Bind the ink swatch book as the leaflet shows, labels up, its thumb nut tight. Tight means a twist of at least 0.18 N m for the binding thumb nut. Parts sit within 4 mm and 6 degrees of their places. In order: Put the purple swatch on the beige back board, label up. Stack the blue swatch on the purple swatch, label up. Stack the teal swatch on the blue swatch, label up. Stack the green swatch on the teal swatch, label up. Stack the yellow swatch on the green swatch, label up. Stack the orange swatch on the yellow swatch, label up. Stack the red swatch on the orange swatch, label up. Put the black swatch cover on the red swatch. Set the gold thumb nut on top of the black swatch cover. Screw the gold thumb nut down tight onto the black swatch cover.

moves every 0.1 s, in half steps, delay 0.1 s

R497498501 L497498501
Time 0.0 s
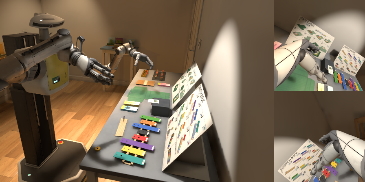C523 R474565449590540516517501401103t509490633i525612635m507613635r489613631e376561399 L518591587510542410402490484104t509510633i525388635m507387635r489387631e439634664

Ri499500500m500498500
Ri497500500m499479498r500489501
Ri494500500m498453484r499455493
Ri493500499m500442458r499437468
Rm501458454r500446443
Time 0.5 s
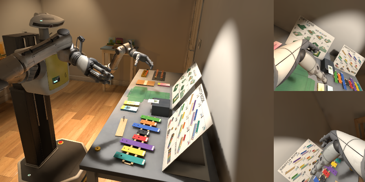C523 R474565449590540516517501401088t509490633i520612635m505577627r488582629e376561399 L518591587510542410402490484104t509510633i525388635m507387635r489387631e439634664

Rm502482467r501475449
Rr501494476
Rm500499493r501499493
Rm500500495r501501497
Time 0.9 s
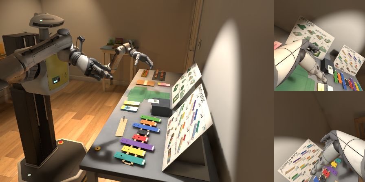C523 R474565449590540516517501401073t509490633i517612634m507547586r489543574e376561399 L518591587510542410402490484104t509510633i525388635m507387635r489387631e439634664

hold
Rr500501498
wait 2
R500498504t500502501i499498501
R505500518500502504500t501506501i500491502
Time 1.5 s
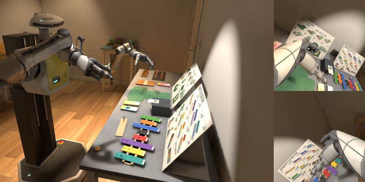C523 R474565449590540516517501401073t509490633i517612634m507547581r489543571e376561399 L518591587510542410402490484104t509510633i525388635m507387635r489387631e439634664

R514500538499506509500t502509501i500487502
R526500562499510513500t502510500i500486500e619490541
R535502582498514518500t501507500i500490498e636460562
R536500595497514519500i500491495e632432583
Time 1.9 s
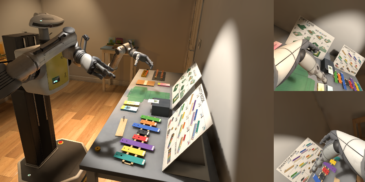C523 R477565456588545512513502401058t510498635i517599636m507547581r489543571e390561403 L518591586511542410402490484104t509510633i525388635m507387635r489387631e439634664

R535500597497514519500t501502498i500491492e612414592
R531500584497514519500t501505499i500491490e585408593
R527498572498514518500t502509496i500491492e564414589
R520498554499510513500t502510493i500494496e544438572
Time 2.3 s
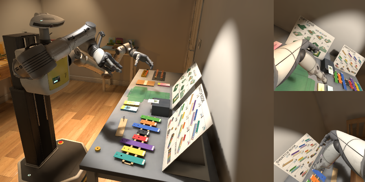C523 R485566474582557502503501400046t511504634i517586627m507547581r489543571e413544421 L518591587510542410402490484104t509510633i525388635m507387635r489387631e439634664

R516500541501506510500t502510490i500496499e530458553
R510502525500504507500t502510492i500496500e519476536
R505500518t502510495e513486525
R502498511501500503500t500503502i501495499m500500499e506490516
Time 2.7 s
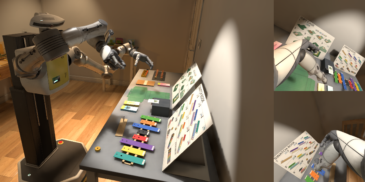C523 R488567483578563497496500400029t514517624i517579623m507547581r489543571e420534433 L518591587510542410402490484104t509510633i525388635m507387635r489387631e439634664

R500498507t499496502i500499500e502488511
Rt500498499
R498498499500500500500t501502498
R497500498t501504498
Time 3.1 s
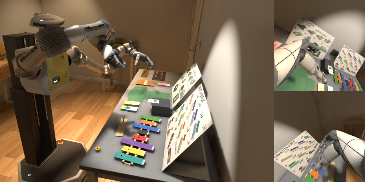C523 R489567485577564497496500400027t514519624i517576623m507547580r489543571e421531435 L518591587510542410402490484104t509510633i525388635m507387635r489387631e439634664

Rt501504499m500500501
Rt501505499i501495499m500500499
Rt501511498i502489497m500500497r500500497
R495498497t500500501i500501500m500500501r500500501
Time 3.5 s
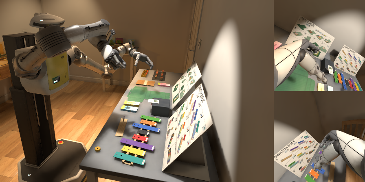C523 R489567485577564497496500400022t515523622i517576623m507547580r489543571e421531435 L518591587510542410402490484104t509510633i525388635m507387635r489387631e439634664

Rt500498500m500500502r500500501
R495496497t499496501m500500502
hold
R497498498
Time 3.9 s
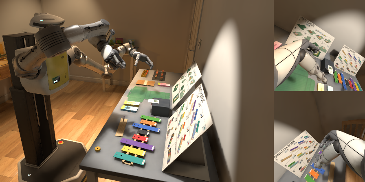C523 R489567485577564497496500400020t516525622i517576623m507547580r489543571e421531435 L518591587510542410402490484104t509510633i525388635m507387635r489387631e439634664

hold
R498496499 L498496499
R498488499e502492501 L498488499e502490497
R497478498e502480501 L497476498e502478497
R496466500e502468501 L497464498e501466498
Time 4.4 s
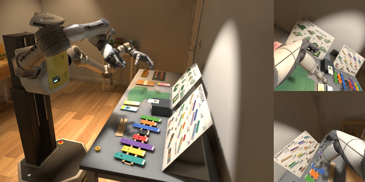C523 R489565485577564497496500400020t515525622i517576623m507547580r489543571e421530435 L519590587510542410402490484104t509510633i525388635m507387635r489387631e439633664

R496456500e502462501 L497454498e503458499
R497446498e499456502 L498444499e506450499
R497444498e499454502 L498444499e507450497
R497450498e502456501 L497450498e504454498
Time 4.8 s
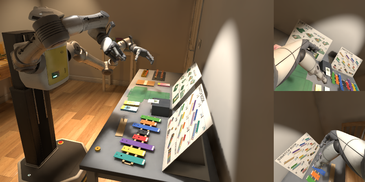C523 R489556485577564497496500400020t515525622i517576623m507547580r489543571e420522435 L519580587510542410402490484104t509510633i525388635m507387635r489387631e439624664

R497454498e502458501 L497454498e501456498
R497456498e502458501 L496454500e501458498
R497454498e502458501 L497454501e502458497
R498452499e502458501 L497452498e502456497
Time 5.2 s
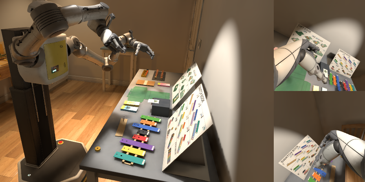C523 R489546485577564497496500400020t515525622i517576623m507547580r489543571e420513435 L518570587510542410402490484104t509510633i525388635m507387635r489387631e440615664

R498456499e504460500 L497454498e501456498
R497456498e503458502 L497454498e501456498
R496456500e502458501 L498454499e501456498
R496454500e502458501 L498454499e502456497
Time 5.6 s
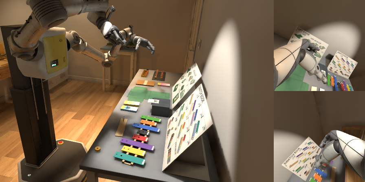C523 R489537485577564497496500400020t515525622i517576623m507547580r489543571e420504435 L518561587510542410402490484104t509510633i525388635m507387635r489387631e440606664

R497456498e503460499 L497456498e502458497
R497454498e502458501 L497454498e502456497
R497454498e502458501 L497452498e502456497
R497454498e502458501 L497452498e502456497
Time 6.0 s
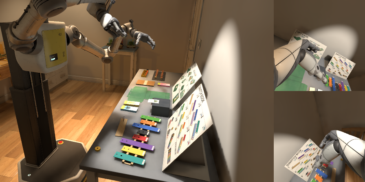C523 R489528485577564497496500400020t515525622i517576623m507547580r489543571e420494435 L519552587510542410402490484104t509510633i525388635m507387635r489387631e440597664

R497454498e502458501 L497454498e501456498
R497456498e503460499 L497456498e501458498
R497464498e504464500 L497462501e498462496
R497476498e507472500 L497474501e495472497
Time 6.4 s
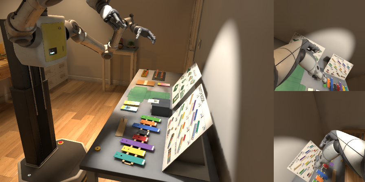C523 R489519485577564497496500400020t515525622i517576623m507547580r489543571e420485435 L518543587510542410402490484104t509510633i525388635m507387635r489387631e440588664

R497486498 L497486498
hold
hold
hold
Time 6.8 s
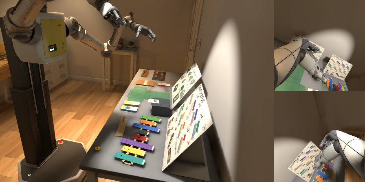C523 R489517485576564497496500400020t515525622i517576623m507547580r489543571e421481435 L518541587510542410402490484104t509510633i525388635m507387635r489387631e439584664

hold
hold
B503496498
B511488494
R499500494 B522477490
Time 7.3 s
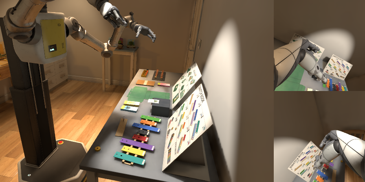C523 R489517485577564497496500400020t515525622i517576623m507547580r489543571e421481434 L518541586510542410402490484104t509510633i525388635m507387635r489387631e439584663

B531467485
L505500484 B538459482
B541455479
B543453479
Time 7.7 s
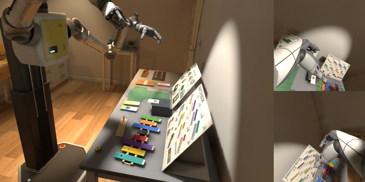C523 R495517464576564494492500400020t515525622i517576623m507547580r489543571e424482417 L528541565507542410401490488104t509510633i525388635m507387635r489387631e452584644

B540456480
B536461482
B528469485
B519479490
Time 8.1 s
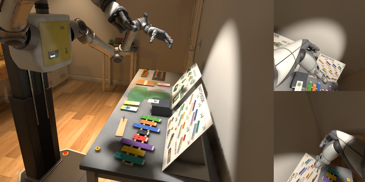C523 R501517434576564490486500401020t515525622i517576623m507547580r489543571e428481392 L540541532501542409401490494104t509510633i525388635m507387635r489387631e468584618

B509490495
hold
hold
hold
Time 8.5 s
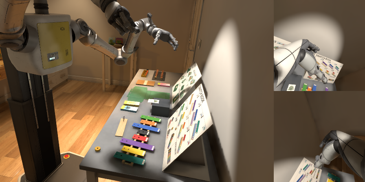C523 R502517424576564488485500401020t515525622i517576623m507547580r489543571e428481383 L543541521500543410401490496104t509510633i525388635m507387635r489387631e473584609

hold
hold
hold
hold
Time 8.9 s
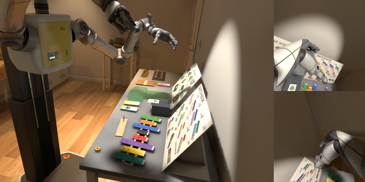C523 R502517425576564488484500401020t515525622i517576623m507547580r489543571e428481383 L543541523500542409401490496104t509510633i525388635m507387635r489387631e473584609

hold
hold
hold
R500514500502512501500e515494517
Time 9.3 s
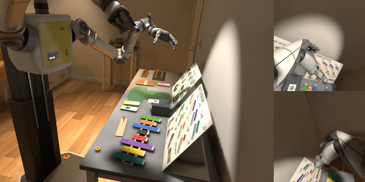C523 R502517425576564488485500401020t515525622i517576623m507547580r489543571e428481383 L543541523500542409401490496104t509510633i525388635m507387635r489387631e473584609

R501532503504524505500e527482539
R502550508506538509500e540470564
R504560512508548510500e549472579
R506568513508556510500e558486587
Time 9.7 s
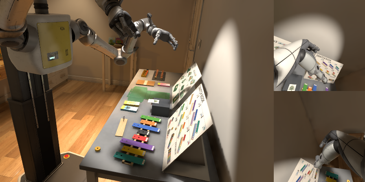C523 R502523425571567479470502405020t515525622i517576623m507547580r489543571e433478391 L543541522500542409401490495104t509510633i525388635m507387635r489387631e473584609

R504572512510560511500e562504585
R506574509510560511500e560518577
R506576506510558511500e558532569
R506576506510558511500e555544562
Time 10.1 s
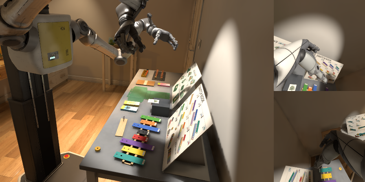C523 R503538428552573456433503425020t515525622i517576623m507547580r489543571e445477408 L543541523500542409401490495104t509510633i525388635m507387635r489387631e473584609

R506574509511558509500e551552557
R508574510511558509500e546558551
R507576507512558508500e543564544
R507576504515558503500e537562536
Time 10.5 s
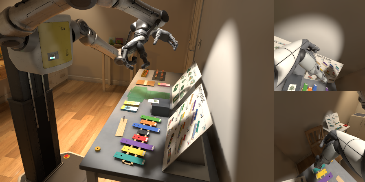C523 R504554429525580445408501460020t515525622i517576623m507547580r489543571e455486419 L543541523500542409401490495104t509510633i525388635m507387635r489387631e473584609

R505576503516558498500e529558526
R503574502515558495500e525570509
R503574502515558495500e523588491
R504576500515558495500e516594482
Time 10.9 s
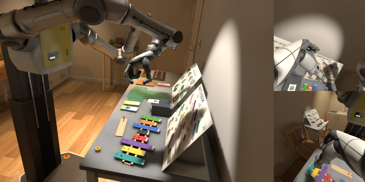C523 R505570431501585447400502502020t515525622i517576623m507547580r489543571e461499424 L543541523500542409401490495104t509510633i525388635m507387635r489387631e473584609

R504576500515558495500
R504578500515558495500
R502576501515558495500
R500576500515558495500
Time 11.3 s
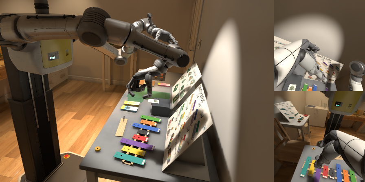C523 R507586432483590459410503543020t515525622i517576623m507547580r489543571e464517420 L543541523500542409401490495104t509510633i525388635m507387635r489387631e473584609

R501576498514558493500
R500576500511558490500
R499576502507560485500
R497576501504560483500
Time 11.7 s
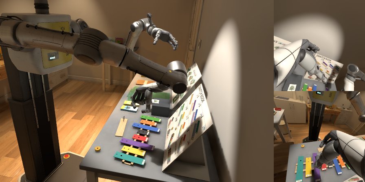C523 R507602433473593476435501576020t515525622i517576623m507547580r489543571e461532412 L543541523500542409401490495104t509510633i525388635m507387635r489387631e473584609

R497576501504560483500
R497576501505558484500
R498576503506558483500
R498574503505558482500
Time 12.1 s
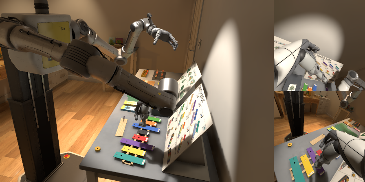C523 R508619434475596489473504596020t515525622i517576623m507547580r489543571e454539399 L543541523500542409401490496104t509510633i525388635m507387635r489387631e473584609

R498572503504560483500
R496564502504556483500
R496556502503548485500
R496542502503534488500
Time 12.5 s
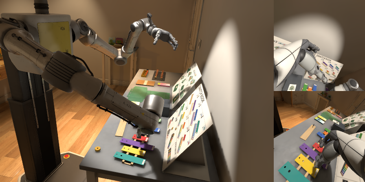C523 R509634436482598500514503599020t515525622i517576623m507547580r489543571e445546387 L543541523500542409401490496104t509510633i525388635m507387635r489387631e473584609

R496532502504522491500
R497524501502512494500
R497520501
R497512501
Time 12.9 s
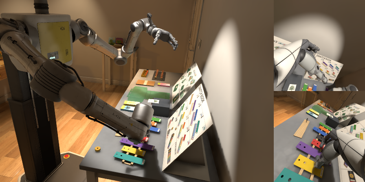C523 R509642436488599504533500595020t515525622i517576623m507547580r489543571e440551383 L543541523500542409401490495104t509510633i525388635m507387635r489387631e473584609

R497508501
hold
hold
hold
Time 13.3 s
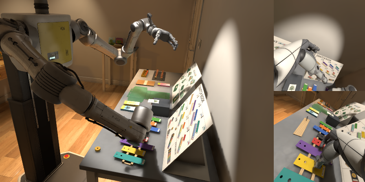C523 R509645436488599504533500594020t515525622i517576623m507547580r489543571e440553384 L543541523500542409401490496104t509510633i525388635m507387635r489387631e473584609

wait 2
R495510504
R495520508
R495526508
R497520505
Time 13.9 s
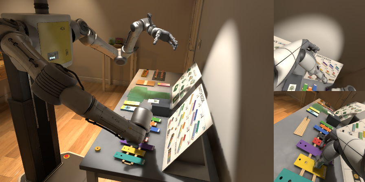C523 R509647437488599504533500595020t515525622i517576623m507547580r489543571e440554384 L543541523500542409401490495104t509510633i525388635m507387635r489387631e473584609

R496512502
R497504501
hold
hold
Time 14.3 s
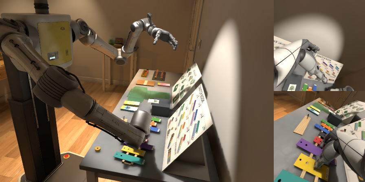C523 R509650438488599504533500595020t515525622i517576623m507547580r489543571e440557386 L543541523500542409401490495104t509510633i525388635m507387635r489387631e473584609

Rt500502500i500499501
Rt501505500i500495501
Rt501505500i501492500
Rt501505500i501494500
Rt500502499i500498499
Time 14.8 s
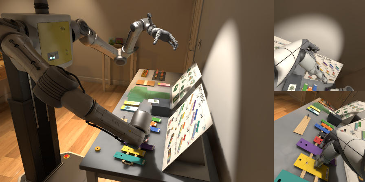C523 R509650438488599504533500595016t516528623i518573624m507547580r489543571e440557386 L543541523500542409401490495104t509510633i525388635m507387635r489387631e473584609

Rt501506498i501495498m500500498r500500498
R497498498m500500497r500500497
R497492498t501507498i501494498m500500496r500500497
R497482501t501508498i501493497m500500497r500500497
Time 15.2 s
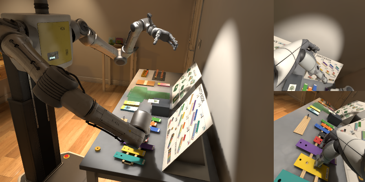C523 R508650438488599504533500595015t516528622i518573624m507547578r489544569e440557385 L543541523500542409401490495104t509510633i525388635m507387635r489387631e473584609

R496470507500506500500t501509498i501492497m500500497r500500497
R490462515500516500500t501510498i501491497m500500497r500500497
R484462532500536500500
R477468550500552500500t501511497i501490496m500500497r500501497
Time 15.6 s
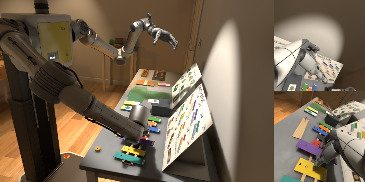C523 R508644440489599505540500592015t516528623i518573624m507547574r489544566e439552383 L543541523500542409401490496104t509510633i525388635m507387635r489387631e473584609

R475472557501562498500
R472476561501564498500t501511497i502489496m500500497r500501497
R473482564503564499500
R474488566502564501500t501511497m500501497r500501498
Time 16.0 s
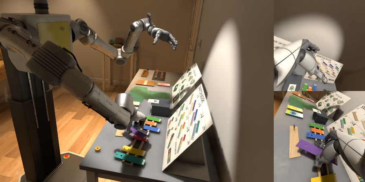C523 R503639452492599509575500566015t516528623i518573624m507547571r489545562e441537381 L543541523500542409401490495104t509510633i525388635m507387635r489387631e473584609

R475494565502564501500e569426595
R475500560500564500500e552468581
R472508554498562499500t501511497m500501499r500501499e536510559
R473510552497556498500e527536546
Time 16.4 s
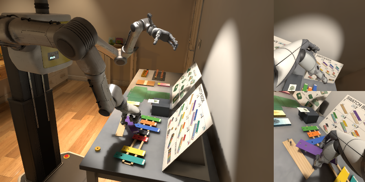C523 R498638465496599513596500526016t516528623i518573624m507548568r489546561e454522397 L543541523500542409401490495104t509510633i525388635m507387635r489387631e473584609

R478510545498546499500e519548534
R482508539500536500500e510552521
R487506527500526500500e506542513
R489504517498516499500e501536506
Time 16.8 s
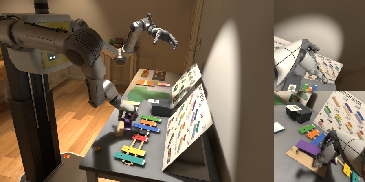C523 R495640474500599513600500496016t516528623i518573624m507549568r489546560e458529404 L543541523500542409401490496104t509510633i525388635m507387635r489387631e473584608

R493500510498510499500e499528502
R496500507e496522495
hold
hold
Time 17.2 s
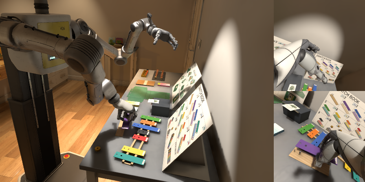C523 R494641476501599512599500489016t516528623i518573624m507549568r489546560e458535404 L543541523500542409401490496104t509510633i525388635m507387635r489387631e473584609

hold
hold
R481500504506504499500e488528482
R467502507508508498500e478552471
R465504506508508498500e480546475
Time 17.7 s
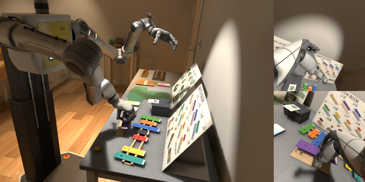C523 R492641477502599514599500488016t516528623i518573624m507549568r489546560e457537403 L543541523500542409401490495104t509510633i525388635m507387635r489387631e473584609

R473504504506506499500e489530488
R483504504
R492506502
R497504501
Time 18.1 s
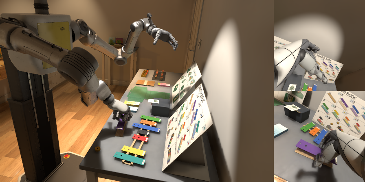C523 R487642478503598517599500484016t516528623i518573624m507549568r489546560e454544399 L543541523500542409401490496104t509510633i525388635m507387635r489387631e473584609

hold
hold
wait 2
R497500498
R495502497
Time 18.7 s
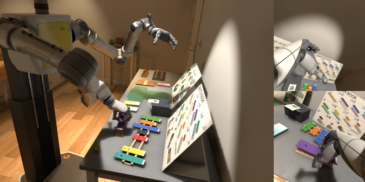C523 R487643478503598517599500484016t516528623i518573624m507549568r489546560e454545400 L543541523500542409401490496104t509510633i525388635m507387635r489387631e473584609

R495508497
R497516498
R498524499
R498530499e497524505
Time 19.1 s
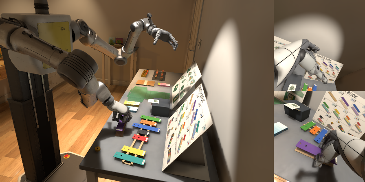C523 R487645477503598517599500484016t516528623i518573624m507549568r489546560e453547399 L543541523500542409401490495104t509510633i525388635m507387635r489387631e473584609

R498528499e497524508
R496524500e498518506
R497514498
hold
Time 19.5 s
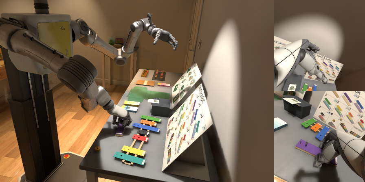C523 R487651477503598517599500484016t516528623i518573624m507549568r489546560e453551400 L543541523500542409401490495104t509510633i525388635m507387635r489387631e473584609

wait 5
R500500500
hold
R498498499
hold
Rt502509497i501492497
Rt500503499i500497499
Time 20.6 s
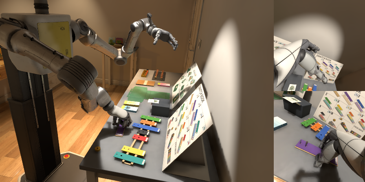C523 R487652477503598517599500484016t516528623i518573624m507549568r489546560e453552401 L543541523500542409401490495104t509510633i525388635m507387635r489387631e473584609

R498492499t500499500i500501500
R498476499
R498460499t500498500i500502500
R498442499500496500500t500497500i500503500m500499504r500499503e507450493
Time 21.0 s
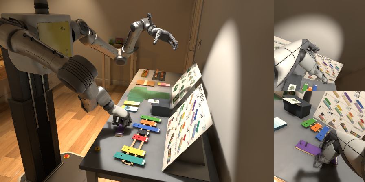C523 R487650477503598517599500484017t516528623i518573624m507549568r489546560e453550400 L543541523500542409401490496104t509510633i525388635m507387635r489387631e473584609

R501428498500488500500i499503500m500498507r500499506e506432487
R510408499500472500500m500498508r500499506e503400481
R516396498498456499500m500499507r500499506e496380476
R525388497498446499500m500500505r500499505e488368478
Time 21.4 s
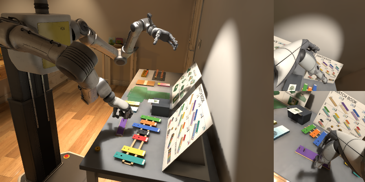C523 R488636477501598517600500493020t516525623i517577624m507547574r489545565e454537397 L543541523500542409401490496104t509510633i525388635m507387635r489387631e473584609

R534394496497442501500m500501504r500499504
R558412495497440501500
R581438493499438502500m500500501r500499501
R594480492500440500500
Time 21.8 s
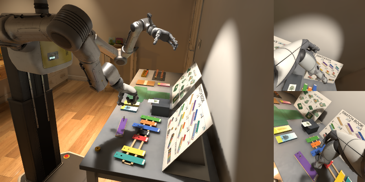C523 R494617477496599515596500528020t515525623i517577624m507547579r489544570e451512395 L543541523500542409401490496104t509510633i525388635m507387635r489387631e473584609

R596520491500440500500
R579560492499440497500
R559582493499440497500
R537594495499444497500
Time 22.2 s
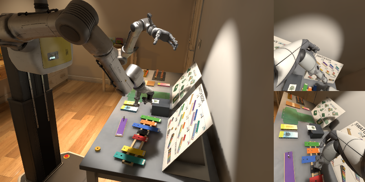C523 R514617475490599510572501569020t515525622i517577624m507547580r489543571e456512402 L543541523500542409401490495104t509510633i525388635m507387635r489387631e473584609

R523590498499450497500
R513576499499462497500
R508560498499472497500e508584532
R504542498499482497500e504560524
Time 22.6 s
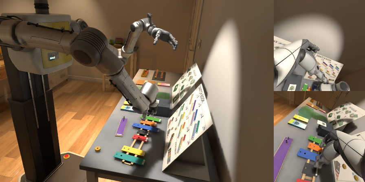C523 R521636475488599506543500590020t515525622i517577624m507547580r489543571e461532411 L543541523500542409401490495104t509510633i525388635m507387635r489387631e473584609

R501526498501488498500
R500512500501492498500
R498508499
R498504499498498499500
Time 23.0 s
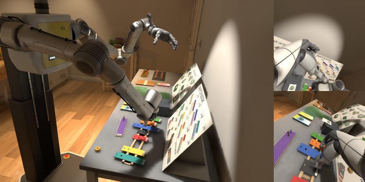C523 R522642474488599505534500594020t515525622i517577624m507547580r489543571e461540415 L543541523500542409401490495104t509510633i525388635m507387635r489387631e473584609

hold
hold
hold
hold
hold
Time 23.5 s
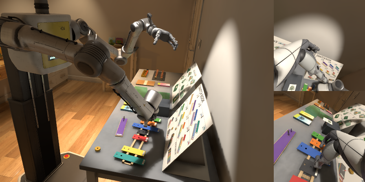C523 R522643474489599504532500595020t515525622i517577624m507547580r489543571e462541415 L543541523500542409401490495104t509510633i525388635m507387635r489387631e473584609

R496496500
hold
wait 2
R496514500
R494530498
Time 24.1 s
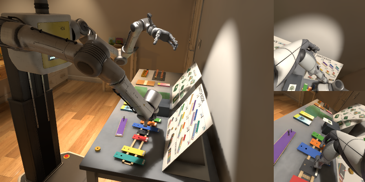C523 R522643474489599504532500595020t515525622i517577624m507547580r489543571e462541415 L543541523500542409401490496104t509510633i525388635m507387635r489387631e473584609

R493534500502500501500
R496526500
R497514501
hold
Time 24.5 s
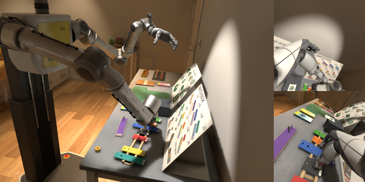C523 R521649475488599504532500595020t515525622i517577624m507547580r489543571e461546417 L543541523500542409401490495104t509510633i525388635m507387635r489387631e473584609

R497500498
hold
R497498498
hold
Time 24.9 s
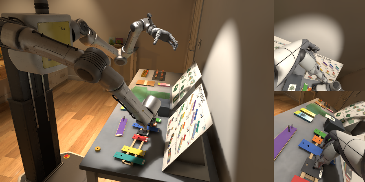C523 R521650475488599504532500595020t515525622i517577624m507547580r489543571e461547417 L543541523500542409401490495104t509510633i525388635m507387635r489387631e473584609

hold
Rt501504500i501496500
Rt501505500i501494500
Rt501505500
Rt500502499i500498499
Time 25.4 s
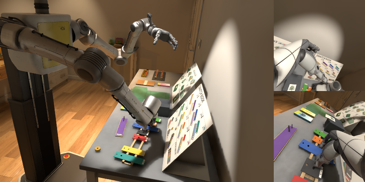C523 R521650475488599504532500595016t516528623i518574624m507547580r489543571e461547417 L543541523500542409401490496104t509510633i525388635m507387635r489387631e473584609

Rt500505498i500495497m500500499r500500499
Rt500505498m500500497r500500497
R497494501t500506499i501495499m500500496
R496486500t500506499i501495499r500500497
R494476498500504500500t500505499m500500497r500501498
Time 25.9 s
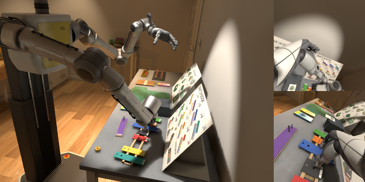C523 R521650475488599504532500595015t516528622i518573623m507547577r489543569e461547417 L543541523500542409401490495104t509510633i525388635m507387635r489387631e473584609

R491466499500512500500t500505499i501494498r500501498
R480464501500526500500
R467468503500544500500
R456476505500558500500
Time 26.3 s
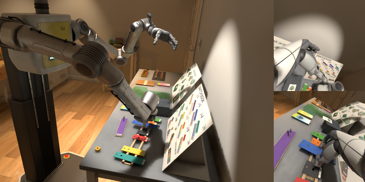C523 R520644475489599505541500591015t516529622i518573624m507547574r489544566e460540412 L543541523500542409401490496104t509510633i525388635m507387635r489387631e473584609

R455478504500562500500
R452482505500564500500
R453486506500564500500
R452494505498564499500
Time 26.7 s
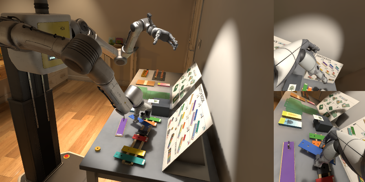C523 R511640476491599509575500566015t516529622i518573624m507547574r489544566e456534401 L543541523500542409401490496104t509510633i525388635m507387635r489387631e473584609

R452498505498562499500e490524486
R452502505500562500500e495530497
R455504507500558500500
R460506507498552499500
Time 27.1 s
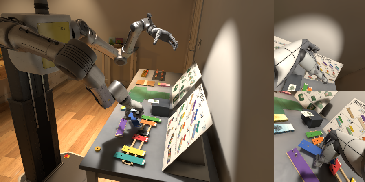C523 R503639477496599512595500532015t516529622i518573624m507547574r489544566e453538396 L543541523500542409401490496104t509510633i525388635m507387635r489387631e473584609

R466506504497542501500
R475506503497530501500e505522515
R484504502498520499500e506514516
R490504501498512499500
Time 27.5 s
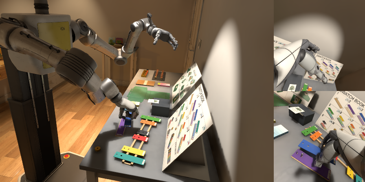C523 R495640479500599513600501495015t516529622i518573624m507547574r489544566e453545398 L543541523500542409401490496104t509510633i525388635m507387635r489387631e473584609

R493502500500508500500
hold
hold
hold
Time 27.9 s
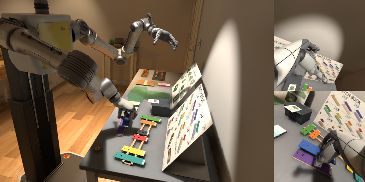C523 R494641479501599512599501489015t516529622i518573624m507547574r489544566e453547400 L543541523500542409401490496104t509510633i525388635m507387635r489387631e473584608

hold
hold
R480502501501500498500
R464504500504500498500
R461506501505500496500
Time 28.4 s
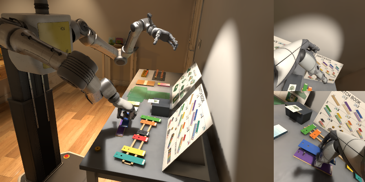C523 R492641479501599513599500489015t516529622i518573624m507547574r489544566e453547399 L543541523500542409401490496104t509510633i525388635m507387635r489387631e473584609

R471506500
R484506499e497508501
R493506500e501502503
Re501502503
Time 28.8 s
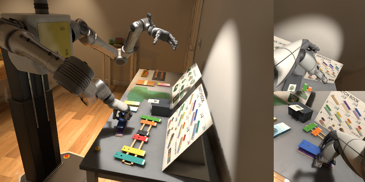C523 R487643479503599515599499489015t516529622i518573624m507547574r489544566e451551397 L543541523500542409401490495104t509510633i525388635m507387635r489387631e473584609

hold
R497498498
hold
hold
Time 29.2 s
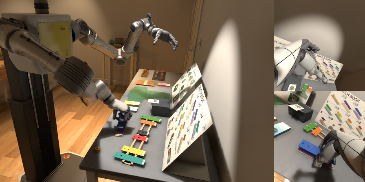C523 R487643479503599515599499489015t516529622i518573624m507547574r489544566e451552398 L543541523500542409401490495104t509510633i525388635m507387635r489387631e473584609

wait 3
R500500500
R500502500
R500508500
R498514499
R498522499e498516506
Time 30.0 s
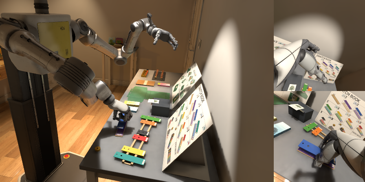C523 R487644480503599515599499489015t516529622i518573624m507547574r489544566e451552398 L543541523500542409401490495104t509510633i525388635m507387635r489387631e473584609

R498528499e498518506
R496526500e497520505
R497522498e496518502
Re498510503
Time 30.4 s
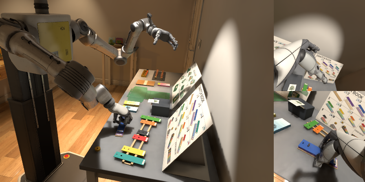C523 R488650480503599515599499489015t516529622i518573624m507547574r489544566e450556399 L543541523500542409401490495104t509510633i525388635m507387635r489387631e473584609

R498504499
hold
hold
R497496498t500504499i500496499
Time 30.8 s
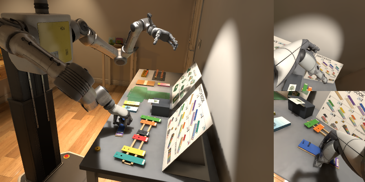C523 R488651480503599515599499489015t516529622i518573624m507547574r489544566e450557399 L543541523500542409401490495104t509510633i525388635m507387635r489387631e473584609

R497492498t500501500i500499500
R498476499t500499500i500501500
R498460499e507468493
R499440490500492500500t500498500i500501500e506444483
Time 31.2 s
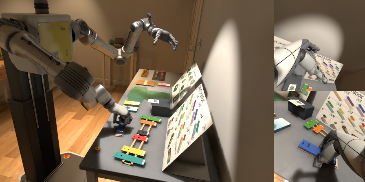C523 R488649479503599515599499489015t516529622i518573624m507547574r489544566e450556399 L543541523500542409401490495104t509510633i525388635m507387635r489387631e473584609

R502426478500484500500t500497500i500503500m500500502r500500502e500422467
R508418455500470500500t499496500i499504500m500500504r500499503e481402440
R511420431500458500500m500500504r500499504e464388427
R514436412500450500500m500500503
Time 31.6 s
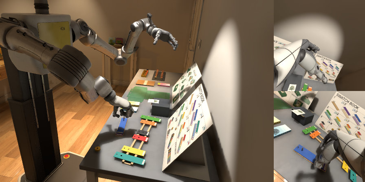C523 R489633473501599515600499504020t515525622i517577624m507547577r489544568e449542392 L543541523500542409401490496104t509510633i525388635m507387635r489387631e473584608

R518458402499446502500m500500502r500500502
R522478393499444502500
R522488388500440500500
R520498384500440500500
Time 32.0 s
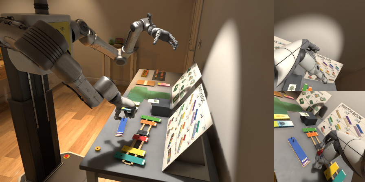C523 R493626453495599513591499541022t515524622i517578624m507547580r489543571e438524377 L543541523500542409401490496104t509510633i525388635m507387635r489387631e473584609

R521504383500440500500
R520516389499440502500
R518526399497442501500
R514542412498450499500
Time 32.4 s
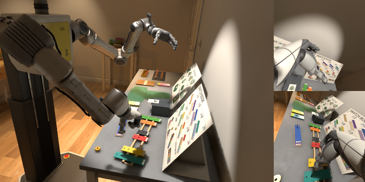C523 R497628430491599509566499575022t515524622i517578624m507547580r489543571e431521371 L543541523500542409401490495104t509510633i525388635m507387635r489387631e473584609

R513550420500458500500
R509554439500466500500
R506548461498472499500
R502536478497480501500
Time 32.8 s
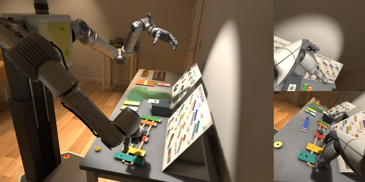C523 R500638416489599506541499591022t515524622i517578624m507547580r489543571e434531373 L543541522500542409401490495104t509510633i525388635m507387635r489387631e473584609

R500522486497488501500
R500512493500492500500
R499508494
R499504497500498500500
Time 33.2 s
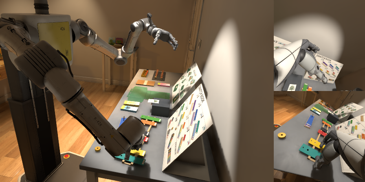C523 R500643413489599505533499594022t515524622i517578624m507547580r489543571e436537376 L543541523500542409401490495104t509510633i525388635m507387635r489387631e473584609

hold
hold
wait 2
R496514500
R494530501498500499500
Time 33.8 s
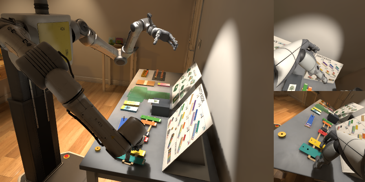C523 R500643413488599504533500595022t515524622i517578624m507547580r489543571e437537376 L543541523500542409401490495104t509510633i525388635m507387635r489387631e473584609

R494534501
R496526500
R497514501
R497504501
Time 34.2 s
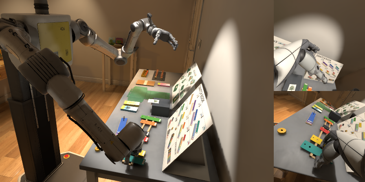C523 R500649413488599504532500595022t515524622i517578624m507547580r489543571e437542378 L543541523500542409401490495104t509510633i525388635m507387635r489387631e473584609

hold
hold
Rt500502500i500498500
Rt501505500i501494500
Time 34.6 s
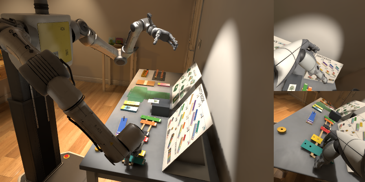C523 R500650413489599504532500595022t515524622i517578624m507547580r489543571e437543378 L543541523500542409401490495104t509510633i525388635m507387635r489387631e473584609

Rt501509500i501491500
Rt501505500i501494500
Rt500502499i500498499
Rt500505498i501495497m500500499r500500499
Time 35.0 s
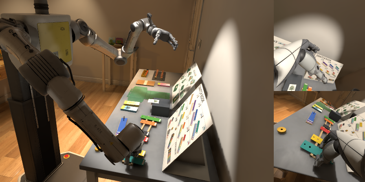C523 R500650413489599504533500595015t516528623i518573625m507547580r489543571e437543378 L543541523500542409401490495104t509510633i525388635m507387635r489387631e473584609

Rt500505498m500500497r500500497
R498492499t501506499i501494498
R497482501t500506499m500500497r500500497
R497468508500504500500t500506499m500500497r500501498
R495458518500510500500r500501498
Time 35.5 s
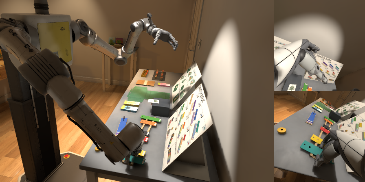C523 R500649413489599504533500595015t516528622i518572623m507547577r489543568e437542377 L543541523500542409401490496104t509510633i525388635m507387635r489387631e473584609

R493450543500526500500
R491446568500542500500
R488442588500552500500
R488444595501554498500
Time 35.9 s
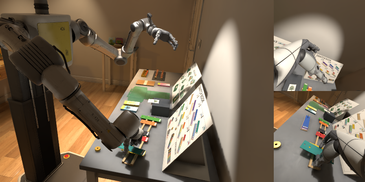C523 R499640421489599505548501587015t516528622i518573624m507547574r489544566e434532374 L543541523500542409401490496104t509510633i525388635m507387635r489387631e473584609

R488454599501556498500
R490468601501558498500
R487486604501560498500
R487502604501560498500e543526537
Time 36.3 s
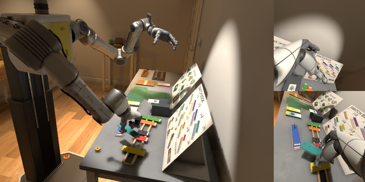C523 R497630441492599509579500562015t516528622i518573624m507547574r489544566e435523374 L543541523500542409401490496104t509510633i525388635m507387635r489387631e473584609

R486516606500560500500
R487526604500558500500
R487534597498552499500
R489534583499546497500e549572575
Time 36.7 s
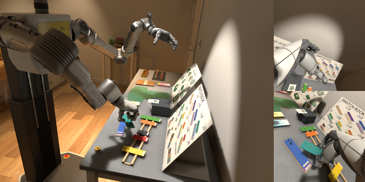C523 R495633463496599512597501523015t516528622i518573624m507547574r489544566e445531384 L543541523500542409401490495104t509510633i525388635m507387635r489387631e473584609

R491530566499536497500
R493524551499528497500
R495518533498520499500
R496512521500512500500
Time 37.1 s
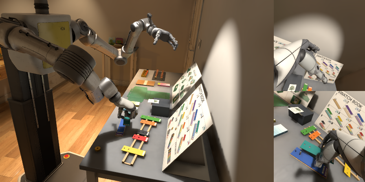C523 R494639477500599512600500496015t516528622i518573624m507547574r489544566e453543397 L543541523500542409401490496104t509510633i525388635m507387635r489387631e473584608

R497508512500506500500
R497504508499504497500
R498500503
R497498501500502500500
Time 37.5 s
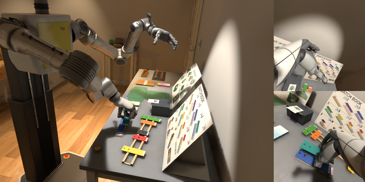C523 R494641481501599512599500489015t516528622i518573624m507547574r489544566e454547401 L543541523500542409401490495104t509510633i525388635m507387635r489387631e473584609

hold
R498498499
hold
hold
R482502498503500499500
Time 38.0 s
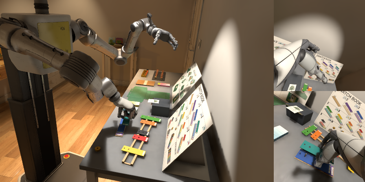C523 R494641481501599512599500489015t516528622i518573624m507547574r489544566e454548401 L543541523500542409401490495104t509510633i525388635m507387635r489387631e473584609

R468504498506500499500e489516488
R465506499506500499500e489516488
R474504500506502499500e493512493
R486506500
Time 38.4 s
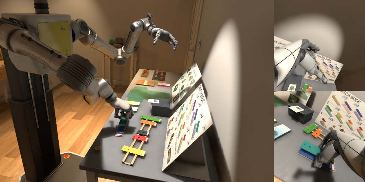C523 R489642481502599515599500488015t516528622i518573624m507547574r489544566e452550399 L543541523500542409401490496104t509510633i525388635m507387635r489387631e473584609

R493506500
hold
hold
hold
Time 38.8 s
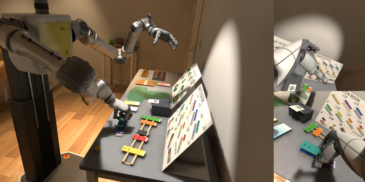C523 R488643481502599516599500488015t516528622i518573624m507547574r489544566e452552399 L543541523500542409401490495104t509510633i525388635m507387635r489387631e473584609

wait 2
R498504499
R498512499
R497520498
R498526499
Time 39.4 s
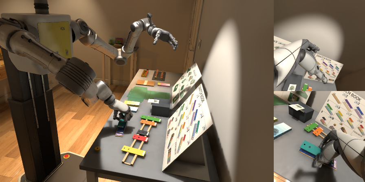C523 R488645481502599516599500488015t516528622i518573624m507547574r489544566e451553399 L543541523500542409401490495104t509510633i525388635m507387635r489387631e473584608

R497526501
R497524501
R497512498
R497504498
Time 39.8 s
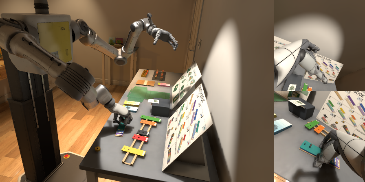C523 R488650481502599516599500488015t516528622i518573624m507547574r489544566e450557400 L543541523500542409401490495104t509510633i525388635m507387635r489387631e473584608

Re503494502
hold
hold
hold
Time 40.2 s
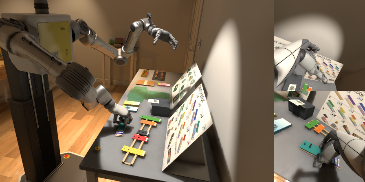C523 R488651481502599516599500488015t516528622i518572623m507547574r489544566e451557400 L543541523500542409401490495104t509510633i525388635m507387635r489387631e473584609

hold
R498496499t500503499i500498499
R498492499t500499500i500499500
R498480499i500501500
R499466502500498500500
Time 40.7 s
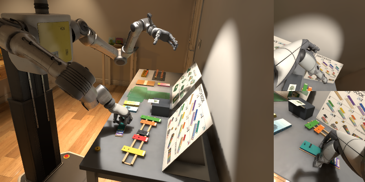C523 R488650481502599516599500488015t516528622i518572624m507547574r489544566e451557400 L543541523500542409401490496104t509510633i525388635m507387635r489387631e473584609

R500454507498492499500t500498500i500502500
R504452517496484495500t500497500i500503500m500500502r500500501e517454506
R509466534493468493500t499496500i499504500m500500504r500499503
R514484545489456491500m500500504r500499504
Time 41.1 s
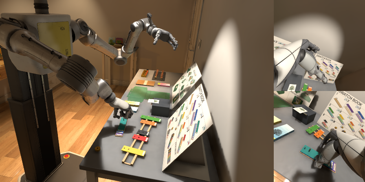C523 R489641484503599514600497496019t516526622i518575624m507547575r489544566e452550400 L543541523500542409401490495104t509510633i525388635m507387635r489387631e473584609

R522494540493448488500m500500503r500499504e516478523
R529496533498444489500m500500502e509478508
R537498524501442491500e503484499
R542500520501442491500e501490498
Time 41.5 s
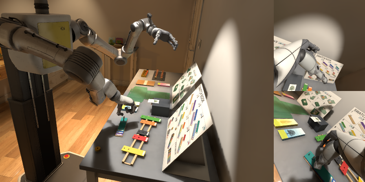C523 R493640491506599511596491528022t515523622i517577624m507547579r489543571e456545404 L543541523500542409401490495104t509510633i525388635m507387635r489387631e473584608

R546502520500442493500
R550504523498442496500
R553504525495442497500
R554504523492444497500
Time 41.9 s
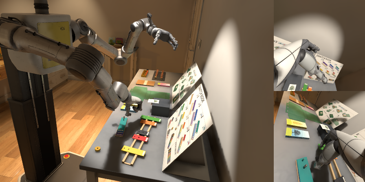C523 R504641497505599511572489568022t515523622i517578624m507547580r489543571e458543407 L543541523500542409401490495104t509510633i525388635m507387635r489387631e473584609

R552506522490450501500
R546504520489456502500
R536502518489466502500
R527500513492474502500
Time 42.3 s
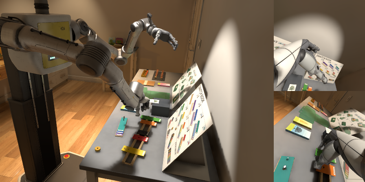C523 R515643501501600505544495589022t515523622i517578624m507547580r489543571e462542418 L543541523500542409401490495104t509510633i525388635m507387635r489387631e473584609

R518498509494482501500
R511498505496488500500
R506500502497494501500
R502500501497496501500
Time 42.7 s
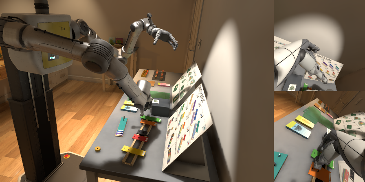C523 R519643503500600501533499594022t515523622i517578624m507547580r489543571e465541427 L543541523500542409401490495104t509510633i525388635m507387635r489387631e473584608

hold
hold
hold
hold
R502508497
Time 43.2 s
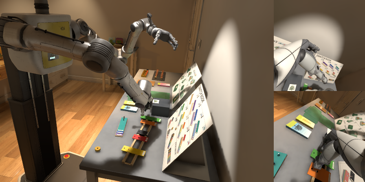C523 R519643503500600500532500595022t515523622i517578624m507547580r489543571e465541429 L543541523500542409401490495104t509510633i525388635m507387635r489387631e473584608

R509518494
R513526494501500498500
R513524494
R514520493
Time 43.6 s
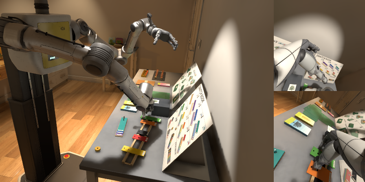C523 R521648502500600500532500595022t515523622i517578624m507547580r489543571e465545430 L543541523500542409401490495104t509510633i525388635m507387635r489387631e473584608

R513514492
R508506495
hold
hold
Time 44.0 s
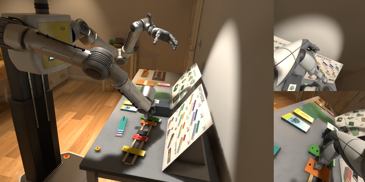C523 R524650501500600500532500595022t515523622i517577623m507547580r489543571e464550431 L543541523500542409401490495104t509510633i525388635m507387635r489387631e473584608

Ri500501500
Rt500502500i500499500
Rt501505500i501495500
Rt501509500i501492500
Rt500504500i500496500
Rt500504499i500497499
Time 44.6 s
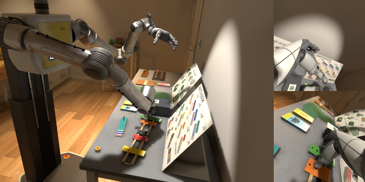C523 R524650501500600500532500595016t516527622i518573623m507547580r489543571e464550431 L543541523500542409401490495104t509510633i525388635m507387635r489387631e473584608

Rt500505499i500496499m500500497r500501498
Ri501495499r500500497
R493494500m500500497r500500497
R487486501m500500497r500500497
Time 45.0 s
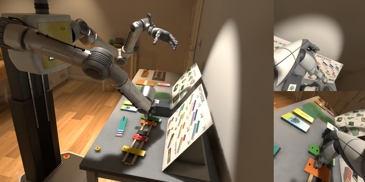C523 R524650501501600500532500595016t516528622i518573623m507547577r489543569e464550431 L543541523500542409401490496104t509510633i525388635m507387635r489387631e473584608

R480478506t501507498i501495498
R474472507t501507498i501494498m500500497r500501497
R474474507t500506498i500495498m500500497r500501497
R478480505t500506499i500494498m500500497
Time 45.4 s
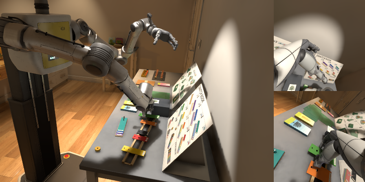C523 R520646503501600500532500595015t516528622i518573624m507547574r489544565e464545429 L543541523500542409401490496104t509510633i525388635m507387635r489387631e473584608

R484488502i500495498m500500497r500501498
R490492501m500501498r500501498
hold
Rt500505498
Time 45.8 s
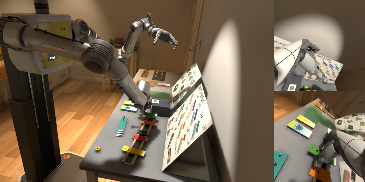C523 R518644504501600500532500595016t516528623i517573624m507547570r489545562e465542428 L543541523500542409401490496104t509510633i525388635m507387635r489387631e473584608

hold
hold
R493480496502512501500
R489462491502526501500
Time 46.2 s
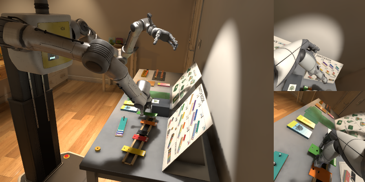C523 R518644504500600500533500595016t516528622i517573624m507548570r489546562e465542428 L543541523500542409401490496104t509510633i525388635m507387635r489387631e473584608

R482442484501542503500t500506499
R475434476501554503500t500507499i501493498
R466434471503560502500t500508498i501492497m500501499r500501499
R459446464503560502500t500509498i501491497m500501498e493418486
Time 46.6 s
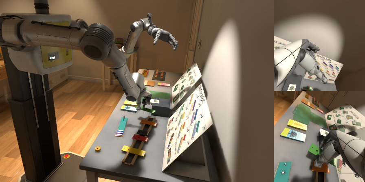C523 R514632500499600502561499579016t516528623i518573624m507548570r489546562e465527423 L543541523500542409401490496104t509510633i525388635m507387635r489387631e473584609

R450464456502560504500t501510497r500501499e490430489
R447482449502562504500t501511497i502489496r500500499
R444504450501562503500t501511497
R448520452502562501500t501511497
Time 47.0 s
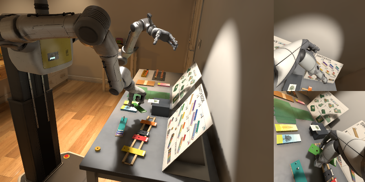C523 R505626491498600505589499545016t516528623i518573624m507549568r489547561e463513419 L543541523500542409401490496104t509510633i525388635m507387635r489387631e473584608

R455538459502558501500t501511497e500550478
R461550468502552501500t501511497e496586469
R472552477502542501500t501511497e494594472
R481548485502534501500t501511497e497580491
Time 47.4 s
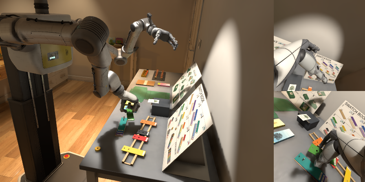C523 R496634483500600507600500507016t516528623i518573624m507549568r489546560e462522413 L543541523500542409401490496104t509510633i525388635m507387635r489387631e473584608

R490532493500524500500t500509498i501491497e499552502
R491522496500516500500t500506498i501494498m500500499e500536504
R494512498500508500500t500505498i500495498m500500501r500500501e501518506
R497506498500506500500t500505498
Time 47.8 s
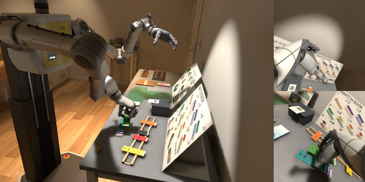C523 R495640482501600508600500491016t516528623i518573624m507549568r489546560e461534411 L543541523500542409401490495104t509510633i525388635m507387635r489387631e473584609

R497504498t500505499m500499502
Rt500506499i501495498r500499501
hold
hold
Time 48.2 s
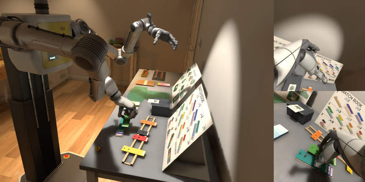C523 R494641482501600508599500490016t516528622i518573624m507548570r489546562e461535412 L543541523500542409401490496104t509510633i525388635m507387635r489387631e473584608

R488500511501500498500
R478502524
R473504530501500498500
R476502530e506514523
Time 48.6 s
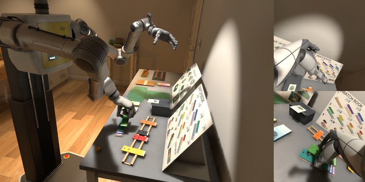C523 R492641484501600508599500490016t516528623i518573624m507548570r489545562e461536413 L543541523500542409401490495104t509510633i525388635m507387635r489387631e473584609

R481504521e505510518
R487504513501498498500e502510511
R492504505e501506506
R494502501e501502503
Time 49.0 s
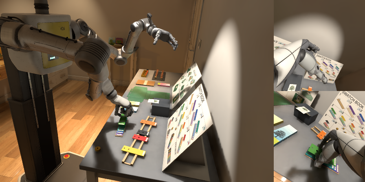C523 R489642489502600509599499490016t516528623i518573624m507548570r489545562e462539417 L543541523500542409401490496104t509510633i525388635m507387635r489387631e473584608

R496502500e501502503
Re500502500
hold
hold
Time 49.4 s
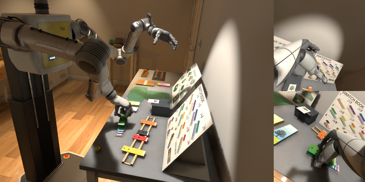C523 R489643489502600509600499490016t516528623i518573624m507548570r489545562e462539417 L543541523500542409401490496104t509510633i525388635m507387635r489387631e473584608

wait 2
R498500499
R499502497
R499506497e496514495
R498512499e492528490
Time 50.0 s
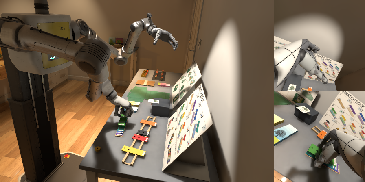C523 R489643489502600509600499490016t516528623i518573624m507548570r489545562e462540417 L543541523500542409401490495104t509510633i525388635m507387635r489387631e473584608

R498520499e488540485
R498524499e489540491
R498524499
R497518501
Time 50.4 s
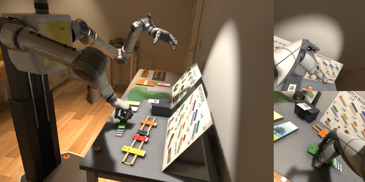C523 R489648489502600509600499490016t516528623i518573624m507548570r489545562e460546415 L543541523500542409401490495104t509510633i525388635m507387635r489387631e473584608

R496510500
hold
Rt500506498i501494498
Rt500507498i501493498
Rt500508498i501492497m500501499r500501499
Rt500506499i501494498
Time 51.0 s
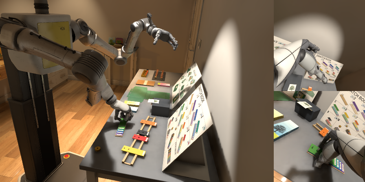C523 R489650489502600509600499490016t516528622i518573623m507548569r489546561e460549415 L543541523500542409401490495104t509510633i525388635m507387635r489387631e473584608

R498498499t500502500i500498500m500500499r500500499
R498494499t500499500i500501500m500499501r500499501
R498478499
R499462494t500498500i500502500
R502458478500494500500t499496500i499504500m500500504r500499503e500458478
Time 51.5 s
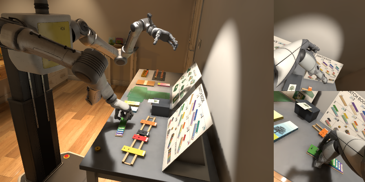C523 R489647489502600509600499490017t516527622i518574623m507548570r489545562e460548414 L543541523500542409401490496104t509510633i525388635m507387635r489387631e473584608

R509466460500486500500t499495500i499505500m500500506r500499506e493450460
R516480439500466500500m500500507r500499506e479452436
R518494424502448501500m500500506r500499505e465458418
R521500409503438502500i500501500r500499504e450466404
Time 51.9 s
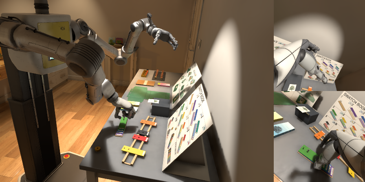C523 R491642480501600509600498507024t515523622i517579624m507547577r489544568e458539406 L543541523500542409401490496104t509510633i525388635m507387635r489387631e473584608

R523502398503436502500m500500503e440480401
R525502392502436501500e436492408
R524502389502436501500e435510420
R524502389502434501500
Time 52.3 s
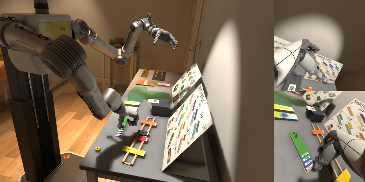C523 R496642460496600509587499549025t515522622i517579624m507547580r489543571e447533388 L543541523500542409401490495104t509510633i525388635m507387635r489387631e473584609

R526502390502436504500
R524502397502440504500
R520502406501444503500
R517502423500454500500
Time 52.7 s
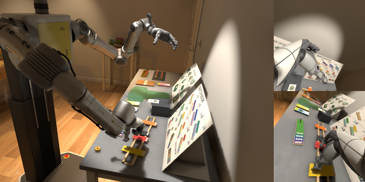C523 R501643438491599507557500582025t515522622i517579624m507547580r489543571e437538377 L543541523500542409401490495104t509510633i525388635m507387635r489387631e473584609

R515500440502464501500
R510500459501476503500
R505500474499484502500
R501498484500490500500
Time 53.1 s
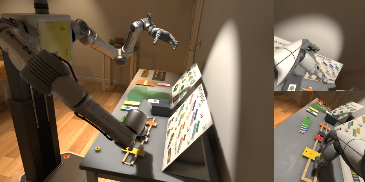C523 R504643427488599505536500593025t515522622i517579624m507547580r489543571e437543378 L543541523500542409401490495104t509510633i525388635m507387635r489387631e473584609

R499498490500494500500
hold
hold
R498498499
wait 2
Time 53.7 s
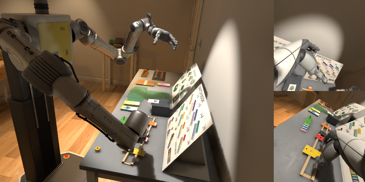C523 R505643425488599504533500594025t515522622i517579624m507547580r489543571e438544379 L543541523500542409401490495104t509510633i525388635m507387635r489387631e473584609

hold
R497514501498500499500
R494530501
R494534501
R497526501
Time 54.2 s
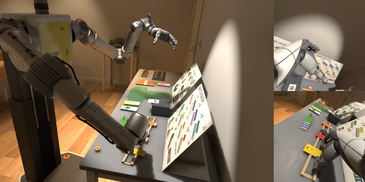C523 R504647425488599504533500594025t515522622i517579624m507547580r489543571e438546380 L543541523500542409401490495104t509510633i525388635m507387635r489387631e473584609

R498514499
hold
hold
hold
hold
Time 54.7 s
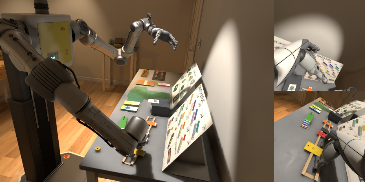C523 R504650425489599504533500594025t515522622i517579624m507547580r489543571e439549381 L543541523500542409401490495104t509510633i525388635m507387635r489387631e473584609

Rt500502500i500498500
Rt501505500i501495500
Rt502509500i501492500
Rt502511500i501490500
Rt500503499i500497499m500500499
R496500500t500504498i501496498m500500497r500501498
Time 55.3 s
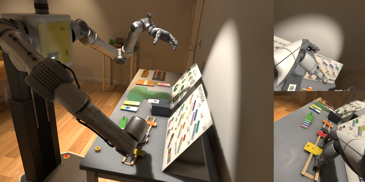C523 R505650425489599504533500594015t516528623i518573624m507547580r489543571e439549381 L543541523500542409401490495104t509510633i525388635m507387635r489387631e473584609

R496500500t500504498m500500496r500500497
R497492501t501507499i501493499r500500497
R497484501t501506499m500500497r500500497
R497472505500502500500
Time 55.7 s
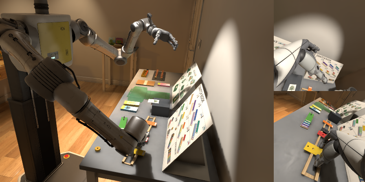C523 R504650425489599504533500594015t516529622i518573624m507547577r489543569e438548381 L543541523500542409401490495104t509510633i525388635m507387635r489387631e473584609

R496464514500508500500
R490462537500526500500i501493497m500500499r500501499
R487468561500544500500
R483470575500554500500
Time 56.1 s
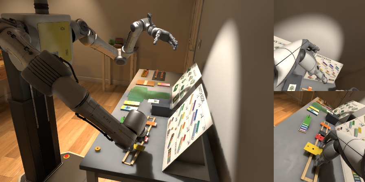C523 R504645427489599504537501593015t516529623i518573625m507547575r489544567e438542378 L543541523500542409401490496104t509510633i525388635m507387635r489387631e473584609

R483470582501558498500
R482474583501558498500
R481482585501558498500
R482490583500558500500
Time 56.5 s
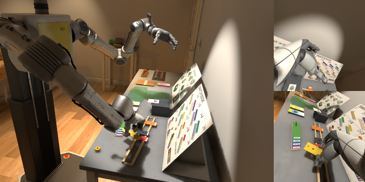C523 R501639443491599508569500572015t516528623i518572624m507547574r489545566e439532378 L543541523500542409401490496104t509510633i525388635m507387635r489387631e473584609

R483496585500558500500e558472569
R483502585500558500500e560490580 Le501500498
R483508582499556497500e558510580
R484512576498552499500e544538569
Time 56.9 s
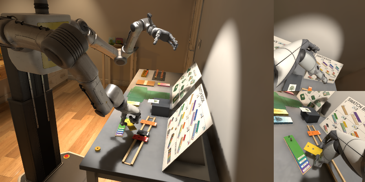C523 R498637463495599512594501533015t516528623i518572624m507547574r489545566e450526391 L543541523500542409401490495104t509510633i525388635m507387635r489387631e473584609

R484512568498546499500
R487512553498536499500
R490508541498528499500
R492506531500520500500
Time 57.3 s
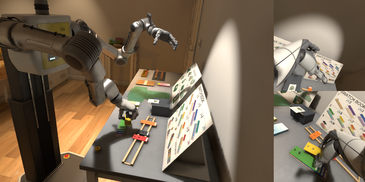C523 R495640477499599512600501500015t516528623i518572624m507547574r489545566e457533403 L543541523500542409401490496104t509510633i525388635m507387635r489387631e474584609

R494504520500512500500
R498502511499508497500
R497500505
R496500502
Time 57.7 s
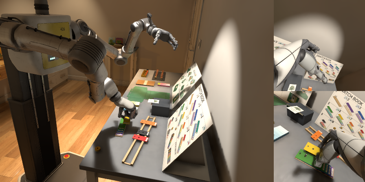C523 R495641481501599512599500489015t516528623i518572624m507547574r489545566e459537409 L543541523500542409401490495104t509510633i525388635m507387635r489387631e473584609

hold
hold
R498498499
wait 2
R482500505503502499500
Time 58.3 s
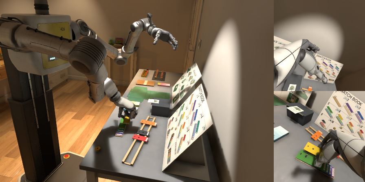C523 R494641482501599512599500489015t516528623i518572624m507547574r489545566e460537409 L543541523500542409401490495104t509510633i525388635m507387635r489387631e473584609

R468502513503504499500
R467504514
R476502511501502498500e496524500
R484504506e491528492
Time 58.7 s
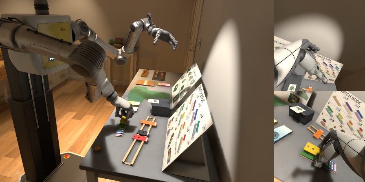C523 R490642484502599513599500487015t516528623i518572624m507547574r489545566e459540409 L543541523500542409401490496104t509510633i525388635m507387635r489387631e473584609

R492506502501500498500e489530488
hold
hold
hold
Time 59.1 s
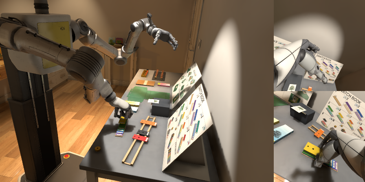C523 R489643485503599514599499487015t516528623i518572624m507547574r489545566e458545407 L543541523500542409401490496104t509510633i525388635m507387635r489387631e473584609

hold
hold
R497498498
hold
hold
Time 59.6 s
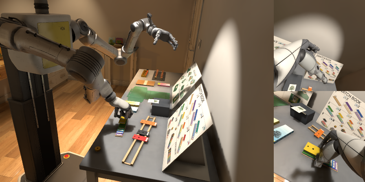C523 R488643485503599514599499487015t516528623i518572624m507547574r489545566e458545407 L543541523500542409401490495104t509510633i525388635m507387635r489387631e473584609

R497502498
R497506498t500506499
R496508500t500506499
R496510500t500506499
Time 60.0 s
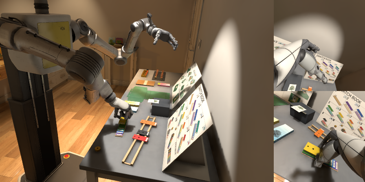C523 R488644485503599514599499487015t516528623i518572624m507547574r489545566e457546407 L543541523500542409401490496104t509510633i525388635m507387635r489387631e473584609

Rt500506498
R498502499t500506498
Rt500506498
Rt500506499
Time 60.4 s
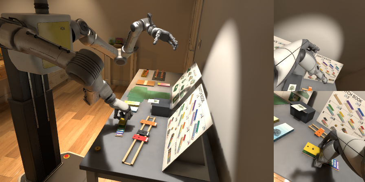C523 R488645485503599514599499487015t516528623i518572624m507547574r489545566e457547407 L543541523500542409401490495104t509510633i525388635m507387635r489387631e473584609

Rt500506499
R498508499t500506499
R498518499t500506498
R497520498t500506498
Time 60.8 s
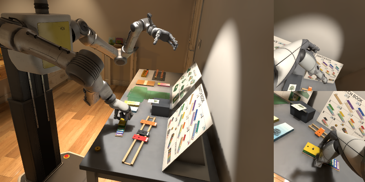C523 R488646485503599514599499487015t516528623i518572624m507547574r489545566e457548407 L543541523500542409401490495104t509510633i525388635m507387635r489387631e473584609

R496516500t500506498e500512507
Rt500506499
Rt500506499
R498500499t500506499
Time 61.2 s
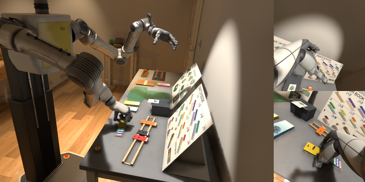C523 R488649485503599514599499487015t516528623i518572624m507547574r489545566e457550408 L543541523500542409401490496104t509510633i525388635m507387635r489387631e473584609

Rt500506499
Rt500504499i501495498
R498498499t500502500i500498500
R498494499t500499500i500501500
R498478499
R501464498500498500500t500498500i500502500
R514460500500484500500t500497500i500503500m500500502r500500502e505456492
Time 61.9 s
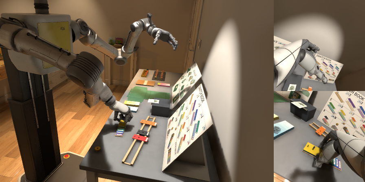C523 R488648485503599514599499487016t516528623i518573624m507547574r489545566e457549408 L543541523500542409401490495104t509510633i525388635m507387635r489387631e473584609

R529468500500468500500t499494500i499506500m500500504r500499503e505448492
R547480502500454500500t499495500m500500505r500499504e504448491
R557492501500444500500r500499503
R561496501500438500500m500500502r500500502
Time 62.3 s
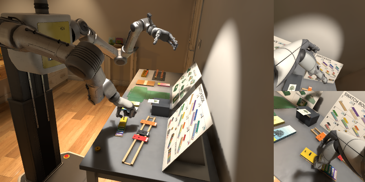C523 R494642485500599513600499506023t515523623i517578624m507547578r489544569e458539406 L543541523500542409401490495104t509510633i525388635m507387635r489387631e473584609

R561498501500436500500
R563496503500436500500r500500501
R563498503500436500500
R561498501500436500500t500501500
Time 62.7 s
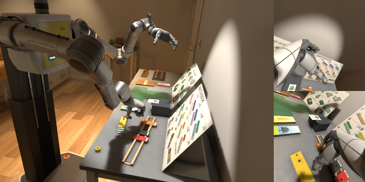C523 R507641486494599511587500549025t515522623i517579624m507547580r489544571e459535407 L543541523500542409401490495104t509510633i525388635m507387635r489387631e473584609

R558498502501438498500
R551496502501442498500
R539498502500448500500e511540545
R529500502500458500500e508542543
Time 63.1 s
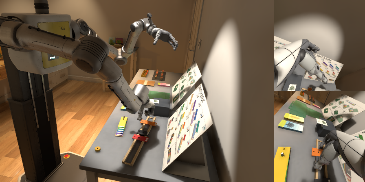C523 R519642486490599507558500581024t515522623i517579624m507547580r489543571e462537414 L543541523500542409401490495104t509510633i525388635m507387635r489387631e473584609

R522504502500470500500e506536542
R518502502500480500500
R512504500500486500500
R506504499500492500500
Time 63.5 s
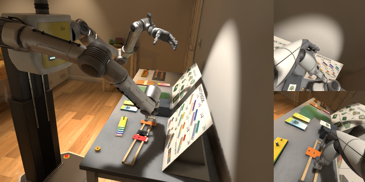C523 R525642487488599504537500593024t515522623i517579624m507547580r489543571e463544422 L543541523500542409401490495104t509510633i525388635m507387635r489387631e473584609

R500504500501494498500
hold
R497500498500500500500
R497498498
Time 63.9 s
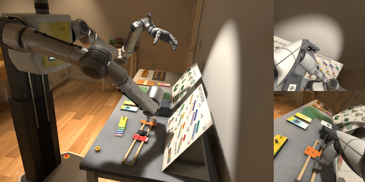C523 R526643487489599504532500595024t515522623i517579624m507547580r489543571e463546424 L543541523500542409401490495104t509510633i525388635m507387635r489387631e473584609

hold
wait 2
R497512498
R495528497
R494534498
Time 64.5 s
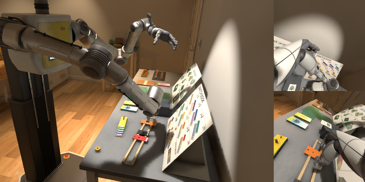C523 R526644487488599504533500595024t515522623i517579624m507547580r489543571e463547424 L543541523500542409401490495104t509510633i525388635m507387635r489387631e473584609

R496526500
R497512501
R497504498
hold
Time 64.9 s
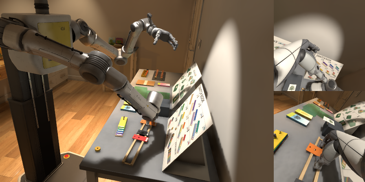C523 R526650487488599504533500595024t515522623i517579624m507547580r489543571e462552426 L543541523500542409401490495104t509510633i525388635m507387635r489387631e473584609

hold
Rt500502500i500498500
Rt501506500i501494500
Rt501509500i501491500
Ri501494500
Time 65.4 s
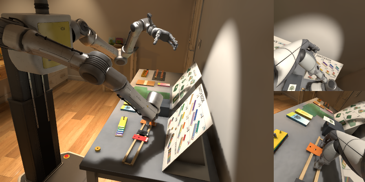C523 R526650487488599504533500595021t515524623i517577624m507547580r489543571e462553426 L543541523500542409401490495104t509510633i525388635m507387635r489387631e473584609

Rt500501499i500499499
R496498500500502500500t500504498i501496498r500500499
Rt500504498i501495498m500500497r500500497
R498490499t500505499
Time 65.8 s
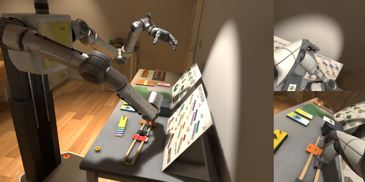C523 R525650487488599504533500594015t516528622i518573623m507547580r489543571e462552426 L543541523500542409401490495104t509510633i525388635m507387635r489387631e473584609

R497482498t500505499m500500496r500500497
R492470497501506498500t500505499m500500497r500501497
R483464496500516500500t500505499
R469464492500534500500
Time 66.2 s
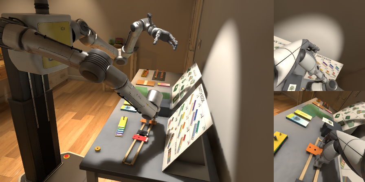C523 R525647487489599504535500594015t516528622i518573624m507547575r489544567e463549424 L543541523500542409401490496104t509510633i525388635m507387635r489387631e473584609

R455470492500552500500
R449474491500562500500
R446478491502564501500
R446486491502562501500
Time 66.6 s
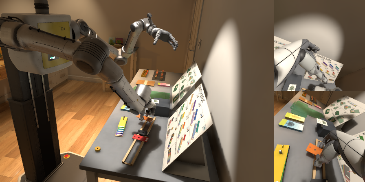C523 R518641485491599507563500578015t516529622i518573624m507547575r489544566e461536412 L543541523500542409401490496104t509510633i525388635m507387635r489387631e473584609

R446492491500562500500
R444496490498564499500
R444500490498564499500
R447504490500560500500e501514503
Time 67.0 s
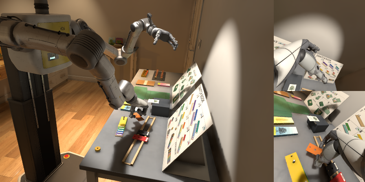C523 R507639484495599512591500542015t516529622i518573624m507547575r489544566e459532406 L543541523500542409401490496104t509510633i525388635m507387635r489387631e473584609

R451508492500554500500
R458508494498544499500
R467506495497536501500
R479504496497524501500
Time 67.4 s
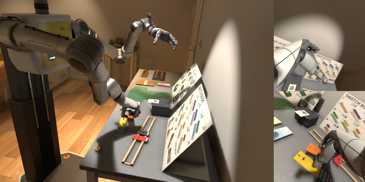C523 R498640482500599513600500504015t516529622i518573624m507547575r489544566e458535406 L543541523500542409401490496104t509510633i525388635m507387635r489387631e473584609

R485504497500516500500
R491502499500510500500
R493500500e503500507
R494500501498502499500e505496510
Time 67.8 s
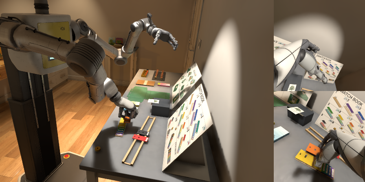C523 R495641482501599513599500490015t516529622i518573624m507547575r489544566e458538407 L543541523500542409401490496104t509510633i525388635m507387635r489387631e473584609

hold
hold
hold
hold
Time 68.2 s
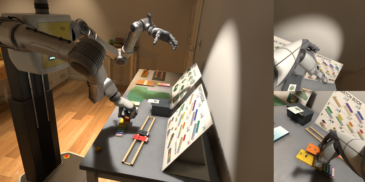C523 R494641482502599512599500489015t516529622i518573624m507547575r489544566e459538408 L543541523500542409401490495104t509510633i525388635m507387635r489387631e473584609

R486500507503502499500
R476502515
R473502520504504498500
R476502518504504498500
R480504513
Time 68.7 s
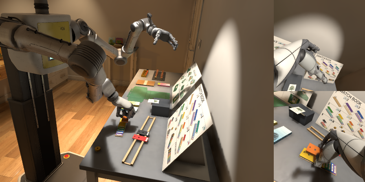C523 R491642484503599514599499487015t516529622i518573624m507547575r489544566e459541409 L543541523500542409401490496104t509510633i525388635m507387635r489387631e473584609

R486504507
R492504505
R496504502e503500507
hold
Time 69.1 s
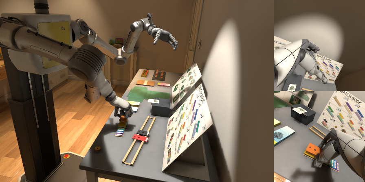C523 R488643487503599515599499487015t516529622i518573624m507547575r489544566e459544410 L543541523500542409401490495104t509510633i525388635m507387635r489387631e473584609

hold
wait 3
R497502498
R496508500
R496516500
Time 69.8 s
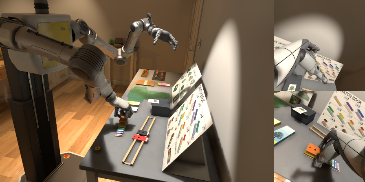C523 R488643487503599515599499487015t516529622i518573624m507547575r489544566e459544410 L543541523500542409401490496104t509510633i525388635m507387635r489387631e473584609

R498520499e490534493
R498520499e486540489
R498518499e486536489
R497510498501502498500
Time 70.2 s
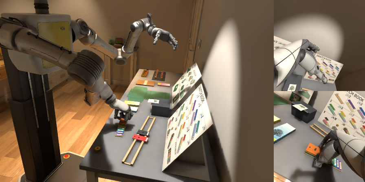C523 R488647487503599515599499487015t516529622i518573624m507547575r489544566e457549409 L543541523500542409401490495104t509510633i525388635m507387635r489387631e473584609

hold
hold
hold
hold
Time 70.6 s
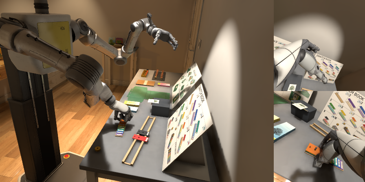C523 R488649487504599515599499486015t516529622i518573624m507547575r489544566e456552408 L543541523500542409401490495104t509510633i525388635m507387635r489387631e473584609

R498496499t500503499m500500499
R498492499t500501500i500499500m500500499
R498476499t500499500i500501500m500500501
R499464497500498500500m500500501
R508464484500486500500t500499500i500502500e502456482
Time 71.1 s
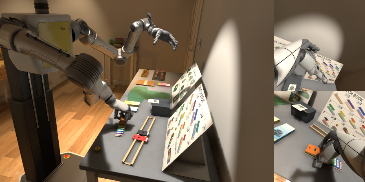C523 R488646487504599515599499486016t516528622i518573624m507547574r489544566e456551408 L543541523500542409401490496104t509510633i525388635m507387635r489387631e473584609

R518474469500474500500t499496500i499504500m500500502r500500502
R527488455500458500500m500500504r500499504
R530496450499444502500m500500504r500499504
R536500445499438502500m500500503r500499503e477462451
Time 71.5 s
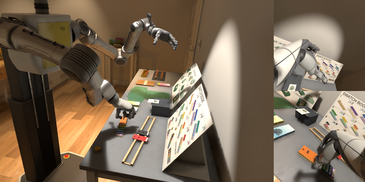C523 R493642480500599515600499508021t515525622i517577624m507547578r489544569e455542401 L543541523500542409401490496104t509510633i525388635m507387635r489387631e473584609

R538500441500436500500e476470456
R537502438500436500500m500500501r500500501e476484460
R539502437500436500500
R540500438498436499500
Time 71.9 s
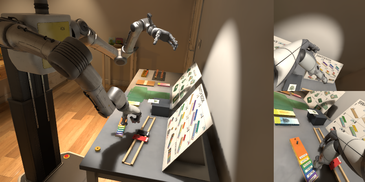C523 R500642469493599512586499551022t515524622i517578624m507547580r489543571e450536392 L543541523500542409401490495104t509510633i525388635m507387635r489387631e473584609

R537502438498436499500
R535502442500440500500
R532500447500446500500
R526500457500456500500
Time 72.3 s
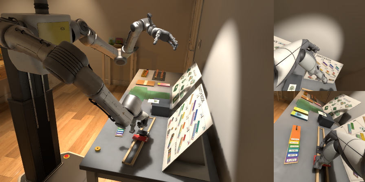C523 R508643457490599507556500583022t515524622i517578624m507547580r489543571e448538389 L543541523500542409401490495104t509510633i525388635m507387635r489387631e473584609

R518500469500466500500
R511500479500476500500
R507498485500484500500
R503498492500490500500
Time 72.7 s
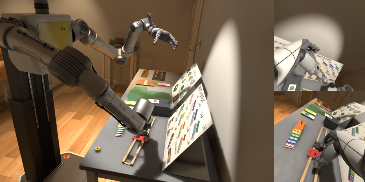C523 R512643451489599505537500593022t515524622i517578624m507547580r489543571e449542392 L543541523500542409401490495104t509510633i525388635m507387635r489387631e473584609

R500500496
R498500496498498499500
hold
R498498499500500500500
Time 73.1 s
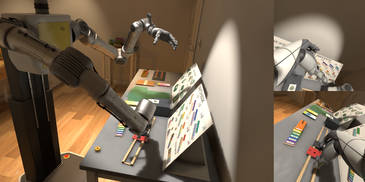C523 R513643449489599504532500595022t515524622i517578624m507547580r489543571e450543393 L543541523500542409401490495104t509510633i525388635m507387635r489387631e473584609

R498498499
hold
hold
R497514498
R496528500
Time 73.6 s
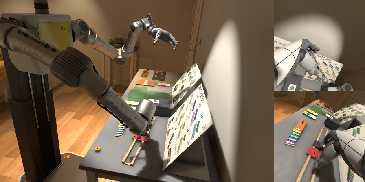C523 R513643449488599504533500595022t515524622i517578624m507547580r489543571e450543393 L543541523500542409401490495104t509510633i525388635m507387635r489387631e473584609

R496532500500502500500
R497524501
R497514498
R496504500
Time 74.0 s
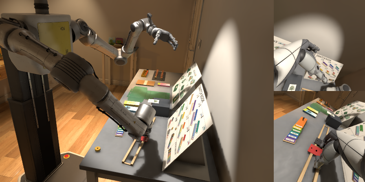C523 R513649449488599504534500594022t515524622i517578624m507547580r489543571e450548395 L543541523500542409401490495104t509510633i525388635m507387635r489387631e473584609

hold
hold
hold
hold
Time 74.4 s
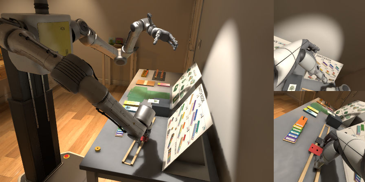C523 R513650449488599504534500594022t515524622i517577624m507547580r489543571e450549395 L543541523500542409401490495104t509510633i525388635m507387635r489387631e473584609

hold
Rt501504500i501496500
Rt501507500i501493500
Ri501495500
Rt500501500i500495500
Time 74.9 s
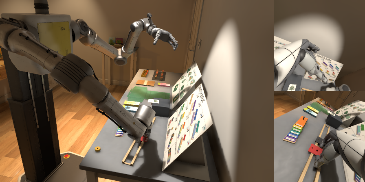C523 R513650449488599504533500594017t516527622i518574624m507547580r489543571e450549395 L543541523500542409401490496104t509510633i525388635m507387635r489387631e473584609

Rt500503499i500496498
Rt500505499i500495498m500500497r500500498
R498496499t501506498i501496498r500500497
R498486499t501507498i501495498m500500496r500500497
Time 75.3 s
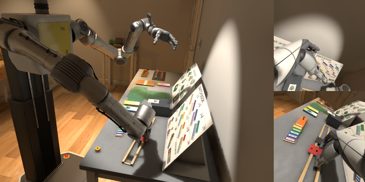C523 R513650449488599504533500594016t516528623i518572624m507547579r489543571e450549395 L543541523500542409401490495104t509510633i525388635m507387635r489387631e473584609

R496476502500504500500t501508498i501494498m500500497r500500497
R491466506500510500500t501508498i501492497m500500497r500500497
R485464519500524500500t501509498m500500497r500500497
R475466534500544500500
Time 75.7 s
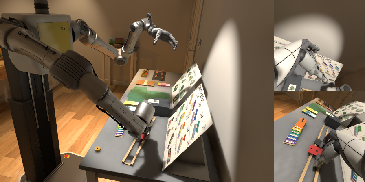C523 R512646450488599504536500593016t516528622i518573624m507547575r489543567e450545393 L543541523500542409401490496104t509510633i525388635m507387635r489387631e473584609

R468472546500558500500t501510498i502490497m500500497r500501497
R466474552501564498500t501511497i502489496m500500497
R466478552501564498500
R466486552500564500500t501511497m500501497r500501498
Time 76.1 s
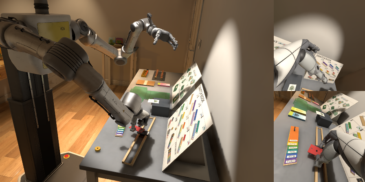C523 R507640459491599508568500574015t516528623i518573624m507547571r489544563e448535389 L543541523500542409401490496104t509510633i525388635m507387635r489387631e473584609

R466494552500562500500
R467500555501564498500e530494546
R465504554499562497500t501511497r500501499e533510555
R467506550498558499500e532516557
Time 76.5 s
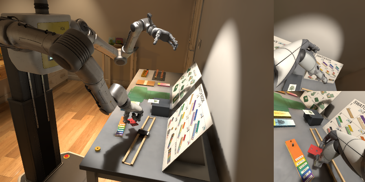C523 R501639470495599512593500536016t516528623i518573624m507548568r489545561e453530395 L543541523500542409401490496104t509510633i525388635m507387635r489387631e473584609

R470508543498550499500e527530553
R477508535498542499500e521530545
R484506528500530500500e517522540
R488506518500520500500e512516529
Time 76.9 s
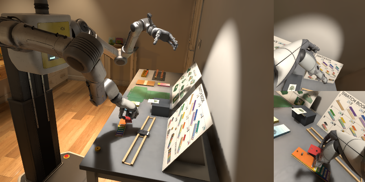C523 R495640479500599513600500500016t516528623i518573624m507548568r489546561e458534405 L543541523500542409401490496104t509510633i525388635m507387635r489387631e473584609

R491502511498512499500e507512519
R493500507498508499500
hold
hold
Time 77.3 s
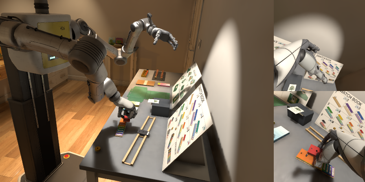C523 R494641482502599512599500489016t516528623i518573624m507548568r489546561e460537409 L543541523500542409401490495104t509510633i525388635m507387635r489387631e473584609

R498498499500500500500
hold
hold
R488500511503502499500
R479502522508506498500e493536496
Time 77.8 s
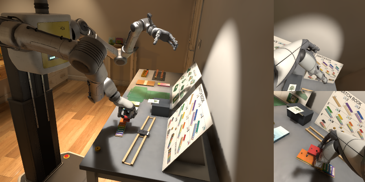C523 R494641482501599512599500488016t516528623i518573624m507548568r489546561e460537409 L543541523500542409401490495104t509510633i525388635m507387635r489387631e473584609

R475504527508506498500e487552487
R479504522508506498500
R483504515
R488504511504502498500
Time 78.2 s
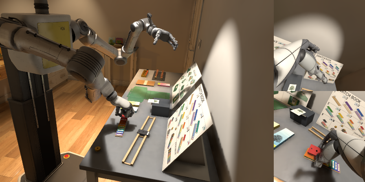C523 R490642488503598518599500484016t516528623i518573624m507548568r489546561e458545408 L543541523500542409401490496104t509510633i525388635m507387635r489387631e473584609

R492504505
R494504501
R498502499502500501500
R498500499
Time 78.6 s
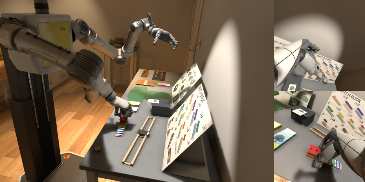C523 R489643489504598519599499484016t516528623i518573624m507548568r489546561e457548408 L543541523500542409401490495104t509510633i525388635m507387635r489387631e473584609

hold
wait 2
R497500498
R497504498
R497510498
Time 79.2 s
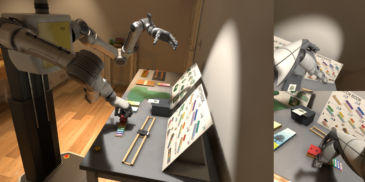C523 R489643489503598519599500484016t516528623i518573624m507548568r489546561e457548408 L543541523500542409401490496104t509510633i525388635m507387635r489387631e473584609

R497516498
R498518499
R498518499
hold
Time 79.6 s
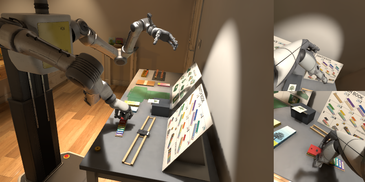C523 R489647489503598519599500484016t516528623i518573624m507548568r489546561e457551408 L543541523500542409401490495104t509510633i525388635m507387635r489387631e473584609

hold
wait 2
Rt501506498i501495498
R498492499t500501500i500499500
R498476499t500499500i500501500e506478502
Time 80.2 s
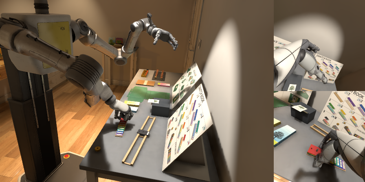C523 R489648489503598519599500484016t516528623i518573624m507548568r489546561e456552408 L543541523500542409401490495104t509510633i525388635m507387635r489387631e473584609

R500460496500496500500e508460495
R511450486498480499500t500498500i500502500e502442478
R525446476498462499500t499496500i499504500m500499504r500499504e497422465
R537444465497448501500t499495500i499505500m500500506r500499506
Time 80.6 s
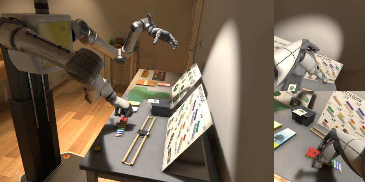C523 R490641488503598519599500489017t516527623i518574624m507548568r489546561e457545406 L543541523500542409401490496104t509510633i525388635m507387635r489387631e473584609

R543446459497442501500m500500506r500499506
R545458456497438501500m500500507r500499506
R544472457498436499500m500499506r500499505
R544488457498436499500
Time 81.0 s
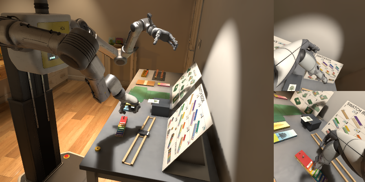C523 R498631480496599516596500527024t515523623i517579624m507548575r489545568e454528398 L543541523500542409401490495104t509510633i525388635m507387635r489387631e473584609

R544504457498438499500
R542520458498438499500m500500501
R541530460499438497500
R538536463499442497500
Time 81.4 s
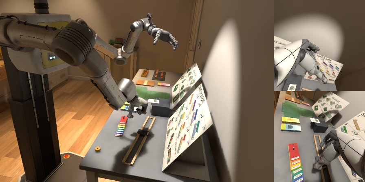C523 R507632472490599511575500567024t515522623i517579624m507547580r489544571e453526395 L543541523500542409401490495104t509510633i525388635m507387635r489387631e473584609

R533536467499448497500e511562524
R525532473499458497500
R520528477498468499500
R513518487498478499500
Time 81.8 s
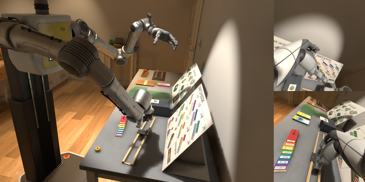C523 R514640465489599506545499589024t515522623i517579624m507547580r489544571e455537399 L543541523500542409401490495104t509510633i525388635m507387635r489387631e473584609

R508512491498486499500
R502506494500492500500
R500504496500494500500
R499502497
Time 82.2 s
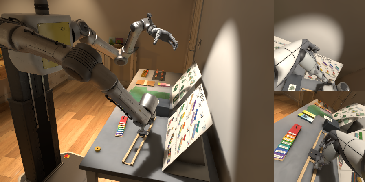C523 R517643462488599504534500594024t515522623i517579624m507547580r489544571e456542403 L543541523500542409401490495104t509510633i525388635m507387635r489387631e473584609

hold
hold
hold
R497512498500502500500
R495528497499504497500
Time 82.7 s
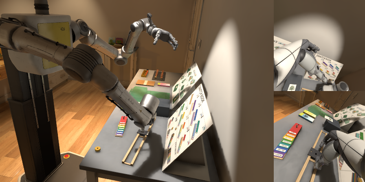C523 R517643462488599504532500595024t515522623i517579624m507547580r489544571e456542403 L543541523500542409401490496104t509510633i525388635m507387635r489387631e473584609

R495534497
R497526498
R498514499500500500500
hold
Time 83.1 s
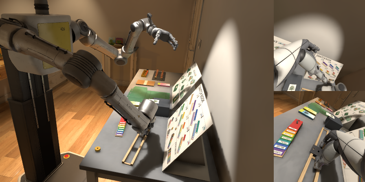C523 R517650462489599504534500594024t515522623i517579624m507547580r489544571e456547404 L543541523500542409401490495104t509510633i525388635m507387635r489387631e473584609

hold
R496498500
Rt500502500i500498500
Rt501506500i501494500
Rt502509500i501491500
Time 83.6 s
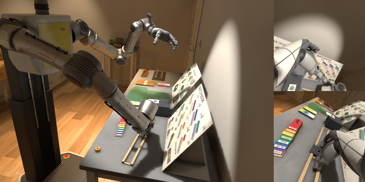C523 R517650462489599504534500594023t515523623i517578624m507547580r489544571e456548404 L543541523500542409401490495104t509510633i525388635m507387635r489387631e473584609

Rt502510500i501494500
Rt500501499i500498499
Rt500504498i501495497m500500498r500500499
Rt500503498m500500497r500500497
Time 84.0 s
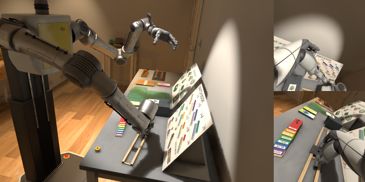C523 R517650462489599504534500594016t516528623i518574624m507547580r489544571e456548404 L543541523500542409401490496104t509510633i525388635m507387635r489387631e473584609

R498492499t500506499i500494499m500500496
R496482500t500506499i500495499m500500497r500500497
R493470503500506500500i501494499m500500497r500501497
R488462507500516500500t500507498i501493497m500500497
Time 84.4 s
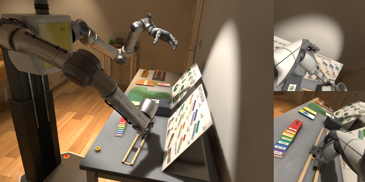C523 R517648462489599504534500594015t516528622i517573624m507547576r489544567e456547404 L543541523500542409401490496104t509510633i525388635m507387635r489387631e473584609

R479464515500536500500t500508498i501492497m500500497r500501497
R466470523500552500500t500509498i501491497m500500497r500501497
R460476529503562499500t501510498m500501497
R460478529501564498500t501511497i502490496r500501498
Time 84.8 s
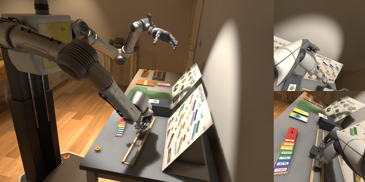C523 R512641466490599507559500581015t516528623i517573624m507547572r489546564e454537398 L543541523500542409401490496104t509510633i525388635m507387635r489387631e473584609

R460484529500564500500t501511497i502489496m500501498r500501498
R460490532500562500500t501511497m500501498
R459496533500562500500t501511497r500500498
R459500533500564500500t501511497m500500498
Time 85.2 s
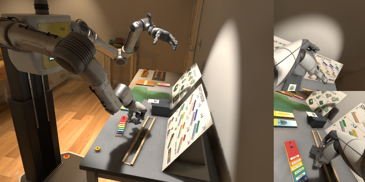C523 R505639473494599511589500547016t516528623i518573624m507549569r489547561e453532395 L543541523500542409401490496104t509510633i525388635m507387635r489387631e473584609

R462504530498560499500t501511497e515524529
R463506528498554499500t501511497e518530538
R469506525498546499500t501511497e517530537
R475506520498536499500t501511497e514526533
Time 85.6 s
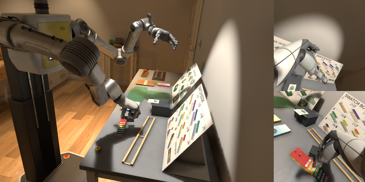C523 R497639479499599513600500507016t516528623i518573624m507548568r489546560e455536400 L543541523500542409401490496104t509510633i525388635m507387635r489387631e473584609

R481506514498524499500t501511497e509520523
R487502508498516499500t501511497e507516519
R492502505500510500500t501511497e504510512
R496500502500506500500t501511497
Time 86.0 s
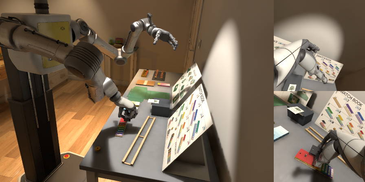C523 R494640481501599512599500490016t516528623i518573624m507548568r489546560e457541405 L543541523500542409401490496104t509510633i525388635m507387635r489387631e473584609

Rt501511497
Rt501511497
Rt501511497
Rt501511497
Rt501511497
Rt501511497
R496498502t501511497
R486500515504502498500t501511497
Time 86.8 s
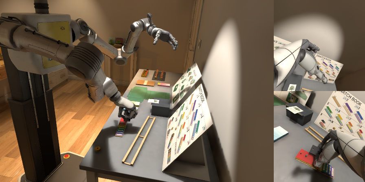C523 R494641482501599512599500488016t516528623i518573624m507548568r489546560e458541406 L543541523500542409401490495104t509510633i525388635m507387635r489387631e473584609

R478502526507504497500t501511497
R474504533508504498500t501511497
R477502532507504497500t501511497e501526513
R479504525507502497500t501511497e502516511
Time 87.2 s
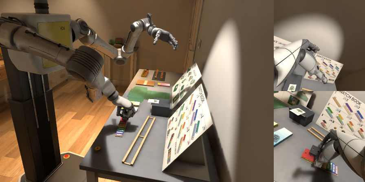C523 R491641486503599515599499486016t516528623i518573624m507548568r489546560e457545407 L543541523500542409401490496104t509510633i525388635m507387635r489387631e473584609

R487504516t501511497e502510508
R493504507503500499500t501511497
R494504501t501511497
Rt501511497
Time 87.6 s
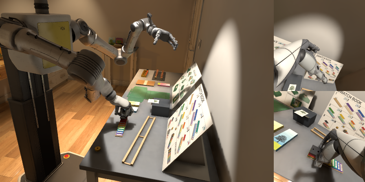C523 R489642491504598518599499485016t516528623i518573624m507548568r489546560e458548409 L543541523500542409401490495104t509510633i525388635m507387635r489387631e473584609

Rt501511497
Rt501511497
Rt501511497
Rt501511497
Rt500511497
Rt500511497
Rt500511497
R498500499t500511497
R498502499t500511497
R498504499t500511497
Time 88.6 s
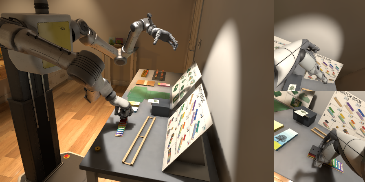C523 R489643490504598519599499485016t516528623i518573624m507548568r489546560e458549409 L543541523500542409401490495104t509510633i525388635m507387635r489387631e473584609

R498508499t500511497
R498514499t500511497
R498516499t500511497
R498514499t500511497
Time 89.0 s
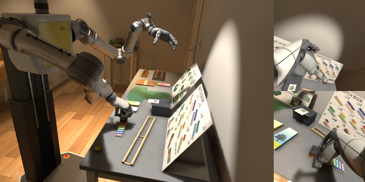C523 R489645490504598519599499485016t516528623i518573624m507548568r489546560e457551409 L543541523500542409401490495104t509510633i525388635m507387635r489387631e473584609

R498508499t500511497
Rt500511497
Rt500511497
Rt500511497
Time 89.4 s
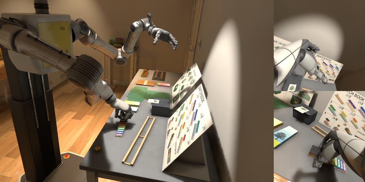C523 R489647490504598519599499485016t516528623i518573624m507548568r489546560e457552409 L543541523500542409401490495104t509510633i525388635m507387635r489387631e473584609

Rt500511497
Rt500511497
Rt500511497
R497500501t500511497
Rt500511497
Rt500511497
Rt500511497
Rt500511497
Rt500511497
Rt500511497 Lr500509501
Rt500511497 Lr499540495
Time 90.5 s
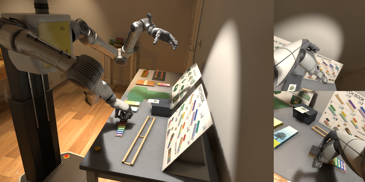C523 R489647491504598519599499485016t516528623i518573624m507548568r489546560e457553409 L543541523500542409401490496104t509510633i525388635m507387635r489387631e473584609

Rt500511497 Li501500500r500566467
R498500499t500511497 Lr500556446
Rt500511497 Lr502527451
Rt500511497 Lr501505474
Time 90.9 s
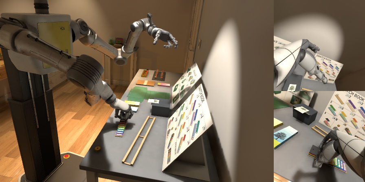C523 R489647491504598519599499485016t516528623i518573624m507548568r489546560e457553409 L543541523500542409401490495104t509510633i526388635m507387635r488452601e473584609

Rt500511497 Lr501500490
Rt500511497 Lr500500495
Rt500505498i501494498 L498504489496500495500t501495501i500504501m500503500
R497496498t500501500i500500501 L497514472490500486500t501491501i500508501m500507500
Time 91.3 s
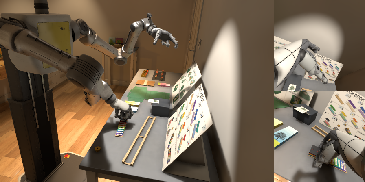C523 R489647491504598519599499485016t516528623i518573624m507548568r489546560e457553409 L543541523500542409401490495104t509510633i526388635m507387635r489457573e473584609

R498486496t500499500i500501500 L492530450481502474500t502489500i500510500m500510500
R499468494e507470497 L484548430472504463500t502490500i500510500m500511500
R506460473497496512500t500498500i500502499 L473564420466508457500t502491500i500509500m500511500
R516464439494486532500t499496500i499504500m500499505r500498504 L463572421468514453500t502490500i500510500m500511500
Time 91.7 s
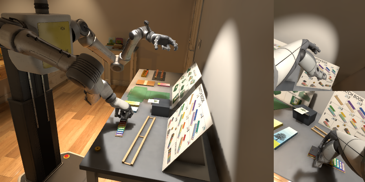C523 R489644490504598519599499485017t516528623i518573624m507548568r489546560e457550409 L542547514504531405400506498084t511498634i526399636m507398635r489457572e466598599

R524472408493480548500t499495500i499506500m500498508r500499506e500370467 L455578426476520453500t502489500i500510500m500511500e444548466
R522480393496480554500i499504500m500499509r500499507e501360487 L448580430484528451500t502489500i500510500m500511500e453510536
R518484399500486548500m500500507r500499506e500386500 L450572444489528457500t502490500i500510500m500511500e494462579
R512486422504492531500r500499505e495430497 L463554462495522468500t500498500i500501500m500501500e532422597
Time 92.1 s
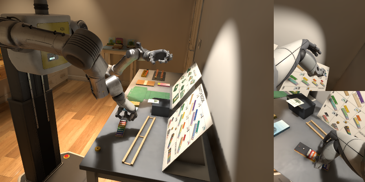C523 R491640474474596513596527496023t515523623i517579624m507547575r489545566e457527403 L534561497497514401408538508058t513486634i526411636m506412635r489457572e451611594

R506490439504494519500m500500503e492466490 L477544473501516479500t501489499i499506499m500506499r500500498e537442560
R503494444504496517500e492478490 L479538474503516481500t500501500i500503500m500502500r501500500e500518471
R500494438506496516500e489484483 L471536467504520476500t500501500i500501500m500501500r501500500e481556423
R498490418513496513500e473494454 L455546452506532468500t500492499i500506499m500505499r500500499e492548414
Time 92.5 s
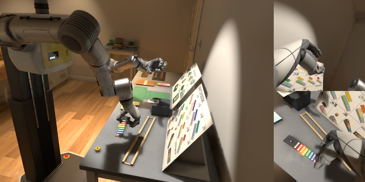C523 R493637460456589514590544502024t515522623i517579624m507547580r489544571e455517401 L528572491487514402418555519042t514477634i525419635m506419635r489457571e453605603

R496484395518496512500e450506422 L450556441512540460500t500499500i500501500m500501500r499500500
R491484382524496506500e432518403 L445562431516546458500
R487482380529496500500e419528400 L447564427519546460500r500500501
R486480381532494492500 L447562423522546462500
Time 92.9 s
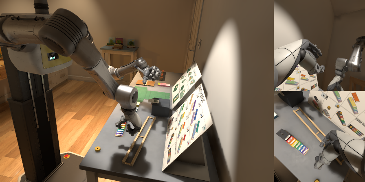C523 R492635441449583524586550510024t515522623i517579624m507547580r489544571e446517386 L518583480467525409442571540040t514477634i525420635m506420635r489457571e454612587

R482480384535494487500 L447562420526546464500t500501500
R481480383536492481500 L448560419527544465500
R478484383536490473500 L446560417528542468500
R480488392534490470500e405584452 L446558417531540467500
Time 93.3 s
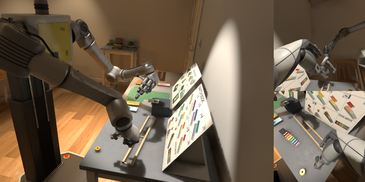C523 R490631417455579542589538524024t515522623i517579624m507547580r489544571e423529365 L506597464450548428478573564043t514479634i525420636m506420635r489457571e466609575

R482490403531490470500 L446556417533538467500
R485494424526490474500 L445554419533536467500
R488498442521492478500 L442556420533534464500
R491500463515494484500 L438556419531530463500
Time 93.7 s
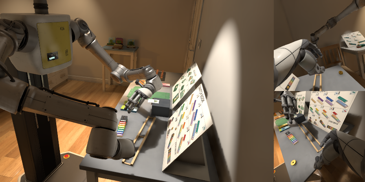C523 R487629397468577556593512536024t515522623i517579624m507547580r489544571e405543358 L495611448448573456513558580043t514479634i525420636m506420635r489457571e477601559

R493500478509496489500 L434556422529528459500
R495498490506496494500 L428556427528524456500
R496498495 L424554434526522453500e511466421
L425552447522518452500e505472434
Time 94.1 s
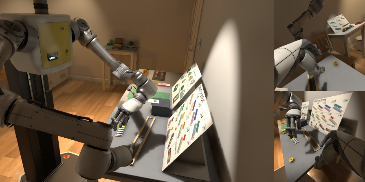C523 R486629390473574561592500539024t515522623i517579624m507547580r489544571e402550357 L483624432464592484544532584043t514479634i525420636m506420635r489457571e481594541

R498498503500500500500 L432546458516512453500
L446538472511508462500
L463528483506506473500
L478522493
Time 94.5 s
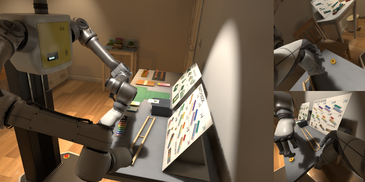C523 R486629390473574562592500540024t515522623i517579624m507547580r489544571e402550358 L470635423494600499558504581043t514479634i525420636m506420635r489457571e481591529

L488518500500500496500
L496514502
L499506502
hold
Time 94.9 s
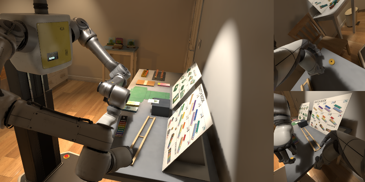C523 R486629390473574562592500540024t515522623i517579624m507547580r489544571e402550358 L468639422500600501559500581043t514479634i525420636m506420635r489457571e479592527

L496498502
hold
hold
hold
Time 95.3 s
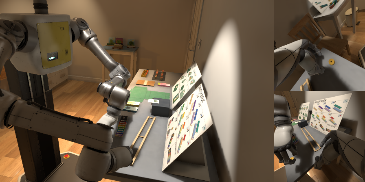C523 R486629390473574562592500540024t515522623i517579624m507547580r489544571e402550358 L467639422500600500559500581043t514479634i525420636m506420635r489457571e479592527

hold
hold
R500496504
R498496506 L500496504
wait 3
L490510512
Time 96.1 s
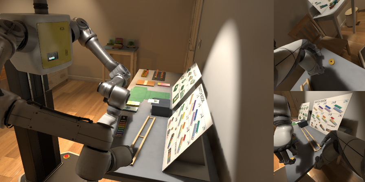C523 R486628391473574562592500540024t515522623i517579624m507547580r489544571e402550358 L468639422500600500559500581043t514479634i525420636m506420635r489457571e479592528

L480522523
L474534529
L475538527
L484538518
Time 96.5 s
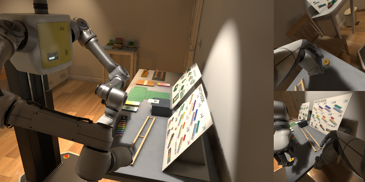C523 R486628391473574562592500540024t515522623i517579624m507547580r489544571e402550358 L464644426500600500559500581043t514479634i525420636m506420635r489457571e477595531

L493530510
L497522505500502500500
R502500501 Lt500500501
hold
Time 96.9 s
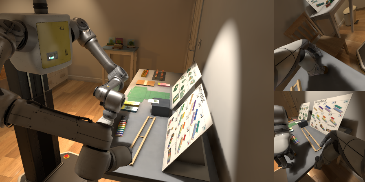C523 R485628391473574562592500540024t515522623i517579624m507547580r489544571e402550358 L463647427502600501560499580044t514479633i525420636m506420635r489457571e476597532

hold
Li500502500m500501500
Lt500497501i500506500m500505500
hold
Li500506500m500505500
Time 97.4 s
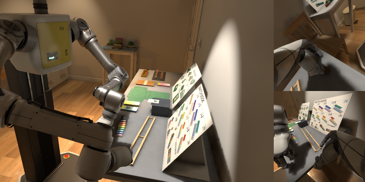C523 R486628391473574562592500540024t515522623i517579624m507547580r489544571e402550358 L463647427502600501560498580042t514479633i525422636m506421635r489457571e476597532

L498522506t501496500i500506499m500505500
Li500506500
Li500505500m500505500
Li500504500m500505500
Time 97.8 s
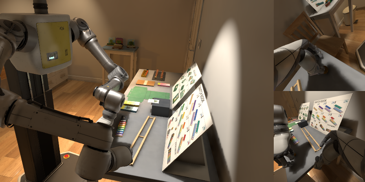C523 R486628391473574562592500540024t515522623i517579624m507547580r489544571e402550358 L463647427502600501560498580034t514479633i526430635m506428635r489457571e476597532

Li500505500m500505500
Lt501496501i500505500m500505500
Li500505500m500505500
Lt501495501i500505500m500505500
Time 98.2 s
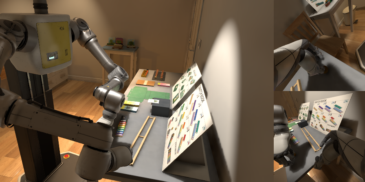C523 R486628391473574562592500540024t515522623i517579624m507547580r489544571e402550358 L463647427502600501560497580028t514478633i526435636m506434635r489457571e476597532

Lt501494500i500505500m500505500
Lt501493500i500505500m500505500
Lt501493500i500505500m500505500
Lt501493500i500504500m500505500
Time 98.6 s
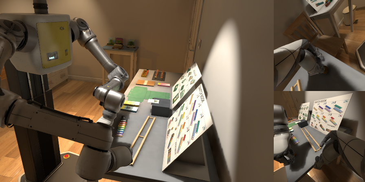C523 R486628391473574562592500540024t515522623i517579624m507547580r489544571e402550358 L463647427502600502560497580021t514478634i526441636m506440635r489457571e476597532

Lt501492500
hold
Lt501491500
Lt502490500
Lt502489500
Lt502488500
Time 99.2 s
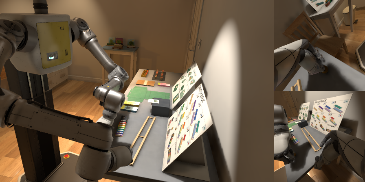C523 R486628391473574562592500540024t515522623i517579624m507547580r489544571e402550358 L463647427502600502560497580015t514477635i526445636m506445635r489457571e476597532

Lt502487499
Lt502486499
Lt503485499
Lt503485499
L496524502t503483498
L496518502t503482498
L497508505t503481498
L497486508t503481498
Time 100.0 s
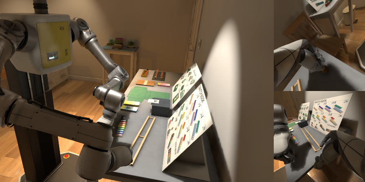C523 R486628391473574562592500540024t515522623i517579624m507547580r489544571e402550358 L463646428503600502559497580013t514474637i526445636m506445635r489457571e476596532

L497462512t503485497i500501500m500501500
L501448524t501489496i499503498m500504498r500500499
L503454535t501486495i498506497m500506497r500500497
L503468533t502483493i498508496m499508496
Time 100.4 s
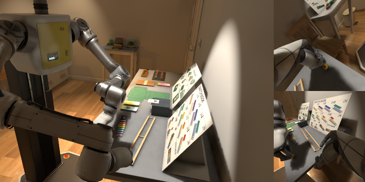C523 R486629390473574562592500540024t515522623i517579624m507547580r489544571e402550358 L463641430501600500560499580000t517457634i526446636m506446635r489457571e479596535

L503478521t501492498i499504499m500503499r500500497
L501488513t500499499i499502499m500499500r500500497
L502492508i499502499m501499500r500500497
Lt500499499r500499497
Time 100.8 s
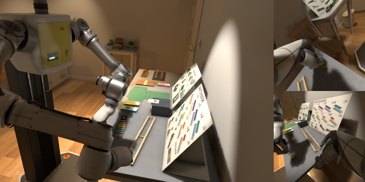C523 R486628391473574562592500540024t515522623i517579624m507547580r489544571e402550358 L464636434500600500559500580000t518455634i526445636m506447634r489457567e481595540

hold
hold
L500504500t500497500r500499500
L499510497t499503501i500495501m500494501r500500502
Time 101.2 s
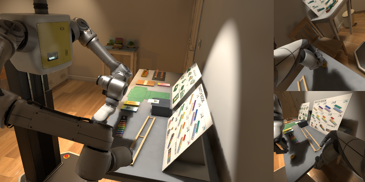C523 R486628391473574562592500540024t515522623i517579624m507547580r489544571e402550358 L464635435500600500559500580000t518456633i526445635m507447634r489456564e481595540

L499514497t497515501i502485501m500482502r500501505
L501514498t496522500i502475501m500478502r500501506
R498498503 L502514497t497520500i500484500m500484500r500501505
L502512497i498488499m500488499
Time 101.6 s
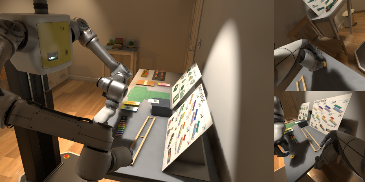C523 R486628390473574562592500540024t515522623i517579624m507547580r489544571e402550358 L464638434500600500559500580020t515468635i527432636m507431636r489456569e480595539

L501512498
L501514498500498500500t500501500
L502514497
L502512497
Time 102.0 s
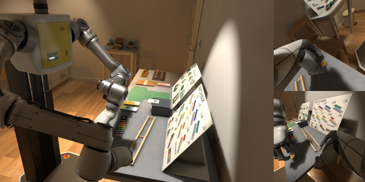C523 R486628391473574562592500540024t515522623i517579624m507547580r489544571e402550358 L465640433500600500559500580043t514479634i525420635m507420635r489457571e479596538

L501512498
L499514497
L499518497
L501522498
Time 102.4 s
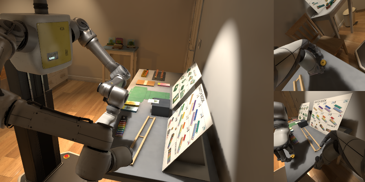C523 R486628391473574562592500540024t515522623i517579624m507547580r489544571e402550358 L466644432500600500559500581043t514479634i525420635m507419635r489457571e478596537

L502526501
L501524503
L498516503
hold
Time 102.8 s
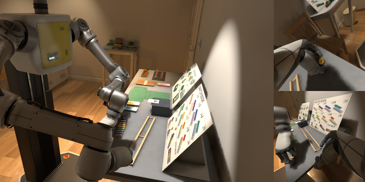C523 R486629391473574562592500540024t515522623i517579624m507547580r489544571e402550358 L466649431500600500559500581043t514479634i525420635m507419635r489457571e477598537

hold
hold
Lt501495500i500503500m500503500
Lt501494500i500504500m500505500
Li500504500
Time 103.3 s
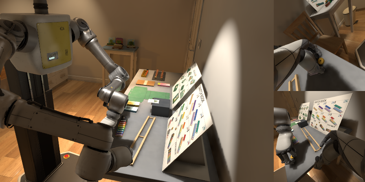C523 R486629391473574562592500540024t515522623i517579624m507547580r489544571e402550358 L466650431500600500559500581043t514479634i525420635m507420635r489457571e477598537

Lt501494500i500504500m500505500
Lt501494500i500504500m500505500
L499500502i500504500
Lt501494499i500504500m500505500
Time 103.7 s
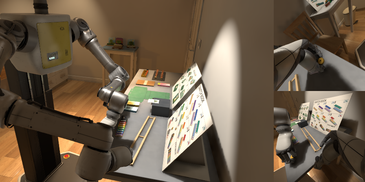C523 R486628391473574562592500540024t515522623i517579624m507547580r489544571e402550358 L466650431500600501559499581031t514474635i525426635m507427635r489457571e477598537

Lt501493499i500504500m500505500
Li500504500m500505500
Li500504500m500505500
Lt501497500i500505500m500505500
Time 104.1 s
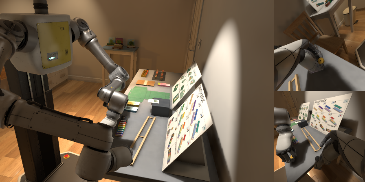C523 R486629391473574562592500540024t515522623i517579624m507547580r489544571e402550358 L466650431500600500559500581020t515468634i525430635m507433635r489457571e477598537

Lt500501500i500505500m499500500
Lt500497499i500501499m500501499
Lt501490497i499503498m500504498r500499498
Lt502483495i499506498m500507497r500500497
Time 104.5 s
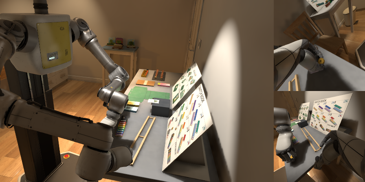C523 R486629391473574562592500540024t515522623i517579624m507547580r489544571e402550358 L466650431500600500559500581019t515469634i526433635m507435635r489457571e477598537

Lt502483495i499508498m499508497r500500497
L499494502t501484496r500500497
L499488502t501485496r500500497
L498474503t501485496r500500497
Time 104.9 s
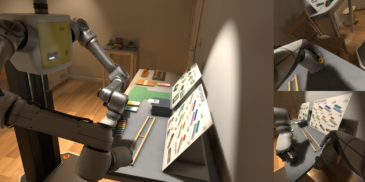C523 R486629391473574562592500540024t515522623i517579624m507547580r489544571e402550358 L466649431500600500559500581016t516467634i526432635m506436635r489456567e477598537

L497456505t501485495r500500497
L496448509t501485495r500499497
L495450516t501485495r500499497
L492460516t501485496i498509497r500499497
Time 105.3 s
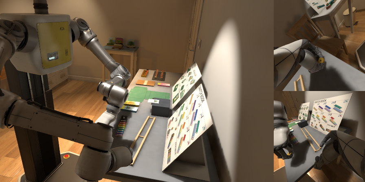C523 R486628391473574562592500540024t515522623i517579624m507547580r489544571e402550358 L465641432500600500559500581016t516466634i526432635m506436635r489456563e479596538

L494470513t501485496r500499498
L496480509t501485496
L497488508t501485495r500498499
L497492505t501485495
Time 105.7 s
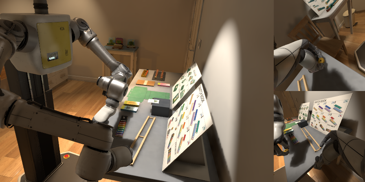C523 R486628391473574562592500540024t515522623i517579624m507547580r489544571e402550358 L465636434500600500559500581016t516467634i525433635m506436635r489455561e481595540

Lt501485495
Lt501485495
Lt500485495
Lt500485495
Lt500485495
Lt500485496
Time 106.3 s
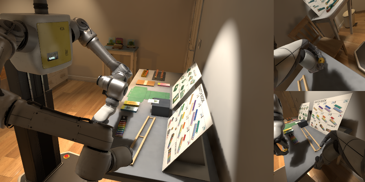C523 R486629391473574562592500540024t515522623i517579624m507547580r489544571e402550358 L464635435500600500559500581016t516467633i525433635m506436635r489453560e481594540

Rt501504500i501496500 L500498507499494502500t500485496
Rt501506500i501495500 L505498518499482502500t500485496
Ri501495500 L510500533498468499500t500485495
Rt501505500i500495500 L516502546499454497500t500485495
Rt501505500i500495500 L517502554500444500500t500485495
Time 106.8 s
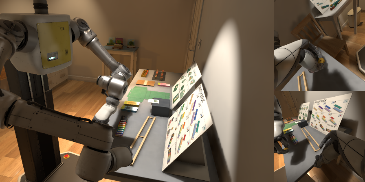C523 R486629390473574562592500540017t516527623i518574624m507547580r489544571e402550358 L466635437500600500549500587016t516467634i525433635m506436635r489453560e479597545

Rt501506500i500495500 L519502555500440500500t500485496
Rt501505500i501495500 L518502557500438500500t500485496e439552553
Rt501506500i501495500 L519502555501438498500t500485496
R499496513t501506500i501495500 L520502558501438498500t500485495
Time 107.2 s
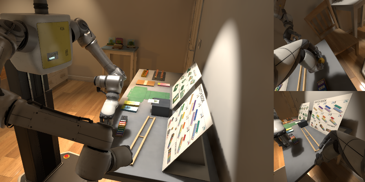C523 R486628391473574562592500540008t517533623i518569624m507547580r489544571e402550358 L470636448500600499509501600016t516467634i525433635m506436635r489453560e470607558

R499490535t501506500i500495500 L520502558501438498500t500485495
R499484564t500502499i500498499e504482498 L520502558501436498500t500485495
R497480589t501505498i501495498m500500499r500500499e507476497 L518502557501436498500t499485496
R499480604t500501500i500499500m499500500r500500501e512478500 L520502558501438498500t499485496
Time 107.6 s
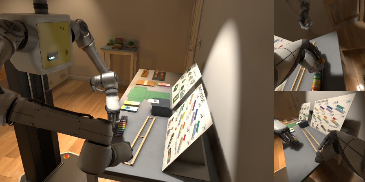C523 R486627397473574562592500540000t518540622i519563624m507547580r489544571e401548357 L474636460500600499465500594016t516467634i525433635m506436635r489453560e456616566

R498484613t500504499i500497499r500499500e521480504 L521502556501438498500t499485496
R499490616t500505499i500495498m500500497r500500497 L519502555503438499500t499485495m500506497
R499498616t500499501i500499501m500500501r500500501 L521504556503438499500t499485495
R499506616r500500501 L521502556501438498500t499485495
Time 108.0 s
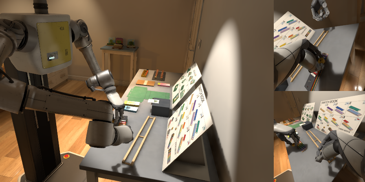C523 R486625419473574561592500540000t519544621i519560622m506546579r489543570e405543357 L479637471500600499428500570016t516467634i525433635m506436635r489453560e442622568

R499516616t499496501e557494525 L519502555501438498500t499485496i499508498
R499526612m500501501e573492535 L519502555502438501500t499485496
R497538608 L521504556502438501500t499485496
R497546600 L520504554503440499500t499485495
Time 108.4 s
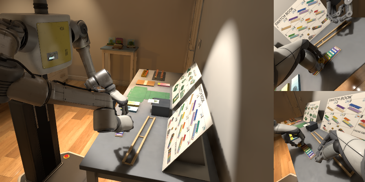C523 R486628442473574562592500540000t518541622i519561624m507546580r489543571e416541362 L483637482500600499405500532016t516467634i525433635m506436634r489453560e431625565

R498546592 L518502550503444499500t499485495i499508497e476504475
R499540575 L513500542503452499500t499485495e486502477
R500534559 L510500535503460499500t499485495
R497528541 L507502526503472499500t499485496m500506498
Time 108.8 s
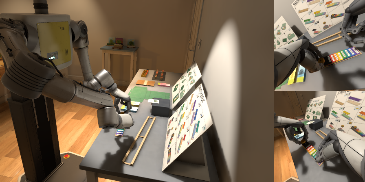C523 R486637461473574562592500540000t518540622i519561624m507547580r489543571e431543373 L487638493500600499400500493016t516467634i526433635m506436635r489453560e425627561

R498522525 L506500516500482500500t499485496
R498516511 L503500509500488500500t499485496
R498510503 L500500507503492499500t499485495
R499504502 Lt498485495
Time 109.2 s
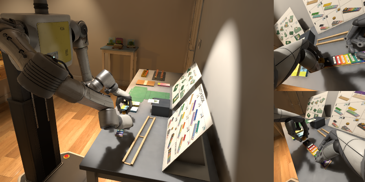C523 R486643467473574562592500540000t518540622i519561624m507547580r489543571e436545377 L489638496500600499403500477016t516467634i526433635m507436635r489453560e423627558

L499498502t498485495
Lt498485496
Lt498485496
Lt498485496
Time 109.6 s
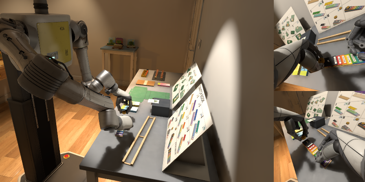C523 R486643467473574562592500540000t518540622i519561624m507547580r489543571e436546378 L489638497500600501403500476016t516467634i526433635m507436635r489453560e423627558

Lt498485495
Lt498485495
Lt498485495
Lt498485496
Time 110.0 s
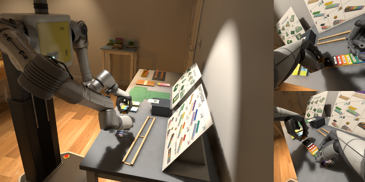C523 R486643467473574562592500540000t518540622i519561624m507547580r489543571e436546378 L489638497500600501403500476016t516467634i526433635m507436635r489453560e423627558

Lt498485496
R499502502 Lt498485496
R497516501 Lt498485495
R497532501 Lt498485495
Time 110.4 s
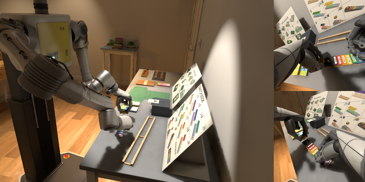C523 R486644467473574562592500540000t518540622i519561624m507547580r489543571e436546378 L489638497500600501403500476016t516467634i526433635m507436635r489453560e423627558

R497534501 Lt498485495
R500524500498500499500 Lt498485495
R499516502 Lt498485496
R496514502 Lt498485496m500507497
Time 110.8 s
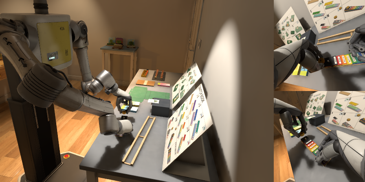C523 R486650466473574562592500540000t518540622i519560624m507547580r489543571e434553378 L489638497500600501403500476016t516467634i526433635m507436635r489453560e423627558

Ri499502500 Lt498485496
Lt498485495
Ri499502501 Lt498485495
Rt499497502 Lt498485495
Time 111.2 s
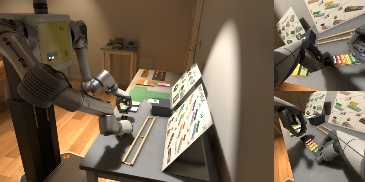C523 R486650466474575561592500540000t518542621i519560623m507547580r489543571e435553378 L488638497500600501403500476016t516467634i526433635m507436635r489453560e423627558

Rt499500501i500498500m500500499r500500499 Lt498485495
Rt500503499i501495498m500500496r500500497 L500498500t498485495
Rt500504499i501494498 L500500488t498485495
Rt500503500m500500496r500500497 L502502478t498485496
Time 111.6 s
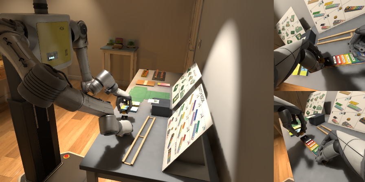C523 R486650466473575561592500540000t519543620i520557622m507547578r489543569e435553378 L489638497500600501403500476016t516467634i526433635m507436635r489453560e423627558

Rt499501501i500498499m500500497r500500497 L502504475t498485496
Rt499501501m500500497r500500497 L501506479t498485496
Rt499500502i500499500m500500497r500500497 L499508490498500499500t498485495
Ri500499500m500500497r500501497 L499508497t498485495
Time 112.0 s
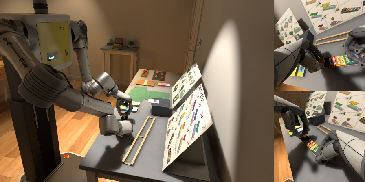C523 R486650466474575561592500540000t519545619i520557621m507547574r489543566e435553378 L489640492500600501403500476016t516467634i526433635m507436635r489453560e424627554

Rt499499502i500500501m500500497 L499508502t498485495
Rm500501498 Lt498485495
Rt499498502i500501501r500501500 L499504502t498485495
Rm500500502r500501501 Lt498485495
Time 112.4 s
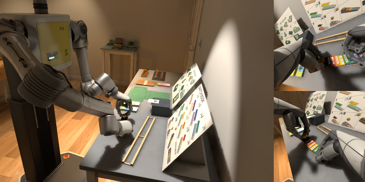C523 R486650466474575561592500540000t519545620i520557622m507548571r489544563e435553378 L489641492501600500403501476016t516467634i526433635m507436635r489453560e423627554

Rt499497502i499502501m500499503r500500502 Lt498485495
Rm500499504r500499503 Lt498485495
Rt499496502i499502501m500500503r500499503 Lt498485495
Rt499497502m500500503r500499503 Lt498485496
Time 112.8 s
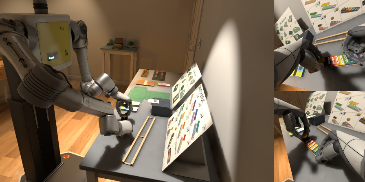C523 R486650466474575561592500540000t519545620i520558622m507547574r489544566e435553378 L489641492501600500403501476016t516467633i526433635m507436635r489453560e423627554

Ri500501501 Lt498485496
Rt499498502i500500501m499500500r500501500 Lt498485496
Rm500500499r500501498 Lt498485495i499507498
Rm500501498 Lt498484495
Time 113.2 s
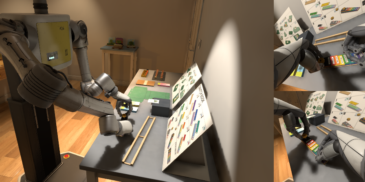C523 R486650466474575561592500540000t519545620i520558622m507547576r489544568e435553378 L489641492501600500403501476016t516467634i526433635m507436635r489453560e423627554

Lt498485495
Lt498485495
Ri499501501 Lt498485495
Rt499497502m500499501r500500501 L501500503t498485496
Lt498485496
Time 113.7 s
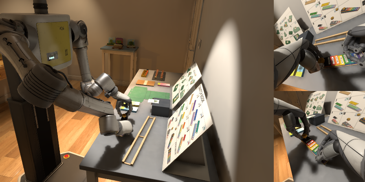C523 R486650466474575561592500540000t519544620i520558622m507548574r489545566e435553378 L489641492501600500403501476016t516467633i526433635m507436635r489453560e423627554

Ri500502501m500500502 Lt498485496
Rr500499501 Lt498484495
Lt498485495
Ri499501501 L498498503t498485496
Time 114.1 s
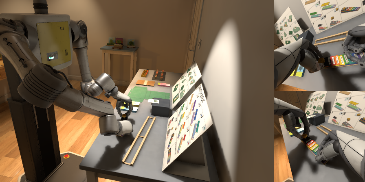C523 R486650466474575561592500540000t519545620i520558622m507547576r489544567e435553378 L489641492500600500403501476016t516467634i526433635m507436635r489453560e423627554

Rt499498502i499500501 Lt498485496
Rm500500499r500501499 Lt498485496
L497500501t498485496
L496500500t498485495
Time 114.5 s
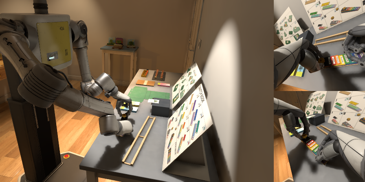C523 R486650466474575561592500540000t519544620i520558622m507547576r489544567e435553378 L489641492501600500403501476016t516467634i526433635m507436635r489453560e423627554

Ri500501501 L497500498t498485495
Rt499497502 Lt498485496
Rm500500501r500499501 L499498497t498486496
Ri499502501m500500502 L502498497t498486496
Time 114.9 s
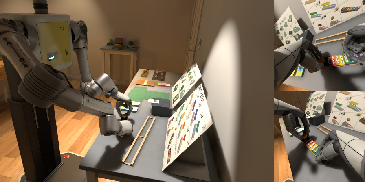C523 R486650466474575561592500540000t519544620i520558622m507547575r489545567e435553378 L489641492501600500403501476016t516466634i526432635m507436635r489453560e423627554

Rr500499502 Lt498485496
L503498499t498485496
Rm499500501 L502498501t498485495
Ri500501501 L503498502t499485495
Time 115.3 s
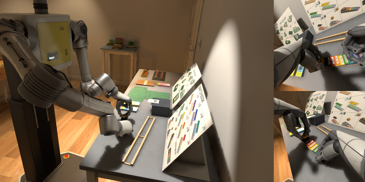C523 R486650466474575561592500540000t519544620i519558622m507547576r489544568e435553378 L489641492500600500403500476016t516467634i526433635m507436635r489453560e424627554

L501500503t499485495
L500500504t499485495
Rr500500499 Lt499485495
Rm500500499 L498498503t499485495
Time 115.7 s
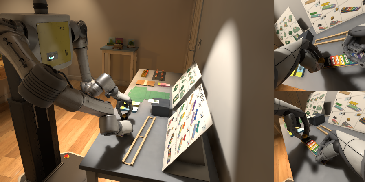C523 R486650466474575561592500540000t519544620i520558622m506547577r489544569e435553378 L489641492500600500403500476016t516467634i526433635m507436635r489453560e423627554

L497500501t499485496
L498502499t499485496
L498502499t499485496
Lt499485495e506498502
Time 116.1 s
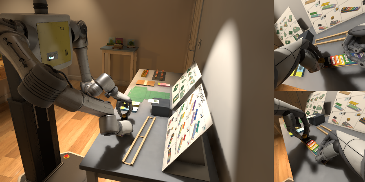C523 R486650466474575561592500540000t519544620i520558622m506547576r489544568e435553378 L489641492501600500403501476016t516467634i526433635m507436635r489453560e423627554

Lt499485495
Lt499485495
Lt499485496
Lt499485496
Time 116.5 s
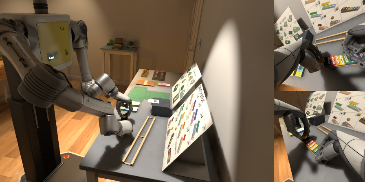C523 R486650466474575561592500540000t519544620i520558622m507547576r489544568e435553378 L489641492501600500403501476016t516467634i526433635m507436635r489453560e424627555

Lt499485496
Lt499485495
L500500500t499485495
L500502500t499485495
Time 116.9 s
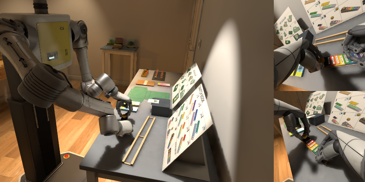C523 R486650466474575561592500540000t519544620i520558622m507547576r489544568e435553378 L489641492501600500403501476016t516467634i526433635m507436635r489453560e424627555

Lt499485496
Lt499485496
Lt499485496
Lt499485495
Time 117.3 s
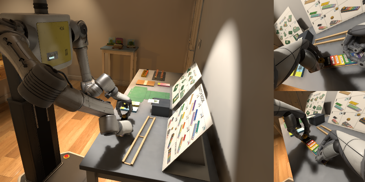C523 R486650466474575561592500540000t519544620i520558622m507547576r489544568e435553378 L489642492501600500403501476016t516467634i526433635m507436635r489453560e424627555

Lt499485495
L498502499t499485495
L498504499t499485495
L500504500t499485496
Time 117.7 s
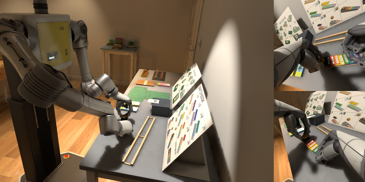C523 R486650466474575561592500540000t519544620i520558622m507547576r489544568e435553378 L489642492501600500403501476016t516467634i526433635m507436635r489453560e424627555

L499502502499514502500t499485496
L500500500499536502500t499485496
L500502500500560500500t499485496e531494573
L500502500500576500500t499485496
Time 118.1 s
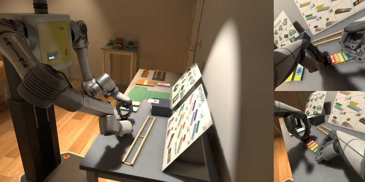C523 R486650466474575561592500540000t519544620i520558622m507547576r489544568e435553378 L489642492500600500400500492016t516467634i526433635m507436635r489453560e424627559

L500500500500584500500t499485496
L500500500499588502500t499485495e563464605
L500500500497588501500t499485495
L500500500497588501500t499485495
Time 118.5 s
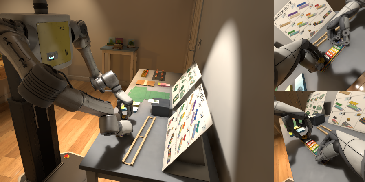C523 R486650466474575561592500540000t519544620i520558622m507547576r489544568e435553378 L490642492500600501413500550016t516467634i526432635m507436635r489453560e435623578

L500500500499588502500t499485496
Rt499498502 L501500498499588502500t499485496
L501500498499588502500t499485496
Rm500500499r500501499 L500500500499586502500t499485495
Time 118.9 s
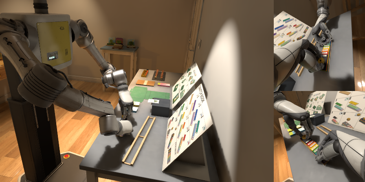C523 R486650466474575561592500540000t519544620i520558622m507547576r489544568e435553378 L490642491501600501459500591016t516467634i526433635m507436635r489453560e452610595

L500500500498586503500t499484495
L500500500498588503500t499485495
L498500499501588503500t499485495
L498500499502586501500t499485495e582432458
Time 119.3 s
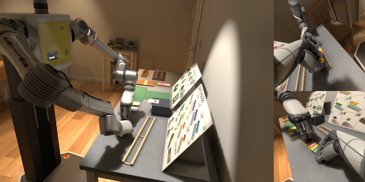C523 R486650466474575561592500540000t519544620i520558622m507547575r489544567e435553378 L490642491501600500520500598016t516466634i526432635m507436635r489453560e473590600

L498500499501588503500t499485496
L498500499501588503500t499485496
L498500499502588501500t499485496
L498500499502588501500t499485496
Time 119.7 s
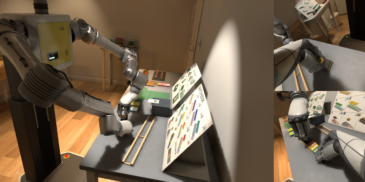C523 R486650466474575561592500540000t519544620i520558622m507547575r489544567e435553378 L490642491501600500573500568016t516467634i526432635m507436635r489453560e488578591

L497500501502590501500t499485495
Rm500500501r500500501 L497500501502588501500t499485495
L497500501502588501500t499485495
Rt499497502 L497500501503588499500t499485496
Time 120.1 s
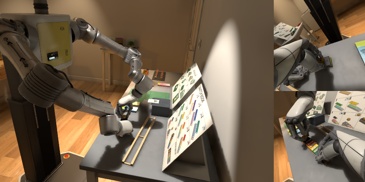C523 R486650466474575561592500540000t519544620i520559622m507547576r489544567e435553378 L489643491500600499599500512016t516466634i526432635m507436635r489453560e495574574

L497500501501588498500t499485496
L499500502501588498500t499485495
L499498502500588500500t499485495e518462424
Rm500500501r500499501 L498500499501586498500t499485495e524440423
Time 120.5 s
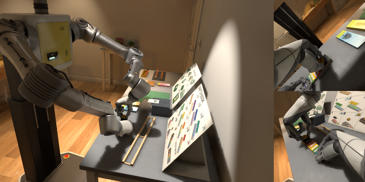C523 R486650466474575561592500540000t519544620i520559622m507547576r489544568e435553378 L489643491500600499587500451016t516467634i526433635m507436635r489453560e498571559

L499500502501586498500t499485496e521436430
L499498502501586498500t499485496e516438434
L499498502500588500500t499486496e510450444
L499500502500586500500t499485496e508442443
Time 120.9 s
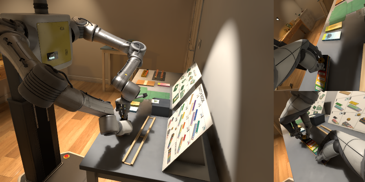C523 R486650466474575561592500540000t519545620i520559622m507547577r489544569e435553378 L489643491501600500543500410016t516466634i526432635m507436635r489453560e503559546

L499500502500576500500t499485496
L499498502500560500500t499485496
L499498502500536500500t499485495
Lt499485495
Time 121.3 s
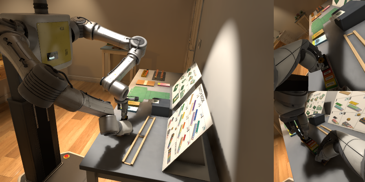C523 R486650466474575561592500540000t519545620i520559622m507547577r489544569e435553378 L489642491500600500494500400016t516466634i526432635m507436635r489453560e504550538

Lt499485495
L500500500500500500500t499485495
Lt499485495
Lt499486495
Lt499486496
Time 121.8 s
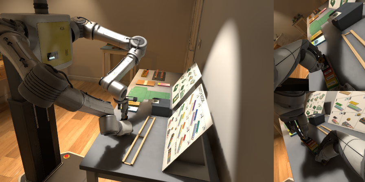C523 R486650466474575561592500540000t519544620i520559622m507547577r489544569e435553378 L489643491500600500491500400016t516466634i526432635m507436635r489453560e504550537

Lt499486496
Lt499486496
Lt499485496
Lt499485496
Lt499485496
Lt499486495m499507496
Lt499486495
Lt499486495
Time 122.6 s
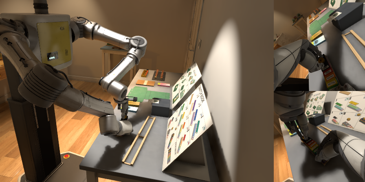C523 R486650466474575561592500540000t519544620i520559622m507547577r489544569e435553378 L489643491500600500491500400016t516466634i526432635m507436635r489453560e504550537

Lt499486496
Lt499486496m500507497
Lt499486496
Lt499486495
Lt499486495
Lt499486496i498509498
Lt499486496
Lt499486496
Lt499486496
Lt499486496
Lt499486496
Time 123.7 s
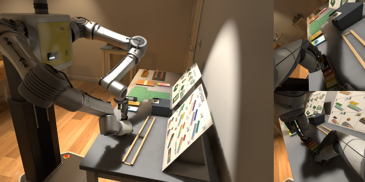C523 R486650466474575561592500540000t519544620i520559622m507547577r489544569e435553378 L489643491500600500491500400016t516466634i525432636m507436634r489453560e504550537

Lt499485496
Lt499486496
Lt499486496
Lt499486495
Lt499486495
Lt499486496i499509497
Lt499486496
Lt499486496
Lt499486495
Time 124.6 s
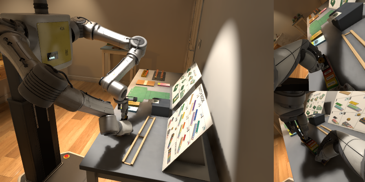C523 R486650466474575561592500540000t519544620i520559622m507547577r489544569e435553378 L489643491500600500491500400016t516466634i526432635m507436634r489453560e504550537

Lt499486495
Lt498486496
Lt498486496i498509497
Lt498486496
Lt498486496
Lt498486496
Lt498486496
Lt498486496m500506498
Lt498486496
Lt498486496
Lt498486496m500507497
Lt498486496
Lt498486496
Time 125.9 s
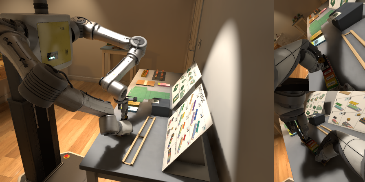C523 R486650466474575561592500540000t519544620i520559622m507547577r489544569e435553378 L489643491500600500491500400016t516466634i525432635m507436635r489453560e504550537

Lt498486496
Lt498486495
Lt498486495
Lt498486496
Lt498486496
Lt498486496
Lt498486496
Lt498486496
Lt498486496
Lt498486496
Lt498486496
Lt498486496
Lt498486496
Lt498486496
Lt498486496
Lt498486496
Lt498486495
Lt498486495
Lt498488497i499507498m499505498
L500498500t499496499i500503499m500502499
L503496499500498500500t500501500i500499500m500499500
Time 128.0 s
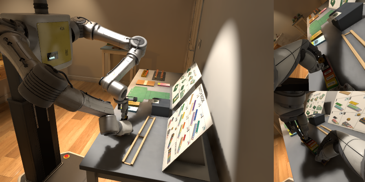C523 R486650466474575561592500540000t519544620i520559622m507547577r489544569e435553378 L489643491500600500491500400016t516467633i525432635m507436635r489453560e504550537

L503496499500482500500
L502496501500460500500t500501500i500499500
L499498502500438500500t500501500m500500499
L499498502500424500500t500502500i500498500m500498499e501510520
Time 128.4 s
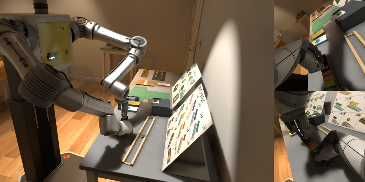C523 R486650466474575561592500540000t519544620i520559622m507547577r489544569e435553378 L489642491500600500504500400020t515468634i526431635m507433635r489453560e504551538

L501498503500416500500t499505500i500495500m500493500r500501503
L502498501500414500500t499506500m500491500r500502506
L501500503499412502500t499504500m500494500r500503507
L499500502499414502500t500500501m500498500r500502507e501512553
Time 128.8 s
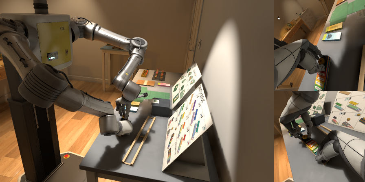C523 R486650466474575561592500540000t519544620i520559622m507547577r489544569e435553378 L489642491501600501558500418030t515473634i526427635m507427635r489454563e504553544

L499500502500414500500t500499500r500501505
L499500502498414499500
L499500502497414501500e498506573
L501498503497414501500r500500501
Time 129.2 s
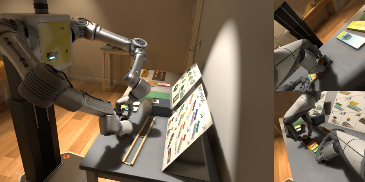C523 R486650466474575561592500540000t519544620i520559622m507547577r489544569e435553378 L489642491501600501594500467032t515474634i526426635m507425635r489456570e504555556

L501498503499414502500
L498500503500414500500
L498500503498414499500e487498580
L497500501498414499500
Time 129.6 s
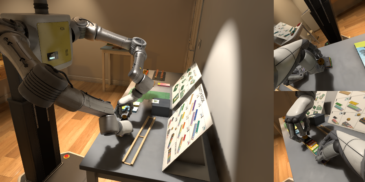C523 R486650466474575561592500540000t519544620i520559622m507547577r489544569e435553378 L490642491500600501598500520032t515474634i526426635m507425635r489456571e503556572

L499500502497414501500
L498500503498414499500
L498500503498414499500
L494498501496414500500
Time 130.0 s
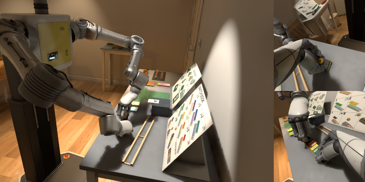C523 R486650466474575561592500540000t519544620i520559622m507547577r489544569e435553378 L490642491500600502563499578032t515474634i526426635m507425635r489456571e499555587

L494498498496414500500
L493500500497416498500e420612558
L496500500499414497500
L496500500499412497500
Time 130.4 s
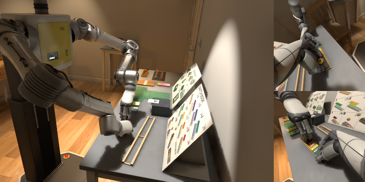C523 R486650466474575561592500540000t519544620i520559622m507547577r489544569e435553378 L490642491499600501507499600032t515474634i526426635m507425635r489456571e488569600

L497500498498412496500
L498500499498414496500
L498498499500414496500
L497498498502414497500
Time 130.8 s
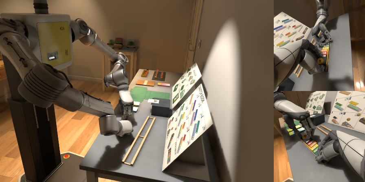C523 R486650466474575561592500540000t519544620i520559622m507547577r489544569e435553378 L489642491499600500448500586032t515474634i526426635m507425635r489456571e471592601

L497498498502426497500e448572437
L497498498501444498500
L498498499501468498500
hold
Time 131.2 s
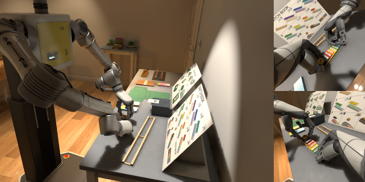C523 R486650466474575561592500540000t519544620i520559622m507547577r489544569e435553378 L489642491499600499413500549032t515474634i526426635m507425635r489456571e459607591

hold
L497500501501500498500
hold
hold
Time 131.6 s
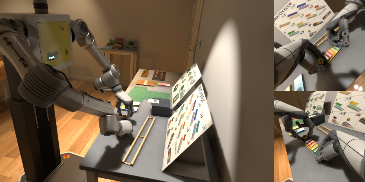C523 R486650466474575561592500540000t519544620i520559622m507547577r489544569e435553378 L489642491500600500410500544032t515474634i526426635m507425635r489456571e458609589

L500500500i500501500
Lt501496500i500505500m500504500
hold
L500500500500504500500i500505500m500504500
L499500502500522500500t500497501i500504500m500504501
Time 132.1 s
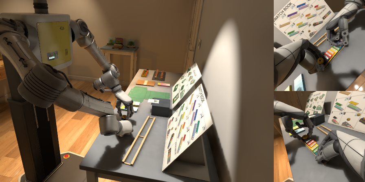C523 R486650466474575561592500540000t519544620i520559622m507547577r489544569e435553378 L489642491500600500410500544026t515471634i526429635m507428635r489456571e458609589

L499500502500544500500m500504501
L499498502500568500500t501497500i500501500m500504500e554436556
L497498501500584500500t500497499i499503499m500502499
L499498502499592502500t501492497i499506498m500504497r500500497
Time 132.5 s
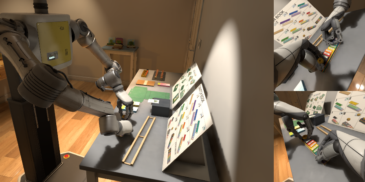C523 R486650466474575561592500540000t519544620i520559622m507547577r489544569e435553378 L489643491500600501426500567021t515469635i526432636m507431636r489456571e464602596

L497498501498592503500t501488496i499508497m499505497
Rr500500499 L498498499498592503500t501488497i499507498r500500497
L498496499499594502500t501485496i499509498m500506498r500500497e598366485
Rm500500499 L498496499499594502500t501482494i498509497m500507497r500500497
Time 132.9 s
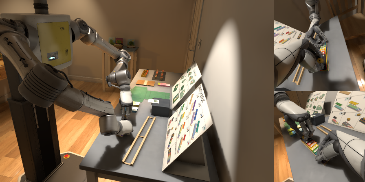C523 R486650466474575561592500540000t519544620i520558622m507547577r489544568e435553378 L489643491501600501481499598018t516467634i526433635m506433634r489456568e480581602

L500496500499592502500t501482494r500500497
L502496501501590503500t501484495i498508497m500506498r500499497e580384416
Rt499498502 L503496499501592503500t500486496i499507498m500505498r500499497
Rr500501499 L499496497501592503500t500486496i499509497r500499497
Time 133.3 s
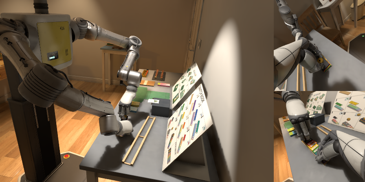C523 R486650466474575561592500540000t519544620i520558622m507547576r489543568e435553378 L490643491501600500544499590017t516466633i525433635m506433634r489456565e498555592

L497496498501594503500t500486496r500499497
L495496497501594503500t500486496
L495496497502594501500t500486496i498508498r500499499
Rt499497502r500500501 L497496498502594501500t500486496i498507498r500499499e512504408
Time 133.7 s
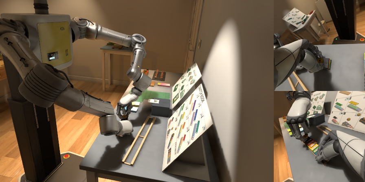C523 R486650466473575561592500540000t519544620i520558622m507547576r489544567e435553378 L490643491501600500590500544017t516467634i526434635m506433634r489455561e503552576

L497496498502594501500t500486496
L497496498502592501500t500487496m501504499
L495496497503592499500t499488497e503494411
L497496498501594498500t499488497
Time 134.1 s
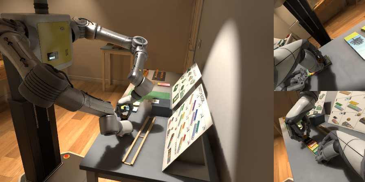C523 R486650466473575561592500540000t519544620i520558622m507547576r489544568e435553378 L490643491500600499598500481017t516467634i526434635m506433635r489454560e505553559

L497496498501594498500t499488497i499507498
L497496498500594500500t499489497m500504498e496490433
L497496498503594499500t499490497i499506498m500503499
L497496498503594499500t499491497
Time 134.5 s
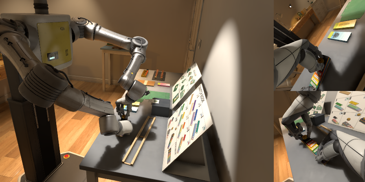C523 R486650466473575561592500540000t519544620i520558622m507547576r489544568e435553378 L490643491500600499566499425017t516467634i526433635m507433635r489454560e505551545

L497496501501590498500t498492498m500503499
L497496501500576500500t498493498
L497496501500558500500t498492497e498486477
L497496501500534500500t498492497
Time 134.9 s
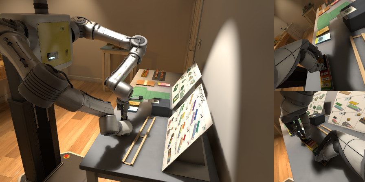C523 R486650466473575561592500540000t519544620i520558622m507547576r489544568e435553378 L489643491500600500511500401018t516467634i526433635m507432635r489454560e504549537

Lt498491497
Lt499489497i498507498m500504498
Lt499487496i498508497m500505497
Lt499486496
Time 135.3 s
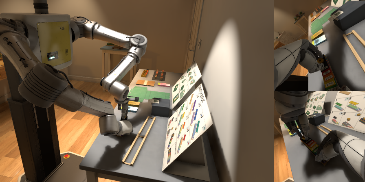C523 R486650466474575561592500540000t519544620i520558622m507547576r489544568e435553378 L489643491500600500496500400018t516467633i526433635m507433635r489454560e504548536

Lt499487496i498509497
Lt499485496m500506498
L500494500t499485495i498510497
Lt499484495m500507498
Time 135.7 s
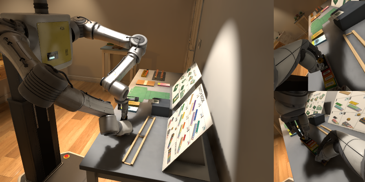C523 R486650466474575561592500540000t519544620i520558622m507547576r489544568e435553378 L489643491500600500496500400017t516466633i526433635m507433635r489454560e504548536

L499494502t499485496
Lt498487496m500506497
Lt498487496i499509497
Lt498488497i499508498m500504498
Lt498489497
Lt498490497i498507498
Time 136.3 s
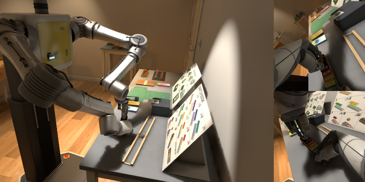C523 R486650466474575561592500540000t519544620i520558622m507547576r489544568e435553378 L489642491500600500496500400017t516466634i526433635m507433635r489454560e504547536

Lt498491497m500504499
Lt497492498i498506498m500503499
Lt497492498
Lt497493498i499506498
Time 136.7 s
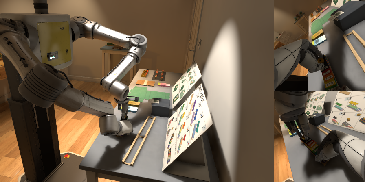C523 R486650466474575561592500540000t519544620i520558622m507547576r489544568e435553378 L489642491500600500496500400018t516467634i526433636m507432635r489454560e504547536

Lt497493498m500502499
Lt497493498
Lt497494498i499505498
Lt497494498
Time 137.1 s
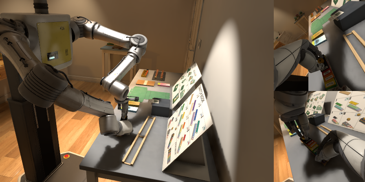C523 R486650466474575561592500540000t519544620i520558622m507547576r489544568e435553378 L489642491500600500496500400018t516467634i526433635m507432635r489454560e504547536

Lt497494498
Lt497492498m500503499
Lt497490497i499507498m500504498
Lt497489497
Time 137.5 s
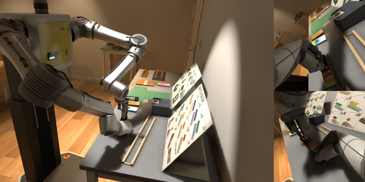C523 R486650466474575561592500540000t519544620i520558622m507547576r489544568e435553378 L489642491500600500496500400018t516467634i526433635m507432635r489454560e504547536

Lt497488497i498508498m500506498
Lt497489497m500505498
Lt497489497
Lt497491498
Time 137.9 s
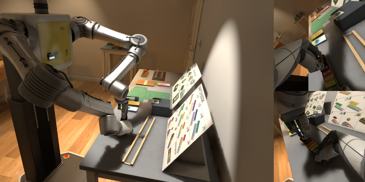C523 R486650466474575561592500540000t519544620i520558622m507547576r489544568e435553378 L489642491500600500496500400017t516467634i526433635m507432635r489454560e504547536

Lt497491498i499507498m500504499
Lt497492498
Lt497493498i499506498m500503499
Lt497494498i499505498m500502499
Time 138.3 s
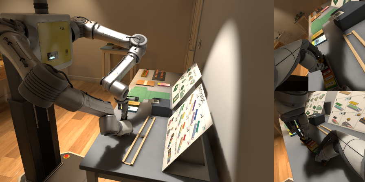C523 R486650466474575561592500540000t519544620i520558622m507547576r489544568e435553378 L489642491500600500496500400018t516467634i526434636m507432636r489454560e504547536

Lt497496499i499504499r500500501
Lt498497499r500501502
Lt498496499r500501503
Lt498496499
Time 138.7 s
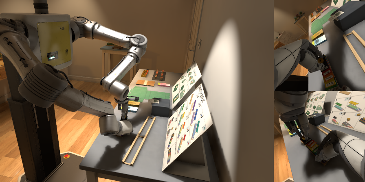C523 R486650466474575561592500540000t519544620i520558622m507547576r489544568e435553378 L489642491500600500496500400019t516468634i526433636m507432636r489454561e504547536

Lt498496499i499504499m500502499r500500502
Lt498496499
Lt498496499
Lt498497499r500501501
Lt498497499
Lt498497499
Lt498496499
L497496501t499498499i499502499m500501499
L496494502t500500501i500499500m500500501
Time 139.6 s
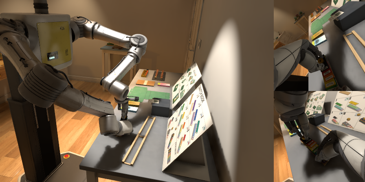C523 R486650466474575561592500540000t519544620i520558622m507547576r489544568e435553378 L489642491500600500496500400019t516468634i526433636m507432636r489456565e504547536

L494494501500488500500t500501500m500499500
L496494502500468500500t500501500m500499500
L499498502500444500500i500499500
L502500501500424500500t500502500m500498500
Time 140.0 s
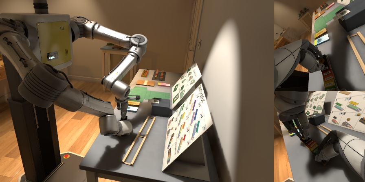C523 R486650466474575561592500540000t519544620i520558622m507547576r489544568e435553378 L488641491500600500511500401022t515469634i526431636m507431636r489456565e504548537

L502500501500412500500t499505500i500495500m500495500
L499500502500408500500i500494500m500494500r500501503e504512538
L501500503500408500500t500503500m500496500r500501505
L499500502499408502500r500501505
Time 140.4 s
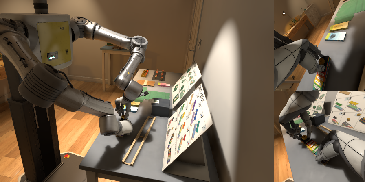C523 R486650466474575561592500540000t519544620i520558622m507547576r489544568e435553378 L489641491501600500567500426031t515474634i526426636m507426636r489456566e505550544

L501500503499408502500
L501500503498408499500r500500502e501506572
L501500503498410499500
L499498502497410501500
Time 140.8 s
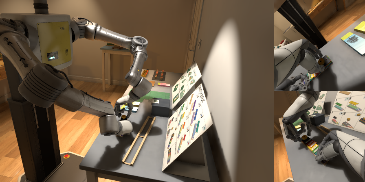C523 R486650466474575561592500540000t519544620i520558622m507547576r489544568e435553378 L489642491501600501598499482033t515474634i526425636m507425636r489457571e505552557

L499500502497408501500e491500584
L501500503498408499500t500499500
L499500502498408499500
L498500503498408499500e483492577
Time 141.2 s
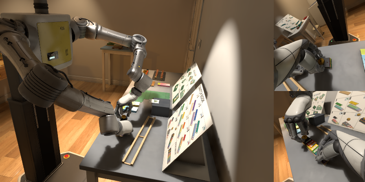C523 R486650466474575561592500540000t519544620i520558622m507547576r489544568e435553378 L489642491501600501593499538032t515474634i526425636m507425636r489457571e504552573

L498502503498408499500
L499500502497410501500
L494500501496410500500
L493498500497410498500
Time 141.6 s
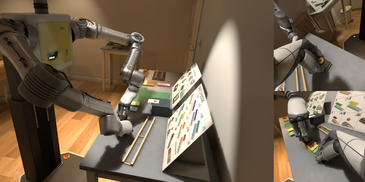C523 R486650466474575561592500540000t519544620i520558622m507547576r489544568e435553378 L489642491499600502544498590032t515473634i526425636m507425636r489457571e500551588

L493498500497408498500
L496500500497408498500
L498500499498408496500
L498500499498406496500
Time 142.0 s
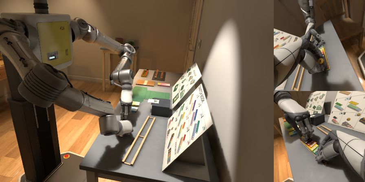C523 R486650466474575561592500540000t519544620i520558622m507547576r489544568e435553378 L489642492498600501481499598032t515473634i526425636m507425636r489457571e485573602

L497498498500406496500
L497500498500408496500
L498498499500416496500
L498498499499432497500
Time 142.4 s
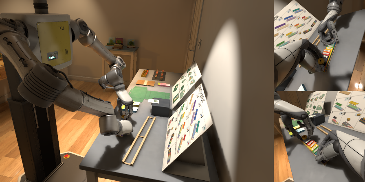C523 R486650466474575561592500540000t519544620i520558622m507547576r489544568e435553378 L489642491499600500425499566032t515473634i526425636m507425636r489457571e468597598

L498498499501456498500
L497500501502480497500
L498498499502494497500
L498498499
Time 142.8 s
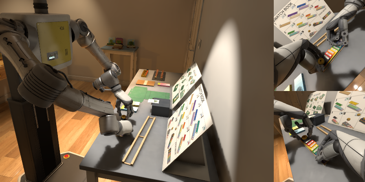C523 R486650466474575561592500540000t519544620i520558622m507547576r489544568e435553378 L489642492500600500410500544032t515473634i526425636m507425636r489457571e460607590

hold
hold
hold
hold
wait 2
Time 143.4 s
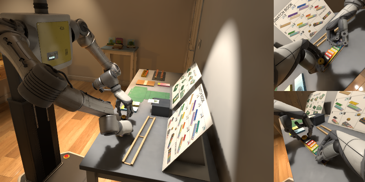C523 R486650466474575561592500540000t519544620i520558622m507547576r489544568e435553378 L489642491500600500410500544032t515473634i526425636m507425636r489457571e460607590

hold
hold
hold
hold
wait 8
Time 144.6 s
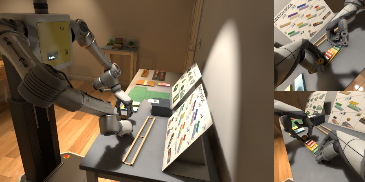C523 R486650466474575561592500540000t519544620i520558622m507547576r489544568e435553378 L489642491500600500410500544032t515473634i526425636m507425636r489457571e460607590

hold
hold
hold
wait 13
L499502502t500499500i499503500m500502500
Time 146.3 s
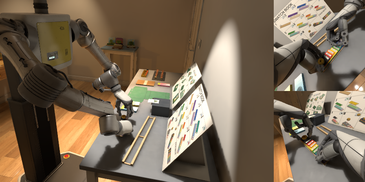C523 R486650466474575561592500540000t519544620i520558622m507547576r489544568e435553378 L489642491500600500410500544032t515473634i526425636m507425636r489457571e460607590

L499506502t501495500i499506500m500505500
Li500507500m500506500
L498502499500504500500t501495500i500506499m500506499
L498498499500520500500t500498499m500502499e523478520
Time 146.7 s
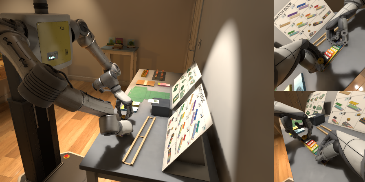C523 R486650466474575561592500540000t519544620i520558622m507547576r489544568e435553378 L489643491500600500410500544023t515469634i526430636m507429636r489457571e460607590

L500498500500542500500t501490497i499506498m500505498r500500499
L502498501500564500500t501483495i499509498m500508497r500500497
L499498502499580502500t502481494i498510497m500509497
L499498502499586502500t502481494r500500497
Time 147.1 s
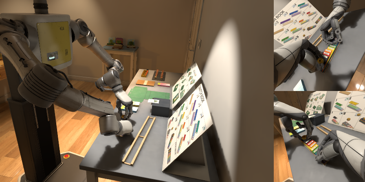C523 R486650466474575561592500540000t519544620i520558622m507547576r489544568e435553378 L489643491501600501425500566018t516467634i526433635m507432635r489457570e466600596

L500498500499588502500t501483495r500500497
L500498500499588502500t501484495i499508497m499507497r500500497e583384511
L500498500499588502500t501485496i499507498r500500497
L500498500499588502500t501486496i499506498m500506498r500499497
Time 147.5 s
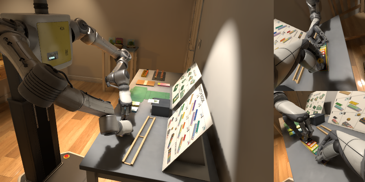C523 R486650466474575561592500540000t519544620i520558622m507547576r489544568e435553378 L488643491501600501477499597017t516467634i525434635m507433635r489457566e480580602

L500498500501588503500t501487496m500505498r500499497
L503498499501588503500t501487497i500505499r500499497
L503500499501586503500t500488497r500499498e569390401
L503498499502586501500t500488497
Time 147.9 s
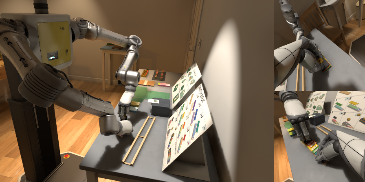C523 R486650466474575561592500540000t519544620i520558622m507547576r489544568e435553378 L489643492501600500538499592018t516467634i525434635m507433635r489456562e498553592

L497496498502588501500t500489497r500498499
L497498498501590503500t500489497m500505498
L497498498501590503500t500490497m500504499
L495498497502590501500t500490498
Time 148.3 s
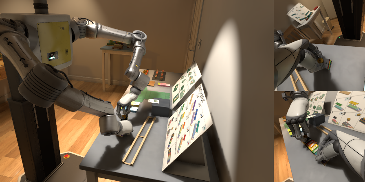C523 R486650466474575561592500540000t519544620i520558622m507547576r489544568e435553378 L489643492501600500584499554018t516467634i526434636m507432635r489454560e504547577

L495498497502588501500t500490498i499504499e509508408
L495498497502588501500t500491498m500503499
L497498498503588499500t500491497i499503499m500502499
L495498497503590499500t500492498i499503499
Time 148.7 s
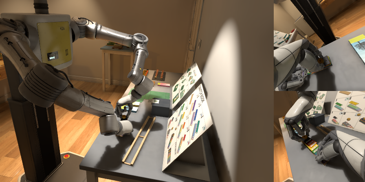C523 R486650466474575561592500540000t519544620i520558622m507547576r489544568e435553378 L489643491500600499600500495018t515468634i526434636m507433635r489453560e506549561

L495498497503590499500t500493498i499502499m500501499r500500501e497496420
L497498498503588499500t500492498i499503499m500502499r500501501
L497498498501588498500t500490498i499504499
L496498500500590500500t500489497i499506498m500504499e494490443
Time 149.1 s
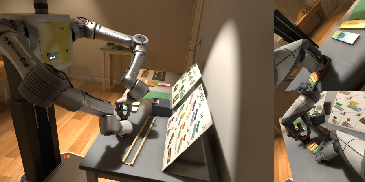C523 R486650466473575561592500540000t519544620i520558622m507547576r489544568e435553378 L489643491500600500578500438019t516468634i526433636m507432635r489454561e506549547

L496498500500590500500t500488497r500499499
L497498501501588498500t500491497m500503499
L497498501501586498500t500490497
L497498501501572498500t500490497e496484469
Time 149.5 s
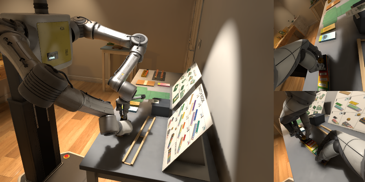C523 R486650466474575561592500540000t519544620i520558622m507547576r489544568e435553378 L489643491500600499527499404018t516467634i525433635m507433635r489453561e505546537

L498498499501554498500t500489497
L498498499501532498500t500488497
Lt499492498i500505498m500502499
Lt499493498
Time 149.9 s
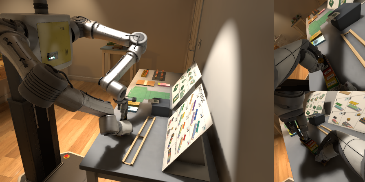C523 R486650466474575561592500540000t519544620i520558622m507547576r489544568e435553378 L488643491500600500487500401018t516467634i526432636m507433635r489453560e504544533

Lt499493498
Lt499492498i499506499
Lt499491498m500503499
Lt499490498i498507499
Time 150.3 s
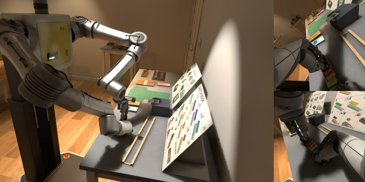C523 R486650466474575561592500540000t519544620i520558622m507547576r489544568e435553378 L488643491500600500486500401018t516467634i526432635m507432635r489453560e504544532

L499500502t499491498
Lt499492498i499506498
Lt499493498i499505498m500502499
Lt499494499m500501500r500501501
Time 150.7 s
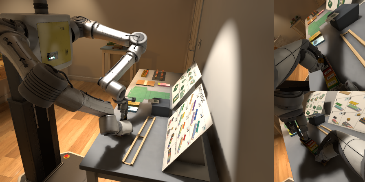C523 R486650466474575561592500540000t519544620i520558622m507547576r489544568e435553378 L488643491500600500486500401018t516467634i526433636m507432635r489453560e504544533

Lt499495499
Lt499495498r500501502
Lt499494498i500504499
Lt499495498
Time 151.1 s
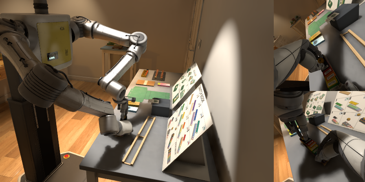C523 R486650466474575561592500540000t519544620i520558622m507547576r489544568e435553378 L488643491500600500486500401019t516467634i526432636m507432635r489454562e504544533

Lt499493499i499505499
L500498500t499497499i499502499
L500496500t500500501i499500500m500501500
L499496502500488500500t500501500m500499500
L501496503500468500500i500499500
L502498501500446500500t500501500m500499500
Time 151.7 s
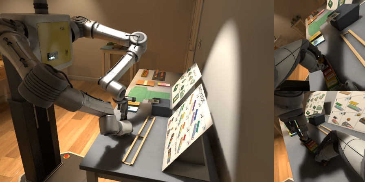C523 R486650466474575561592500540000t519544620i520558622m507547576r489544568e435553378 L488642491500600500489500401021t515468635i525431636m507432636r489454562e504544533

L500498500500428500500t500501500i500498500m500498500
L499500502499418502500t499505500i500495500m500494500
L501500503499414502500t499504500i500495500m500494500r500501504
L501500503500412500500m500496500r500501506e505512544
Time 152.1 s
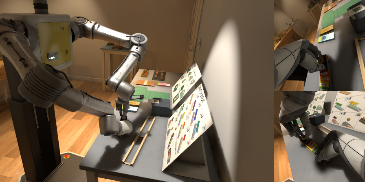C523 R486650466474575561592500540000t519544620i520558622m507547576r489544568e435553378 L488642491500600501528500404024t515470634i525430636m507430636r489454562e505547537

L499500502500414500500m500499500r500501506
L499500502498414499500r500501505
L501500503498414499500e504506564
L501500503499412502500
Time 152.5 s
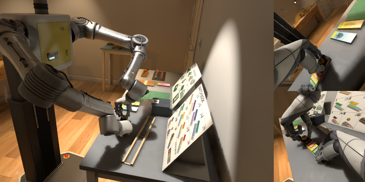C523 R486650466474575561592500540000t519544620i520558622m507547576r489544568e435553378 L488642491501600501583500444032t515473635i526426636m507425636r489456569e506549548

L501498503499412502500
L500500504497414501500e498500577
L499500502498414499500
L499500502498414499500
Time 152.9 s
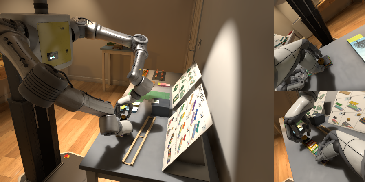C523 R486650466474575561592500540000t519544620i520558622m507547576r489544568e435553378 L489642491500600501600500503032t515474635i526425636m507425636r489456571e506549563

L499500502497414501500e490492574
L498500503497412501500
L499500502498412499500
L499500502498416499500
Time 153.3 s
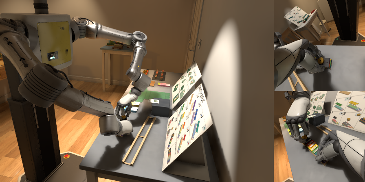C523 R486650466474575561592500540000t519544620i520558622m507547576r489544568e435553378 L489643491500600501579499561032t515474635i526425636m507425636r489456571e504547578

L494498501498420499500
L491498499497420498500e450582584
L491500499497418498500e425628590
L494500501497414498500e412640574
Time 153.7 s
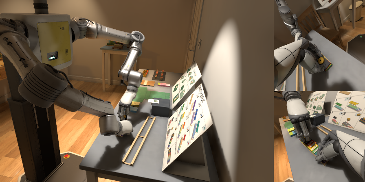C523 R486650466474575561592500540000t519544620i520558622m507547576r489544568e435553378 L489642491499600502532498595032t515474635i526425636m507425636r489456571e499552591

L497500501497412498500
L498500499498412496500
L498500499499412494500
L498498499500412496500
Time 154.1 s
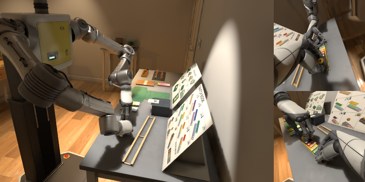C523 R486650466474575561592500540000t519544620i520558622m507547576r489544568e435553378 L489643491498600501471499596032t515474635i526425636m507425636r489456571e482578602

L497498498499412497500e436600459
L497498498499418497500
L497498498500432496500
L497498498502454497500
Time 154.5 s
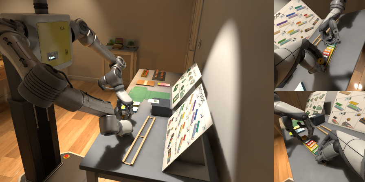C523 R486650466474575561592500540000t519544620i520558622m507547576r489544568e435553378 L489643491499600499421499562032t515474635i526425636m507425636r489456571e468598596

L498498499502476497500
hold
hold
hold
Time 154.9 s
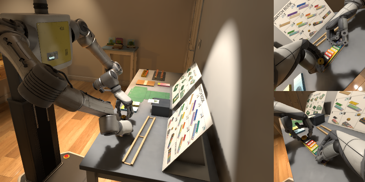C523 R486650466474575561592500540000t519544620i520558622m507547576r489544568e435553378 L489643491500600500410500543032t515474635i526425636m507425636r489456571e463605591

hold
L498500499
hold
L498500499
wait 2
L497498501t500498500i500502500m500502500
L494496501t501494500i500506500m500505500
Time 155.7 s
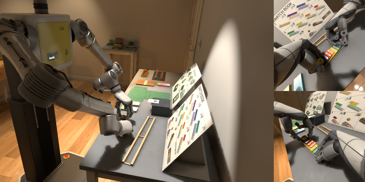C523 R486650466474575561592500540000t519544620i520558622m507547576r489544568e435553378 L488643491500600500410500544032t515473635i526425636m507425636r489456571e463605590

Lt501494500m500506500
L497498501500504500500t501494500i500506500m500506500
L500500500500520500500t500497499i500502499m500502499
L500500500500542500500t500492497i499504498m499504497r500500498e534456536
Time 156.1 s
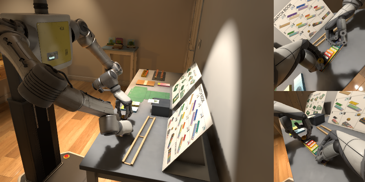C523 R486650466474575561592500540000t519544620i520558622m507547576r489544568e435553378 L488642491500600500411500546020t516467635i526432636m507430636r489456571e463605590

L499500502500564500500t500492497m499504497r500500497
L501500503499580502500t501489497i499504499m500505498r500500497
L501498503499586502500t501483495i499507498m500508498r500500497
L502498501499588502500t502478492i499510497m500510496r500500497
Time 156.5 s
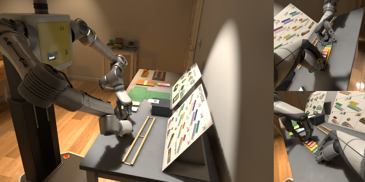C523 R486650466474575561592500540000t519544620i520558622m507547576r489544568e435553378 L488643491500600501442500581017t516466633i525433635m507431634r489456568e471593599

L500498500499588502500t501479492r500500497e581382507
L501498498499588502500t501479492m500510496r500500497
L501498498499588502500t501481493m500509497r500499497
L499498497501588503500t501481494i499507498m500508498r500499497
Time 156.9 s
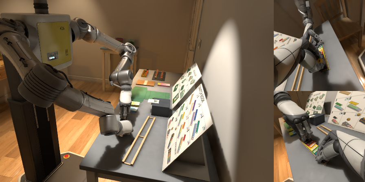C523 R486650466474575561592500540000t519544620i520558622m507547576r489544568e435553378 L488643491501600500500500600016t516466633i525435634m507432634r489456564e487571601

Rr500500499 L501498498501582503500t501481494i499506498m500507498
L503498499501576503500t501482495i499505499r500499498e567378393
Rt499498502i499500501 L504498498502576501500t500483495m500506498
Rm500500499 L499498497502582501500t500485496i499505499r499499499
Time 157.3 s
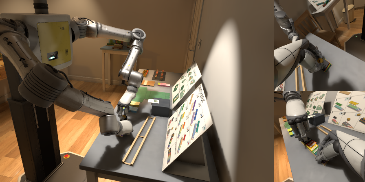C523 R486650466474575561592500540000t519544620i520558622m507547576r489544567e435553378 L488643492500600500554500584016t516466634i525435635m507432635r489455561e502544585

L498498496502588501500t500487496m499506498r499499499
L498498496501590503500t500488496i499504498m499505498
Ri500502501m500500501 L496498495501590503500t500489497i500503499m500504499e508522422
Rt499498502r500500501 L496498495502588501500t499490497m500503499
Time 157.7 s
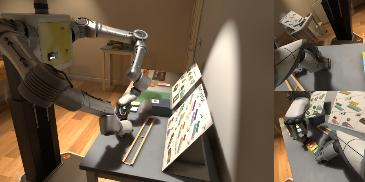C523 R486650466474575561592500540000t519544620i520558622m507547575r489544567e435553378 L489643492500600500592500538017t516466634i525435635m506432635r488454560e506544572

Rt499497502m500500502 L496498495500588500500t500488497m500504499
Rr500499502 L494498494502588501500t500487497e502508413
Ri499502501m500500502 L496498495503590499500t500488497e500498412
L496498495501590498500t499489497i499504499
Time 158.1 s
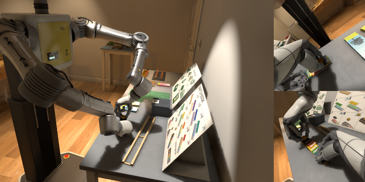C523 R486650466473575561592500540000t519544620i520558622m507547577r489544568e435553378 L488643492500600499598500478017t516466634i526434635m507431635r488454560e507546557

Rt499498502i499501501 L496498495501588498500t499490497m500504498
Rm500500499r500500499 L497498498503588499500t499491498i499503499e492496428
Rt499500501i500499500m500501498r500501498 L497498498503590499500t499492498
Rm500500497 L497498498501590498500t499493498m500504499
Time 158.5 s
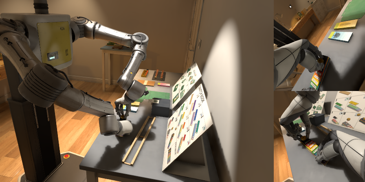C523 R486650466473575561592500540000t519543620i519558622m507547577r489544568e435553378 L488643491500600500566500425017t516466634i526434635m507431635r488454560e506546543

Rm500501498r500501498 L496498500500588500500t499493498e493488452
Rt499499501 L497498501500588500500t499493498m500503499
Ri500501501 L497498501501578498500t499493498
L497498501501564498500t499493498
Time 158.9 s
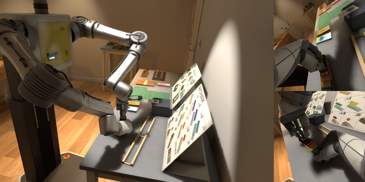C523 R486650466473575561592500540000t519544620i520558622m507548575r489545566e435553378 L488643491499600500511500401017t516466634i526434635m507431635r488454560e504543534

L497498501501542498500t499492498
Lt499491498i499504499m500505499
Lt499491498
Lt498494498i499503499m500503499r500500501
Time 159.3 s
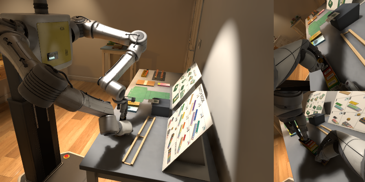C523 R486650466473575561592500540000t519544620i520558622m507548575r489545566e435553378 L488643491500600500487500401017t516466634i525434635m507431636r488454560e504542531

Lt498495498i500503499
Lt498495498i500502499r501501502
Ri499500501m500500499 Lt498495499r501501502
L500498504t498493498i499503499
Lt499492498i499504499m500504499
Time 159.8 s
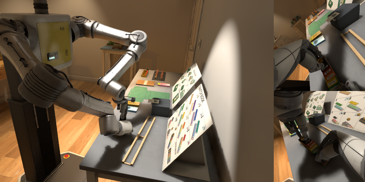C523 R486650466474575561592500540000t519544620i520558622m507548574r489545566e435553378 L488643491500600500487500401018t516467634i526434635m507431636r489455562e504542531

Lt499491498r500499499
Ri500501501 Lt499490497
Rt499498502m500500501 Lt499491498m500503499r499499498
Ri499502501r500500501 Lt498493498i500502499m500502499
Rm500499502 Lt498493498
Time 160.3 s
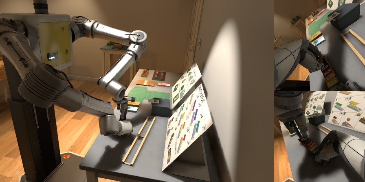C523 R486650466474575561592500540000t519544620i520557622m507548574r489545566e435553378 L488643491500600500487500401017t516467634i525435635m507431636r489453561e504542531

Rr500499501 Lt498493498i500502500r500500501
Rr500499501 Lt498493498
Ri500501501 Lt498492498
Lt498493498
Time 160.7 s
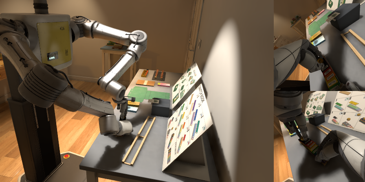C523 R486650466474575561592500540000t519544620i520558622m507547576r489544567e435553378 L488643491500600500487500401018t516467634i526434635m507431636r489453561e504542531

Lt498493498r500501501
Lt498494498
Lt498494498
Lt498495498r500501501
Lt498494498
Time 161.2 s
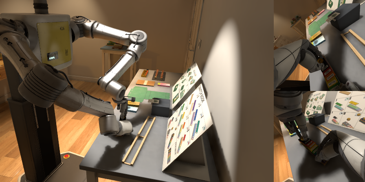C523 R486650466474575561592500540000t519544620i520558622m507547576r489544568e435553378 L488643491500600500487500401018t516467634i526435635m507431636r489454562e504542531

Rm500500501 Lt498493498
Lt498492498m500503499r500499500
Lt498491498i499503499r500499499
Lt498491498r500499498
Lt498492498
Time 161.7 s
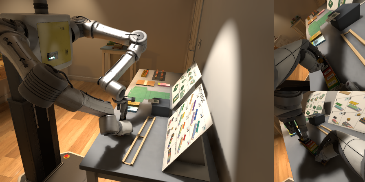C523 R486650466474575561592500540000t519544620i520558622m507547576r489544568e435553378 L488643491500600500487500401017t516467634i525435635m507431636r489454562e504542531

Lt498492498
Lt498493498
Lt498493498
Lt498493498
Lt498493498m500502499r500500501
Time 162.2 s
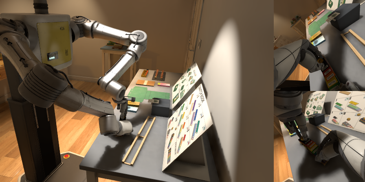C523 R486650466474575561592500540000t519544620i520558622m507547576r489544568e435553378 L488643491500600500487500401017t516467634i525435635m507431636r489454561e504542531

Lt498494498i500502499
Lt498494498
Lt498493498i500503499
Lt498492498m500503499
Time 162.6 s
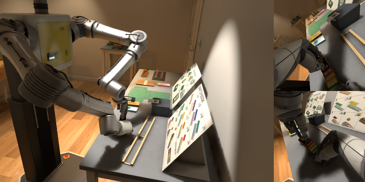C523 R486650466474575561592500540000t519544620i520558622m507547576r489544568e435553378 L488643491500600500487500401018t516467634i526434635m507431635r489454562e504542531

Lt498491498i499504499m500504499r500500499
Lt498491498
Lt498491498
Lt498492498r500499499
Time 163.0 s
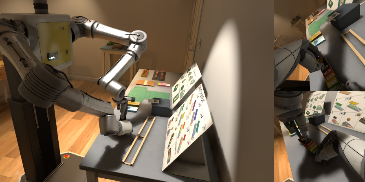C523 R486650466474575561592500540000t519544620i520558622m507547576r489544568e435553378 L488643491500600500487500401017t516466634i525435635m507431636r489454561e504542531

Lt498492498i500503499m500503499
Lt497494498
Lt497494498i500502499r500501501
Lt497494498m500502499
Lt498495499r500501502
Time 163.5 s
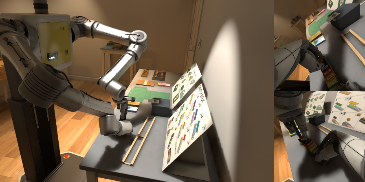C523 R486650466474575561592500540000t519544620i520558622m507547576r489544568e435553378 L488643491500600500487500401018t516467634i526435635m507431636r489453561e504542531

L496498502t499498500i500501500m500501500r500499500
L492494502t500501500i500500501m500500501r500499499
L492494502500486500500i500499500m500499500
L494496501500466500500
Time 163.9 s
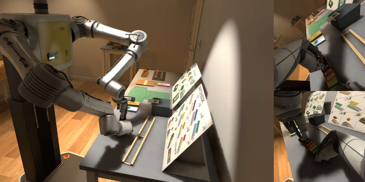C523 R486650466473575561592500540000t519544620i520558622m507547576r489544568e435553378 L487642491500600500487500401019t516468634i526434635m507430636r489453561e504542531

L497500501499442502500t500501500i500499499m500499499e502512516
L499500502499424502500t500502500i500499500m500498500
L499500502500414500500t499505500i499494500m500495500r500501501
L499500502500414500500i499493500m500496500r500502505e506514542
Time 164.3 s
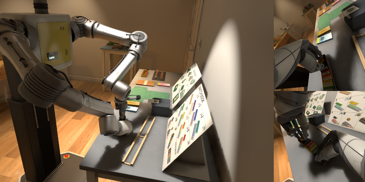C523 R486650466474575561592500540000t519544620i520558622m507547576r489544568e435553378 L487642491500600500523500403022t515469634i526431635m507429636r489453561e505543534

L501500503500414500500r501503507
L502498501499414502500i500498500r501502507e507508552
L501500503499412502500r500501505
L501498503498414499500r500500503
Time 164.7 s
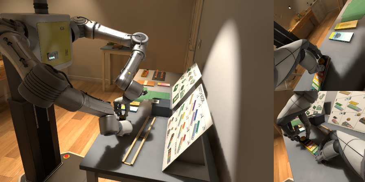C523 R486650466474575561592500540000t519544620i520558622m507547576r489544568e435553378 L487642491500600501576500435032t515473634i526425635m507425636r489456567e506546544

L498500503498414499500r500500502e503504569
L501500503498414499500
L501500503499412502500r500500501
L499498502497414501500e495498578
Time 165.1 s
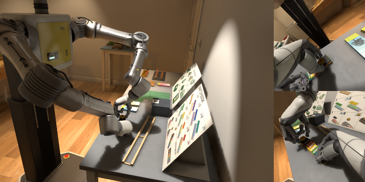C523 R486650466474575561592500540000t519544620i520558622m507547576r489544568e435553378 L487642491501600501600499491032t515473634i526425635m507425636r489456571e507546558

L499500502497414501500
L499500502498414499500e492484571
L500500504498414499500
L501500503498416499500e493470551
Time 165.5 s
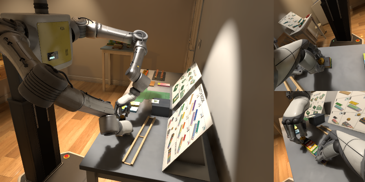C523 R486650466474575561592500540000t519544620i520558622m507547576r489544568e435553378 L487642491500600501586499551032t515473634i526425635m507425636r489456571e505544573

L497500501498420499500e488492552
L494498498497426501500e468552579
L488498500496426500500
L493500503497422498500
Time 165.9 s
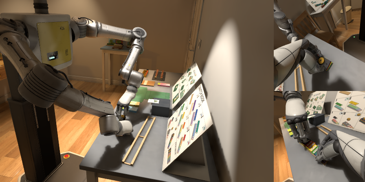C523 R486650466474575561592500540000t519544620i520558622m507547576r489544568e435553378 L487642491499600502545499589032t515473634i526425635m507425636r489456571e502545586

L497500501498416496500
L498500499498412496500
L498498499498410496500
L500498500498412496500
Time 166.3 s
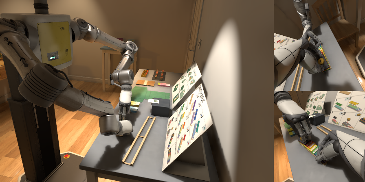C523 R486650466474575561592500540000t519544620i520558622m507547576r489544568e435553378 L487642492499600501488499599032t515473634i526425635m507425636r489456571e487571601

L498500499500412496500
L497500498500412496500
L497498498500418496500e442590446
L498498499502432497500
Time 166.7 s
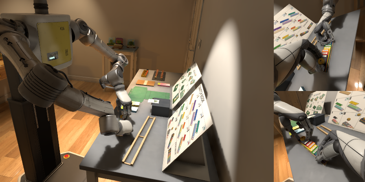C523 R486650466474575561592500540000t519544620i520558622m507547576r489544568e435553378 L487643492499600500432499573032t515473634i526425635m507425636r489456571e471594599

L498498499502450497500
L497498498501474498500
L497498498501492498500
hold
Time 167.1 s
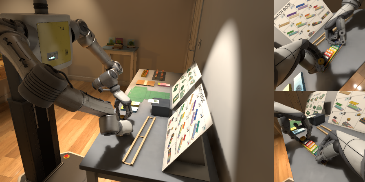C523 R486650466474575561592500540000t519544620i520558622m507547576r489544568e435553378 L487643492499600500410499544032t515473634i526425635m507425636r489456571e463604591

L500498500
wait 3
L498500499
hold
hold
L497498501t500499500m500501500
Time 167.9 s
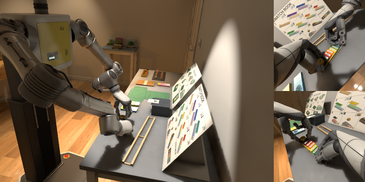C523 R486650466474575561592500540000t519544620i520558622m507547576r489544568e435553378 L487642491500600500410500544032t515473634i526425635m507425636r489456571e464605590

L494500501t501496500i500503500m500505500
L494500501t501495500i500504500m500506500
L496500502500502500500i500504500m500506499
L499498502500520500500t501496500i500504500m500504499
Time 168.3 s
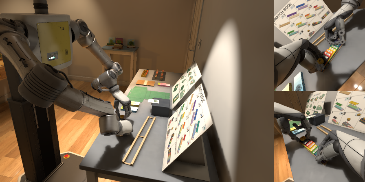C523 R486650466474575561592500540000t519544620i520558622m507547576r489544568e435553378 L486642492500600500410500544024t515469634i526428635m507429636r489456571e463605590

L499500502500542500500i500504500m500501499e531456537
L500498500500564500500t500501500i500499500m500501499
L498498499499578502500t500492497i499503499m499505498r500500499
L498498499499586502500t501483494i499507498m499510497r500500497e564404544
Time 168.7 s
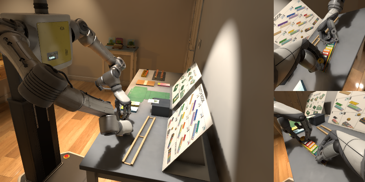C523 R486650466474575561592500540000t519544620i520558622m507547576r489544568e435553378 L486643492500600501430500571021t516468634i526430635m507430635r489456571e468597597

L499498502499588502500t502477492i499510497m499513495
L500496500499588502500t502477492i499508497r500500497
L499496497498588503500t502477492i499508497m500513495r500500497
L499498497498588503500t502478492i499507498r500500497e591364459
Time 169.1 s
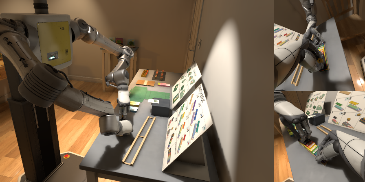C523 R486650466474575561592500540000t519544620i520558622m507547576r489544568e435553378 L486643492501600501484499599016t516465633i525435634m506432635r489456568e482577602

L499496497499586502500t501479493i499505499m500511496r500500497
L499496497499578502500t501480493i499504499m500510496r500499497
L502498497501572503500t501482494i499504499r500499497
L504498498502570501500t501484495i499503499m500508497r500499497e549412396
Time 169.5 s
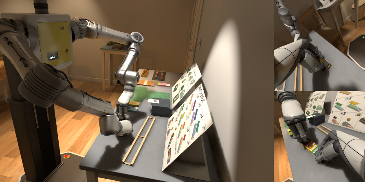C523 R486650466474575561592500540000t519544620i520558622m507547576r489544568e435553378 L486643492501600500541500591016t516466634i525435634m506432635r489456564e499550591

L502496497503572499500t500485495i499502499e521482435
L493496496502580501500t500486496m500508497r500499498
L493496496501586503500t500486496i500502499
L493496496501588503500t500485495i500503499r500498499e508528429
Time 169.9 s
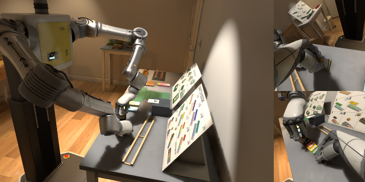C523 R486650466474575561592500540000t519544620i520558622m507547577r489544568e435553378 L487643492501600500581499558017t516466634i525434634m507432635r489455561e505542577

L493496496502588501500t500485495e508518417
L494496494502588501500t500484495e507510412
Rm500500499 L496496495502588501500t500484495e504508410
L496496495502590501500t500484495
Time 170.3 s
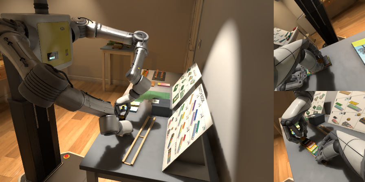C523 R486650466473575561592500540000t519544620i520558622m507547576r489544568e435553378 L486643492500600499600500501017t516466634i525434634m507432635r489453560e507545563

L496496495503590499500t500485495
L495498497501588498500t500485495m499509496e496498419
L497498498501588498500t500486496
L497496498501588498500t500486496
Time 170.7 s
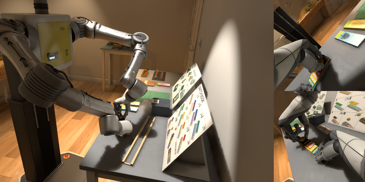C523 R486650466473575561592500540000t519544620i520558622m507547576r489544568e435553378 L486643492500600499582500442016t516465633i525434634m506431635r489453560e506546548

L497496498503588499500t500485495i499504499m500510496
L496498500501588498500t500485495e491490444
L496496500501590498500t499485495
L496496500501584498500t499485495
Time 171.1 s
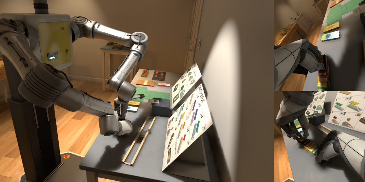C523 R486650466473575561592500540000t519544620i520558622m507547576r489544568e435553378 L486643491500600499533499406016t516465634i525434634m506432635r489453560e505544537

L497496501501570498500t499485495e493480462
L497496501501552498500t499485496e495476468
L499496502500528500500t499486496
Lt499486495m500509496
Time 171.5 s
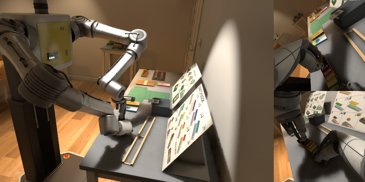C523 R486650466473575561592500540000t519544620i520558622m507547576r489544568e435553378 L486643491500600500489500401017t516466634i525434634m506432635r489453560e504540529

Lt498489497i500502500m500508497
Lt498490497m500507497
L497496501t499493498i500501499m500505498
L493496500t500498500i500500499m500501500
L490494501500494500500t500500499m500499500
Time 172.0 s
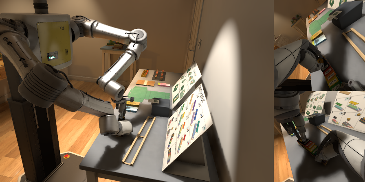C523 R486650466473575561592500540000t519544620i520558622m507547576r489544568e435553378 L486643491500600500488500401017t516466634i525434635m507432635r489453560e504540529

L493494500500476500500t500501500i499500500
L497496501500454500500i499500500m500500499
L499500502500434500500t500501500i499499500m500499500e504510519
L499500502500420500500t499503500i500497500m500497500
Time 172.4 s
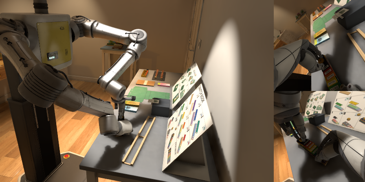C523 R486650466473575561592500540000t519544620i520558622m507547576r489544568e435553378 L485642491500600500504500400021t516468634i525431635m507430635r489453560e504540530

L500500500500414500500t499504500i500496500m500496500
L502500501499414502500
L501500503499414502500r500501503e508510553
L501500503499414502500t500502500m500499500r500501505
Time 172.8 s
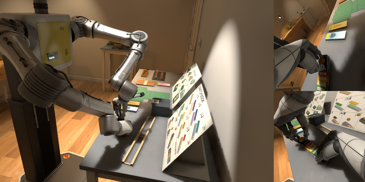C523 R486650466473575561592500540000t519544620i520558622m507547576r489544568e435553378 L485642491501600500559500419028t515471634i525428635m507426635r489453560e505543538

L502498501500414500500i500499500r500501506
L501500503500416500500i501499501r500501506e505504570
L499500502498416499500r500502505
L499500502497414501500i500499500r500502504e502496575
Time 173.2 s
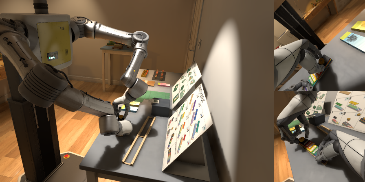C523 R486650466473575561592500540000t519544620i520558622m507547576r489544568e435553378 L485642491500600501595500468031t515473634i525426635m507425635r489454567e507544551

L501500503497414501500
L501498503498414499500
L498500503498414499500r500500501e494488572
L498500503497416501500
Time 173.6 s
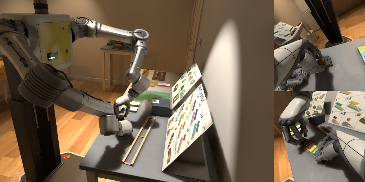C523 R486650466473575561592500540000t519544620i520558622m507547576r489544568e435553378 L485642491501600501596499529031t515473634i525426635m507425635r489456571e507542566

L501500503498422499500e496470543
L501500503498426499500
L496500500498434499500e492492542
L491498499497440501500e472558580
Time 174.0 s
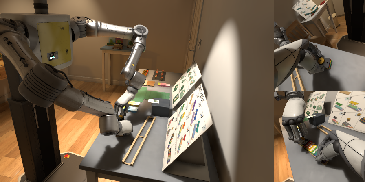C523 R486650466473575561592500540000t519544620i520558622m507547576r489544568e435553378 L486642491500600502565498576031t515473634i525425635m507425635r489456571e506536575

L490500501496440500500e452608600
L495500504497432498500e431634606
L498500503498422496500
L499500502499414497500
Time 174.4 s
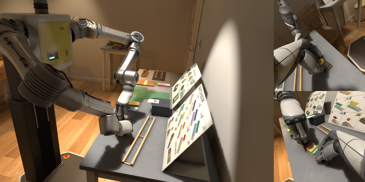C523 R486650466473575561592500540000t519544620i520558622m507547576r489544568e435553378 L485642491499600501525499597031t515473634i525425635m507425635r489456571e498553593

L498500499498412496500
L499500497498412496500
L498500499498414496500
L498498499499414497500e436600470
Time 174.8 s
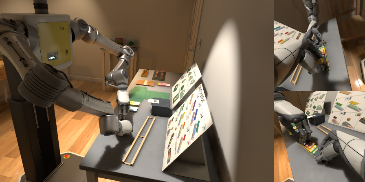C523 R486650466473575561592500540000t519544620i520558622m507547576r489544568e435553378 L485642492499600501465499594031t515473634i525425635m507425635r489456571e480580602

L498498499500416496500
L498498499500428496500
L497498498502444497500
L498498499502466497500
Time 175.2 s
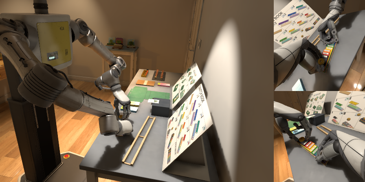C523 R486650466473575561592500540000t519544620i520558622m507547576r489544568e435553378 L485642492499600499420500559031t515473634i525425635m507425635r489456571e468598596

hold
hold
hold
L498500499t500498500i500501500m500503500
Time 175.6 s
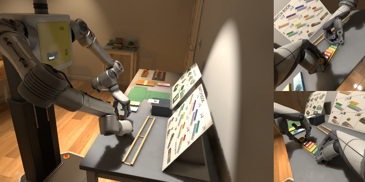C523 R486650466473575561592500540000t519544620i520558622m507547576r489544568e435553378 L485642492500600500412500547031t515473634i525425635m507425635r489456571e465603592

Lt501496500i500503500m500505500
Lm500505500
L500500500500504500500t501497500i500503500m500505500
L499500502500522500500t500497500i500503500e521474519
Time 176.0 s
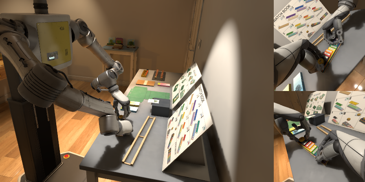C523 R486650466473575561592500540000t519544620i520558622m507547576r489544568e435553378 L485642491500600500412500547025t515470634i525428635m507430635r489456571e465603591

L499500502500544500500i500503500
L500498500500566500500t500502501i500503501m500501500
L500500500499582502500t500497499i500501500m500503499
L500498500499590502500t501485496i499505498m500508497r500500498e568394539
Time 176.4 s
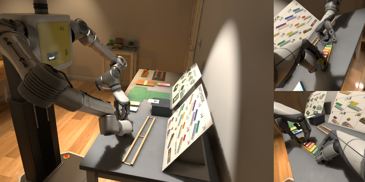C523 R486650466473575561592500540000t519544620i520558622m507547576r489544568e435553378 L485643491501600501433500574022t515470634i525431636m507432636r489456571e471595597

L501498503499592502500t503475491i499509496m500511495r500500497
L502498501499592502500t502477492r500500497
L501496498499592502500t502478493m499511496r500500497
L501496498499592502500t502479494i499506499r500500497
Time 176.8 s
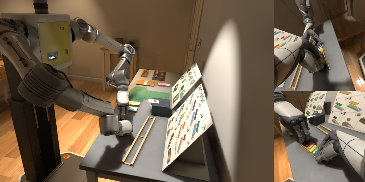C523 R486650466474575561592500540000t519544620i520558622m507547576r489544568e435553378 L484643492501600501492499600017t516467634i525434634m507433635r489456568e485574602

L499496497500590504500t502479493i499505499r500500497
L502496497501578503500t501481494i499504499m500510496r500500497
L507498497500564500500t501484495i500502499m501509496r500499497e558370381
L505498496501558498500t501486496i500501500m501508497r500499497e529442419
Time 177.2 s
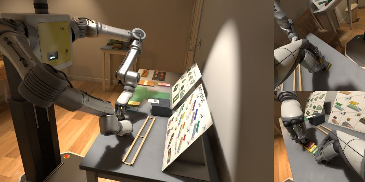C523 R486650466473575561592500540000t519544620i520558622m507547576r489544568e435553378 L485643492500600500548500588016t516466634i525435634m506433635r489456564e502544586

L500498496503568499500t500487496m500508497r500499497e510512452
L495496497502582501500t500487497i499501500
L495496497501590503500t500488497m499508497r500499498
Rr500500499 L496496495501592503500t500488497m500507498e507528423
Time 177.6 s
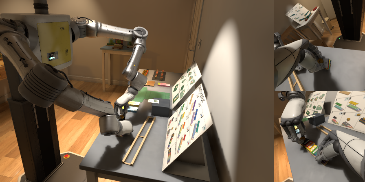C523 R486650466474575561592500540000t519544620i520558622m507547576r489544568e435553378 L485643492501600500580499560017t516467634i525435634m507433635r489455561e506540574

L494498494502594501500t500489497i500500499m500506498r499498499
L494498494502594501500t500489497i500499500
L494496494502592501500t500490497e501508410
Rm500501499r500501500 L496498495502592501500t500489497i500501500e498500411
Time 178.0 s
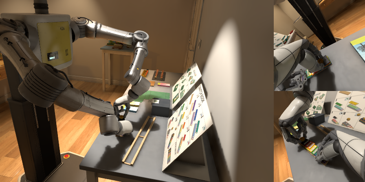C523 R486650466473575561592500540000t519544620i520558622m507547576r489544567e435553378 L485643492500600499600500491018t516467634i525433634m507433636r489453560e507545560

L496498495503592499500t500489497m499507497
L496498495501592498500t500489497
L495498497501592498500t500489497e491492425
Rt499499501 L497496498501592498500t500489497i500502499m500508496
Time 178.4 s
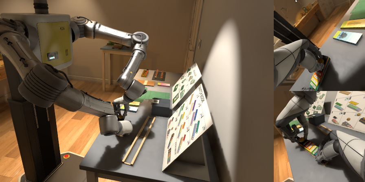C523 R486650466473575561592500540000t519544620i520558622m507548575r489545567e435553378 L485643491500600499575500434017t516466634i525433635m506432636r488453560e506545545

Rr500500499 L497498498501592498500t500489497
L497498498500592500500t500489496m500509496
Ri499500500 L497496501500580500500t500488496i500503499
Rt500500501m500500499 L497496501501562498500t500486496m500510496e493488467
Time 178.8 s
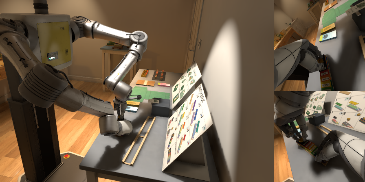C523 R486650466473575561592500540000t519544620i520558622m507548575r489545566e435553378 L485643491500600499528500404017t516466634i525433634m507432636r488453560e505543534

Ri500499500r500500499 L497496501501538498500t500484495i499504499m500511495
Rm500500498r500500498 Lt501484495
Rt499501501m500500498r500501498 Lt500486496i499503500m499510496
Rm500500497 Lt500490497i500501500m499508497
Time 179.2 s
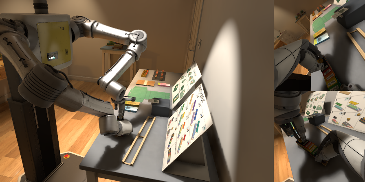C523 R486650466473575561592500540000t519544620i520558622m507548573r489545564e435553378 L485643491500600500498500400017t516466634i525434634m507432635r488453560e504541530

Rr500501499 Lt500490497
Rt499500501 Lt500491498
Rm499500500 Lt500491498
Rt499499501m499500501r500499500 L498496503t500491498i500501500
Rr500499501 Lt500491498
Ri500500501m500500502 Lt500492497i500499500m500507497
Rr500500501 Lt500492498
Lt500493498m500506498
Lt499495499m500505498r500501501
Lt499494499
Lt500494499r501501502
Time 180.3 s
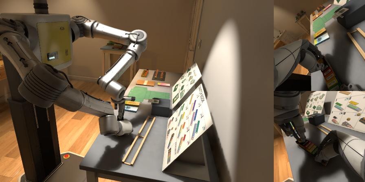C523 R486650466474575561592500540000t519544620i520558622m507548573r489545564e435553378 L484643491500600500498500400019t516468634i525433634m507432636r488454561e504541530

Rr500500501 Lt500494498
Rm500500501 Lt500494498
Rt499499502 Lt500495498
Lt500494499
Lt500493499
Rt499498502i499501501m500500501r500499501 Lt500492498i500501500m499506498
Lt500492498r500500499
Rt499497502i499502501m500500502r500499502 Lt500493498
Rm500500502 Lt500494498
Rm500500503r500500502 Lt500495499r500500501
Rr500500502 Lt500495499m500505498
Rm500500502 Lt500495499
Lt500495499i500499500r500501501
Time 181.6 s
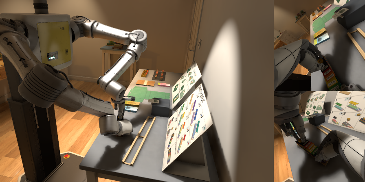C523 R486650466474575561592500540000t519544620i520558622m507547576r489544568e435553378 L485643491500600500498500400018t516468634i525433635m506432636r489454562e504541530

Rm500500501 Lt500495499
Lt500495499
Lt500495499r500500501
Lt500495499
Lt500495499
Lt500495499
Lt500495498
Lt500495498
Lt500495499
Lt500494499i500501500
Lt500493498m500506497r500500499
Lt500493498
Lt499494498r500499499
Lt499494499m500506498
Lt499494499
Lt499494499
Lt499494498
Lt499495499m500505498
L501492503t500498499m500502499
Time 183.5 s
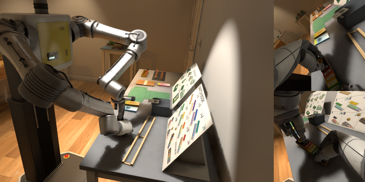C523 R486650466474575561592500540000t519544620i520558622m507547578r489544569e435553378 L484643491500600500498500400018t516467634i525433635m507432636r489454562e504541530

L499486502t500500501m500499500
R496510502 L499482502t500501500i500499500
R496512502 L499484502i500498500m500499500
R496516502 L496490500t500503500i500495501m500496500r500501503
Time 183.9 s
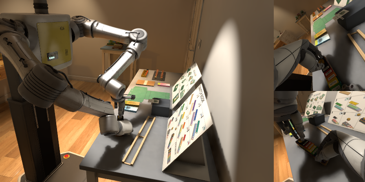C523 R486650466474575561592500540000t519544620i520558622m507547578r489544569e435553378 L484640491500600500498500400020t515468635i525433635m507431636r489454562e504539530

R496518502 L491498499t499505500i500492501m500494500r500501505
Rt499498502i500501501 L491508499i500494501r500502506
Rt499500501i500499500m500500498r500500498 L496516500i500497500m500497499r500501505
Rt499501501i500498500m500500497r500500497 L500514500500486500500r500501504
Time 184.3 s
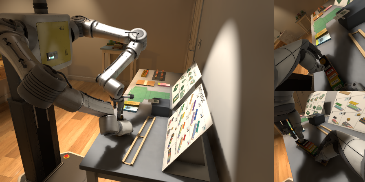C523 R486650466474575561592500540000t519544620i520558622m507547578r489544569e434554378 L483640491500600500498500400031t515473635i525426636m507426636r489456568e504539530

Rm500500497 L502508501500464500500
Rt499502501i500497499m500500497r500500497 L502502501500438500500
Rm500500497r500500497 L502500501500420500500e508510536
Rm500500497 L502500501499412502500
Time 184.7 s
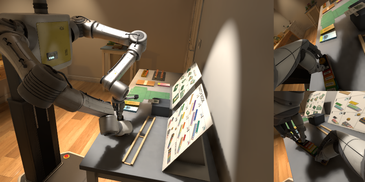C523 R486651466474575561592500540000t519545619i520557621m507547574r489544565e435553378 L483642491501600500529500404032t515473635i525426635m507425635r489456571e504542532

Rm500500497r500501497 L502498501499410502500
L501498503500408500500e509510560
Rm500501497r500501498 L501500503500408500500
L501500503499408502500e506502571
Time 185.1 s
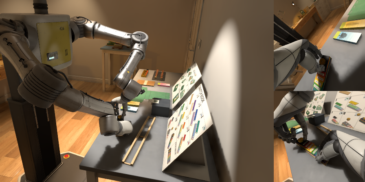C523 R486651466474575561592500540000t519545619i520557621m507547571r489545562e435553378 L483642491501600501575500434032t515473635i525426635m507425635r489456571e506544542

Rr500501499 L501500503497410501500
L501500503497408501500
L501500503499408502500e498500584
L501500503499408502500
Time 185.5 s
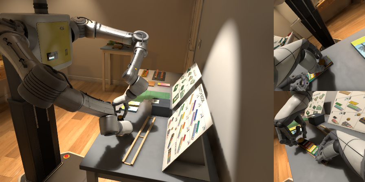C523 R486651466474575561592500540000t519545619i520557621m507548569r489546561e435553378 L483642491500600500600500502032t515473635i525426635m507425635r489456571e507545558

R493516503m500501499r500501499 L501500503498410499500e494484575
L501500503498410499500
L502500501498412499500
L500500500498418499500
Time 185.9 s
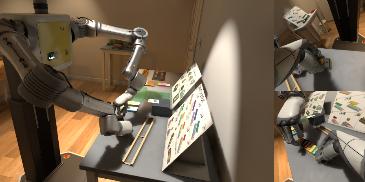C523 R486651466474575561592500540000t519545619i520557621m507549568r489547560e435553378 L484642491500600501579499562032t515473635i525425635m507425635r489456571e506541573

L494498498497426501500e480522568
L491496499496430500500
L492500502496424500500
L496500502497416498500
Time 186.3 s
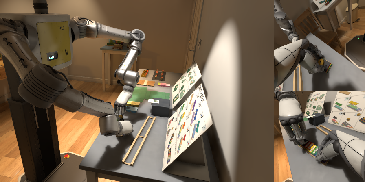C523 R486651466474575561592500540000t519545619i520557621m507549568r489547560e435553378 L483642491500600502536499593032t515473635i525425635m507425635r489456571e502546587

L499500502497410498500e398660577
L500500500498406496500
L500500500499406497500
L499498497499408497500
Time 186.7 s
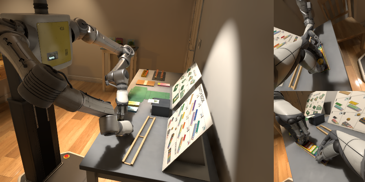C523 R486651466474575561592500540000t519545619i520557621m507549568r489547560e434554378 L483642491499600501474499597032t515473635i525425635m507425635r489456571e484576602

L499498497499408497500
L498500499500410496500
L498500499500422496500e444580442
L497498498500440496500
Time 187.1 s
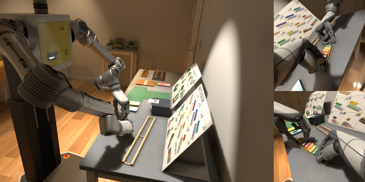C523 R486651466474575561592500540000t519545619i520557621m507549568r489547560e434554378 L483642491499600500426499568032t515473635i525425635m507425635r489456571e467598597

L498498499501466498500
L498498499501486498500
hold
hold
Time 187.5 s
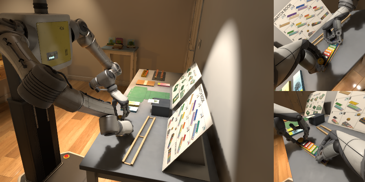C523 R486651466474575561592500540000t519545619i520557621m507549568r489547560e434554378 L483642491500600500410500544032t515473635i525425635m507425635r489456571e462606590

hold
hold
L500500500
L501502498
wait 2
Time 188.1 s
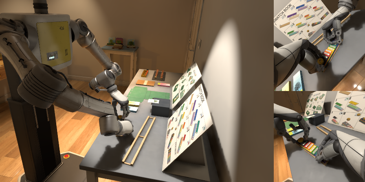C523 R486651466474575561592500540000t519545619i520557621m507549568r489547560e434554378 L483642491500600500410500544032t515473635i525425635m507425635r489456571e462606590

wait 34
L500502500t500498500
Lt501495500i500504500m500504500
Lt501494500i500505500
L500500500500504500500t501494500i500505500m500505500
L500500500500520500500t501496500i500505500m500505500
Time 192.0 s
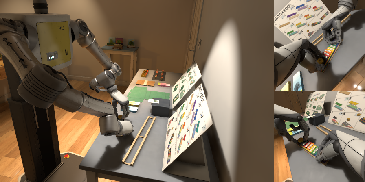C523 R487651466474575561592500540000t519545619i520557621m507549568r489547560e434554378 L483643491500600500410500544025t515469635i525429635m507428635r489456571e462606590

L500500500500542500500t500497499i500501500m500501500
L500500500500562500500t501489497i500504499m500504498r500500498
L500500500500576500500t502482493i499507497m500508496r500500497e562418552
L502498501499582502500t502479493i499508497m500509496r500500497
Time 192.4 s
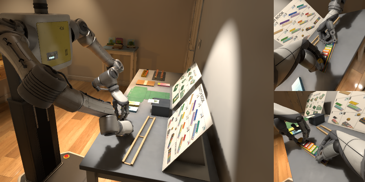C523 R486651466474575561592500540000t519545619i520557621m507549568r489547560e434554378 L483643491500600500425500566018t516466634i525432635m507430635r489456571e466600596

L502498501499586502500t502479493i499508498m500510497r500500497
L503496499499586502500t502478492i499508498m499511496r500500497
L501496498499586502500t502478492r500500497
L500498496499584502500t502479493i499506498r500500497
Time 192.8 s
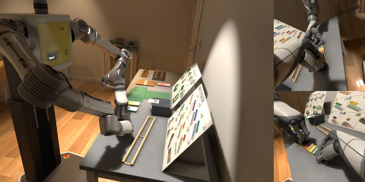C523 R487651466474575561592500540000t519545619i520557621m507549568r489547560e434554378 L483643491501600501474499597015t516464634i525435634m507431635r489456567e480580602

L500498496499584502500t501481494i499504499m500508497r500499497e593360441
L500496496499580502500t501482494i499502499m501507498r500499497
L503498495501576503500t501484495i500500499m501505498e582352389
L506498494502574501500t500486496r500499498e558392392
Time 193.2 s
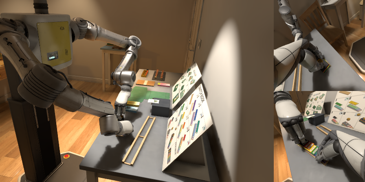C523 R487651466474575561592500540000t519545619i520557621m507549568r489547560e434554378 L483643492501600500532500595014t516465634i525437634m506432635r489455563e498554593

L507498493500572500500t501486496i500501500e534444410
L498498492502574501500t501485495i499503500m500508497r499499499e517494433
Rt499502502i500497500 L497498491501580503500t501485495r499499499
Rt499502501 L498496489501586503500t501486495
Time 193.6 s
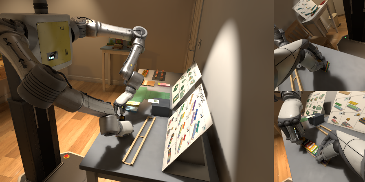C523 R487651466474575561592500540000t519546619i520557621m507549568r489547560e434554378 L484643492501600500574499568010t517462633i525439633m507432634r489454561e505540577

Rt499502501i500497500 L498496489499588502500t501487496e508520422
Rt499502501 L499496487500588500500t500492497m499503499e507512416
Rt499502501 L498496484500586500500t500495499i501499500m500501500e504512410
Rt500503501 L498496484500580500500t499500501i501498501m500500501e501508417
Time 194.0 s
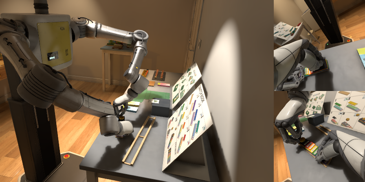C523 R487651465474575561592500539000t519544619i520555620m507549568r489547560e434554378 L483643493500600500599500515000t518454631i524440633m507437633r488454560e507545564

Rt500504501 L499496487500568500500t499503502i501498501e499502428
Rt500504500i500498500 L499496490498548499500t498505502m500501500
Rt499500502i499502502m500500499r499501499 L499496490498526499500t498507502m500501500r501500502
Rt499498503i499504503m500500501r500499501 Lt498508503i500499501r501501503
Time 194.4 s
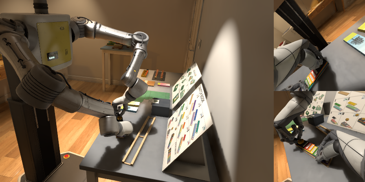C523 R487651465474575561592499539000t519544619i520555620m507549567r489547560e434554378 L483643492499600500595501469000t519451631i525438634m507435634r488454560e507546552

Rt499498503i499505503m500499503r500498503 Lt498509503r500502504
Rt500500502i500503502m500499505r500498504 Lt498510503r500502504
Rt500503501i500500501m500499503 L499490490t498511503i500499500m500499500r500501503
Ri500499500m499500500r500501500 L499476490t497517504i500494500m500494501r500501504
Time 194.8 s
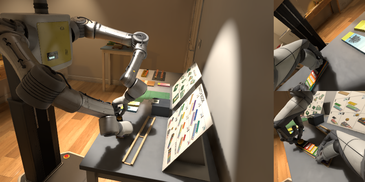C523 R487651465474575561592499539000t519544618i520555619m507548570r489545562e434554378 L483643492500600500594500465000t519450631i525436635m507435634r489456564e507546551

Rt500502501i500500501m500501498r500501498 L499462490t496524504i500487501m500488501r500501505
Rm500501497 L498458492t496525502i500485500m500486500r500501505
Rr500500498 L500468500500492500500t497515500i500489500r500500503
Rt500501501i500501500 L501484503500474500500
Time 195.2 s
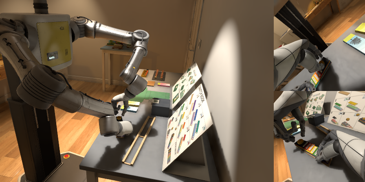C523 R487651466474575561592499539000t519544618i521555619m507548569r489546562e434554378 L483637490500600500594500465031t515472634i525425636m507424635r489457570e507542552

Rt500500501 L501496503500452500500e502494534
Rr500501500 L501500503500432500500
Ri501501501 L501500503500420500500
Rt500499502 L500500504499416502500e494496575
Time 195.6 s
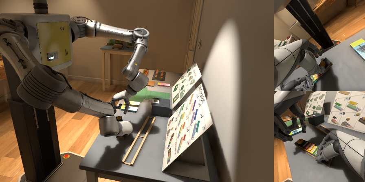C523 R486651466474575561592499539000t519545617i521556618m507549568r489546560e434554378 L483635490501600500600499495043t514479634i525420635m507419635r489457571e508540559

Ri500502502 L501500503497416501500
Rt500498502 L501498503498416499500e492480564
L499500502500418500500
L499500502498424499500e494470539
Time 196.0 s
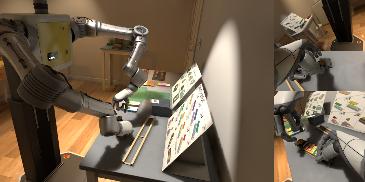C523 R487651466474575561592499540000t519545617i521557618m507549568r489547561e434554378 L483635491501600501586499551043t514479634i525420635m507419635r489457571e506537573

L499500502498430499500
Rt500499502i500500502 L494500501497430501500e475544575
Rt500501502i500499502 L493500500497428501500
L496502502497424501500
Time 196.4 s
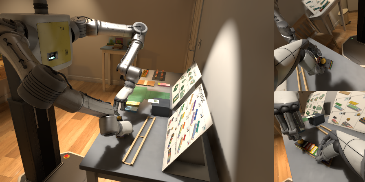C523 R486651466474575561592499540000t519545617i521557618m507549568r489547561e434554378 L483635491500600502549499587043t514479634i525420635m507419635r489457571e504536584

Rt500502502i499498501 L499500502497420498500e422650583
Ri499498501 L500502500498416496500
Rt500503502i499497501 L500500500499414497500
L500500500499414497500
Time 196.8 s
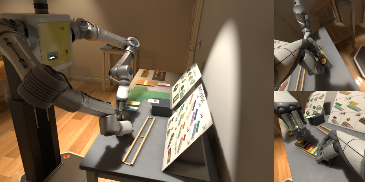C523 R487651466474575561592499540000t519545618i521556619m507549568r489547561e434554378 L483635491499600501496499600043t514479634i525420635m507419635r489457571e490564601

Rt501504501 L501502498499414497500
Ri500497500 L500502500499414497500
L500500500499414497500
L498500499499422497500e459582442
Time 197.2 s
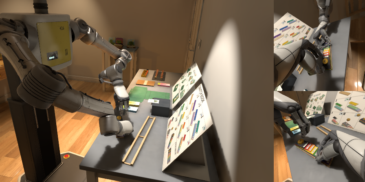C523 R487651466474575561592499540000t519544618i521555619m507549568r489547561e434554378 L483635491499600500440499580043t514479634i525420635m507419635r489457571e478586599

Rt500505501i500496500 L498500499501438498500
L498500499502458497500
hold
L500500500501494498500
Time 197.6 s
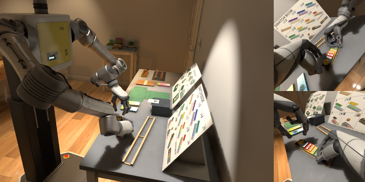C523 R487650466474575561592499540000t519544619i521555620m507549568r489547561e434554378 L483635491500600499411500546043t514479634i525420635m507419635r489457571e470599590

hold
hold
hold
L495510492t501497500i500504500m500503500
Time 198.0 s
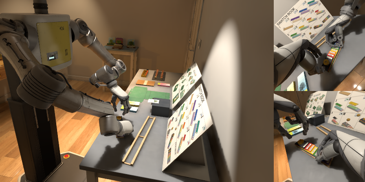C523 R487650466474575561592499540000t519544619i521555620m507549568r489547561e434554378 L483635491500600500410500544043t514479634i525420635m507419635r489457571e470600589

L493520486t501496500m500504500
L493526486m500504500
L495524492t500494499i500503499
L497518498t500501500i500501500
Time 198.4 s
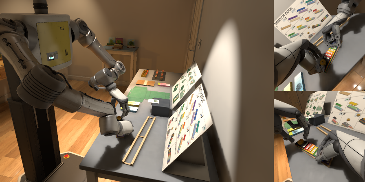C523 R487650466474575561592499540000t519544619i521555620m507549568r489547561e434554378 L482639488500600500410500544036t514475634i525424635m507423635r489457571e469602587

L500514500t500498500i500502500m500501500
L500510500t500493499i500504499m500504499r500500498
L500506500t500499500i501500500m500500501r500500501
Lt500503501i500498501m500499501r500500501
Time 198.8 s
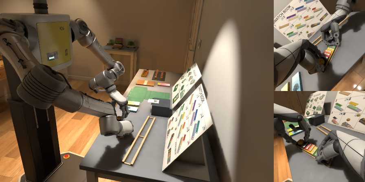C523 R487650466474575561592499540000t519544619i520555620m507549568r489547561e434554378 L482642488500600500410500544028t515470633i525427635m507426634r489457570e467603587

Lt499505501i500497501r500500501
hold
hold
L502500504
L504500505
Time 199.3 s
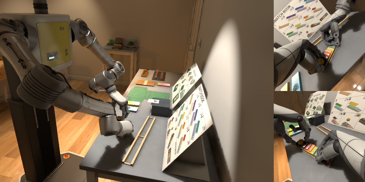C523 R487650466474575561592499540000t519544619i520555620m507549568r489547561e434554378 L482642488500600500410500544034t514475634i525424636m507424636r489457571e467603587

hold
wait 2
L500502500t501496500i500504500m500504500
L500504500t501494500i500506500m500506500
hold
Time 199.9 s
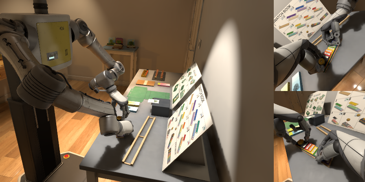C523 R487650466474575561592499540000t519544619i520555620m507549568r489547561e434554378 L482642489500600500410500544033t515474634i525425636m507424636r489457571e467603588

L500500500500504500500t501495500i500506500m500506500
L500500500500522500500t500501500i500502500m500502500e521474519
L502500501500544500500t500494498i500503499m500503498r500500499
L502500501500568500500t501484495i499506497m499506496r500500497
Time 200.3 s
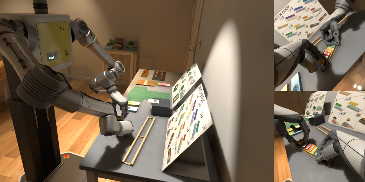C523 R487650466474575561592499540000t519544619i520555620m507549568r489547561e434554378 L482643489500600500413500549021t515470634i526432636m507432636r489457571e469601589

L499498502500584500500t502476492i498510496m499510495
L501498503499590502500t502474491i498512496m499510496r500500497e565396540
L502498501499592502500t502475491i498514496r500500497
L500498500501594503500t502475490i498515495m500510496r500500497
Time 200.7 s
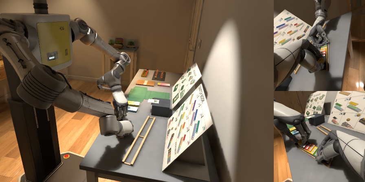C523 R487650466474575561592499540000t519544619i520555620m507549568r489547561e434554378 L482643489501600501451500587016t516466633i525432635m506435633r489457568e479585598

L500498500501594503500t502475491i498516495r500500497
L498498499500592504500t501477492i498515495m500509497r500499497
L498498499498586503500t501479492i499514495m500508497r500499497e590338406
L500496500499566502500t501480493i499513496r500499497
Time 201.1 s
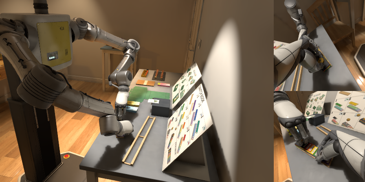C523 R487650466474575561592499540000t519544619i520555620m507549568r489547561e434554378 L482643489501600501506499600016t516465633i525432635m506435634r489457565e495560594

L500496500502542501500t500481494i499512497m501506498
L500496500502528501500t500482494i498511497r500499498
L497498501501524503500t500484495m501505498
L484502495500526504500t499486495i498511496r500498499
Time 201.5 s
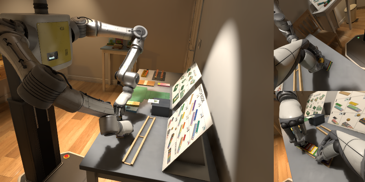C523 R487650466474575561592499540000t519544619i520555620m507549568r489547561e434554378 L483643489500600500548500588016t516466633i526432636m506435634r489455561e506537577

L492500497502526501500t499487496m500505498
L504498500502524497500t499485496i499508498m500503499e489382304
R492518502 L508496503502526497500t500480494i499506498e484444385
Rt500505500i500497500 L497496501502530501500t500481494i498510497m500505498e496500466
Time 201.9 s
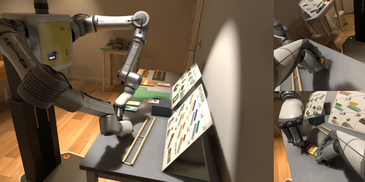C523 R487650466474575561592499540000t519544619i520555620m507549568r489547561e434554378 L483643488500600499562501579017t516467634i526433635m506435634r489453560e507514546

Rt500504500i500497500 L496498502502534501500t500481494i498513496m500507497e502520494
Rt500504500 L495500504502528501500t499483495i498512496e502518504
Rt500504501 Lt499484495m500506497
Rt500505500 Lt499485496
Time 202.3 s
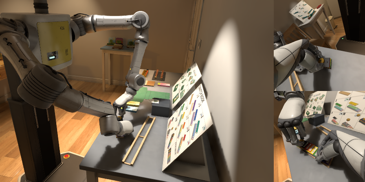C523 R487650466474575561592499540000t519544619i520555620m507549568r489547561e434554378 L483643488501600500577500564016t516466634i526432636m506435635r489453560e507516543

Rt500505500i500497500 Lt499485496i499511497m500505498
Rt500505500 L496500502500502500500t499485496
Rt500505500 L497500501500514500500t498486496i499510497m501505498e499504490
Rt500505500 L496500500500534500500t498487496e498508477
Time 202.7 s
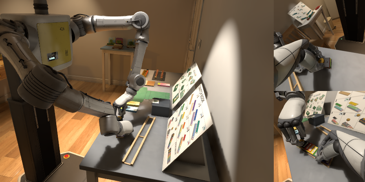C523 R487650466474575561592499540000t519544619i520555620m507549568r489547561e434554378 L483643488500600500578500563016t516466634i526433636m506435634r489453560e507516543

Rt500505500 L496500502499548502500t498488496i498509497m501504498e496510466
Rt500505500 L498500503502552501500t498489497i498508498m500503499e493510455
Rt500505500 L498500503502542501500t498489497
Rt500505500 L498500503502522501500t498489497
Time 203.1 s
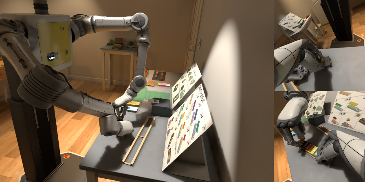C523 R487650466474575561592499540000t519544619i520555620m507549568r489547561e434554378 L483643488500600500592500538016t516467634i526433636m506435634r489453560e506517538

Rt500505500 Lt498489497m501503499
Rt500505500 Lt497490497i499508497
Rt500505500 Lt497490497
Rt500505500 L498500503500512500500t497491498e498506492
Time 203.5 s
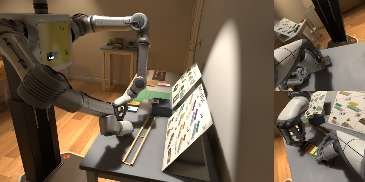C523 R487650466474575561592499540000t519544619i520555620m507549568r489547561e434554378 L483643488500600500596500530017t516467634i526433636m506435635r489453560e505517535

Rt500505500 L498500503500534500500t497490498
Rt500505500 L496500502500550500500t497489497e492514464
Rt500505500 L496500502500554500500t497488497e494518470
Rt500505500 L498500503502542501500t497489497
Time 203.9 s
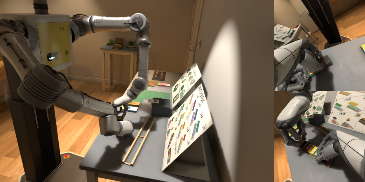C523 R487650466474575561592499540000t519544619i520555620m507549568r489547561e434554378 L483643488501600500599499510017t516467634i526433635m506435635r489453560e504518530

Rt500505500 Lt497490497i499507498e497514486
Rt500505500 Lt497490497
Rt500505500 Lt497491497i499506498m501502499
Rt500505500 Lt496491497
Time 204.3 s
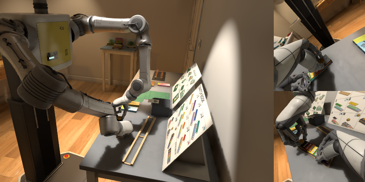C523 R487650466474575561592499540000t519544619i520555620m507549568r489547561e434554378 L483643488500600501600500492017t516467634i526433635m506435635r489453560e504520528

Rt500505500 L498500503499514502500t496491497
Rt500505500 L498500503499534502500t497489497i498508498m501503499e498516489
Rt500505500 L498500503500550500500t497486496m501504498e497524486
Rt500505500 L498500503500552500500t497485496i498509497e494526480
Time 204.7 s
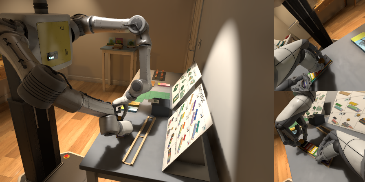C523 R487650466474575561592499540000t519544619i520555620m507549568r489547561e434554378 L483643488500600500598500482017t516468634i526433635m506435635r489453560e504521527

Rt500505500 L500500504500540500500t497486496m501502499e495520485
Rt500505500 L501500503500522500500t497487496
Rt500505500 Lt496487496
Rt500505500 Lt496487496
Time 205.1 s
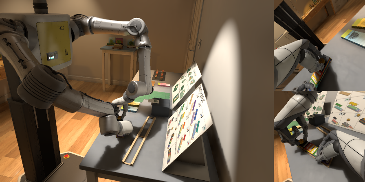C523 R487650466474575561592499540000t519544619i520555620m507549568r489547561e434554378 L483643488501600500590500456017t516467634i525433635m507436634r489453560e503525524

Rt500505500 Lt496487496
Rt500504500 L499500502499512502500t496487496e502508501
Rt500504500 L499500502499532502500t496487496e500518493
Rt500504500 L499500502500548500500t496487496e496526488
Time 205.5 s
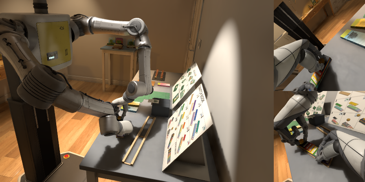C523 R487650466474575561592499540000t519544619i520555620m507549568r489547561e434554378 L483643488500600500588500453017t516467634i525433635m507436634r489453560e503525524

Rt500505500 L499500502500552500500t496486496e495526485
Rt500505500 L500500500500540500500t496486496e496522488
Rt500505500 L502500501500522500500t496486496
Rt500505500 Lt496486496i499510497
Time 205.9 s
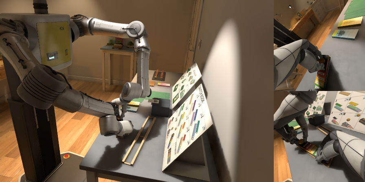C523 R487650466474575561592499540000t519544619i520555620m507549568r489547561e434554378 L483643488500600500569500428017t516467634i525432635m507436634r489453560e502529522

Rt500505500 L501500503t496486496
Rt500505500 Lt496486496
Rt500504500 Lt498493498i499505498m500501499
Rt500504500 L503498502t500500499i499500500m500500501e503510507
Rt500504500 L503496502500488500500t500501500i500499500m500499500e508516524
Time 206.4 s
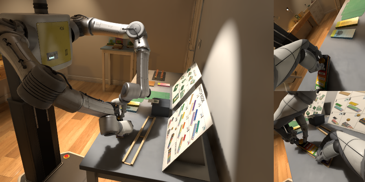C523 R487650466474575561592499540000t519544619i520555620m507549568r489547561e434554378 L483642488500600500567500425017t516467634i526432635m506436634r489453560e502529522

Rt500504500 L503496502500468500500
Rt500505500 L503498502500444500500t500501500i500500499m500499499
Rt500505500 L502500501500424500500i500499500m500499499
Rt500505500 L502500501500412500500t499505500i500495500m500495500
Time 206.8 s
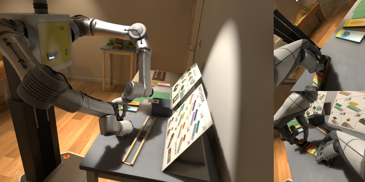C523 R487650466474575561592499540000t519544619i520555620m507549568r489547561e434554378 L483642488500600501584500446021t515469634i526430635m506433635r489453560e504532528

Rt500505500 L502500501497408501500i500495500m500492500r500502505
Rt500505500 L500500500497406501500m501491500r500503507
Rt500505500 L499500502497406501500i500499500m500496500r500503507
Rt500505500 L499500502497408501500r500501506
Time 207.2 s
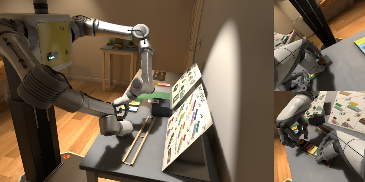C523 R487650466474575561592499540000t519544619i520555620m507549568r489547561e434554378 L483642489501600501600499507032t515473634i526425635m507425635r489456566e508534545

Rt500505500 L500498500497408501500
Rt500505500 L500498500497406501500r500500503
Rt500505500 L500498500497406501500m500501501
Rt500505500 L500500500499416502500
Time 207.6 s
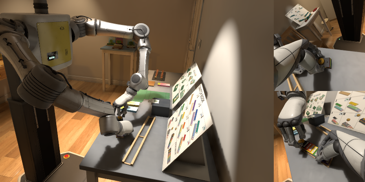C523 R487650466474575561592499540000t519544619i520555620m507549568r489547561e434554378 L483642489501600501576499565032t515473634i526425635m506425635r489457571e508534563

Rt500505500 L500500500499432502500
Rt500505500 L500500500498454499500
Rt500505500 L498502499498476499500
Rt500505500 L500504500
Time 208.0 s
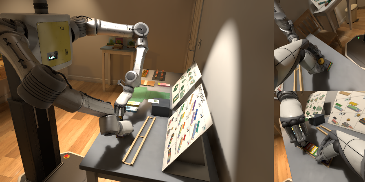C523 R487650466474575561592499540000t519544619i520555620m507549568r489547561e434554378 L483642489500600500543500590032t515473634i526425635m506426636r489457571e507533571

Rt500505500
Rt500505500
Rt500505500
Rt500505500
Rt500505500
Rt500505500 L502500501
Rt500505500
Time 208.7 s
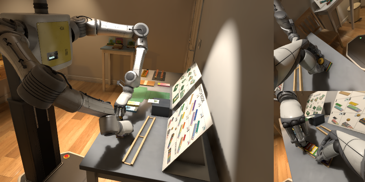C523 R487650466474575561592499540000t519544619i520555620m507549568r489547561e434554378 L483643489500600500541500591032t515473634i526425635m506426636r489457571e507534572

Rt500505500
Rt500505500
Rt500505500
Rt500505500
Rt500505500 Lt500498500i500503500m500504500
Rt500505500 Lt501494501i500507500m500508500
Rt500505500 Lt501491501i500510500m500506500
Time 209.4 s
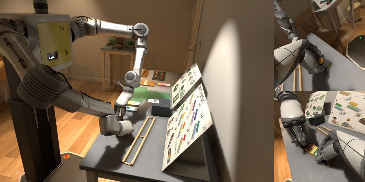C523 R487650466474575561592499540000t519544619i520555620m507549568r489547561e434554378 L483643489500600500541500591029t515473634i526427635m506428636r489457571e507534572

Rt500505500 Lt501494500i500505500m500506500
Rt500505500 Lt501495500i499500500m500504500
Rt500505500 L499500502t501493498i499504499m500503499
Rt500505500 Lt502483494i499509497m500507496r500500497
Rt500505500 Lt502482494i499511497m500508496
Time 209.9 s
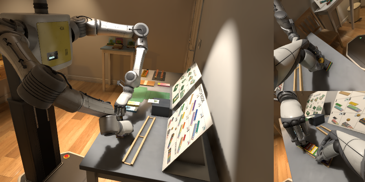C523 R487650466474575561592499540000t519544619i520555620m507549568r489547561e434554378 L483643489500600500541500591018t516467635i526431636m507433636r489457571e507534572

Rt500505500 Lt501483495m500509496r500500497
Rt500505500 Lt502481494i498512496m500510496r500500497
Rt500505500 Lt502478493i498513496m499511496r500500497
Rt500505500 Lt502476492i497514496m499511495r500500497
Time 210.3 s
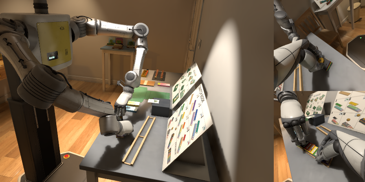C523 R487650466474575561592499540000t519544619i520555620m507549568r489547561e434554378 L483643489500600500541500591016t516466634i526432636m507434635r489457567e507534572

Rt500505500 Lt502477492i497513496r500499497
Rt500505500 L499498502500512500500t502478493m500510496r500499497
Rt500505500 L499498502500534500500t502480493i498512496m500509496r500499497
Rt500505500 L499500502500548500500t501481493r500499497
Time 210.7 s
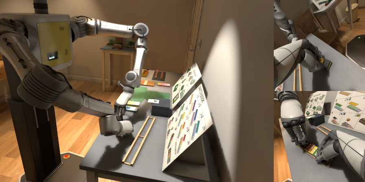C523 R487650466474575561592499540000t519544619i520555620m507549568r489547561e434554378 L483643489500600500547500588016t516465634i525432636m507434635r489456563e507534572

Rt500505500 L499500502500552500500t501482494i499512496m500508496
Rt500505500 L499498502502542501500t501482494r500499499
Rt500505500 L499498502t501481494i498514496r500498499
Rt500505500 Lt501481494m500508497
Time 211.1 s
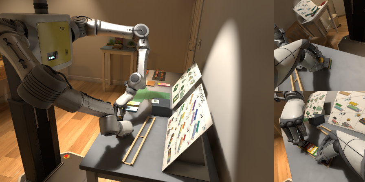C523 R487650466474575561592499540000t519544619i520555620m507549568r489547561e434554378 L484643489500600500571500570015t516465634i526431636m506435635r489454561e507535568

Rt500505500 L498498503500502500500t501481494
Rt500505500 Lt501482494i498514495
Rt500505500 Lt501482494
Rt500505500 L497498501500514500500t500483495
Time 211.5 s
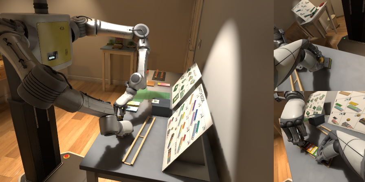C523 R487650466474575561592499540000t519544619i520555620m507549568r489547561e434554378 L484643489500600500572500570015t516464634i526431636m506435635r489453560e507535567

Rt500505500 L497498501500536500500t500484495m500507497
Rt500505500 L497498501500550500500t500483495i497513496
Rt500505500 L499498502502554501500t500483494
Rt500505500 L499498502503542499500t500483494
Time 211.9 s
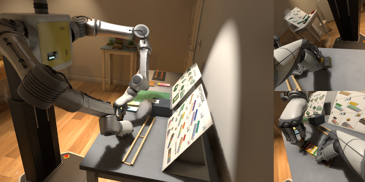C523 R487650466474575561592499540000t519544619i520555620m507549568r489547561e434554378 L484643489500600499587500550015t516465634i526432636m505436635r489453560e508536563

Rt500505500 L499498502501522498500t500483494m501506497
Rt500505500 Lt500483495
Rt500505500 L497500505t500483495
Rt500505500 Lt500483495
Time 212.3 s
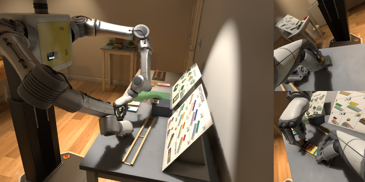C523 R487650466474575561592499540000t519544619i520555620m507549568r489547561e434554378 L484643488501600500593500538015t516465634i526431636m506437635r489453560e508535558

Rt500505500 L497498505t500491498i499507498m500502499
Rt500505500 L497496505t500500499i500499500m500499500
Rt500505500 L497494505502492501500t500500499
Rt500505500 L497496505502476501500t500501500m500499500
Rt500505500 L498498503500458500500i500499500m500499500
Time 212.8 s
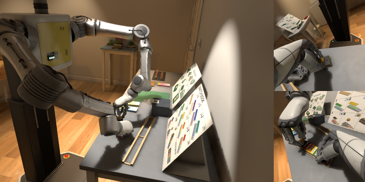C523 R487650466474575561592499540000t519544619i520555620m507549568r489547561e434554378 L484643489500600500592500539018t516467634i526429636m505435635r489453560e508535558

Rt500505500 L498498503500444500500t500501500
Rt500505500 L498498503499434502500t499504500i500495500m500495500r500500501
Rt500505500 L499498502497430501500t499507499m501491499r500502505
Rt500505500 L502500501498436499500t499505500i500497499m502490499
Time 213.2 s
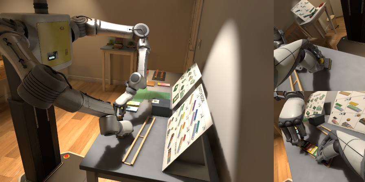C523 R487650466474575561592499540000t519544619i520555620m507549568r489547561e434554378 L483642489500600501568500573025t515470634i526426636m505431635r489453560e508534566

Rt500505500 L502500501498450499500m502495500r500501506
Rt500505500 L500500500500466500500r500501506
Rt500505500 L500502500m500501501r500501505
Rt500505500 L499504497i500501500r500502504
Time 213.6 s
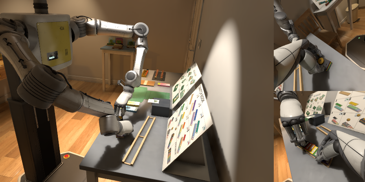C523 R487650466474575561592499540000t519544619i520555620m507549568r489547561e434554378 L483642489500600500542500591033t515474634i526425635m507424635r489455568e507533572

Rt500505500 Lr500501502
Rt500505500 L500500500m500501500
Rt500505500
Rt500505500
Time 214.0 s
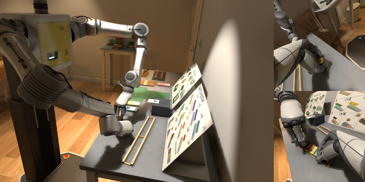C523 R487650466474575561592499540000t519544619i520555620m507549568r489547561e434554378 L483643489500600500542500591032t515474634i526426635m507425636r489457571e507534572

Rt500505500 Lt501496500i500503500m500504500
Rt500505500 Lt501493500i500507500m500507500
Rt500505500 Lt502490500i500510500m500506500
Rt500505500 Lt501496500i500505500m500506500
Rt500505500 Lt500500499i499501500m500501500
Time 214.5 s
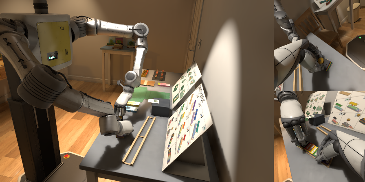C523 R487650466474575561592499540000t519544619i520555620m507549568r489547561e434554378 L483643489500600500542500591021t515468634i526431636m507431636r489457571e507534572

Rt500505500 Lt501489497i498505498m500506497r500500499
Rt500505500 Lt502478493i498511496m499510495r500500497
Rt500505500 Lt503471489i498515494m499514493
Rt500505500 Lt503472489i498514495r500500497
Rt500505500 Lt503472489i497515495m499514494r500500497
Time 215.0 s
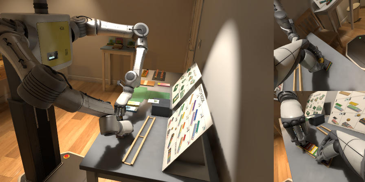C523 R487650466474575561592499540000t519544619i520555620m507549568r489547561e434554378 L483643489500600500542500591017t516466634i526433635m506433635r489457569e507534572

Rt500505500 Lt503472489r500500497
Rt500505500 Lt502472489r500500497
Rt500505500 Lt502472489r500499497
Rt500505500 L500500500500510500500t502473490i498515495r500499497
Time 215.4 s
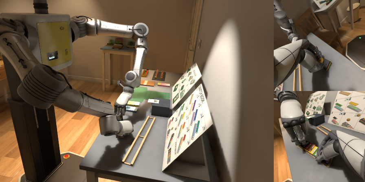C523 R487650466474575561592499540000t519544619i520555620m507549568r489547561e434554378 L483643489500600500542500591016t516466634i525433635m506433635r489457566e507534572

Rt500505500 L500500500500532500500t502474490m501513495r500499497
Rt500505500 L500500500500548500500t502474490r500499498
Rt500505500 L500500500500552500500t501475490m500511495r500499498
Rt500505500 L499500502500540500500t501479492i498513495m499509496r500499499
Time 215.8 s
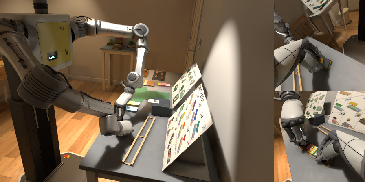C523 R487650466474575561592499540000t519544619i520555620m507549568r489547561e434554378 L484643489500600500558500581016t516465634i526432636m507434635r489455561e507535570

Rt500505500 L498498503500522500500t501477492i498515495r500498499
Rt500505500 Lt501478492
Rt500505500 Lt500478492
Rt500505500 Lt500478492
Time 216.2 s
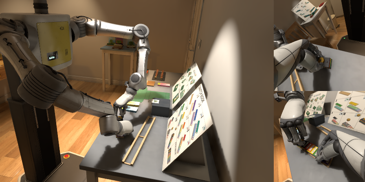C523 R487650466474575561592499540000t519544619i520555620m507549568r489547561e434554378 L484643489500600499572500569015t516464633i526431636m506435635r489453560e507535567

Rt500505500 L496500502502512501500t500479492
Rt500505500 L497500501502534501500t500479492
Rt500505500 L499500502500550500500t500479493
Rt500505500 L499498502500554500500t500479493
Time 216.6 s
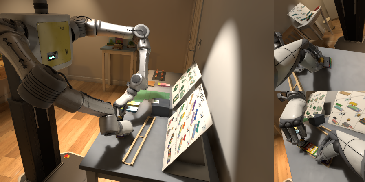C523 R487650466474575561592499540000t519544619i520555620m507549568r489547561e434554378 L484643489500600500582500558014t516464633i527432636m505436635r489453560e508536565

Rt500505500 L497498501501542498500t500479493
Rt500505500 L497498501503522499500t499479493
Rt500505500 L498498503t499479492m501507497
Rt500505500 Lt499480492m501506497
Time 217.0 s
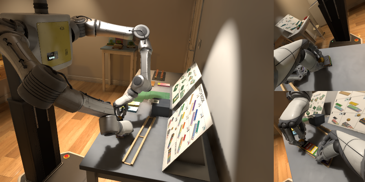C523 R487650466474575561592499540000t519544619i520555620m507549568r489547561e434554378 L484643489500600500593500538014t516464634i527431636m505436634r489453560e508536558

Rt500505500 Lt499480493
Rt500505500 L498500503500514500500t499481493
Rt500505500 L496500502500534500500t499480493
Rt500505500 L499498502500550500500t499480493
Rt500505500 L499498502500554500500t499480492
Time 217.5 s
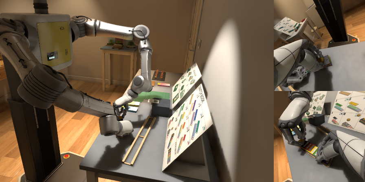C523 R487650467474575561592499540000t519544619i520555620m507549568r489547561e434554378 L484643489500600500596500528014t516464634i527432636m505435635r489453560e508536555

Rt500505500 L499498502502542501500t498480492m501507497
Rt500505500 L498500503503522499500t498480492i496516494
Rt500505500 Lt499478492i496517494
Rt500505500 Lt499477492i496518494
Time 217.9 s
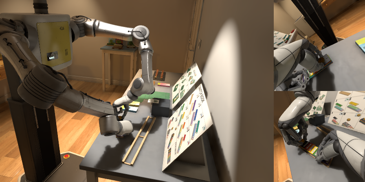C523 R487650467474575561592499540000t519544619i520555620m507549568r489547561e434554378 L484643488500600500600500501014t516465633i527431636m506437634r489453560e508536548

Rt500505500 Lt499476491i497519493m501506498
Rt500505500 L498498506t499487496i499510497m500503499
Rt500505500 L498496506t500500499i501500500m500500499
Rt500504500 L498494506500490500500t500501500i500499500m500499500
Rt500504500 L498496506500468500500
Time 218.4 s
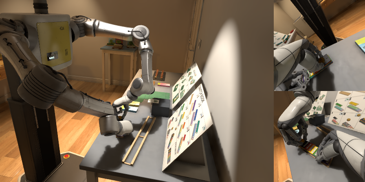C523 R487650467474575561592499540000t519544619i520555620m507549568r489547561e434554378 L484643488500600500600500500015t516466633i526431636m505437634r489453560e508536547

Rt500504500 L498496506500446500500t500500499i499499500m500499500
Rt500505500 L500498504500426500500t500500499m500499500
Rt500505500 L501498503499414502500t499504500i500495500m500495499
Rt500505500 L501500503497410501500t499507501m501491500r500502505
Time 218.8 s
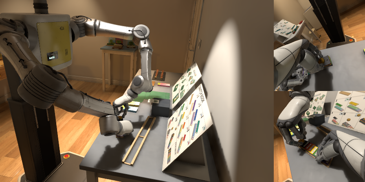C523 R487650467474575561592499540000t519544619i520555620m507549568r489547561e434554378 L483642489500600501597499526020t516468633i526429636m505434635r489453560e508535557

Rt500505500 L502500501498418499500t499506501m501490500
Rt500505500 L500498500498434499500t500502501m501495501r500501506
Rt500505500 L498500499500456500500r500501506
Rt500505500 L500502500500478500500i499501499r500501505
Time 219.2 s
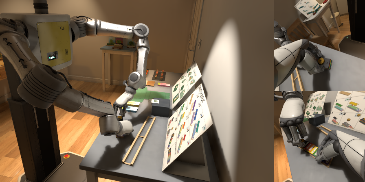C523 R487650467474575561592499540000t519544619i520555620m507549568r489547561e434554378 L484642489500600501563499578033t515474634i526425636m506424635r489455565e507534569

Rt500505500 L500504500r500502504
Rt500505500 Lr500501502
Rt500505500
Rt500505500
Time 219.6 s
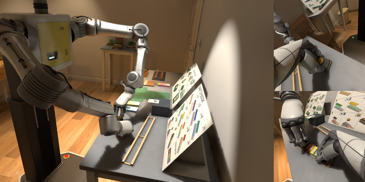C523 R487650467474575561592499540000t519544619i520555620m507549568r489547561e434554378 L483643489500600501555499584031t515473634i525426635m507425635r489457571e507535571

Rt500505500
Rt500505500 Lt501496500i500502500m500504500
Rt500505500 Lt501493500i500506500m500507500
Rt500505500 Lt501495500i500509500m500510500
Rt500505500 Lt501496500i500504500m500505500
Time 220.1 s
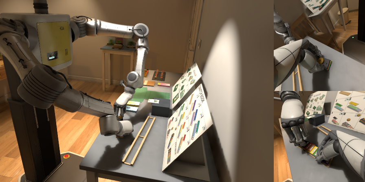C523 R487650467474575561592499540000t519544619i520555620m507549568r489547561e434554378 L483643489500600501555499584022t515468634i525429635m507430636r489457571e507535571

Rt500505500 Li500499500m500500499
Rt500505500 L500500500t501489497i499504498m500505497r500500499
Rt500505500 Lt502479493i499510497m500510496r500500497
Rt500505500 Lt503471488i498515495m499515493
Rt500505500 Lt503473489m499514494r500500497
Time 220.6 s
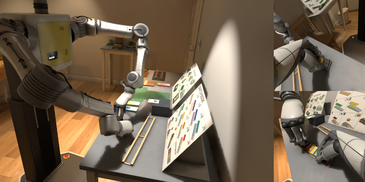C523 R487650467474575561592499540000t519544619i520555620m507549568r489547561e434554378 L484643489500600501555499584017t516465634i526432635m507433635r489457569e507535571

Rt500505500 Lt503473489m499514494r500500497
Rt500505500 Lt502473489i498514495r500500497
Rt500505500 Lt502473489r500500497
Rt500505500 Lt502473489r500499497
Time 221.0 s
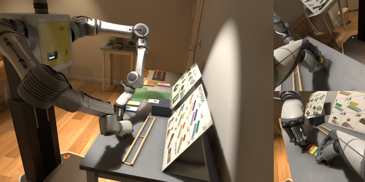C523 R487650467474575561592499540000t519544619i520555620m507549568r489547561e434554378 L484643489500600500555499584015t516465634i526432635m506434635r489457565e507535571

Rt500505500 L498498499500508500500t502473489m500512495r500499497
Rt500505500 L498498499500522500500t502473489r500499497
Rt500505500 L499498497500524500500t502473489r500499498
Rt500505500 L499498497500514500500t502473489
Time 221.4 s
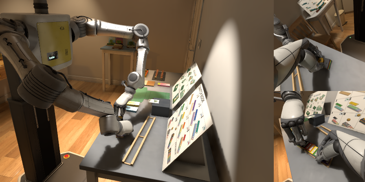C523 R487650467474575561592499540000t519544619i520555620m507549568r489547561e434554378 L484643489500600500562500578015t516465634i526432635m505434635r489455562e507535570

Rt500505500 Lt502473489r500498499
Rt500505500 Lt502473489
Rt500505500 Lt502473489
Rt500505500 L498498499500510500500t502473489
Rt500505500 L498498499500524500500t502473489
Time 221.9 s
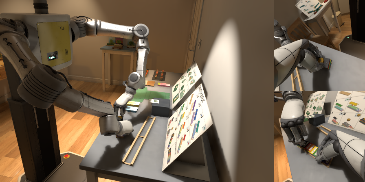C523 R487650467474575561592499540000t519544619i520555620m507549568r489547561e434554378 L484643489500600500565500576015t516465634i526432635m505434635r489453560e507535569

Rt500505500 L498498499500526500500t502473489
Rt500505500 L498498499500516500500t501473489m501511495
Rt500505500 Lt501474489
Rt500505500 Lt501474490i497515495m501509496
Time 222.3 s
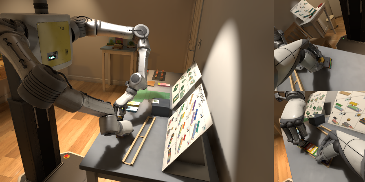C523 R487650467474575561592499540000t519544619i520555620m507549568r489547561e434554378 L484643489500600500574500567015t516465634i526431635m506436634r489453560e507536567

Rt500505500 Lt501474490
Rt500505500 L496498502500508500500t501474490
Rt500505500 L496500502500522500500t501475490
Rt500505500 L496500502502526501500t501475490
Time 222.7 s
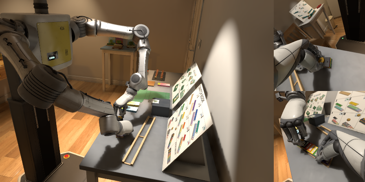C523 R487650467474575561592499540000t519544619i520555620m507549568r489547561e434554378 L484643489501600500577500564015t516465634i525431635m507435635r489453560e507536566

Rt500505500 Lt501475490
Rt500505500 Lt501475490
Rt500505500 Lt501475490m500508496
Rt500505500 Lt500475490
Rt500505500 L495498504500510500500t500475490
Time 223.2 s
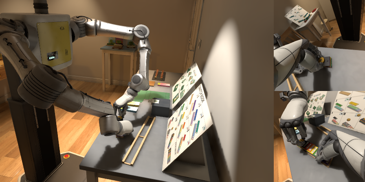C523 R487650467474575561592499540000t519544619i520555620m507549568r489547561e434554378 L484643489500600500582500557015t516464634i525431635m507436634r489453560e508536564

Rt500505500 L495498504500522500500t500475490
Rt500505500 L497500505500526500500t500475490
Rt500505500 Lt500475490
Rt500505500 L497498505t500475490i499516495
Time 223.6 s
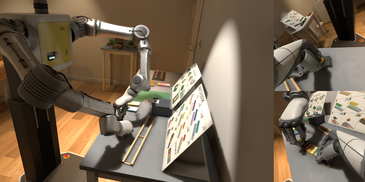C523 R487650467474575561592499540000t519544619i520555620m507549568r489547561e434554378 L484643488501600500589500546014t516464633i525431635m507436634r489453560e508536561

Rt500505500 Lt500475490m500508497
Rt500505500 Lt500475491
Rt500505500 L497500505502510501500t500476491
Rt500505500 L497500505502524501500t500476491m500507497
Rt500505500 L497500505502526501500t499477491
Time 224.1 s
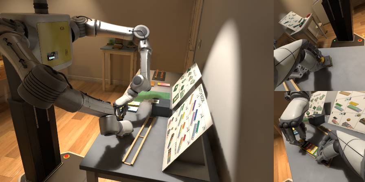C523 R487650467474575561592499540000t519544619i520555620m507549568r489547561e434554378 L484643488500600500590500543014t516464634i526431635m507436635r489453560e508536560

Rt500505500 L497500505500516500500t499477491m500505497
Rt500505500 Lt499478492i498516495
Rt500505500 Lt499478492m500504498
Rt500505500 Lt499478492
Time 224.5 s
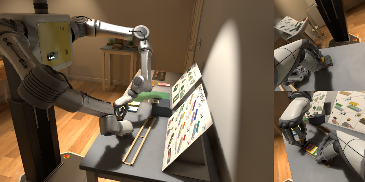C523 R487650467474575561592499540000t519544619i520555620m507549568r489547561e434554378 L484643488500600499594500534014t516464634i526430635m507437634r489453560e508537557

Rt500505500 L496498507t499489497i499508498m500502499
R493514500t500505500 L496496507t500499500i500501500m500501500
R493504500t500505500 L496486507t500500499i500499500m500499500
R493488500t500504500 L498472506t500500499i500499500e502472497
R488464504t500504500i500497500 L491452506i500499499m500500499e502458504
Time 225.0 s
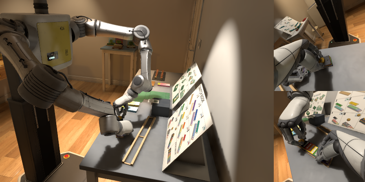C523 R486650466474575561592499540000t519544619i520556620m507549568r489547561e435553378 L484642489500600500594500534018t516467634i526430636m507435635r489453560e508536558

R476438511t499496502i499505502m500499509r500498508 L480434509t500502500i500498500m500499499
R461424515 L462424514t499506501i500495500m500492501r500502504
R455426518r500499507 L456428517t498509501i500492500m500489501r500503507
R470454514r500499505 L468458513t498510501i500492500m500489501r500503507
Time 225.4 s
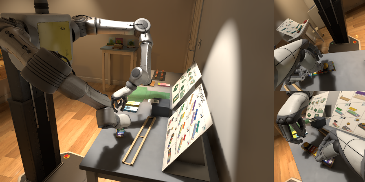C523 R482640468474575561592500539000t518542622i519560623m507547575r489545567e439539379 L480630490500600500594500534021t516467633i526427635m507433634r489454561e508525560

Rm499500502 L490486505i500496500m500493500r500501506
Rm499500502r500499502 Lr500500504
Rm500500502 Li500501500r500500503
Rm500500502
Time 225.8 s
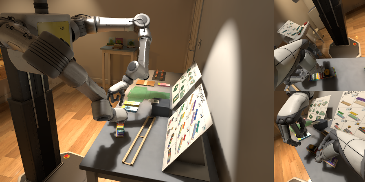C523 R479635469474575561592500540000t518540622i519562624m507547578r489544571e440531380 L477625492500600500594500534039t514477634i526420635m507422635r489456570e508520562

Rm500500502
R497496501t500498500i500501500 L496496502t500501500i500499500m500499500
R504486493t499494500i499505500 L489488510t499504500i500496500m500495500
R513472484t499491500i499508500 L478478519t499505500i500495500
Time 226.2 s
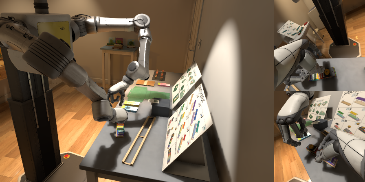C523 R479634469473575561592500540000t518540622i519562624m507547580r489544571e440531379 L476625492500600500594500534040t514477634i526421635m507422635r489457571e508520562

R517462478t498490500i498510500 L469470525m500496500
R516460475t498489500i498511500 L467468529
R518462476t498489500i499511500 L468468527
R517464478t498490500i499510500 L469470525
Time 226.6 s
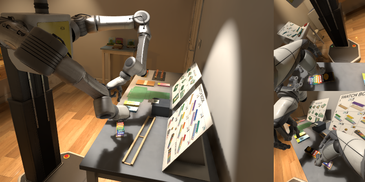C523 R482628465474575561592500540014t516529622i517573624m507547580r489544571e436528376 L471619496500600500594500534049t513482634i526416635m507416635r489457571e507515566

R514470483 L474476521
R509478487 L483482515
R504486493 L486488510
R502490497 L491492506
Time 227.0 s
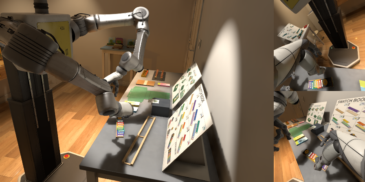C523 R485622461473575561592500540029t515519622i516583624m507547580r489544571e432526372 L467614500500600500594500534050t513482634i526416635m507416635r489457571e506510570

L495496504
hold
hold
hold
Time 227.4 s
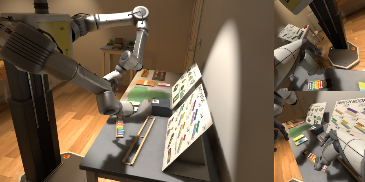C523 R486621460473575561592500540029t515519622i516583624m507547580r489544571e432525372 L466613501500600500594500534050t513482634i526416635m507416635r489457571e506509571

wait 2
L496500502
R497500501
hold
L497498501
hold
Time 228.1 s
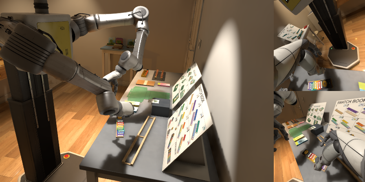C523 R486621460473574561592500540029t515519622i516583624m507547580r489544571e432526372 L465613501500600500594500534050t513482634i526416635m507416635r489457571e506510571

R496500502t500499501i500501501
R496516507496508500500t499497502i500503503
R496534514489518498500t499497502
R496552517484526495500i500502502
R495564518480530494500t500498502
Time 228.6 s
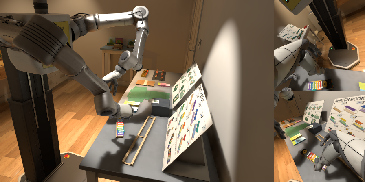C523 R486626461479577560595501532033t514517624i516586627m507547580r489544571e438521377 L465613501500600500594500534050t513482634i526416635m507416635r489457571e506509571

R495566516477532495500
R495562511477532495500e568510604
R495554508483524496500
R494548506489512498500
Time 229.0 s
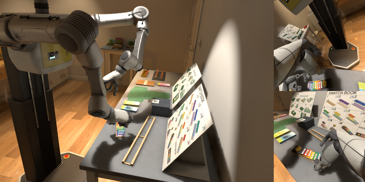C523 R486638464493584553599500513035t514515626i516586627m507547580r489544571e455517399 L466613502500600500594500534050t513482634i526416635m507416635r489457571e506509571

R496536502
R497524501
R497514501
R497508501
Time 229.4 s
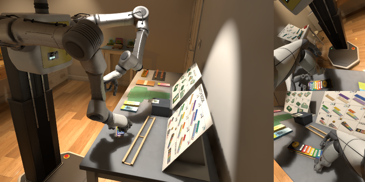C523 R486646464496587550600500508035t514515626i516586627m507547580r489544571e458523404 L465613501500600500594500534050t513482634i526416635m507416635r489457571e506509571

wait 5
R498498499
hold
hold
hold
R500508500
R501518503
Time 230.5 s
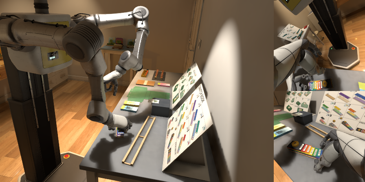C523 R486647464496587549600500508035t514515626i516586627m507547580r489544571e458524404 L465613502500600500594500534050t513482634i526416635m507416635r489457571e506509571

R501524503
R499520502
R498510499
hold
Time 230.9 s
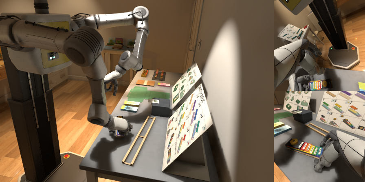C523 R486651465496587550600500508035t514515626i516586627m507547580r489544571e458529405 L466613502500600500594500534050t513482634i526416635m507416635r489457571e506509571

hold
hold
Rt501504497i500496497
Rt501507497i500493497
Rt502510497i501491497
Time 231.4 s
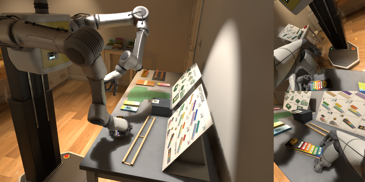C523 R486652465496587549600501508034t514516625i516585626m507547580r489544571e458529405 L465613502500600500594500534050t513482634i526416635m507416635r489457571e506510571

Rt501508499i501490499
R497498501t500500501i500498499
Rt499497503i501497499m500500499r500500499
Rt499502501i501493497m500500497r500500497
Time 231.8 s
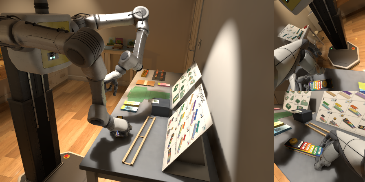C523 R486652464496587549600500508024t515522623i517578624m507547580r489544571e458529405 L466613502500600500594500534050t513482634i526416635m507416635r489457571e506509571

Rt500508500i502489497m500500496r500500497
Rt500510498i501490497r500500497
Rt501512496i502490497m500500497r500500497
Rt501511496m500500497r500500497
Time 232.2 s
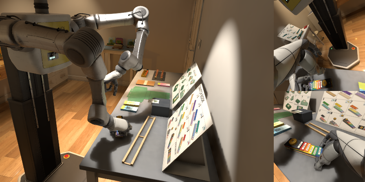C523 R486652465496587549600500508024t515521624i517575623m507547577r489544568e458529405 L465613502500600500594500534050t513482634i526416635m507416635r489457571e506509571

Rt501511497i501491498m500500497r500500497
Rt501512496i501490498m500500497r500501497
Rt501512496m500500497r500501497
Rt501512496m500500497r500501497
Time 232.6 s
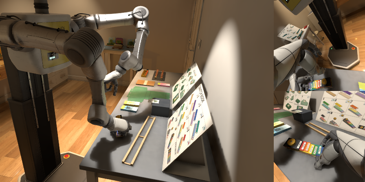C523 R486652465496587549600500508019t515524623i518572622m507547573r489544564e458529405 L465613502500600500594500534050t513482634i526416635m507416635r489457571e506510571

Rt501512497m500500497r500501497
hold
Rt501512497m500501498r500501499
Rt501513497r500501499
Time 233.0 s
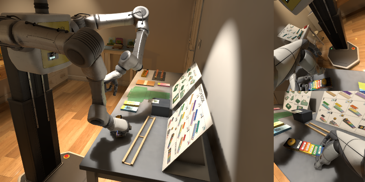C523 R486652465496587549600500508019t515524623i518572623m507547569r489546561e458529405 L465613502500600500594500534050t513482634i526416635m507416635r489457571e506509571

Rt501506498i501495499
Rt500500499i500499500m500499501r500499500
Rt500499500i500501500
Rt500499500
Rt500499500i500501499
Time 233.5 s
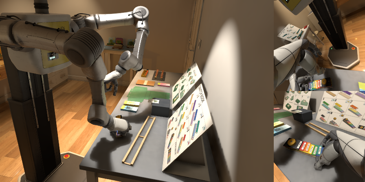C523 R486652465496587549600500508021t515522622i518573623m507547569r489546560e458529405 L465613502500600500594500534050t513482634i526416635m507416635r489457571e506509571

Rt500498500i500501500
Rt499495501i499505500m500500501r500500501
Rt498493504i498512503m500500505r500499505
Rt498492505i498516505m500500507r500499506
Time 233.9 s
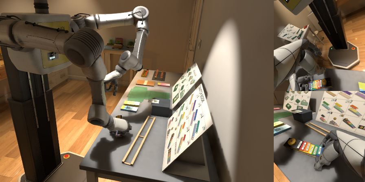C523 R486652465496587549600500508023t515521622i518574623m507547569r489545561e458529405 L465613502500600500594500534050t513482634i526416635m507416635r489457571e506509571

Rt499495503i499510504m500500507r500499506
Rt499494501i500502501m500500506r500499506
Rt499493500
hold
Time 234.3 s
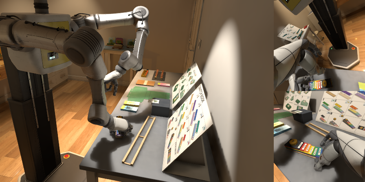C523 R487651464496587549600500508034t514518626i516589628m507547578r489544568e458529405 L465613502500600500594500534050t513482634i526416635m507416635r489457571e506509571

Rt499494500i500499500r500500501
Rt499493500m500500501
hold
Rt499494501
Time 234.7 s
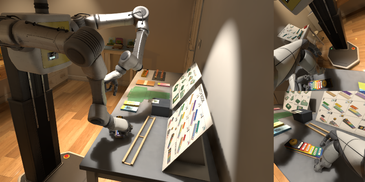C523 R487652465496587549600500508036t514515625i516587627m507547580r489543571e458529405 L465613502500600500594500534050t513482634i526416635m507416635r489457571e506510571

R496494500
R496478500t499495501
R497460498t499497501
R497448493t500504500
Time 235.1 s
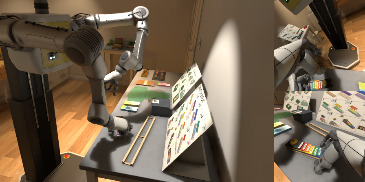C523 R486650465496587549600500508041t513510626i516587627m507547580r489543571e458527405 L466614502500600500594500534050t513482634i526416635m507416635r489457571e506510571

R496442483t501506500
R497438475
R501438469
R502438468
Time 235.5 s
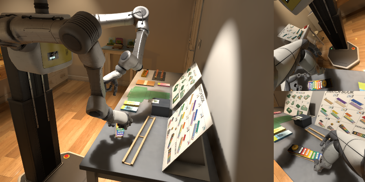C523 R486639461496587549600500508036t513514626i516587627m507547580r489543571e456516402 L465613502500600500594500534050t513482634i526416635m507416635r489457571e506509571

R501442469
R499452476
R498464482
R499474487
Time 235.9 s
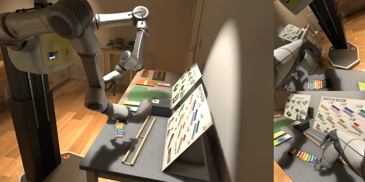C523 R486627455496587549600500508036t513515626i516587627m507547580r489543571e451505397 L465613501500600500594500534050t513482634i526416635m507416635r489457571e506510571

R498484492
R499490494
R499492497
hold
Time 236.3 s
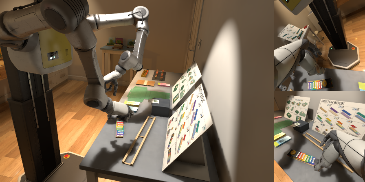C523 R486624453496587549600500508036t513515626i516587627m507547580r489543571e449501395 L465613502500600500594500534050t513482634i526416635m507416635r489457571e506510571

hold
hold
hold
hold
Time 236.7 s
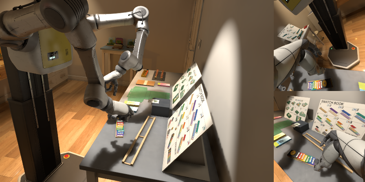C523 R487623453496587549600500508036t513515626i516587627m507547580r489543571e449501395 L465613502500600500594500534050t513482634i526416635m507416635r489457571e506509571

hold
hold
hold
hold
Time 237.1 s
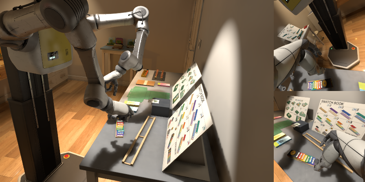C523 R487623453496587549600500508036t513515626i516587627m507547580r489543571e449501395 L465613501500600500594500534050t513482634i526416635m507416635r489457571e506509571

hold
hold
hold
hold
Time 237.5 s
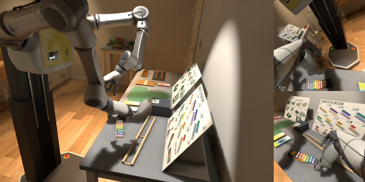C523 R487623453496587549600500508036t513515626i516587627m507547580r489543571e449501395 L465613502500600500594500534050t513482634i526416635m507416635r489457571e506509571

done
